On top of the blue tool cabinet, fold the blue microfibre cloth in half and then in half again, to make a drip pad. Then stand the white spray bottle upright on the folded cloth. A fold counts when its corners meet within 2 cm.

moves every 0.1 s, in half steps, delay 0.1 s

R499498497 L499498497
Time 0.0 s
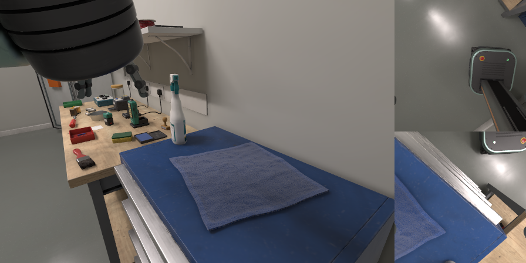C521 R450517362500600500402500519126t500425646i512574647m488574647e474488293 L268517388500600500598500481126t500575645i512426647m488426647e212443332

R499504497e500506500 L499504497
R499518497e500518500 L499518497e499520502
R499534497e499528497 L499534497e497538501
R499540497e501540498 L499540497e500544500
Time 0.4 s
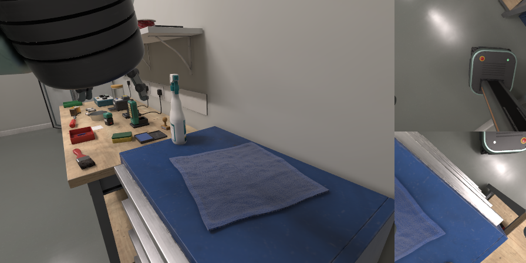C521 R450520362500600500402500519126t500425646i512574647m488574647e474490293 L268520388500600500598500481126t500575645i512426647m488426647e212444333

R500534496e500540500 L498534499e503536497
R500518496e499526502 L499518497e503520497
L499504497
hold
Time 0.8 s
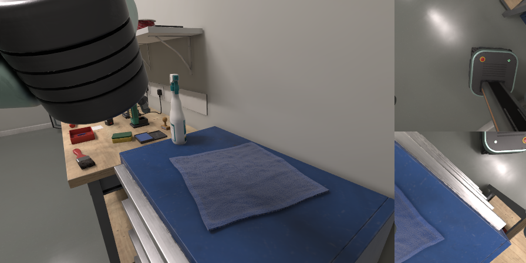C521 R450526362500600500402500519126t500425646i512574647m488574647e474497293 L268526388500600500598500481126t500575645i512426647m488426647e212452332

hold
hold
R494502500501498503500e500484496
R489502500500498504500e496468483
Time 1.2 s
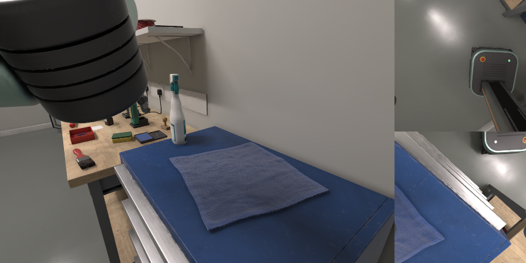C521 R450526362500600500402500519126t500425646i512574647m488574647e474497293 L268526388500600500598500481126t500575645i512426647m488426647e212451332

R487502499500498504500e496464483
R485502500501498507500e498474490
R485504500501498507500e500492500
R487504501501498507500
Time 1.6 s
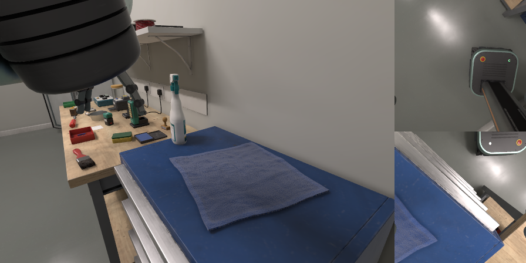C521 R447527363495600500402496517126t500425646i512574647m488574647e474491291 L267526388500600500598500481126t500575645i512426647m488426647e212451332

R481506503501496509500e499510502
R472508504501494513500e500504500
R455512503502492522500e502522510
R442514504501490529500e504568521
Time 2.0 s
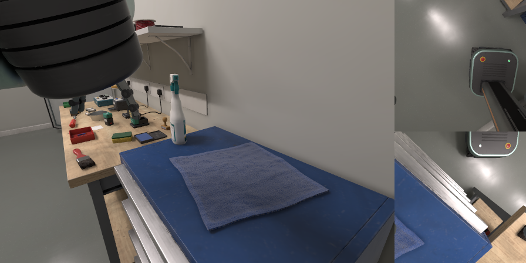C521 R442528364487599500402487514126t500425646i512574647m488574647e474492291 L268526388500600500598500481126t500575645i512426647m488426647e212451333

R426512506502488536500
R408512507502486546500
R396504504501488555500
R394494499501490559500
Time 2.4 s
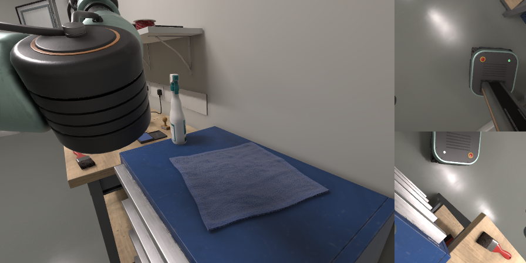C521 R425531365460591499409460505126t500425646i512574647m488574647e474506296 L268526388500600500598500481126t500575645i512426647m488426647e212451333

R397482498501494559500
R408472498498498556500
R414464499498498558500
R422458500494500560500
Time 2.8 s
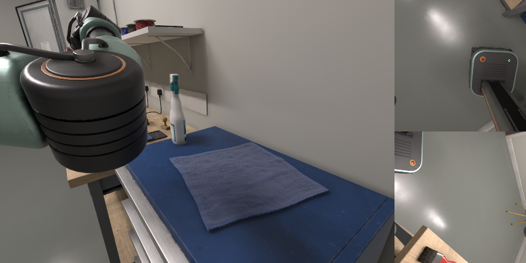C521 R406527365430571497429430502126t500425646i512574647m488574647e473511297 L267526387500600500598500481126t500575645i512426647m488426647e212451332

R434452503493504558500
R442446504491508557500
R452442506489510556500
R463438511486512555500
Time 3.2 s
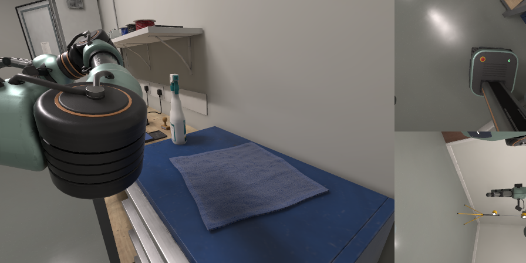C521 R389515366405531497469405509126t500425646i512574647m488574647e472519297 L268526388500600500598500481126t500575645i512426647m488426647e212451333

R473438517484514554500
R484442524480516552500
R495448528479518550500
R504450532475520550500
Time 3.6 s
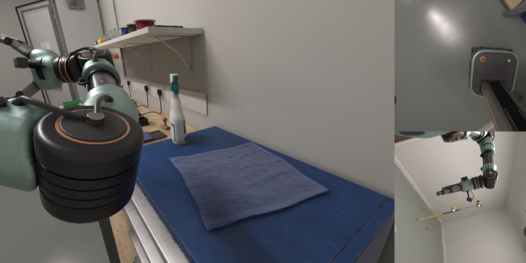C521 R384502371400493506508403522126t500425646i512574647m488574647e470525296 L268526388500600500598500481126t500575645i512426647m488426647e212451332

R511458537472520547500
R518468540471520544500
R525478545467522543500
R531488550463522541500
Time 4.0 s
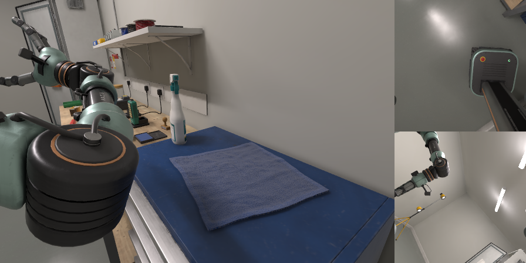C521 R387494379408467522539415536126t500425646i512574647m488574647e468529293 L267526388500600500598500481126t500575645i512426647m488426647e212451333

R534500549462522538500
R536510550459520535500
R534524549456520532500
R535536547455518531500
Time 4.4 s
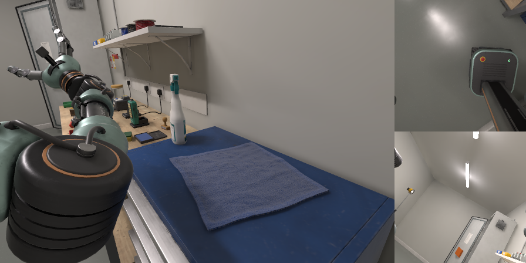C521 R394493390425453547566442548126t500425646i512574647m488574647e467531290 L268526388500600500598500481126t500575645i512426647m488426647e212451333

R532546544454516526500
R528552538456514523500
R520546526464512518500
R512532514476508512500
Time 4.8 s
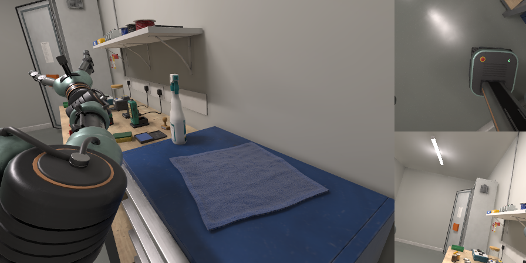C521 R402505401443460572582477553126t500425646i512574647m488574647e466532286 L268526388500600500598500481126t500575645i512426647m488426647e212451333

R506520507484504506500
R503512503490502502500
R502506501495502502500
R502506501495500502500
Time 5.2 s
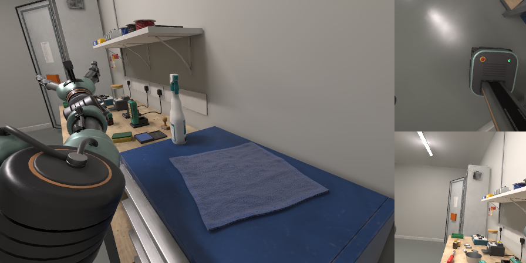C521 R404509403447466577584487552126t500425646i512574647m488574647e466531285 L267526388500600500598500481126t500575645i512426647m488426647e212451333

R502506501495500502500
R502506501495502502500
R501504498
hold
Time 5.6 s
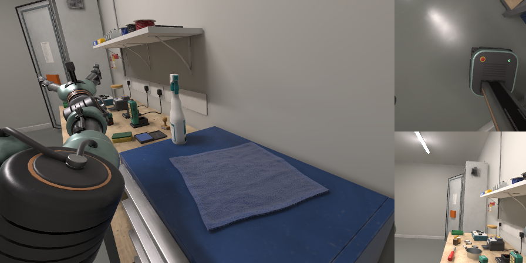C521 R404511404448468579585490552126t500425646i512574647m488574647e465531285 L268526388500600500598500481126t500575645i512426647m488426647e212451333

R499498497
hold
hold
hold
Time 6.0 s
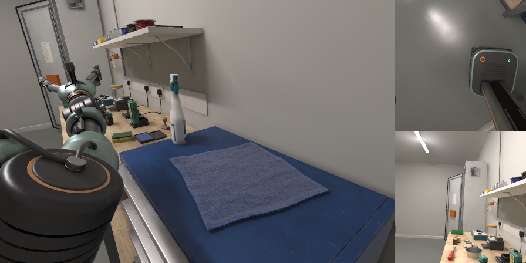C521 R404511404448468579585490552126t500425646i512574647m488574647e465532285 L267526388500600500598500481126t500575645i512426647m488426647e212451333

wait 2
R501500498498500499500
R503504503496502498500
R507510509493504495500
R512516518490508494500
R517522522485510489500
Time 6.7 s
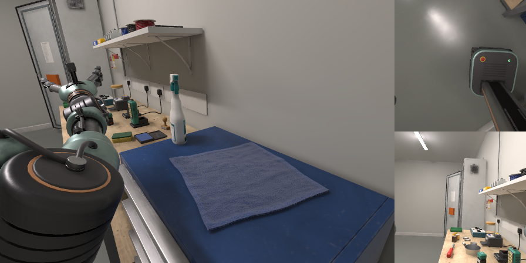C521 R405512405449470580585490551126t500425646i512574647m488574647e465532285 L267526388500600500598500481126t500575645i512426647m488426647e212451333

R522528526481512488500
R528534531478516486500
R536538533476520486500
R543542531472520484500
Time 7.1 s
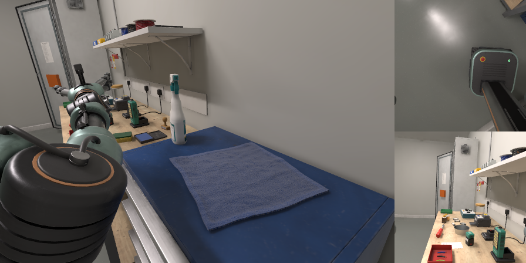C521 R410519411454485588589489545126t500425646i512574647m488574647e466532286 L267526388500600500598500481126t500575645i512426647m488426647e212451333

R549544529470522483500
R556544526468524482500
R563546520468526484500
R566546513466528483500
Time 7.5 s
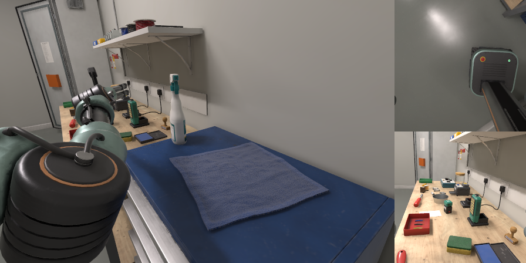C521 R420529418468510594594487533126t500425646i512574647m488574647e466532289 L268526388500600500598500481126t500575645i512426647m488426647e212451333

R569542505466530483500
R574540499466530483500
R573536491467530486500
R570532484466528488500
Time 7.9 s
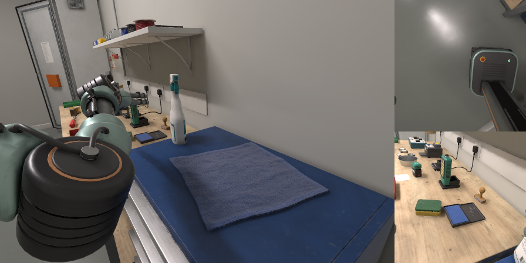C521 R436539420491536593597481517126t500425646i512574647m488574647e466532292 L268526388500600500598500481126t500575645i512426647m488426647e212451333

R568528477468528489500
R564522472470526490500
R556518469473524491500
R550514469475524492500
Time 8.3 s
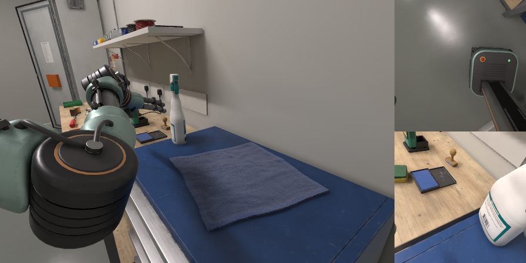C521 R449545417509554584597476504126t500425646i512574647m488574647e467531295 L268526388500600500598500481126t500575645i512426647m488426647e212451333

R543510470477522493500
R536506472481518494500
R528504475484514496500
R522500479488510497500
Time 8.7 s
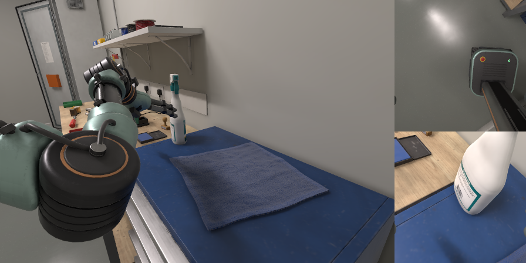C521 R460549410526568569595471492126t500425646i512574647m488574647e467532297 L268526388500600500598500481126t500575645i512426647m488426647e212451332

R513500484492506499500
R506500490496504498500
hold
hold
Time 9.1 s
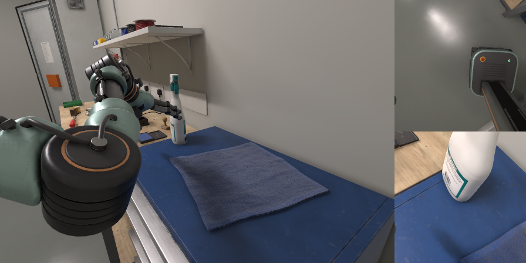C521 R464550407531571563594469489126t500425646i512574647m488574647e467532298 L268526388500600500598500481126t500575645i512426647m488426647e212451332

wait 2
R499496497
hold
R498496495
hold
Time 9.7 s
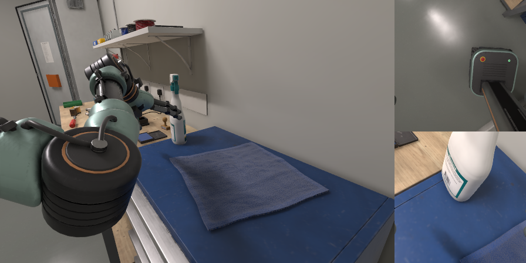C521 R464550407531571563594468489126t500425646i512574647m488574647e467532298 L268526388500600500598500481126t500575645i512426647m488426647e212451332

R499498497
hold
R502500496499500502500t500507500i500493500m500493500
R507504494494500504500t500512500i500488500m500488500
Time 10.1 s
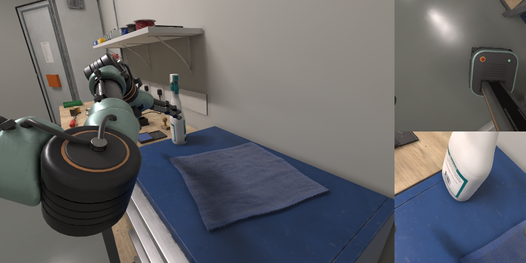C521 R464549407531571563594468489126t500425646i512574647m488574647e467532298 L268526388500600500598500481126t500575645i512426647m488426647e212451332

R511510489488498508500t500511500i500489500m500489500
R517516485481498514500t500509499i500490499m500490499
R525520482477498519500t500507500i500489500m500489500
R526524480474498522500t500506500i500489500m500489500
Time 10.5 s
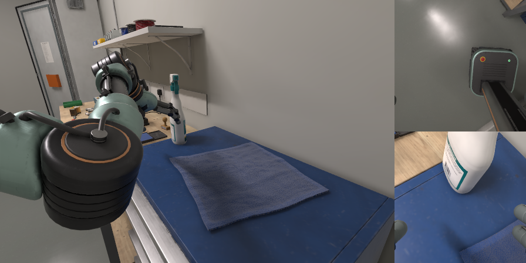C521 R465551406528576559596472492108t500437646i512562647m488562647e468529298 L268526388500600500598500481126t500575645i512426647m488426647e212451333

R526526478474498522500t500506500i500488500m500488500
R526526480474498522500t500507500i500489500m500489500
R524524480474498520500t500507500i500489500m500489500
R521524481475496518500t500508500i500488500m500488500
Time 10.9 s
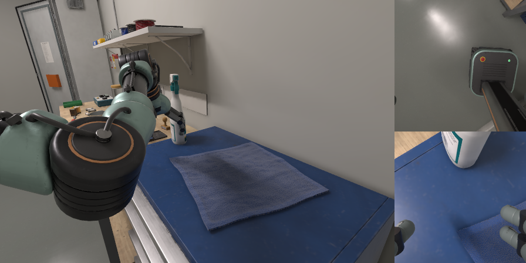C521 R471558401512590541599488497084t500446646i512547647m488547647e468531302 L268526388500600500598500481126t500575645i512426647m488426647e212451332

R518520484479496515500t500508500i500488500m500488500
R511512489485498511500t500509500i500488500m500488500
R505506493491500505500t500509500i500495500m500495500
Rt500509500i500495500m500495500
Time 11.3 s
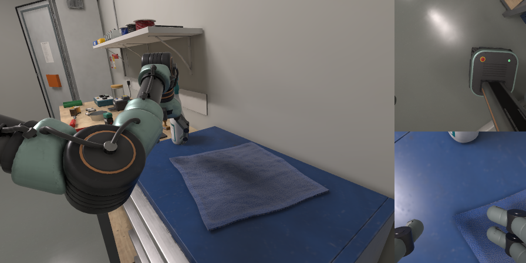C521 R475562398500596527600499501061t500455646i512533647m488533647e465535309 L268526388500600500598500481126t500575645i512426647m488426647e212451332

Rt500512500i500496500m500496500
Rt500508500i500499500m500499500
Rt500507499i500493499m500493499
Ri500498500m500498500
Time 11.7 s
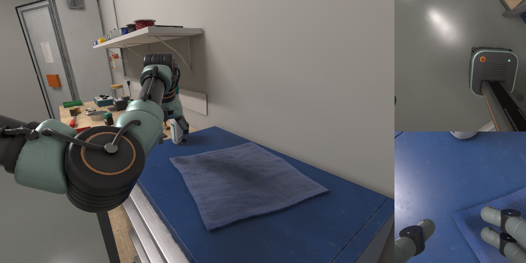C521 R475563398500597526600500501044t500467646i512529647m488529647e464536310 L268526388500600500598500481126t500575645i512426647m488426647e212451332

R505504498498500499500t500507499i500495499m500495499
R514516497495502496500t500502500i500501500m500501500
R521530496492502492500
R528540496489502489500
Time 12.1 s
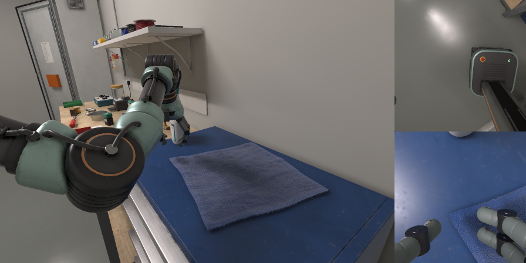C521 R477565398501597524600499500035t500473645i512525646m488525646e464537311 L268526388500600500598500481126t500575645i512426647m488426647e212451332

R528542496489502489500
R516536498
R505530498
R500526496498500499500
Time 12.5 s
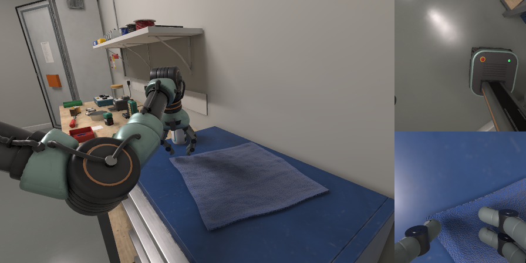C521 R482573397507598518600493499037t500472645i512526646m488526646e460542314 L268526388500600500598500481126t500575645i512426647m488426647e212451332

R500518496
R499508497
hold
hold
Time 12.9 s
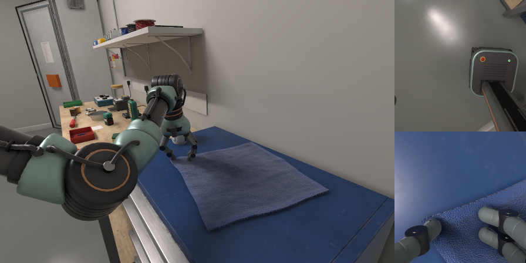C521 R482577397507598517600493500037t500472645i512526646m488526646e459544314 L268526388500600500598500481126t500575645i512426647m488426647e212451332

hold
R501502498
R501506498
Rt500500501
hold
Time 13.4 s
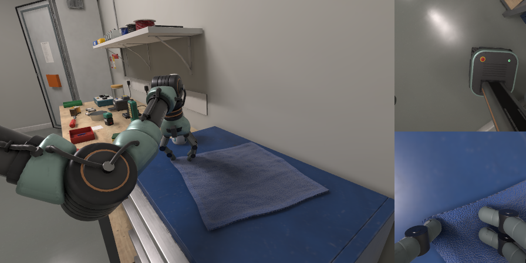C521 R482578397507598517600493500037t500472645i512526646m488526646e459544314 L267526388500600500598500481126t500575645i512426647m488426647e212451332

Rt500499501
R501506498
Rt500504500i500496500m500496500
R503504499t500505500i500495500m500495500
R505504498
R507504499t500505500i500495500m500495500
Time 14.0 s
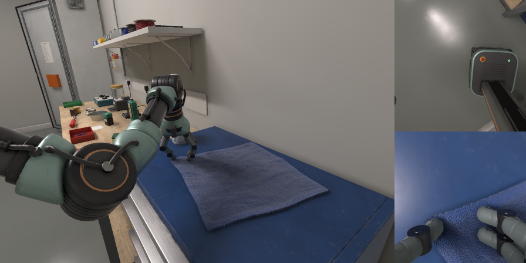C521 R482578397507598517600493500032t500475645i512524646m488524647e459544314 L267526388500600500598500481126t500575645i512426647m488426647e212451333

R508504497t500504500i500495500m500495500
R508504497t500504500m500495500
R508504497t500504500i500495500m500495500
R507502499i500495500m500495500
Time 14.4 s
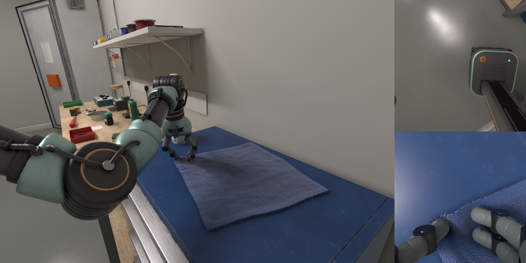C521 R483578397507598517600493500023t500480645i512519646m488520647e459543314 L267526388500600500598500481126t500575645i512426647m488426647e212451333

R507502499t500503501m500495500
R507504499t500503501i500495500m500495500
R508502497t500504500i500495500m500495500
R508504497t500504500i500495500m500495500
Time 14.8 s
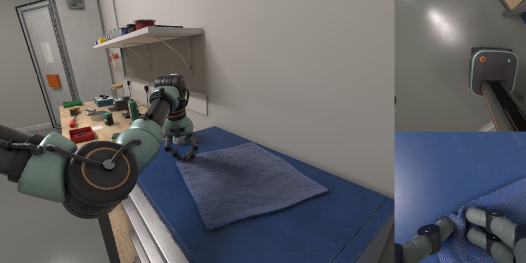C521 R484578397507598517600493500012t500485645i512514646m488514646e459543314 L267526388500600500598500481126t500575645i512426647m488426647e212451333

R507504499t500504500i500495500m500495500
R507502499t500504500i500495500m500496500
R505504498t500504500i500495500m500496500
R505504498t500505500i500494500m500496500
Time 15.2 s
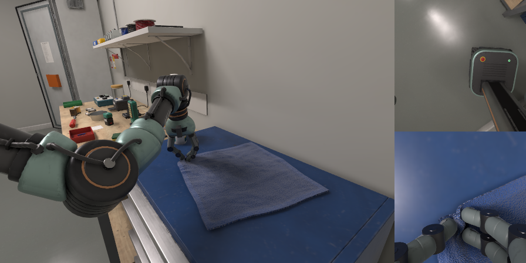C521 R486578397507598517600493500004t500488645i512509647m488509646e459543314 L267526388500600500598500481126t500575645i512426647m488426647e212451332

R505500498t500505500i500494499m500496500
R511488500500498500500t500500499i500493499m500495500
R516474502501494498500t500500499m500494500
R524452506501490498500m500494499
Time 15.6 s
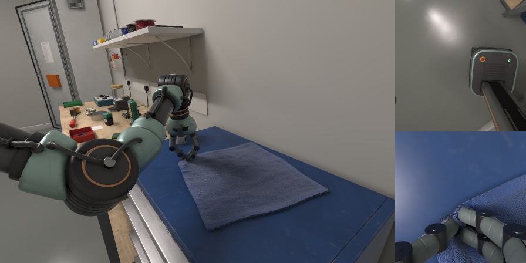C521 R487577397507598517600493500000t500489647i512506648m488507647e460542315 L267526388500600500598500481126t500575645i512426647m488426647e212451332

R529436508501488498500t500510497i500494497m500496498
R537434509507484499500t500521491i500486493m500488493
R544440510511478500500t500530483i500479487m500481488
R551446513511476500500t500531481i500476486m500478487
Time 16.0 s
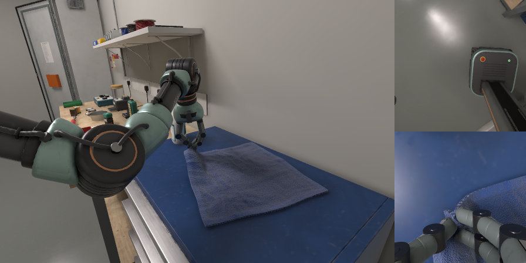C521 R493566399507598520599492509000t500489646i512503647m488504647e462537319 L268526388500600500598500481126t500575645i512426647m488426647e212451332

R557450515509476499500i500477486
R561458519503476493500
R562466524497478486500
R563478526492478482500
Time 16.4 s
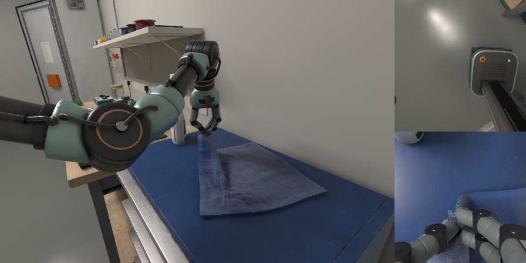C521 R506556403504597526596490526000t500490646i512503647m488504647e463530326 L268526388500600500598500481126t500575645i512426647m488426647e212451332

R565488527491476481500
R561502525493476480500
R557512524495478481500
R545514517496484483500
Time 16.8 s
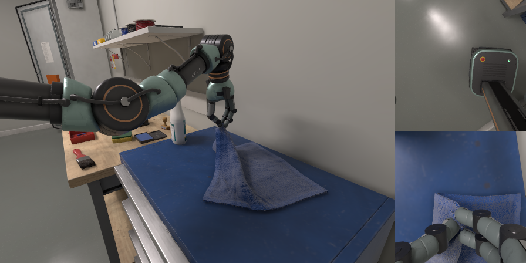C521 R519554409511597522588480542000t500490645i512503647m488504646e460520341 L268526388500600500598500481126t500575645i512426647m488426647e212451332

R528510512496490488500
R513504505499494493500
hold
hold
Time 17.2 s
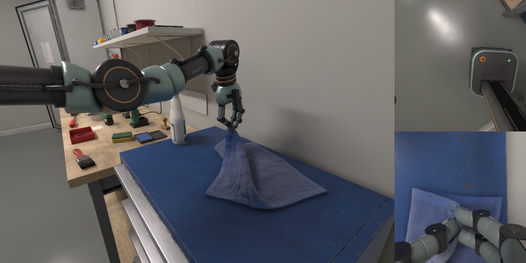C521 R526556412516596521582475551000t500490645i512503647m488504646e458513347 L268526388500600500598500481126t500575645i512426647m488426647e212452332

hold
R503506499500498494500
R507516505501494487500
R511528509504490480500
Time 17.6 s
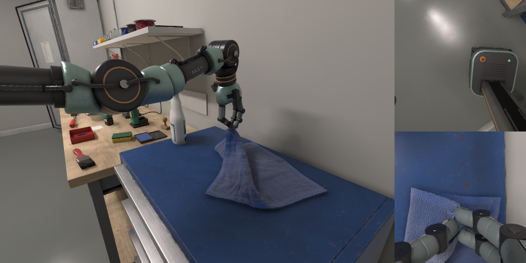C521 R527556412518596521582473551000t500490645i512503647m488504646e458514347 L268526388500600500598500481126t500575645i512426647m488426647e212452332

R516532513506488476500
R517534511504488480500
R513532510504490486500
R512532507501490492500
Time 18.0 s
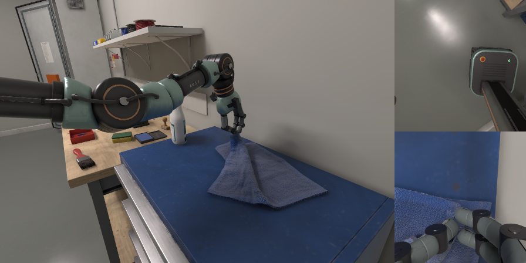C521 R530563415530592525573461556000t500491645i512503647m488504646e457522344 L268526388500600500598500481126t500575645i512426647m488426647e212451332

R512532507502492496500
R510528506501492498500
R507524503500494500500
R504512502500496500500
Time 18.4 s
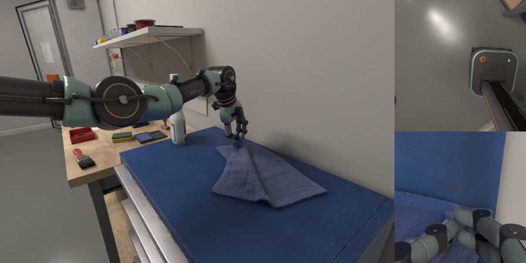C521 R533570417531591528568458560000t500491645i512503647m488504646e457520346 L268526388500600500598500481126t500575645i512426647m488426647e212451332

hold
hold
hold
hold
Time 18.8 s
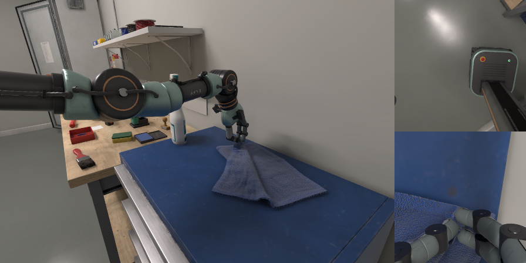C521 R534572418531591529566458562000t500491645i512503647m488504646e456517348 L268526388500600500598500481126t500575645i512426647m488426647e212452332

hold
R497492497t500525485i500482489m500482490
R497488497t500508494i500499496m500499496
R497484497t500487500i500519500m500518500
R499482497t500479500i500525500m500522500
R502476496503502497500t500476502i500527501m500525501
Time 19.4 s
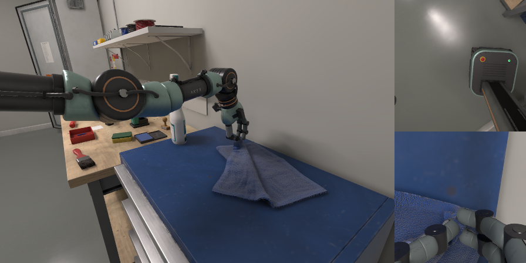C521 R534571418531591529566458562000t500490644i512507645m488508645e456518347 L268526388500600500598500481126t500575645i512426647m488426647e212452332

R502464496505504493500t500487501i500515500m500514501
R500456494508504492500t500496500i500505500m500506500
R498450488508506492500
R489454469503510497500t500501500
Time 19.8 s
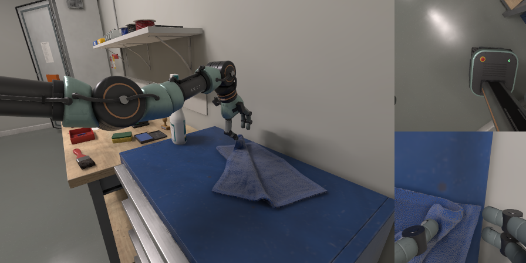C521 R535564417535589531566454559044t500469646i512530646m488529646e457522344 L268526388500600500598500481126t500575645i512426647m488426647e212452332

R477460447498516504500
R463466422495524511500
R455472405492526514500
R453476396491528516500
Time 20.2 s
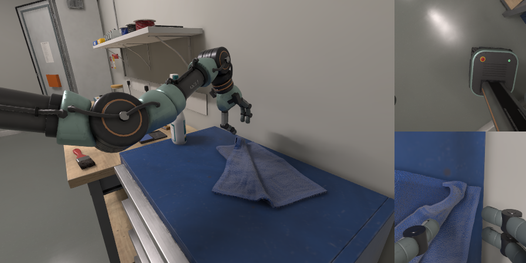C521 R532557410537588528571453553042t500470645i512529646m488529646e461528333 L268526388500600500598500481126t500575645i512426647m488426647e212452332

R451480393489528515500
R454492396483526515500
R457504402475522513500
R459518405470518514500
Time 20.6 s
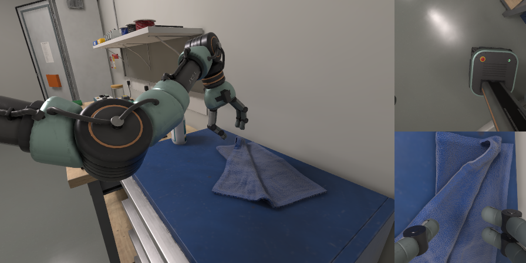C521 R522552389533593515584464540042t500470645i512529646m488529646e468527313 L268526388500600500598500481126t500575645i512426647m488426647e212452332

R461526408467516512500
R463530407467516512500
R466526410469516511500
R471522423473514508500
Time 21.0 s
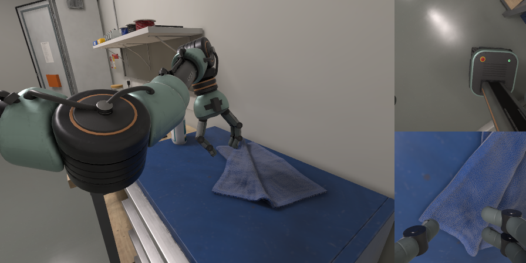C521 R512558367525596488592481534042t500470645i512529646m488529646e471521302 L268526388500600500598500481126t500575645i512426647m488426647e212451332

R476516442480510507500
R484510461487508505500
R490504476492504503500
R494502489
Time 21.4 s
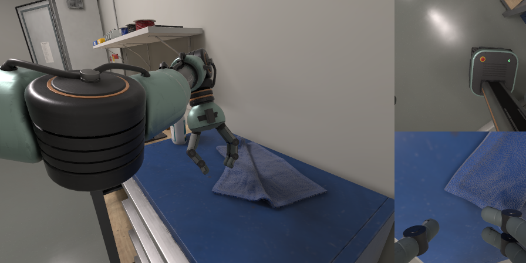C521 R507562354519594471595490529042t500470645i512529646m488529646e473514295 L268526388500600500598500481126t500575645i512426647m488426647e212451332

hold
hold
R508512501504500502500
R518528508507500503500t500504499i500497500m500498500
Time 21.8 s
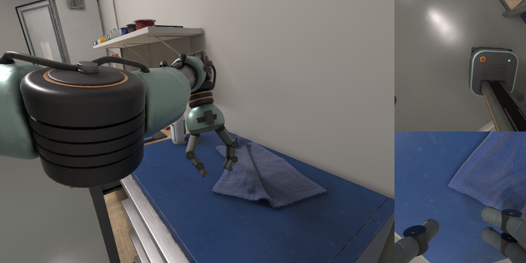C521 R507562353518594469595491529042t500470645i512529646m488529646e473513295 L268526388500600500598500481126t500575645i512426647m488426647e212451333

R528544512510500502500t500501500i500499500m500499500
R533552514512500503500t500503500i500498500m500498500
R526546511508500501500t500499500i500501500m500499500
R513534505504500500500t500499500
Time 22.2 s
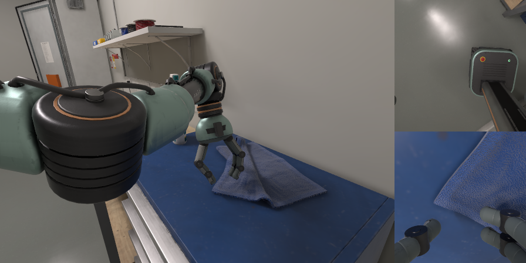C521 R512571355515596475596492528039t500472645i512528646m488528646e471520297 L268526388500600500598500481126t500575645i512426647m488426647e212451333

R502526501
R498522499
R497512497
R499504497
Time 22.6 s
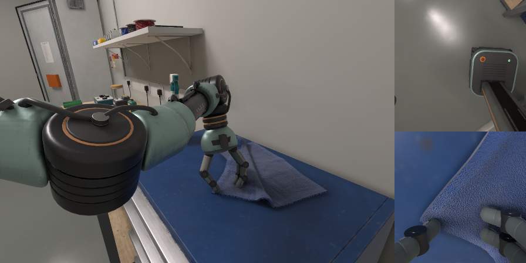C521 R514578356515596477596491528040t500471645i512528646m488528646e470525298 L268526388500600500598500481126t500575645i512426647m488426647e212451332

Rt500499501i500499500
hold
Rt500498501
hold
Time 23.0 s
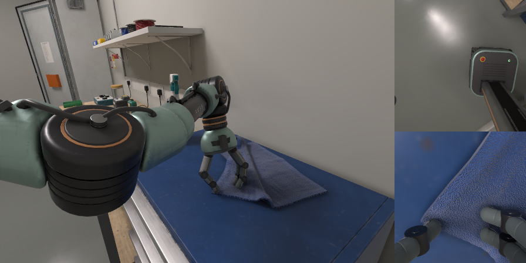C521 R514578356515596477596491528039t500472645i512528646m488528646e470526299 L267526388500600500598500481126t500575645i512426647m488426647e212451333

Rt500503500i500496500m500497500
R503504499t500504500i500495500m500496500
R504504500
R506504500t500504500i500495500m500496500
R506504500t500504500i500495500m500496500
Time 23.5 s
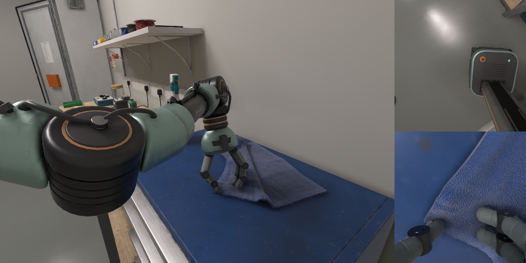C521 R515578356515596477596492528032t500475645i512524646m488524646e469526299 L267526388500600500598500481126t500575645i512426647m488426647e212451333

R506504500m500496500
R507504499t500503500i500496500m500496500
R507504499t500503501i500496501m500496501
R506502500t500503501i500496501m500496501
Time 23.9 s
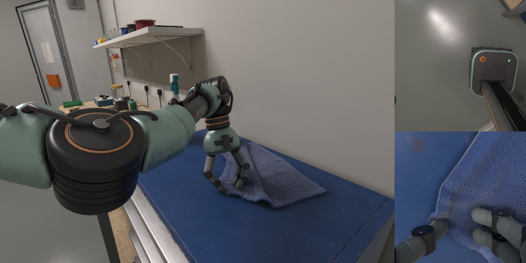C521 R516578357515596477596491528023t500479645i512519646m488520646e469527300 L267526388500600500598500481126t500575645i512426647m488426647e212451333

R506502500t500503501i500496501m500496501
R507504499t500504500i500495500m500494500
R507504499t500505500i500495500m500494499
R504504500t500505500i500496500m500493499
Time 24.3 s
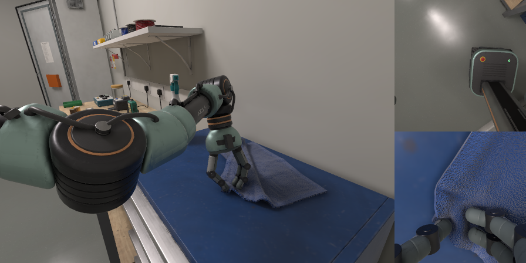C521 R517578357516596477596491528015t500483645i512514646m488516647e469528302 L267526388500600500598500481126t500575645i512426647m488426647e212451333

R504504500t500504500i500496500m500494499
R504504500t500504500i500496500m500495500
R504504500t500504500m500495500
R503502499502500501500t500505500i500497501m500495500
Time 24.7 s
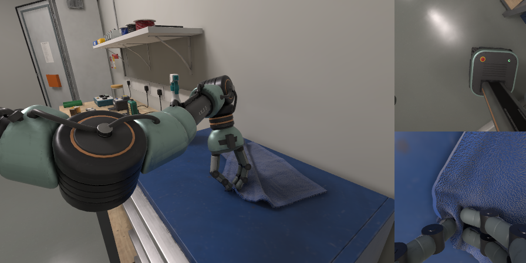C521 R519578357516596477596491528004t500488645i512508646m488509647e468529303 L267526388500600500598500481126t500575645i512426647m488426647e212451333

R505492498505504504500t500501500i500497501m500494500
R509480495510510508500t500500499i500496500m500493499
R515464495514516512500i500494500m500492499
R520448493519520512500i500494500
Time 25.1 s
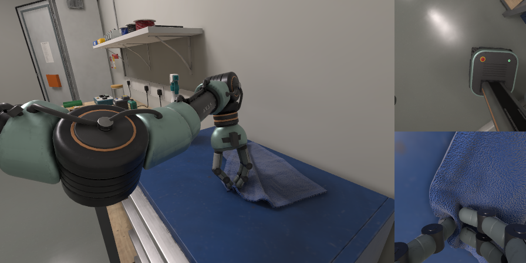C521 R520575357511598481597494523003t500486646i512506647m488505648e469527303 L268526388500600500598500481126t500575645i512426647m488426647e212451333

R525442493518520508500t500504499i500498499m500497499
R532442492514520497500t500515494i500491495m500489494
R538448492507518488500t500526487i500483490m500481489
R544456493503518482500t500532481i500477486m500476485
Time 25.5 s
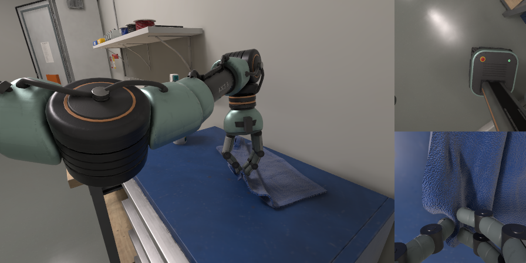C521 R525566357505599491599495510002t500485646i512505647m488503648e472519301 L268526387500600500598500481126t500575645i512426647m488426647e212451332

R551468493506520481500t500531482
R551480491509524484500
R550492490513528490500i500478487
R549502492518530494500
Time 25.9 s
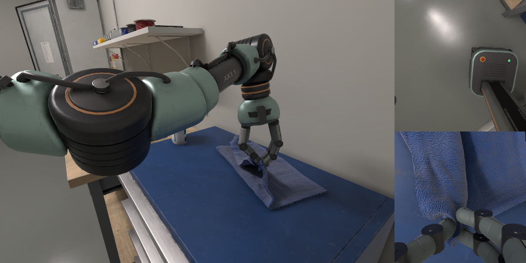C521 R537559355517598494598483491000t500487646i512504647m488503647e472516303 L268526388500600500598500481126t500575645i512426647m488426647e212451332

R546510493519532495500
R546514493520532493500
R544516494518532492500
R541518495519534491500
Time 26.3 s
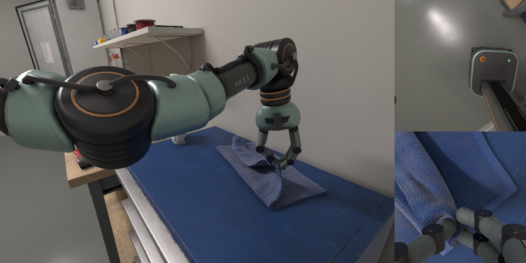C521 R548561354520598504593483467000t500487645i512504647m488503647e472516306 L268526388500600500598500481126t500575645i512426647m488426647e212451332

R538518498517532490500
R536518498515530491500
R527516498511524494500
R518510499509516495500
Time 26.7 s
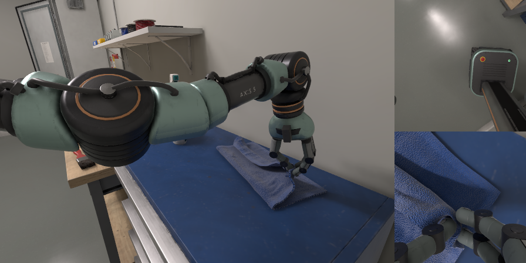C521 R556566354527596510582483445000t500488645i512504647m488503647e472517308 L268526388500600500598500481126t500575645i512426647m488426647e212451332

R507502499504508495500
R501498498501504498500
hold
hold
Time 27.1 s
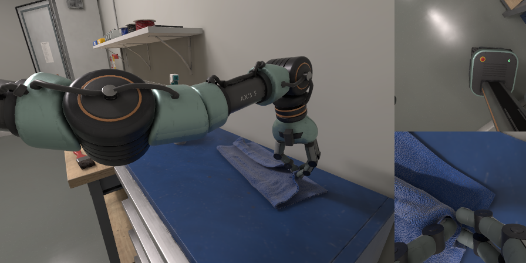C521 R558567354529595510578483440000t500488645i512504647m488503647e472517309 L268526388500600500598500481126t500575645i512426647m488426647e212451332

hold
hold
hold
R496496498
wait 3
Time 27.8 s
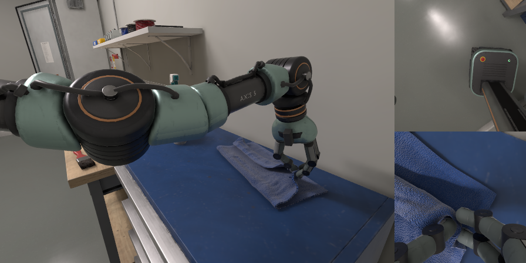C521 R558567355529595510578483440000t500488645i512504647m488503647e472517309 L268526388500600500598500481126t500575645i512426647m488426647e212451332

hold
R498498499503506499500
R498500499506514500500
R497500501508522501500
R497502503510530502500
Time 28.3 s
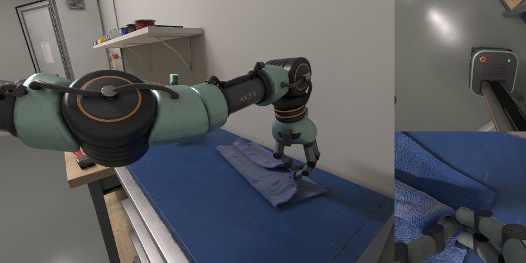C521 R558567355529595511574485434000t500488645i512504646m488503647e472518309 L268526388500600500598500481126t500575645i512426647m488426647e212451332

R496504505510532502500
R498504506512534503500
R498502506513534501500
R498502504511532500500
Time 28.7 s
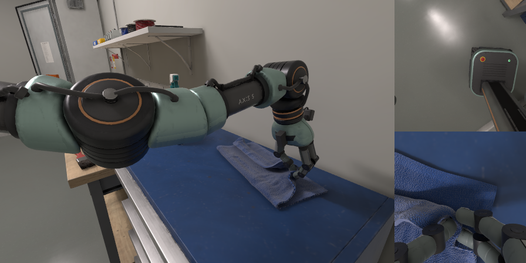C521 R558568356530595511557492418000t500488645i512504646m488503647e471518309 L268526388500600500598500481126t500575645i512426647m488426647e212451332

R499502502510532502500
R497502503510530502500
R497502503508524501500
R497500501506516500500
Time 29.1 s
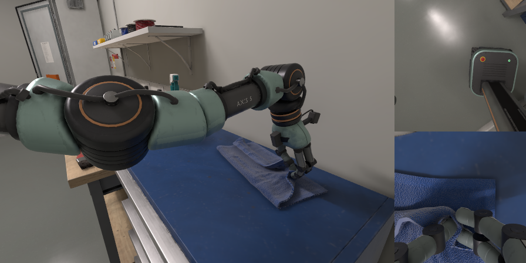C521 R558569357532594511537498407000t500488645i512504646m488503647e471519309 L268526388500600500598500481126t500575645i512426647m488426647e212451332

hold
hold
hold
R498498499502508501500
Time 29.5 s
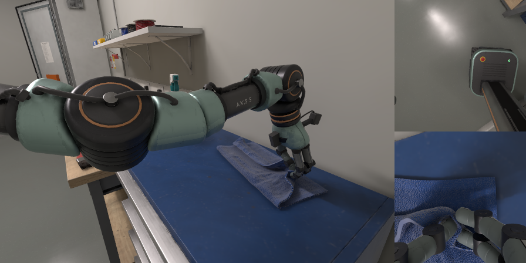C521 R558570358532594511532500405000t500488645i512504646m488503647e471520309 L268526388500600500598500481126t500575645i512426647m488426647e212451332

R497498501506516502500
R497498503508524506500
R497496503510530506500
R495496502512534507500
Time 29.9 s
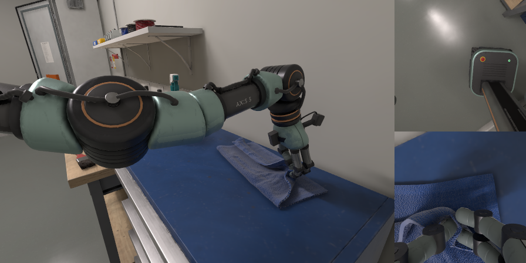C521 R558570358531594511519505402000t500488645i512504646m488503647e471519311 L268526388500600500598500481126t500575645i512426647m488426647e212451332

R496496500510534506500
R497496501510534506500
R497498501511532505500
R497498503509526504500
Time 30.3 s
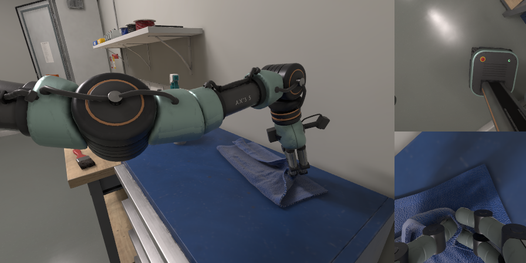C521 R557570359529595511498512401000t500488645i512504646m488502647e471519314 L268526388500600500598500481126t500575645i512426647m488426647e212451332

R497498501507518503500
R496496498504510502500
R497496497
R497496497500500500500
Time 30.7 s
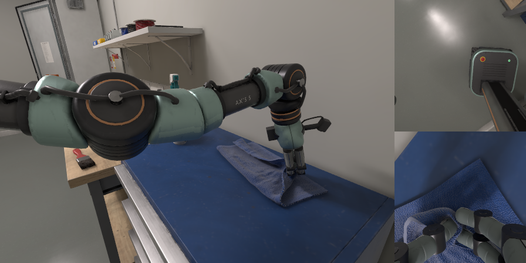C521 R557570359529595512483517403000t500489645i512504646m488502647e471519314 L268526388500600500598500481126t500575645i512426647m488426647e212451332

R498498499
hold
hold
hold
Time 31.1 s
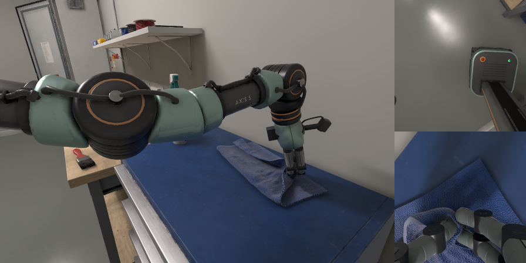C521 R557570359529595512483517403000t500489645i512504646m488502647e471519315 L268526388500600500598500481126t500575645i512426647m488426647e212451332

R499504497500496500500
R501512498500494500500
R502516501500494500500
R502516501500494500500
hold
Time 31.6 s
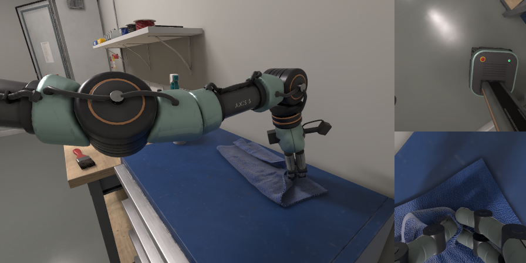C521 R558572359528595512486517402000t500489645i512504646m488502647e470518316 L268526388500600500598500481126t500575645i512426647m488426647e212451332

R499500497
hold
hold
hold
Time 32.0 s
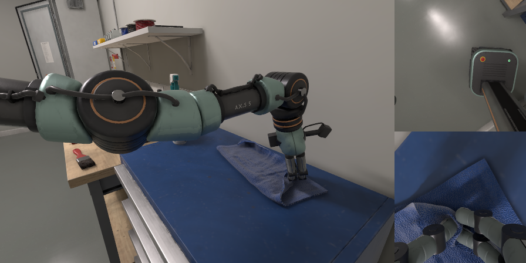C521 R558574360528595513488517402000t500488645i512504646m488502647e470518317 L268526388500600500598500481126t500575645i512426647m488426647e212451332

hold
hold
hold
hold
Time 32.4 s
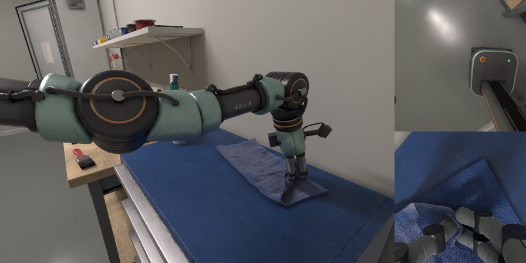C521 R558574360528595513488517402000t500488645i512504646m488502647e470518317 L268526388500600500598500481126t500575645i512426647m488426647e212451332

hold
Rt500528484i500479488m500478487
Rt500518490i500489493m500488492
Rt500498498i500509499m500510499
Rt500483500i500521500m500524500
Rt500480501i500525500m500526500
Rt500482502i500521501m500522500
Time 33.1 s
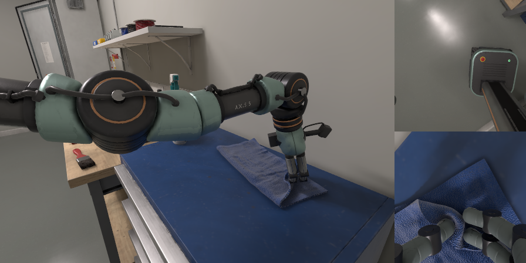C521 R558574360528595513488517402017t500481644i512515646m488515646e470518317 L268526388500600500598500481126t500575645i512426647m488426647e212451332

Rt500493501i500510501m500510500
Rm500503500
hold
R496496498i500499500
R496494498m500500501
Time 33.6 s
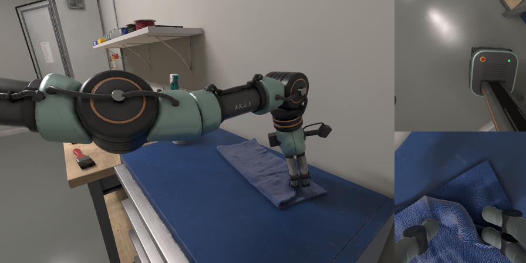C521 R558574360528595513488517402043t500469646i512530647m488529646e470518317 L268526388500600500598500481126t500575645i512426647m488426647e212451332

hold
R500496496500498500500
R503496493497494497500
R507494488494488493500
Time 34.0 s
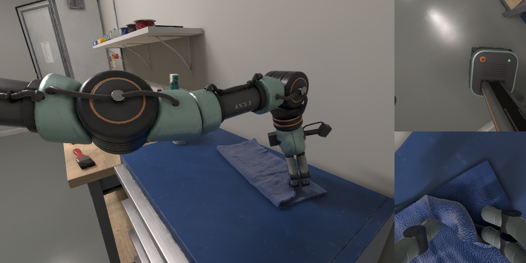C521 R558573359528595513488517402043t500470646i512529647m488529647e470518317 L268526388500600500598500481126t500575645i512426647m488426647e212451332

R515494480490480487500
R522492474487476484500
R522490472485474483500
R522486474485472485500
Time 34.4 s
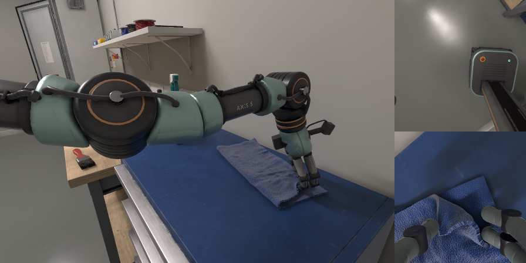C521 R562573356534594511502511401043t500470646i512529647m488529647e471519315 L268526388500600500598500481126t500575645i512426647m488426647e212451332

R516476478489472491500
R507464483491474496500
R496450494493478501500
R488446504497482507500
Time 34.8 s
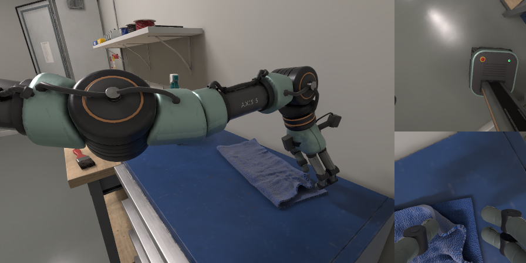C521 R566568352538592509522501402043t500470646i512529647m488529647e471517311 L268526388500600500598500481126t500575645i512426647m488426647e212451332

R486452503499488508500
R488464502498492506500
R492480499498496504500
hold
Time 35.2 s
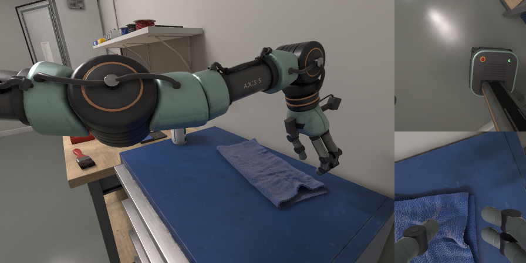C521 R564559353533594511532500405043t500470646i512529647m488529647e472513313 L268526388500600500598500481126t500575645i512426647m488426647e212451332

hold
hold
R490508502497500501500t500501500i500499500m500499500
R482520508495502502500t500506499i500496499m500495499
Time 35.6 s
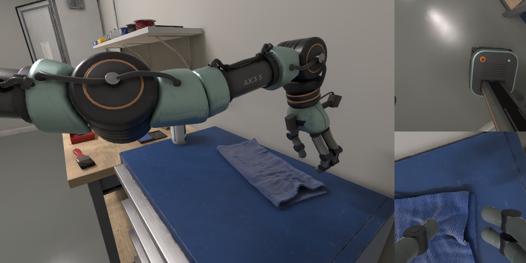C521 R563559353532594511532500405043t500470646i512529647m488529647e472513314 L268526388500600500598500481126t500575645i512426647m488426647e212451332

R470538514490504502500t500503500i500497500m500497500
R461550516487504505500t500507499i500495499m500494499
R461552516487502505500t500499500i500499500m500499500
R469544513490502504500t500499500
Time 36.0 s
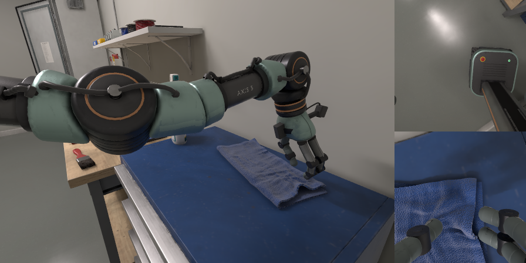C521 R558566355530595504531494405035t500474645i512526646m488526647e471518315 L268526388500600500598500481126t500575645i512426647m488426647e212451332

R478534506494502504500m500502500
R487528501
R494522498
R497518497
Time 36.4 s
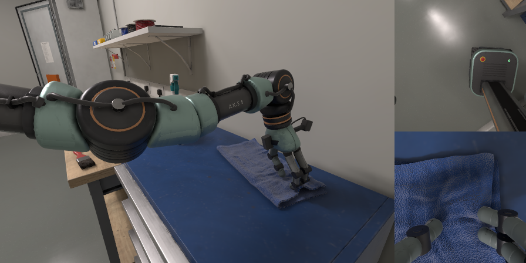C521 R553575357527596499530491405035t500473645i512525646m488526647e469522316 L268526388500600500598500481126t500575645i512426647m488426647e212451332

R499510497
R498504499
hold
hold
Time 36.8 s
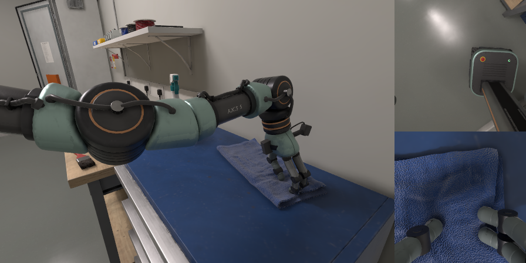C521 R553577357528596499530491405035t500473645i512526646m488526646e469522317 L267526388500600500598500481126t500575645i512426647m488426647e212451332

R498502499t500503500i500496500m500496500
R497502501498500499500t500504500
R497502503i500496500m500495500
R496502505t500504500i500496500m500495500
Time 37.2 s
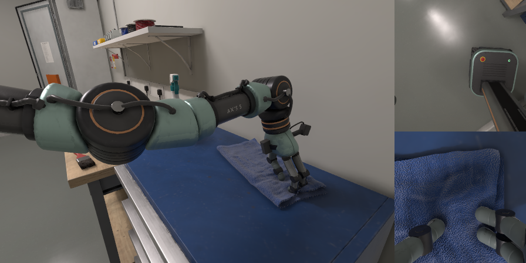C521 R553577358528596499530491405031t500476645i512523646m488524646e469522317 L268526388500600500598500481126t500575645i512426647m488426647e212451333

R497502503t500504500i500496500m500495500
R497502503i500496500m500495500
R497502503t500503501i500496500m500495500
R497502503t500503501i500496500m500495500
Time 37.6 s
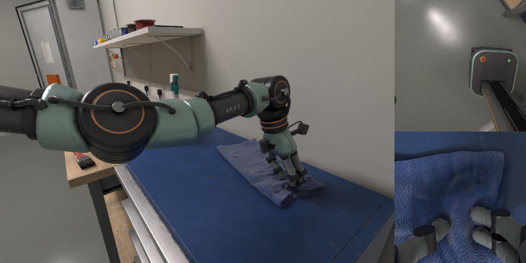C521 R553577359528596499530490405022t500480645i512519646m488520647e469522318 L268526388500600500598500481126t500575645i512426647m488426647e212451333

R496502505t500504500i500496500m500495500
R496502505t500505500i500495500m500495500
R498502506t500505500i500495500m500495500
Ri500495500m500494500
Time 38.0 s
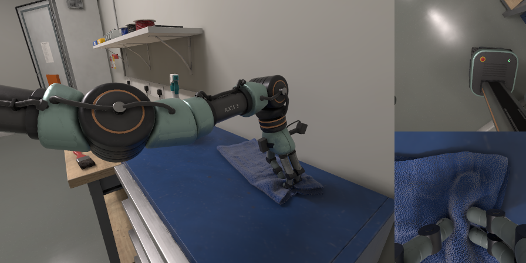C521 R552577360528596498530490405013t500485645i512514647m488516647e468523319 L268526388500600500598500481126t500575645i512426647m488426647e212451333

R496502505t500505500i500495500
R496504505t500505500i500494500m500493499
Rt500506499i500494499m500493499
R498502506t500506499i500493499m500498499
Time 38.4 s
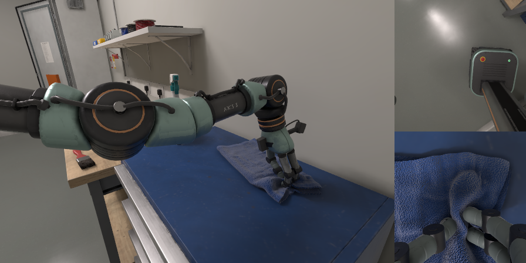C521 R552577361528596498529490405007t500488646i512511648m488513647e468522320 L267526388500600500598500481126t500575645i512426647m488426647e212451333

R495488511t500501499i500493499
R492472518502498501500i500493499
R489452526504498502500i500493499
R486438533504498502500t500507497i500495497m500496498
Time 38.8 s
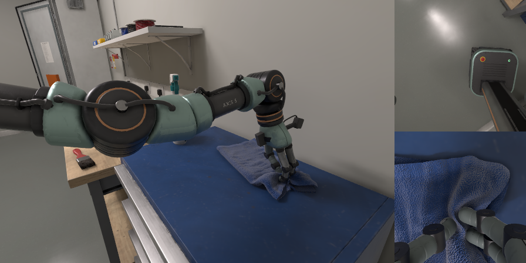C521 R551574364528596499530490405005t500487646i512506648m488512647e468522321 L268526388500600500598500481126t500575645i512426647m488426647e212451332

R483434541507498503500t500518492i500488494m500487495
R481438546510498502500t500528485i500481489m500480491
R478448552512498503500t500529482i500477487m500479489
R477458555513498505500m500480490
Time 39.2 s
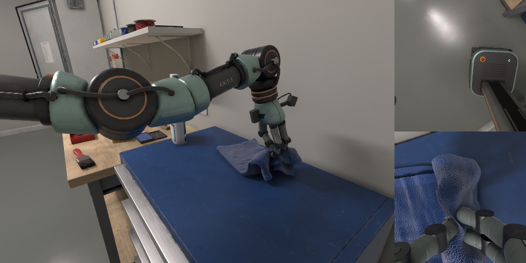C521 R548561373526596505532496405000t500490645i512505647m488509646e468518326 L268526388500600500598500481126t500575645i512426647m488426647e212451332

R476472562515498506500
R474484567516498504500
R474504567512498496500
R476520564510500491500
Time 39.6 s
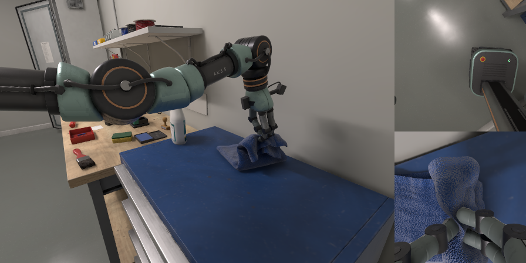C521 R544556385522596514533506406000t500490645i512505646m488509645e466514333 L268526388500600500598500481126t500575645i512426647m488426647e212451332

R478530554506500490500
R481534544504500491500
R486534533502500494500
R487534525
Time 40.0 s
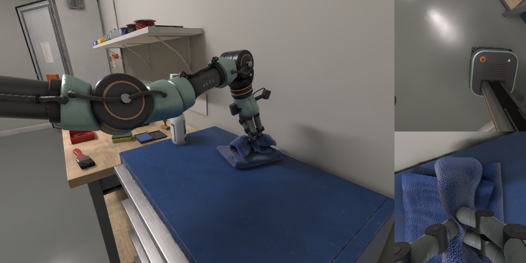C521 R540563398529594519534508406000t500490645i512505646m488508645e463520336 L268526388500600500598500481126t500575645i512426647m488426647e212451332

R490530520
R492526514
R494514508
hold
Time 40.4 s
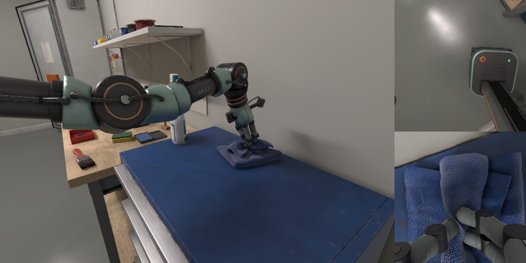C521 R538569402529594519533508406000t500490645i512505646m488508645e460520340 L268526388500600500598500481126t500575645i512426647m488426647e212451332

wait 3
Rt500527484i500479488m500482491
Rt500513492i500493495m500494497
R499496497t500484500i500521501m500520502
Rt500463501i500538501m500535502
Rt500461501i500538501m500535501
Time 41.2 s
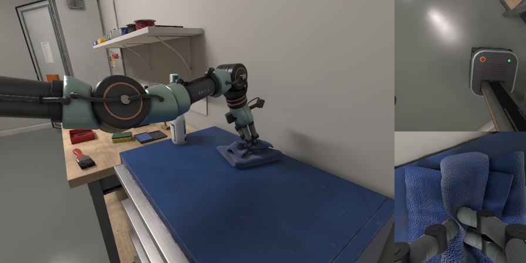C521 R538570403529594519533508406003t500489644i512507646m488511645e460520341 L268526388500600500598500481126t500575645i512426647m488426647e212451332

Rt500472500i500529499m500527499
Rt500488499i500514499m500517499
Rt500497499m500511498
Rm500507499
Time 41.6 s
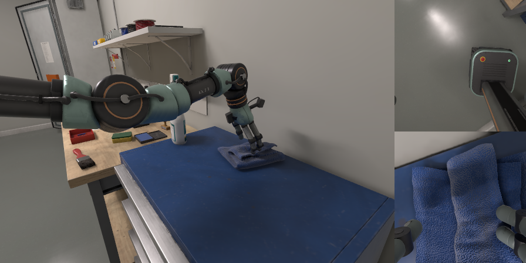C521 R538570403529594519533509406075t500452646i512544647m488545647e460520341 L268526388500600500598500481126t500575645i512426647m488426647e212451332

hold
Rm500502500
Rm500501500
R498496499m500499501
R498494499m500498501
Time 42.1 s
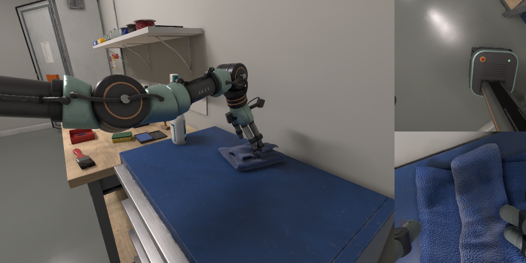C521 R538570403529594519533509406082t500451645i512548647m488553646e460520341 L268526388500600500598500481126t500575645i512426647m488426647e212451332

Rm500497501
R493494506504500500500m500496500
R491494516506498500500
R490494520507498503500
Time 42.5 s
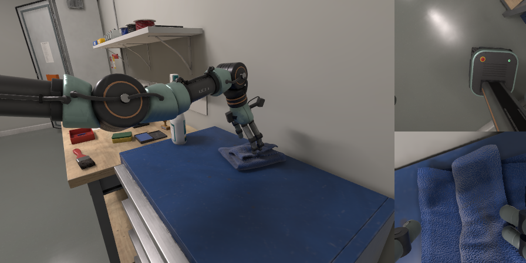C521 R538569404529594520533509406080t500451645i512548647m488550647e460520341 L268526388500600500598500481126t500575645i512426647m488426647e212451332

R488494523507498503500
R488494523508498501500
R487494525507500499500
R488494528502502494500
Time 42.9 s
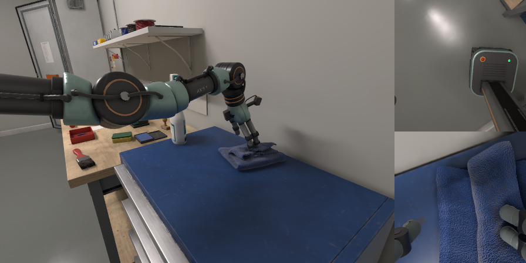C521 R536568409527593525535515407080t500451645i512548647m488549646e459519343 L268526388500600500598500481126t500575645i512426647m488426647e212451332

R488496530496502490500
R484494532494502489500
R484492532496502490500
R484484532501500492500
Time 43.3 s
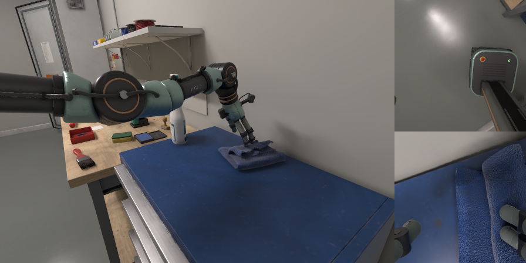C521 R534568415533591524534512407080t500451645i512548647m488549646e456518347 L268526388500600500598500481126t500575645i512426647m488426647e212451332

R488476530506500496500
R494466519509498499500
R501454513508498497500
R513440501501500492500
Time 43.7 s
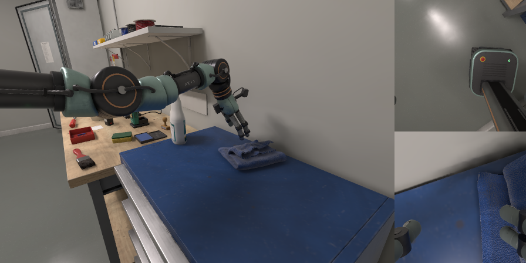C521 R532564422536590526535513407079t500451645i512548647m488548646e454516351 L268526388500600500598500481126t500575645i512426647m488426647e212452332

R520434493496504488500
R519446491495504487500
R512462492496502490500
R505480493
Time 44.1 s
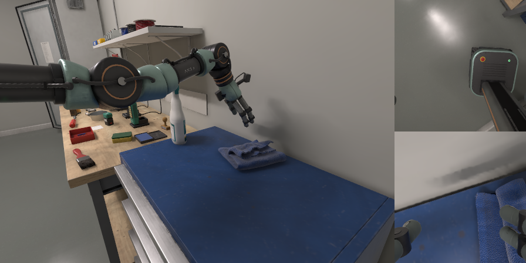C521 R536552422543587525534510407079t500451645i512548647m488548646e455512352 L268526388500600500598500481126t500575645i512426647m488426647e212452332

hold
hold
hold
hold
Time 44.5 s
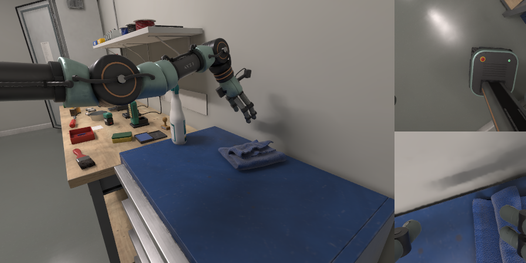C521 R537550422545586524534508406079t500451645i512548647m488548646e455511352 L268526388500600500598500481126t500575645i512426647m488426647e212452332

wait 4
R500500485501500503500
R503504473502500505500
R507508453502498510500
R509510437504498512500
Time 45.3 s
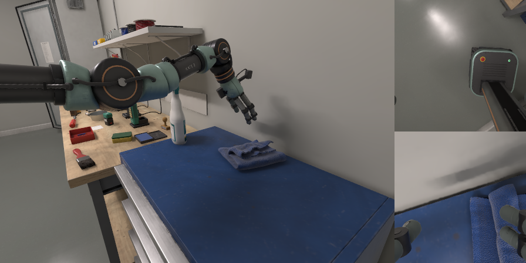C521 R537550420544587524534509406079t500451645i512548647m488548646e456513350 L268526388500600500598500481126t500575645i512426647m488426647e212452332

R510512424505496515500
R509512421506496518500
R509510428504496517500
R508510438503498514500
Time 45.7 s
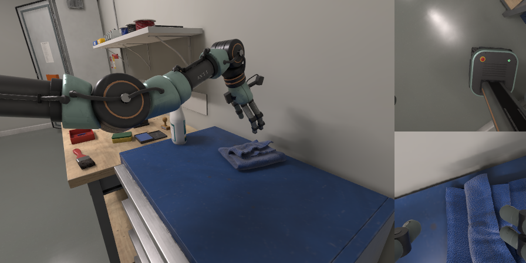C521 R539553405533590528535516408080t500451645i512548647m488548646e462520337 L268526388500600500598500481126t500575645i512426647m488426647e212452332

R503506456502498510500
R501502472502498505500
R499500487501500503500
hold
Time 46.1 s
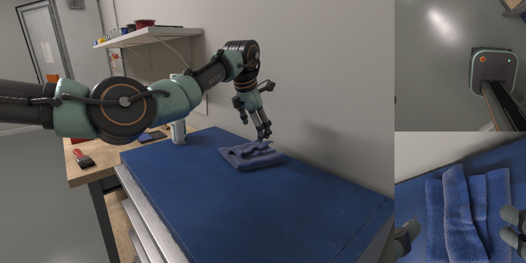C521 R540555396526592530535520409080t500451645i512548647m488548646e466521328 L268526388500600500598500481126t500575645i512426647m488426647e212451332

hold
R499496497
R497498497502500501500
R493510497504498506500
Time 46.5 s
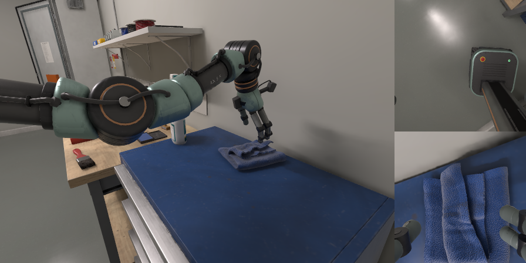C521 R540555396526592530535520408080t500451645i512548647m488548646e466521328 L268526388500600500598500481126t500575645i512426647m488426647e212451332

R487522499507496509500
R485534500511496515500
R484538502513496516500
R487536501508498512500
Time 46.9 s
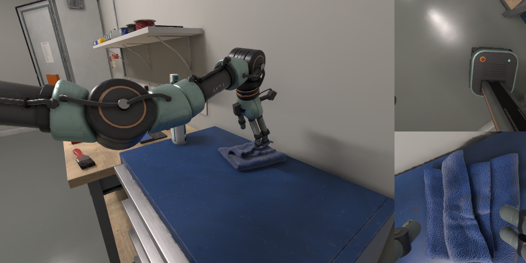C521 R538561396517592536535529411080t500451645i512548647m488548646e467521326 L268526388500600500598500481126t500575645i512426647m488426647e212451332

R490530502
R492524503
R494522504
R495516507
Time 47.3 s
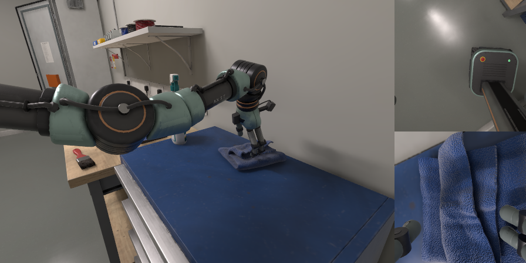C521 R536567397514591538534532412080t500451645i512548647m488548646e466523326 L268526388500600500598500481126t500575645i512426647m488426647e212451332

R493508512
R492500514
R492498514
R494496508
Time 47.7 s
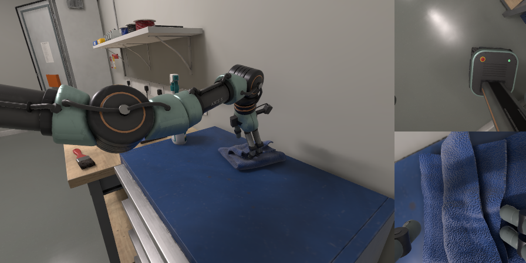C521 R535570400514591538534532412080t500451645i512548647m488548646e465524328 L268526388500600500598500481126t500575645i512426647m488426647e212451332

hold
hold
hold
R496492505504500502500
R493488512506498500500
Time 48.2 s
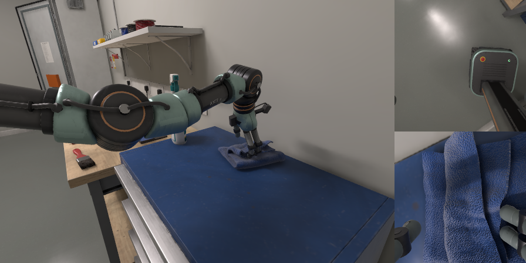C521 R535570401514591538534532412080t500451645i512548647m488548646e465524329 L268526388500600500598500481126t500575645i512426647m488426647e212451332

R492484518
R492482518504500500500
R490478520
R490476520501500498500
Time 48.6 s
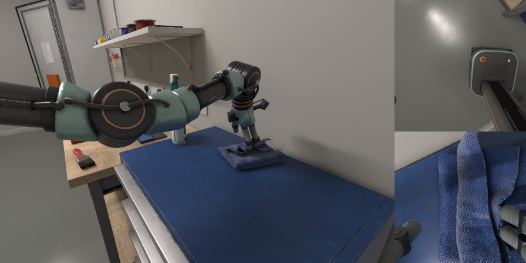C521 R534567404513590542535535413080t500451645i512548647m488548646e464523331 L268526388500600500598500481126t500575645i512426647m488426647e212451332

R490474524498502495500
R490478530495502491500
R486484538494502489500
R485488541494502489500
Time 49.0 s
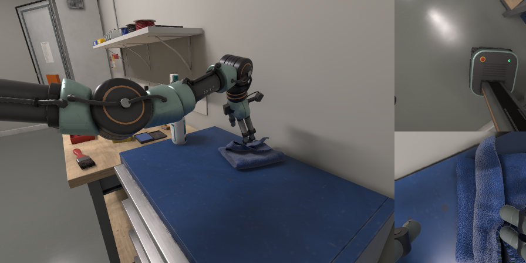C521 R532562411517590540535532412080t500451645i512548647m488548646e463522335 L268526388500600500598500481126t500575645i512426647m488426647e212451332

R483494541495504487500
R483498541497504486500
R483506541499502487500
R483508541498502488500
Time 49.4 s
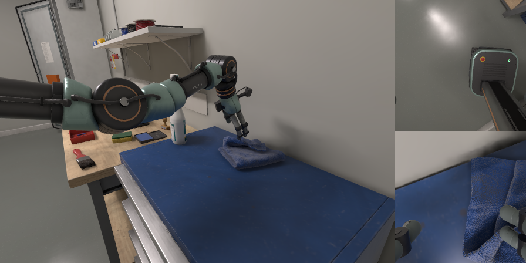C521 R529562420526589536536526410080t500451645i512548647m488548646e458522343 L268526388500600500598500481126t500575645i512426647m488426647e212451332

R481510540501502487500
R481504540503502488500
R488486530500502489500
R496462520498504490500
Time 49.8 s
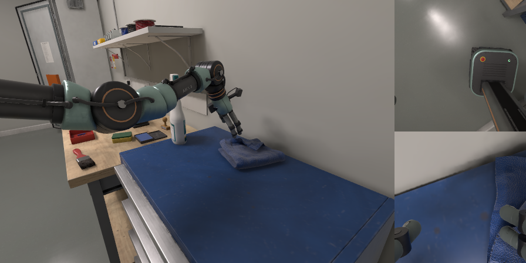C521 R526564429534587536537523410080t500451645i512548647m488548646e454523348 L268526388500600500598500481126t500575645i512426647m488426647e212452332

R503444503494504493500
R508434492491502496500
R507440488493502497500
R504458491494502498500
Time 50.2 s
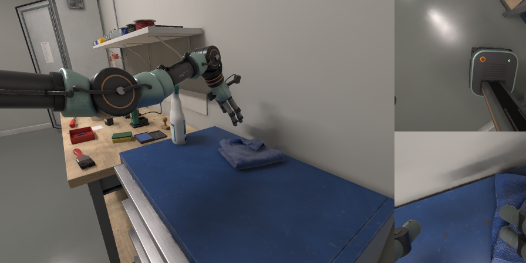C521 R528552430539587531536517408080t500451645i512548647m488548646e452517353 L268526388500600500598500481126t500575645i512426647m488426647e212452332

R502478494
hold
hold
hold
R504500484
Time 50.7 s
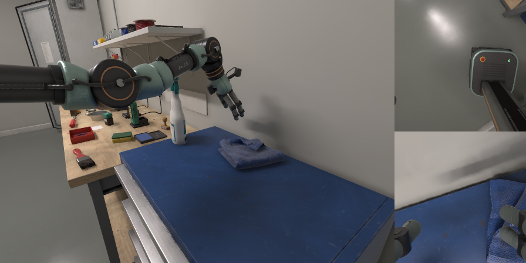C521 R528549429539587529535515408080t500451645i512548647m488548646e452513354 L268526388500600500598500481126t500575645i512426647m488426647e212452332

R511502468499500502500
R522506446498500504500
R534508430498498506500
R538512419495498507500
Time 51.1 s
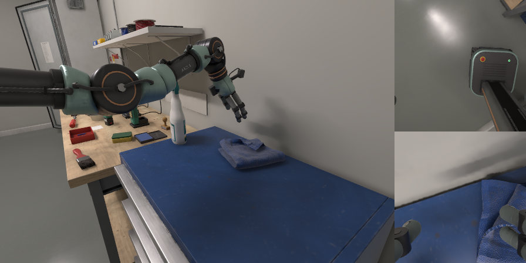C521 R531549424539588529535515407080t500451645i512548647m488548646e455516350 L268526388500600500598500481126t500575645i512426647m488426647e212452332

R539510417495500507500
R536510420498500506500
R533508427498500506500
R522506448
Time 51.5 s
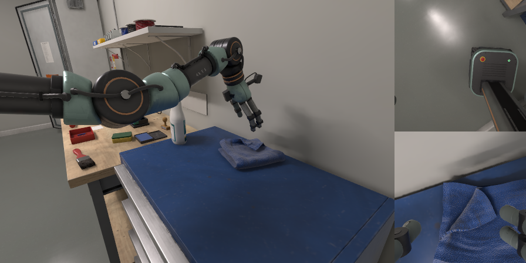C521 R539552407534590527535514407080t500451645i512548647m488548646e462519339 L268526388500600500598500481126t500575645i512426647m488426647e212452332

R511502468
R504500484499500502500
hold
hold
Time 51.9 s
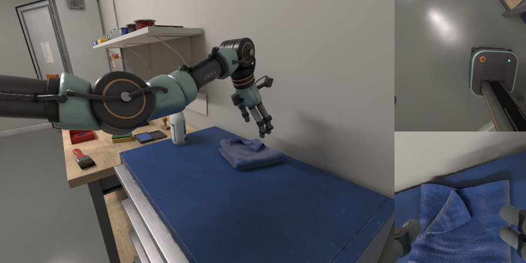C521 R542553400533591526535514407080t500451645i512548647m488548646e464518335 L268526388500600500598500481126t500575645i512426647m488426647e212451332

hold
R494500500504504502500t500503500i500497499m500495500
R491502505507508503500t500511500i500489499m500488500
R487506510514514508500i500488500m500487501
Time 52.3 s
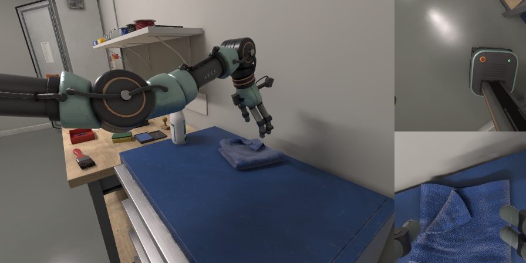C521 R542554400532591526534515407078t500452645i512547647m488548646e464518335 L268526388500600500598500481126t500575645i512426647m488426647e212451332

R483506515520518510500t500509500i500489500m500489500
R480508518523522512500i500495500m500495500
R480508518525522513500t500504501i500496500m500497500
R478510517525522513500t500505500i500496500m500495500
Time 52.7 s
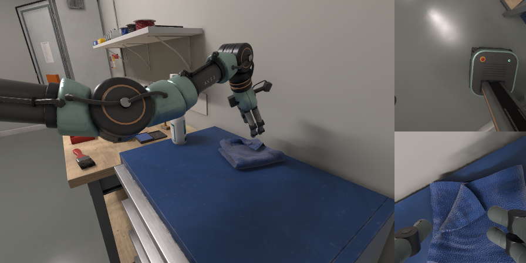C521 R540555403530590532523526406056t500462645i512536646m488535647e464522332 L268526388500600500598500481126t500575645i512426647m488426647e212451332

R480510518525522513500t500502500i500498500m500499500
R480510518525522513500t500506499i500495499m500495499
R480508518523522512500t500499500i500501500m500501500
R480510518523522512500t500499500
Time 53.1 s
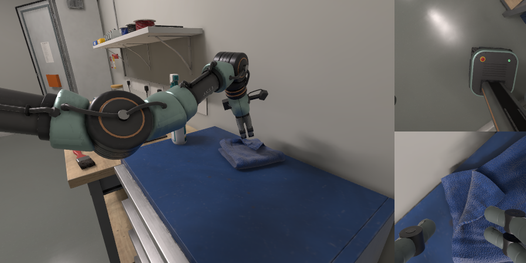C521 R535558408528585545502546411048t500467645i512532646m488532647e465527326 L268526388500600500598500481126t500575645i512426647m488426647e212451332

R480512518525522513500
R483512515522520514500
R489514511519516512500
R496518509515512511500
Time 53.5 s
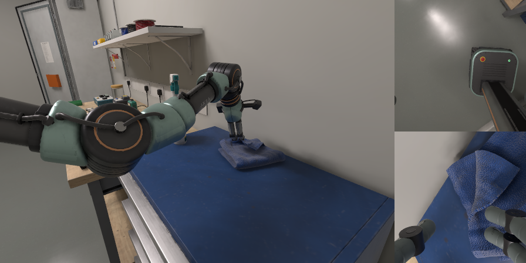C521 R532561411528580553486558420049t500466645i512533646m488532647e465530320 L268526388500600500598500481126t500575645i512426647m488426647e212451332

R500520504511510509500
R501520503510508508500
R501516503508506508500
R502508501505504504500
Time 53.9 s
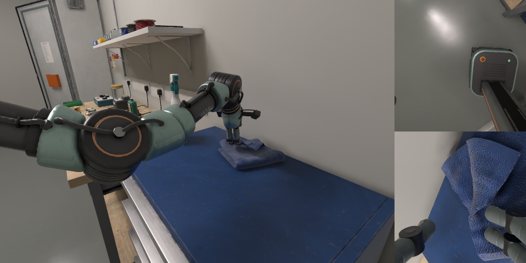C521 R531565414527576559473565429050t500466645i512533646m488533647e464532319 L268526388500600500598500481126t500575645i512426647m488426647e212451332

hold
hold
hold
R503500503
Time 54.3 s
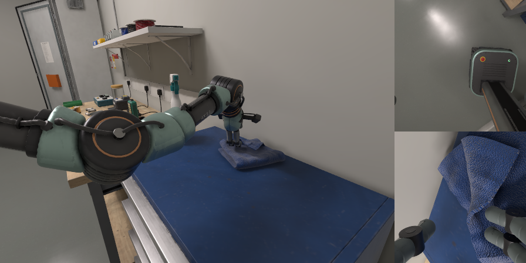C521 R532567414527576560470565430050t500466645i512533646m488533647e464532320 L268526388500600500598500481126t500575645i512426647m488426647e212451332

R510502508
R514502508
R517500507
R517500505
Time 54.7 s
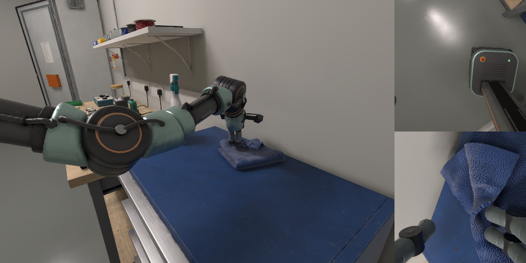C521 R534567416527576560470565430050t500466645i512533646m488533647e463532323 L268526388500600500598500481126t500575645i512426647m488426647e212451332

R516498502
R519496497
R518496494
R515498491
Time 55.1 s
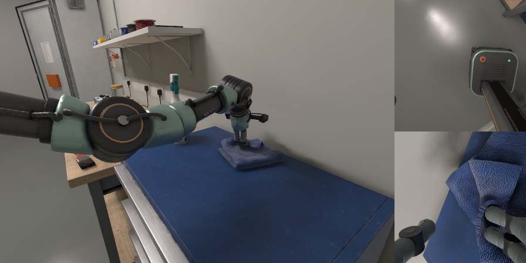C521 R539568416527576560470565430050t500466645i512533646m488533647e463529329 L268526388500600500598500481126t500575645i512426647m488426647e212451332

R513498490
R515496489
R514496488
R508496490
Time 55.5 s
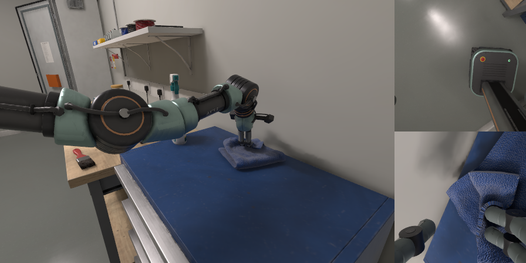C521 R541568415527576560470565430050t500466645i512533646m488533647e463526331 L268526388500600500598500481126t500575645i512426647m488426647e212451332

hold
hold
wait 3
R498496499
hold
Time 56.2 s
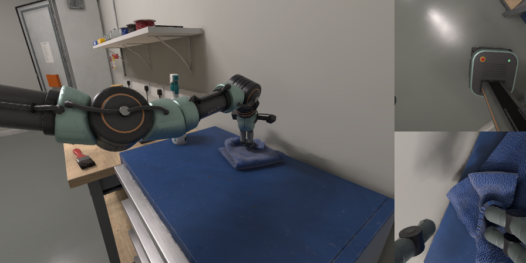C521 R543567414527576560470565430050t500466645i512533646m488533647e464525331 L268526388500600500598500481126t500575645i512426647m488426647e212451332

hold
R499496497
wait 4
R498496504503496493500
R499496508506492485500
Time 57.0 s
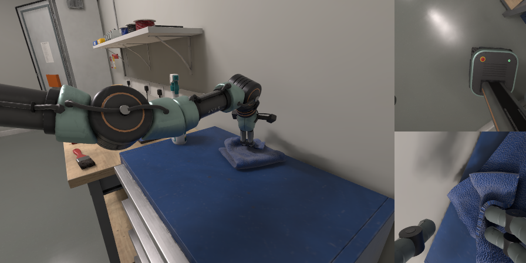C521 R543567414527576560470565430050t500466645i512533646m488533647e464524331 L268526388500600500598500481126t500575645i512426647m488426647e212451332

R499496513507490477500
R500494515509488473500
R500494520506488476500
R502494522500490478500
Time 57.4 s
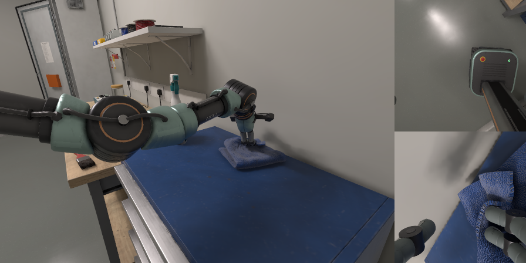C521 R543567417533568565485572432050t500466645i512533646m488533647e463529328 L268526388500600500598500481126t500575645i512426647m488426647e212451332

R501496524496490479500
R499498523493490480500
R500496522491492479500
R498498521488494478500
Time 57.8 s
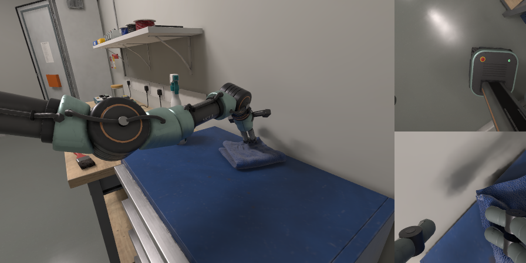C521 R544566423538564567501572430050t500466645i512533646m488533647e461529332 L268526388500600500598500481126t500575645i512426647m488426647e212451332

R498500516489494480500
R496500514492494484500
R498498506
hold
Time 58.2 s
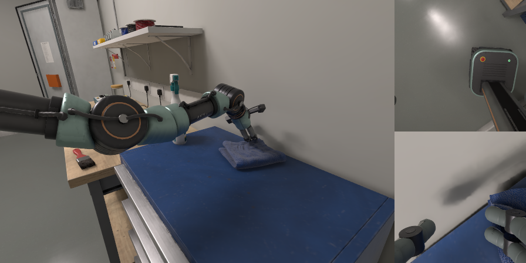C521 R544567427544563564514565425050t500466645i512533646m488533647e459529336 L268526388500600500598500481126t500575645i512426647m488426647e212451332

R499496497500500500500
hold
hold
R495486496504500484500t500495500i500504500m500505500
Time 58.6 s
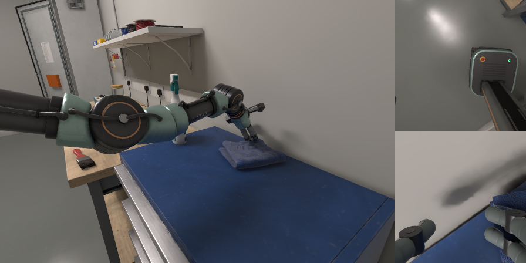C521 R544566427544563564516564425050t500466645i512533646m488533647e459529336 L268526388500600500598500481126t500575645i512426647m488426647e212451332

R490472492507498473500t500487500i500513500m500513500
R487464479496496479500t500481500i500519500m500520500
R486460466480494492500i500516500
R488464456468492500500t500491500
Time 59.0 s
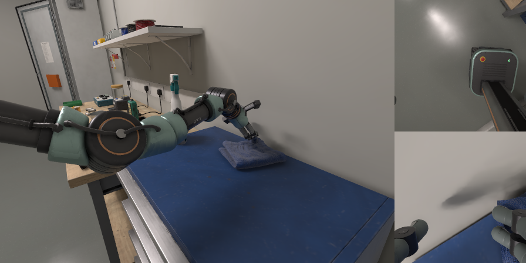C521 R543562425551557565525562426071t500455645i512543647m488543647e460535328 L268526388500600500598500481126t500575645i512426647m488426647e212452332

R488468452462492503500
R488468452461492505500
R488470452461490505500
R491472455463490506500
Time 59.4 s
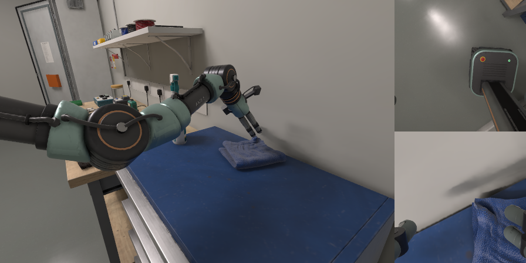C521 R541556416547572551529542414089t500447645i512552647m488553647e463531327 L268526388500600500598500481126t500575645i512426647m488426647e212451332

R492474458464492509500
R493480469472494510500
R494488482481496509500
R495494491491498507500
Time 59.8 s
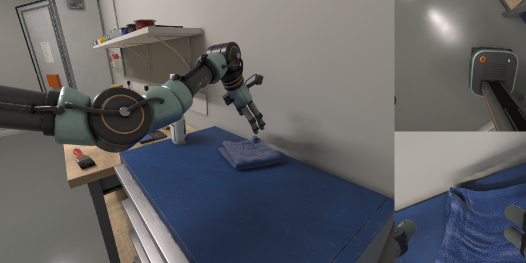C521 R539551407540585534533522408089t500446645i512553647m488553647e463524332 L268526388500600500598500481126t500575645i512426647m488426647e212451332

R497496497497500503500
hold
hold
R497498497499498497500t500507500i500496500m500496500
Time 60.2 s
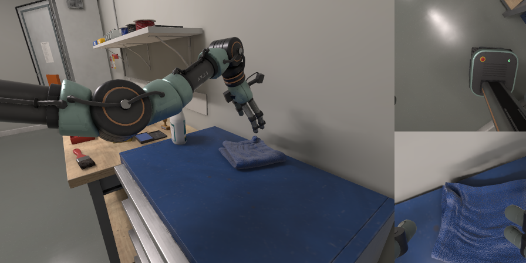C521 R539551406537588531533518407089t500446645i512553647m488553647e463522335 L268526388500600500598500481126t500575645i512426647m488426647e212451332

R492500499495492496500t500515500i500488500m500488500
R487504501490484492500t500513500i500488500
R483506504486478488500t500507500i500488500m500488500
R481508503483474484500t500502500i500488500m500488500
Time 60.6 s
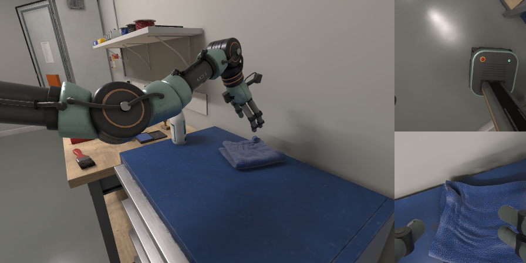C521 R538551406538588530537516408073t500456645i512546647m488546647e463523334 L268526388500600500598500481126t500575645i512426647m488426647e212451332

R479506504483470484500t500502500i500488500m500488500
R477508503483470484500t500508500i500488500m500488500
R479508504483472484500t500512500i500495500m500495500
R479508504483470484500t500512500i500495500m500495500
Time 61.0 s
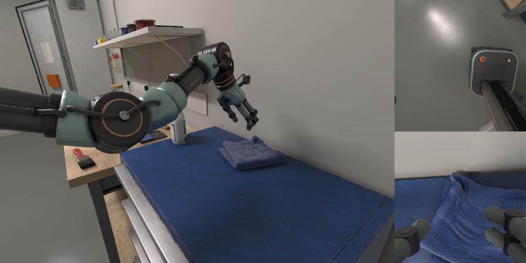C521 R534553408542587527557498418052t500462646i512531647m488531647e461528333 L268526388500600500598500481126t500575645i512426647m488426647e212451332

R479508504483470484500t500503499i500496499m500496499
R479508504483470484500t500510497i500488497m500487497
R479508504483470484500t500504499i500498499m500498499
R479508504483472484500t500511498i500495499m500495499
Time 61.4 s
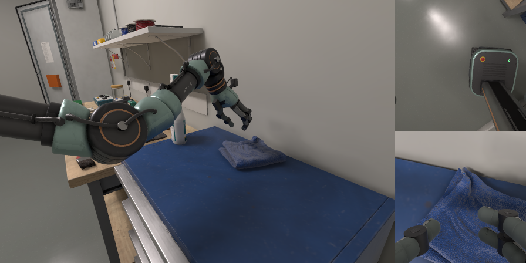C521 R530556409546585526570482431038t500471645i512526646m488526646e460532332 L268526388500600500598500481126t500575645i512426647m488426647e212451332

R479508504483472484500t500498502i500505502m500505502
R479508504481470483500
R480508502483470484500
R480510502483472484500
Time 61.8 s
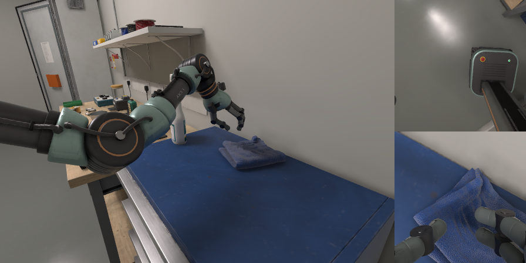C521 R526558410551582525581464454031t500476645i512524646m488524646e458536331 L268526388500600500598500481126t500575645i512426647m488426647e212451332

R481508503483472484500
R481508505483470484500t500499500
R482510506483470484500
R485510505483470484500
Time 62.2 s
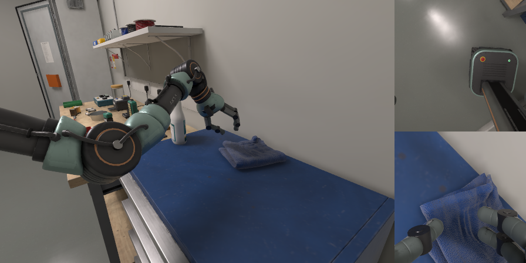C521 R522560411555579526583450477034t500474646i512525647m488526647e457540329 L268526388500600500598500481126t500575645i512426647m488426647e212451332

R487512505483470484500
R488518508483474484500
R490526513484478487500
R496530516483482489500
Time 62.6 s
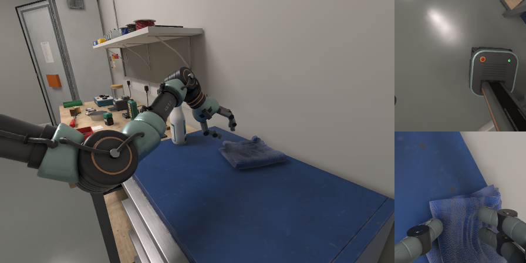C521 R519563413559576528579439501035t500473646i512525647m488526647e455543327 L268526388500600500598500481126t500575645i512426647m488426647e212451332

R500530515485482489500
R501524513489484491500
R501518509490488492500
R501508503
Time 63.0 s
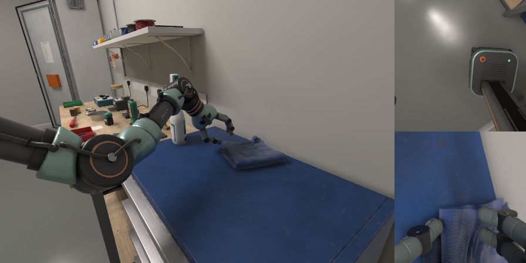C521 R519570417561575528573434518035t500473646i512526647m488526647e451546331 L268526388500600500598500481126t500575645i512426647m488426647e212451332

hold
hold
R501506498
R505514498
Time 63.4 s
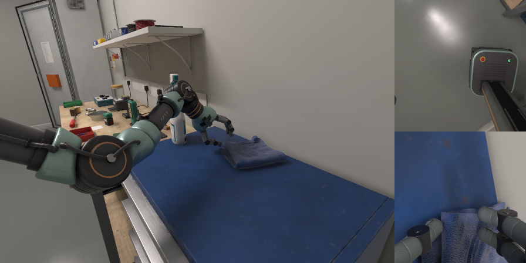C521 R519571417562574528571433522035t500473646i512526647m488526647e450546331 L268526388500600500598500481126t500575645i512426647m488426647e212451332

R510516498
R513512499
R514506502
R514502502
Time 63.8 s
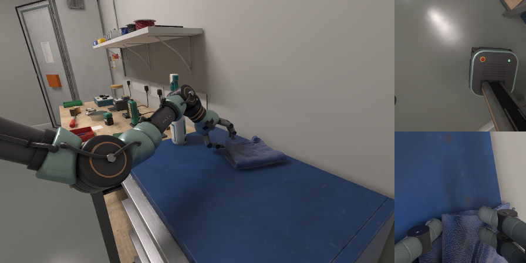C521 R521574417561574527571433521035t500473646i512526647m488526647e450546332 L268526388500600500598500481126t500575645i512426647m488426647e212451332

R514500502
R517500501
hold
hold
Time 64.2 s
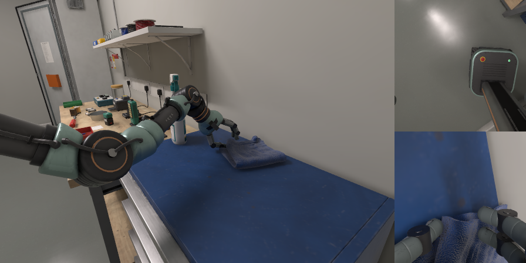C521 R525575418561574528571433521034t500474645i512526647m488526647e450545334 L267526388500600500598500481126t500575645i512426647m488426647e212451332

Rt500499500
hold
hold
hold
R501500498t500498501
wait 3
R493502497499500502500t500503500i500495500m500495500
R482502497498500504500t500505500m500494500
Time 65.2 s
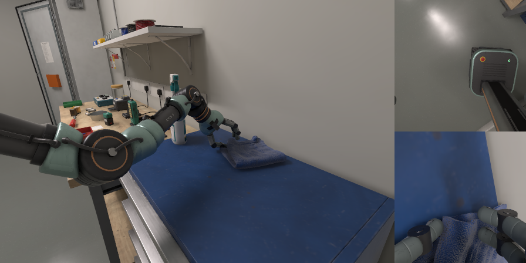C521 R525575418561574527571433521034t500474646i512526647m488526647e450544334 L267526388500600500598500481126t500575645i512426647m488426647e212451332

R477502497498500506500t500505500i500495500m500494500
R477500497497500507500i500498499m500497499
R486500496493500517500t500509497i500492498m500492498
R496500500492500525500t500510496i500491497m500491497
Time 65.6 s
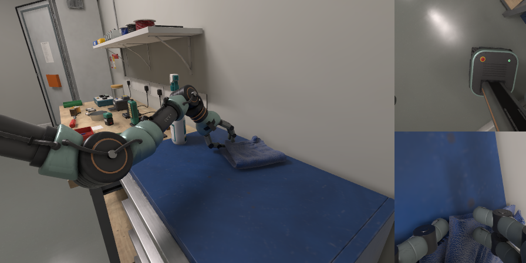C521 R521576418559577526574436523023t500480645i512521647m488520647e450545334 L268526388500600500598500481126t500575645i512426647m488426647e212451332

R502500501490500530500t500509497
R502502501487498531500t500504499i500496499m500496499
R500500500489498526500t500499501i500500501m500500501
R497500501492500518500t500497502
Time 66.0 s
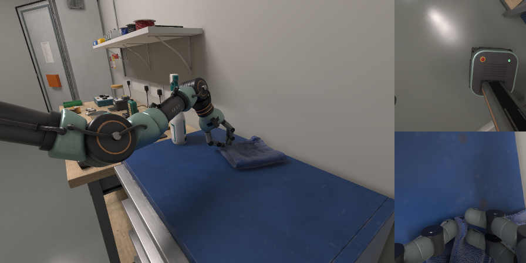C521 R521577418544587521583451526006t500489642i512513644m488512644e451537342 L268526388500600500598500481126t500575645i512426647m488426647e212451332

R496498498496500509500m500501501
Rt500498502i500501501m500501501
Rt500498501
hold
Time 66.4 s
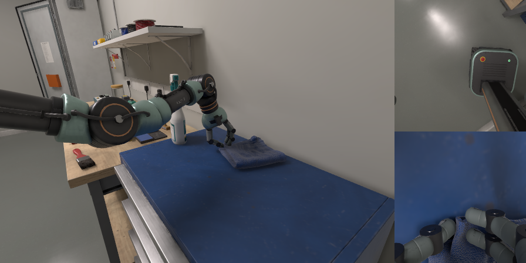C521 R520577419534593517588463529009t500487644i512513645m488513646e451531347 L268526388500600500598500481126t500575645i512426647m488426647e212452332

hold
R499500497t500502500i500498500m500499500
R500502496t500511496i500492497m500492497
Rt500520491i500484494m500485494
R500500496t500525486i500480491m500479491
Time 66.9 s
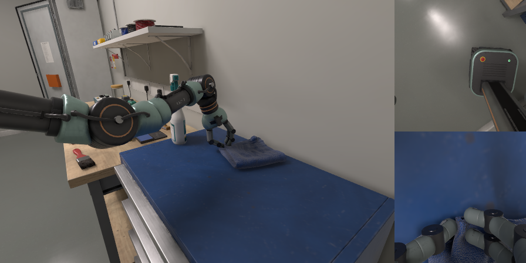C521 R520578418534593517588462529002t500491643i512510645m488511645e451531346 L268526388500600500598500481126t500575645i512426647m488426647e212451332

R500502496m500481491
Ri500484493
Rm500481491
hold
R499500497t500521488i500484492
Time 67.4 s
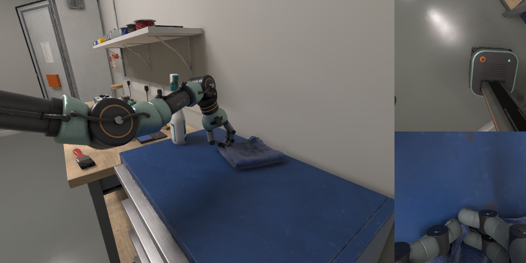C521 R521578418534592517588462529000t500494642i512506644m488509645e451531346 L268526388500600500598500481126t500575645i512426647m488426647e212451332

R499498497
R500492496502500494500
R498484495504500491500
R496480490505500487500
R495476487505500483500t500521487m500480491
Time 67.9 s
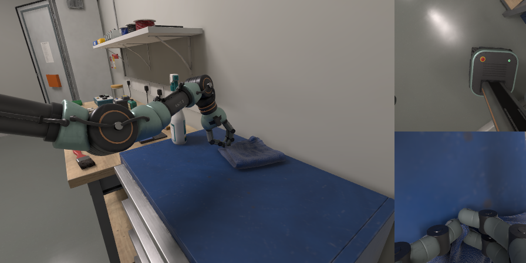C521 R520576418538591518586458528000t500494642i512506644m488509645e451534344 L268526388500600500598500481126t500575645i512426647m488426647e212451332

R492482484505496483500
R491488481503492482500
R491492479503492482500
R491494479502492484500
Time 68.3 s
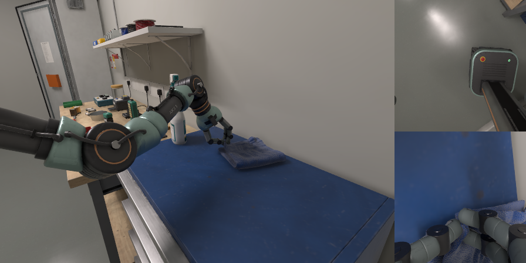C521 R519573414549584522579446530000t500494642i512506644m488509645e452541335 L268526388500600500598500481126t500575645i512426647m488426647e212452332

R492496482502494486500i500483492
R494496484501494487500
R495496491
Rm500480490
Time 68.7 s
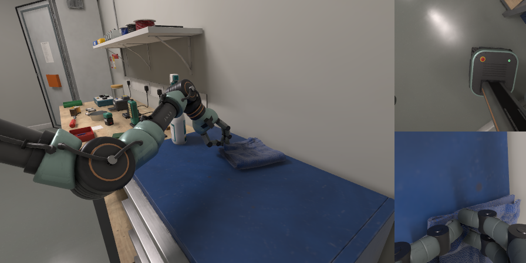C521 R518573411556579526572438533000t500494642i512506644m488509645e453545326 L268526388500600500598500481126t500575645i512426647m488426647e212451332

hold
hold
R499500493
R498500488
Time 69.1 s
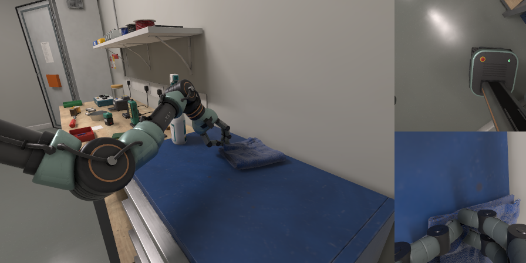C521 R518573411556579526572438533000t500494642i512506644m488509645e453546326 L268526388500600500598500481126t500575645i512426647m488426647e212451332

R499500487
R499502487
hold
hold
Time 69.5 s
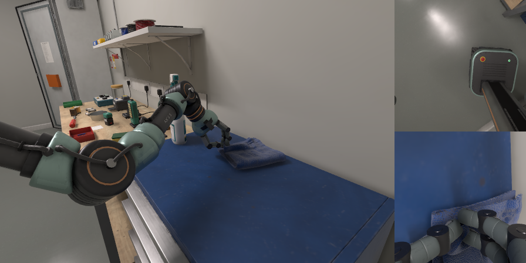C521 R518573409556579526572438533000t500494642i512506644m488509645e454546323 L268526388500600500598500481126t500575645i512426647m488426647e212451332

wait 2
Rt500521488i500484492m500481491
Rt500508495i500496497m500493496
R499496497t500483502i500519502m500516501
Rt500468504i500530503m500526502
Rt500464503i500531502m500534501
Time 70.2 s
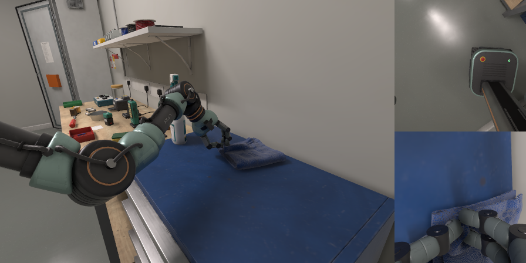C521 R518573409556579526572439533000t500493642i512508644m488510645e454546323 L268526388500600500598500481126t500575645i512426647m488426647e212451332

Rt500473501i500525500
Ri500514499m500513499
Rt500489500i500506500
R499504497500500500500t500490500i500502500m500501500
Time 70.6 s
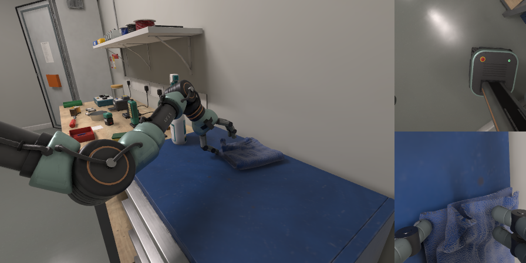C521 R518572409556579526571438533063t500461645i512541647m488542646e455546323 L267526388500600500598500481126t500575645i512426647m488426647e212451332

Rt500490500
Rt500490500
Rt500489500
hold
Rt500489500
R499506497t500489500
R499504497t500488500
R497502497
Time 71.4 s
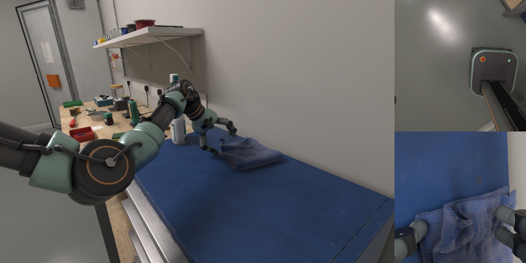C521 R518572409556578526571438533068t500458645i512543647m488543646e455546323 L267526388500600500598500481126t500575645i512426647m488426647e212451333

R492494494t500489501
R486484492
R490472492500502504500
R499460493501504509500t500497500
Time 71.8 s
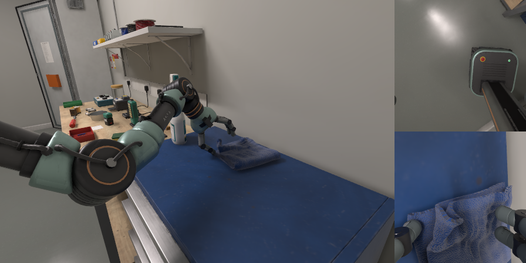C521 R516570409556579526572438533076t500450646i512543647m488543646e455545322 L268526388500600500598500481126t500575645i512426647m488426647e212451332

R510444496501508513500t500505500
R517440496501510518500t500508500
R517448496501510518500t500508500
R512464496501506513500
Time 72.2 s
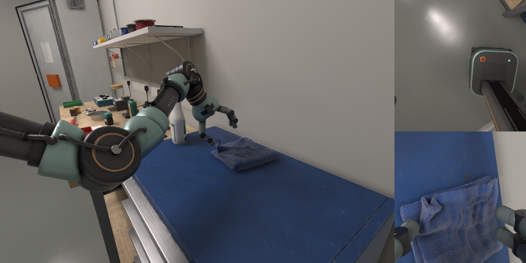C521 R517562408551583524577444530077t500449646i512543647m488543646e458539326 L268526388500600500598500481126t500575645i512426647m488426647e212451332

R506482496
hold
hold
R498498499500502500500
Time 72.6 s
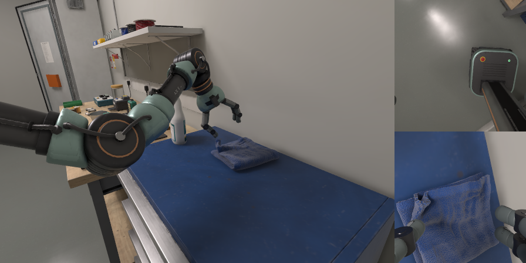C521 R520556407545586523582450527071t500455646i512543647m488543646e459536329 L268526388500600500598500481126t500575645i512426647m488426647e212451332

hold
R498498499500500500500
R503498499
R515502506499500502500
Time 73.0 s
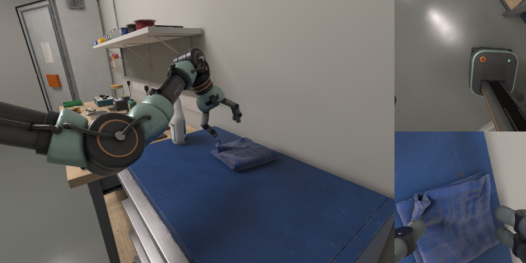C521 R520556408545586522583450526071t500455646i512543647m488543646e459536330 L268526388500600500598500481126t500575645i512426647m488426647e212451332

R526508515
R538516524498500504500
R545520527498500506500
R538522523498500506500
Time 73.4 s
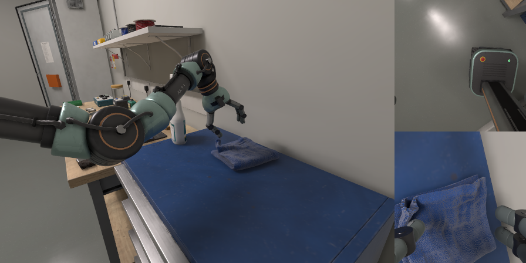C521 R524558410544587522583451526071t500455646i512543647m488543646e457533336 L268526388500600500598500481126t500575645i512426647m488426647e212451332

R524524514
R510526506
R498526499
R490520494501500503500
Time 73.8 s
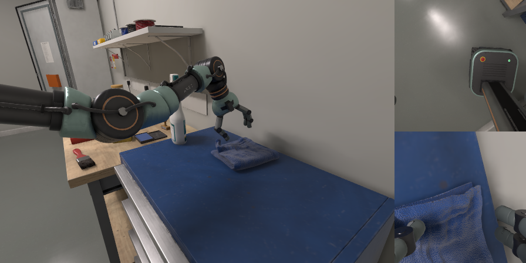C521 R531563415541589520585455527071t500455646i512543647m488543646e456527344 L268526388500600500598500481126t500575645i512426647m488426647e212452332

R483514493500500506500
R480506492498500506500
R478504491498498506500
R478502491
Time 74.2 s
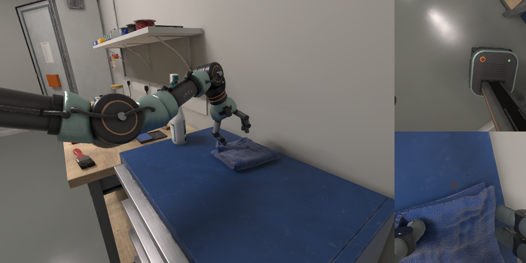C521 R528568414538590520586457527071t500455646i512543647m488543646e455529342 L268526388500600500598500481126t500575645i512426647m488426647e212452332

R480500492499500502500
R480504492
R482504492
R485506494
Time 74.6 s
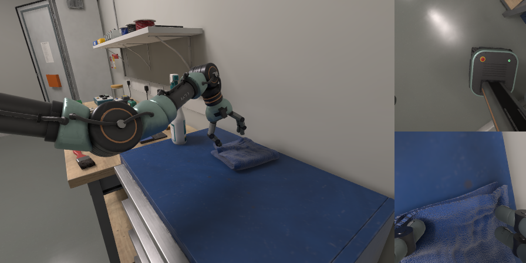C521 R524569413537591519587459528071t500455646i512543647m488543646e455533339 L268526388500600500598500481126t500575645i512426647m488426647e212451332

R490508494
R492508494
R492508494
R494504498
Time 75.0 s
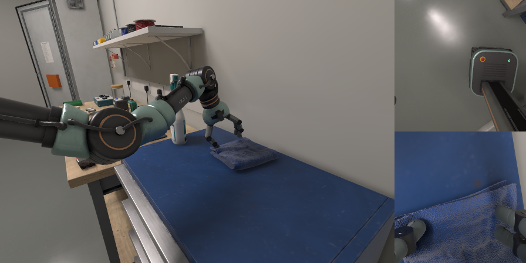C521 R522571412537591519587459528070t500456646i512543647m488543646e455535337 L268526388500600500598500481126t500575645i512426647m488426647e212451332

R496502498
hold
hold
hold
R500484496502504501500t500494499i500504500m500504500
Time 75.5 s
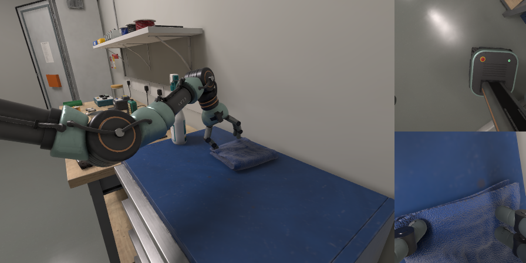C521 R521571412536591519587459528069t500457646i512543647m488543646e455536337 L268526388500600500598500481126t500575645i512426647m488426647e212451332

R500468496504508502500t500484499i500513500m500512500
R499460493507514503500t500477498i500520500m500520500
R498460490511520505500t500472499i500525500m500525500
R496464488517530505500t500482501i500520500m500520500
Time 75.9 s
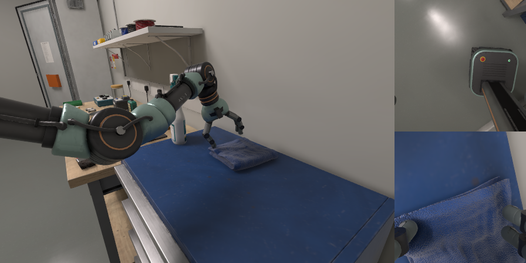C521 R521567411536591520589460522093t500443645i512554647m488553647e456534336 L268526388500600500598500481126t500575645i512426647m488426647e212451332

R494468489524538506500i500512499
R492470488526544506500t500498501m500504500
R492470488527546507500m500501500
R489470489529546508500
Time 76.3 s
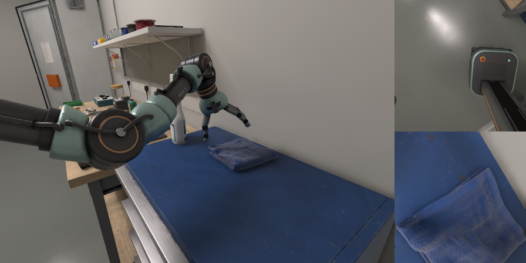C521 R520560409538589524592462493126t500425646i512574647m488574647e459535331 L268526388500600500598500481126t500575645i512426647m488426647e212451332

R489472489527544507500
R490474494527544507500
R489478495529546508500
R489480500529546508500
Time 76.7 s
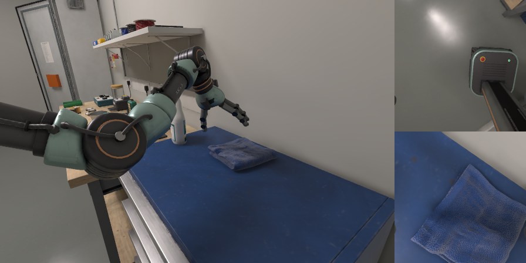C521 R518555408542586528586472456126t500425646i512574646m488574647e461535326 L268526388500600500598500481126t500575645i512426647m488426647e212451332

R490484502529544508500
R490484504530544506500
R488486504530544506500
R488486504527542507500
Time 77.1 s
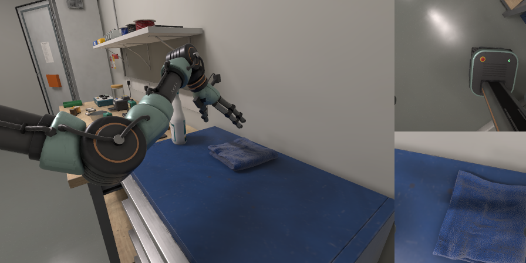C521 R516551408548582531567489427126t500425646i512574646m488574647e461536323 L268526388500600500598500481126t500575645i512426647m488426647e212451332

R490488504524538506500
R492490503518528503500
R496492500512516503500
R499496497506508502500
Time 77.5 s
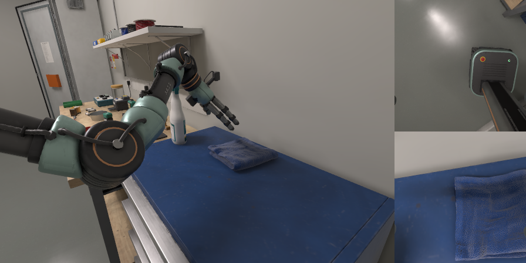C521 R514549410553578532546505411126t500425646i512574646m488574647e460538323 L268526388500600500598500481126t500575645i512426647m488426647e212451332

hold
hold
hold
R488498497501500498500
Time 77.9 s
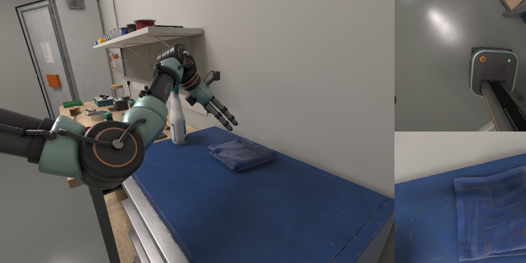C521 R515549410554578532542508410126t500425646i512574646m488574647e460538323 L268526388500600500598500481126t500575645i512426647m488426647e212451332

R477498493504500495500
R458500487506500492500
R439502481508502490500
R413504475512504486500
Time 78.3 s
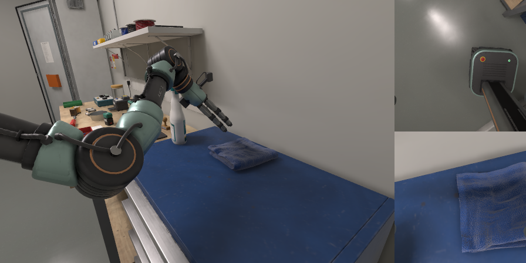C521 R508549408557575534542509410126t500425646i512574646m488574647e460539320 L268526388500600500598500481126t500575645i512426647m488426647e212451332

R395504471514504482500
R380506470517504481500
R383508473516504483500
R394508488514504482500
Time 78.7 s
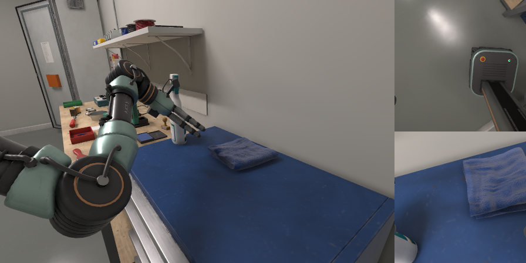C521 R486550403567563540541513410126t500425646i512574646m488574647e457547310 L268526388500600500598500481126t500575645i512426647m488426647e212451332

R413506507512504481500
R421506517511504483500
R435504531505506483500
R451502545499510482500
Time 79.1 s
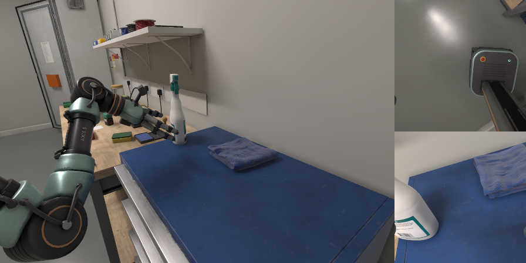C521 R470551404574552543541516410126t500425646i512574646m488574647e430568315 L268526388500600500598500481126t500575645i512426647m488426647e212451332

R456502553495510481500
R459504567494510478500
R459504587494510478500
R463502589496508479500
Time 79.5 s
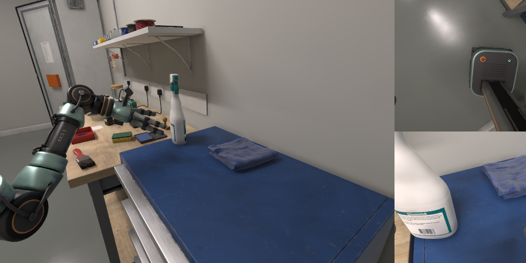C521 R459552418584541535535507407126t500425646i512574646m488574647e399572330 L267526388500600500598500481126t500575645i512426647m488426647e212451332

R469502574497506481500
R481500551496504488500
R491498527499504493500
R498498510
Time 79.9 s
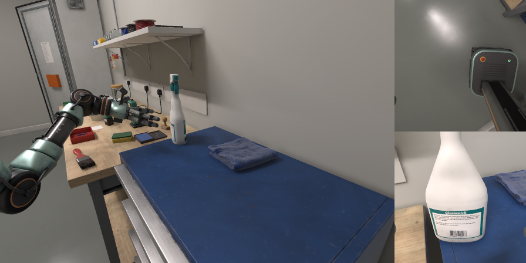C521 R454553432590532531532501405126t500425646i512574646m488574647e388566342 L267526388500600500598500481126t500575645i512426647m488426647e212451332

hold
hold
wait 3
R503500497
R504500495
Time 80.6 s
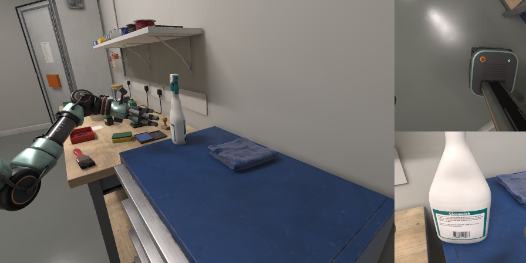C521 R453552433590531530531500405126t500425646i512574646m488574647e387565344 L267526388500600500598500481126t500575645i512426647m488426647e212451332

hold
hold
R503500499
R503510499502500496500
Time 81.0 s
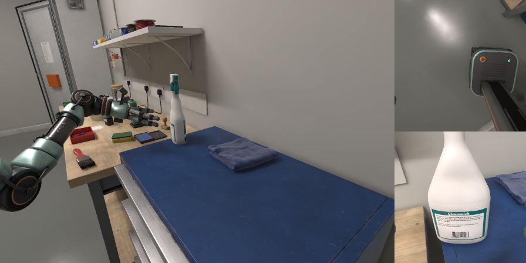C521 R454553433590531530531500405126t500425646i512574646m488574647e388565344 L267526388500600500598500481126t500575645i512426647m488426647e212451332

R505524498503500493500
R508542497503500488500
R510554498504502486500
R510560498504502484500
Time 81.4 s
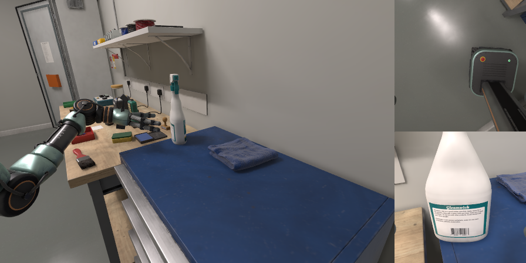C521 R455559433592525530531500405126t500425646i512574646m488574647e388567341 L267526388500600500598500481126t500575645i512426647m488426647e212451332

R509556499506500485500
R507544499505500489500
R503528497503500493500
R503512497
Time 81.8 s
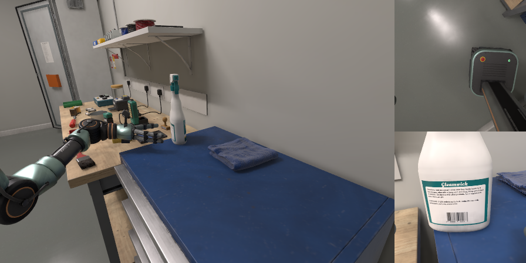C521 R456569433594516530530500405126t500425646i512574646m488574647e389569338 L267526388500600500598500481126t500575645i512426647m488426647e212451332

hold
R501498498
hold
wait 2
R514488504498500506500
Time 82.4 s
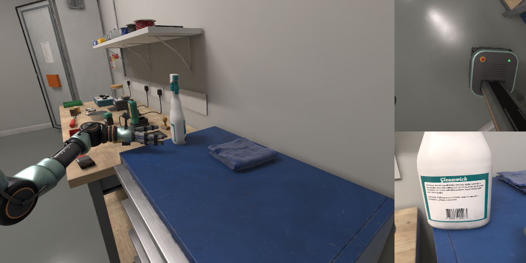C521 R456571433594514530530500405126t500425646i512574646m488574647e389569337 L267526388500600500598500481126t500575645i512426647m488426647e212451332

R528476510498500510500
R543468516496500514500
R551470517495500517500
R558472518496500516500
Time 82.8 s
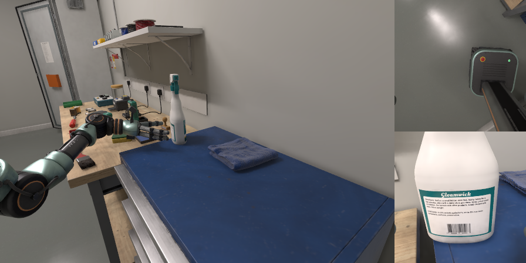C521 R462566436593522529530500405126t500425646i512574646m488574647e394567341 L267526388500600500598500481126t500575645i512426647m488426647e212451332

R555480514495500511500
R547486513497500507500
R536488508500500506500 L500498496
R521492502
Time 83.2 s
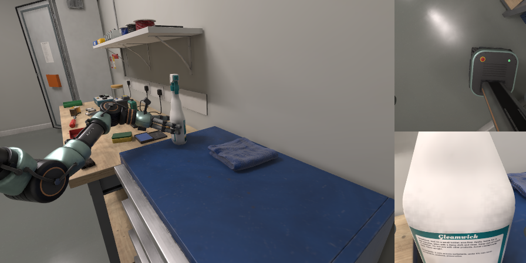C521 R473563440591530529530500405126t500425646i512574646m488574647e404563346 L267526388500600500598500481126t500575645i512426647m488426647e212452332

R507496499499500502500
hold
hold
hold
hold
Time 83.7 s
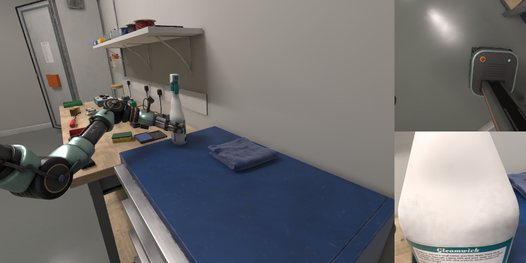C521 R474563440591531528530500405126t500425646i512574646m488574647e406562347 L267526388500600500598500481126t500575645i512426647m488426647e212452332

hold
R498498499
hold
R501498498
hold
Rt500504500i500495500m500496500
Rt500505500i500494500m500495500
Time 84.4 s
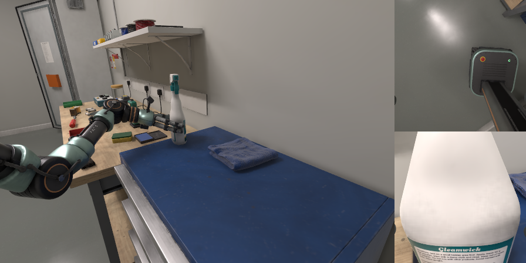C521 R474563440591531529530500405126t500425646i512574646m488574647e406562347 L267526388500600500598500481126t500575645i512426647m488426647e212452332

Ri500495500
Rt500503499i500495500m500496499
Rt500503500i500495500m500496500
Rt500503500i500495500m500496500
Rt500504500i500495500m500495500
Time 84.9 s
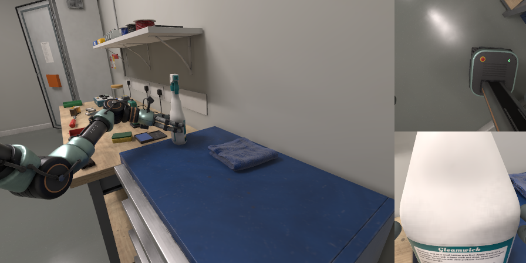C521 R474563440591531529530500405119t500431646i512566647m488567647e406562347 L267526388500600500598500481126t500575645i512426647m488426647e212452332

Ri500495500m500495500
Rt500503500i500495500m500495500
Rt500503500i500495500m500495500
Rt500504500i500495500m500495500
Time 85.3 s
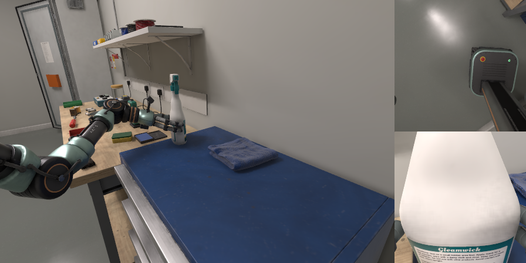C521 R474563440591531528530500405107t500436646i512558647m488560647e406562347 L267526388500600500598500481126t500575645i512426647m488426647e212452332

Ri500499500m500495500
Rt500504499i500501500m500499500
Rt500504499m500501500
Rt500505501i500495501m500495501
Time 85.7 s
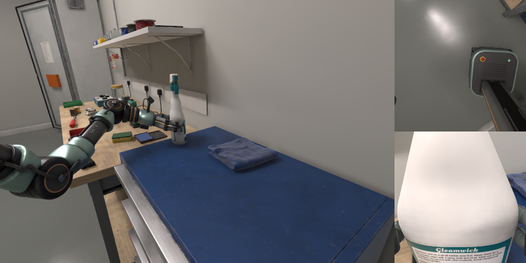C521 R474563440591531529530500405101t500439645i512557647m488557646e406562347 L267526388500600500598500481126t500575645i512426647m488426647e212452332

Rt500517502i500484501m500484501
Rt500529500i500475500m500473500
Rt500533499i500473499m500472499
Rt500535498i500473499m500471499
hold
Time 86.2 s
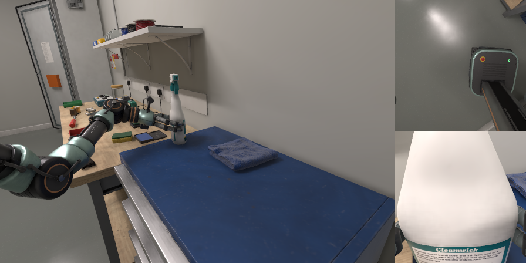C521 R474563440591531529530500405096t500441646i512554647m488555647e406562347 L267526388500600500598500481126t500575645i512426647m488426647e212452332

Rm500472499
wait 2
R501482498
R501464498
R502442496
R503430493
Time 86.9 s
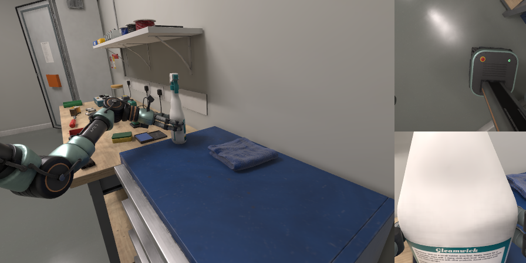C521 R474562440591532528530500405096t500442646i512554647m488555647e406561348 L267526388500600500598500481126t500575645i512426647m488426647e212452332

R514430482
R529440473
R551462461
R566484452
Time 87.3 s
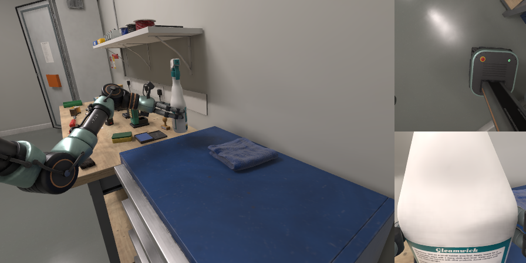C521 R477548438591531529530500405096t500442646i512554647m488555647e410560349 L267526388500600500598500481126t500575645i512426647m488426647e212452332

R574494447
R573494444
R571494445
R569494444
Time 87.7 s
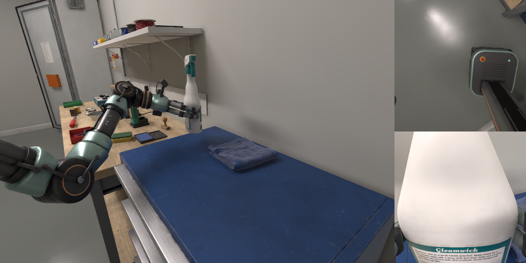C521 R492547428591531529530500405096t500442646i512554647m488555647e423561340 L268526388500600500598500481126t500575645i512426647m488426647e212452332

R570494447
R570494447
R570494447
R571494445
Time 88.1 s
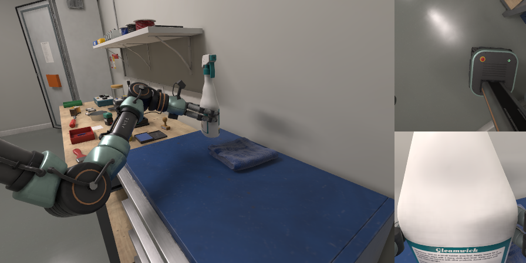C521 R507547417591531529530500405096t500442646i512554647m488555647e439558328 L268526388500600500598500481126t500575645i512426647m488426647e212452332

R568494446
R568494446
R565498449
R554504453
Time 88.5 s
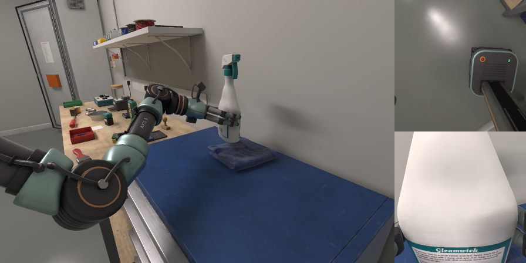C521 R523547407591531529530500405096t500442646i512554647m488555647e453551315 L268526388500600500598500481126t500575645i512426647m488426647e212452332

R532514470
R510520487
R497514497
R494500500
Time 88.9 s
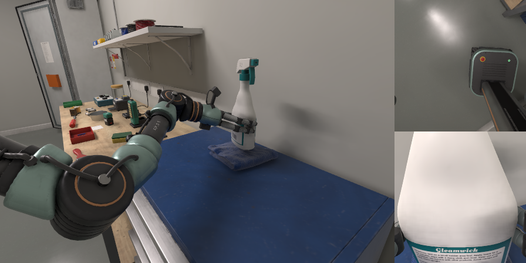C521 R532552400591531529530500405096t500442646i512554647m488555647e458546308 L268526387500600500598500481126t500575645i512426647m488426647e212452332

hold
hold
hold
hold
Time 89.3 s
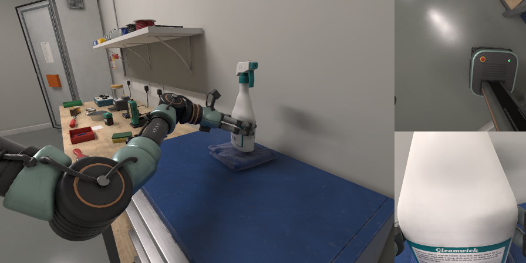C521 R531553401591531529530500405096t500442646i512554647m488555647e457547308 L268526388500600500598500481126t500575645i512426647m488426647e212452332

R495490496
R493488497
hold
hold
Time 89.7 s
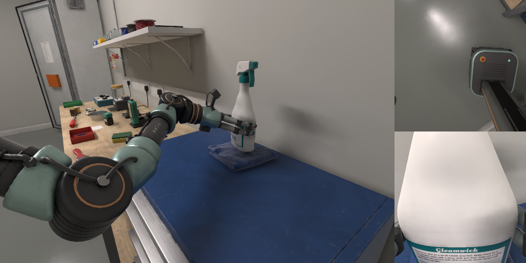C521 R531552401591531528530500405096t500442646i512554647m488555647e457547308 L268526388500600500598500481126t500575645i512426647m488426647e212452332

hold
R496506494
R497518492
R497520492
R498512495
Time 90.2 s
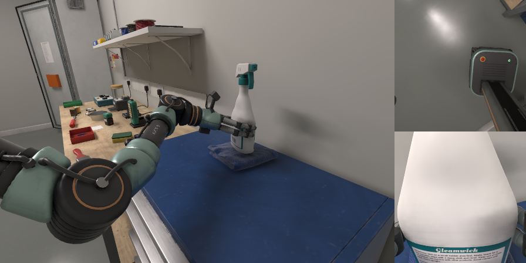C521 R531555400591531529530500405096t500442646i512554647m488555647e457547307 L268526388500600500598500481126t500575645i512426647m488426647e212452332

R497510497
R494508498
R494502498
hold
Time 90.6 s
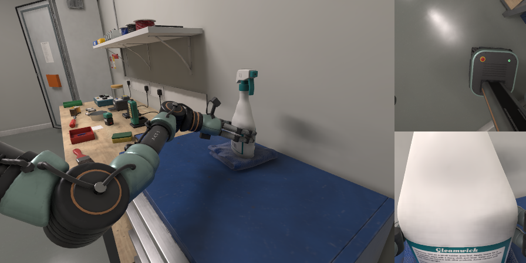C521 R531558400591531529530500405096t500442646i512554647m488555647e456549307 L268526388500600500598500481126t500575645i512426647m488426647e212452332

hold
hold
R498498499t500526500i500480500m500479500
Rt500509501i500493501m500493501
R497498497t500499500i500501500m500501500
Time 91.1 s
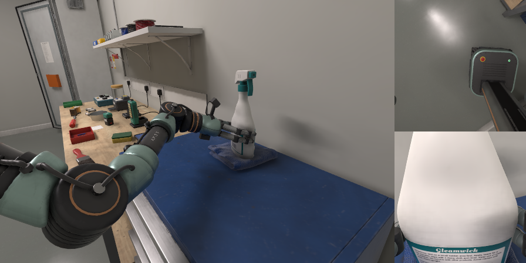C521 R531559400591531528530500405096t500442646i512554647m488555647e456549307 L268526388500600500598500481126t500575645i512426647m488426647e212452332

Rt500498500i500502500m500502500
Rt500497500i500503500m500503500
Rt500496500i500504500m500504500
Rt500490499i500512500m500511500
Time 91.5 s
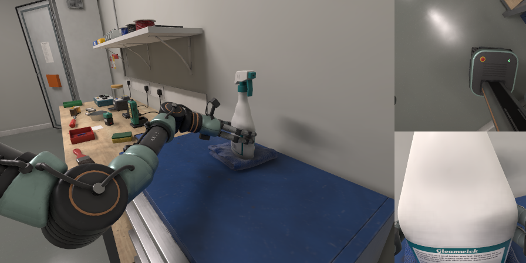C521 R531559400591531529530500405102t500439646i512557647m488558647e456549307 L268526388500600500598500481126t500575645i512426647m488426647e212452332

Rt500488500i500515500m500515500
Ri500513500
hold
Rt500498500i500502500
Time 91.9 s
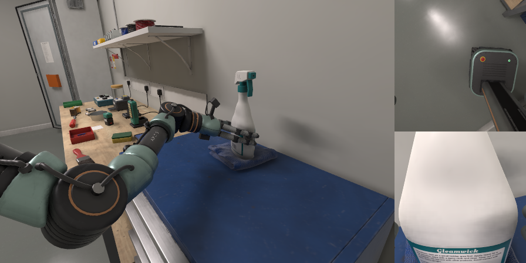C521 R531558400591531529530500405126t500428645i512570647m488571647e456549307 L268526388500600500598500481126t500575645i512426647m488426647e212452332

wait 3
Rt500501500
hold
R501500498
R503500499
hold
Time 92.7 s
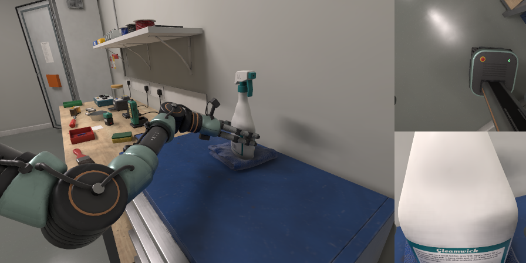C521 R531559400591531529530500405126t500425645i512574647m488574647e456549307 L268526388500600500598500481126t500575645i512426647m488426647e212452332

hold
hold
R483496493
R468494489
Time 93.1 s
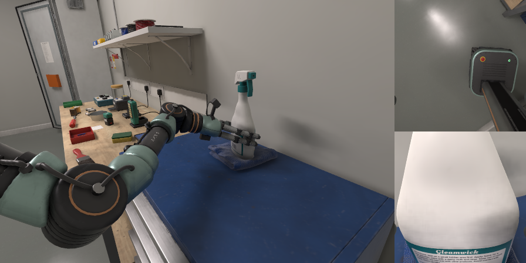C521 R531559400591531529530500405126t500425645i512574647m488574647e456549307 L268526388500600500598500481126t500575645i512426647m488426647e212452332

R452492484
R441488480
R435488479
R432488482
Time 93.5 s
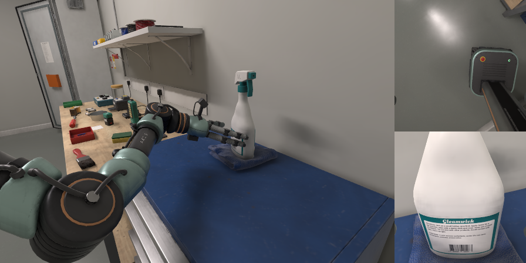C521 R521557396591531529530500405126t500425645i512574647m488574647e455550303 L268526388500600500598500481126t500575645i512426647m488426647e212452332

R427488489
R424484496498498499500
R416480504
R412478509497498497500
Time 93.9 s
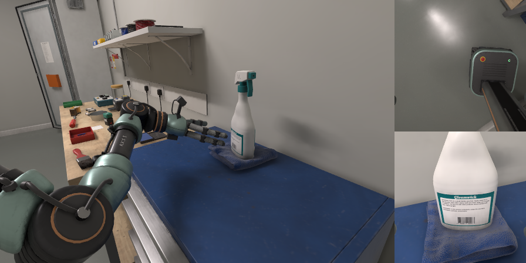C521 R507555395590531529531500405126t500425645i512574647m488574647e452554300 L268526388500600500598500481126t500575645i512426647m488426647e212451332

R417478513497498497500
R423480513497496497500
R446482510
R468490504
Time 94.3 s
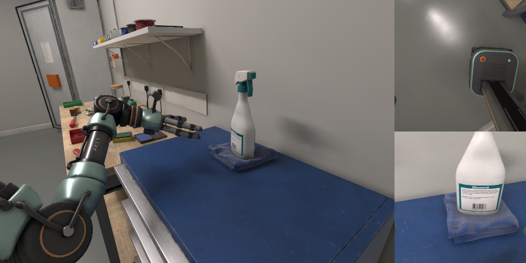C521 R488551398590530531533497406126t500425645i512574647m488574647e437565307 L267526388500600500598500481126t500575645i512426647m488426647e212451332

R487496501
R496498498
hold
hold
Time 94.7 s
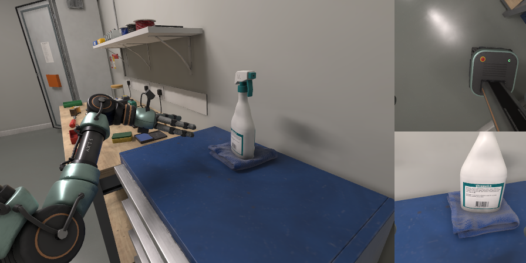C521 R485550398590530531533497406126t500425645i512574647m488574647e432568309 L267526388500600500598500481126t500575645i512426647m488426647e212452332

hold
hold
R501500498
hold
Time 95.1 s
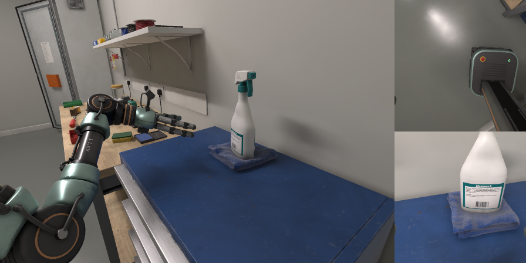C521 R485550399590530531533497406126t500425645i512574647m488574647e432568309 L267526388500600500598500481126t500575645i512426647m488426647e212452332

hold
hold
hold
hold
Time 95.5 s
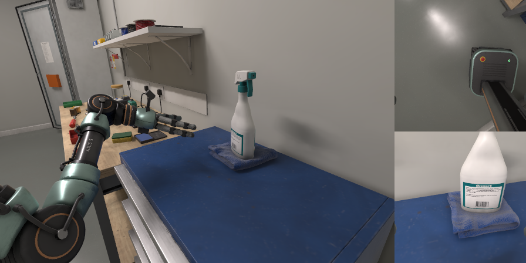C521 R485550399590530531533497406126t500425645i512574647m488574647e432568309 L267526388500600500598500481126t500575645i512426647m488426647e212452332

done
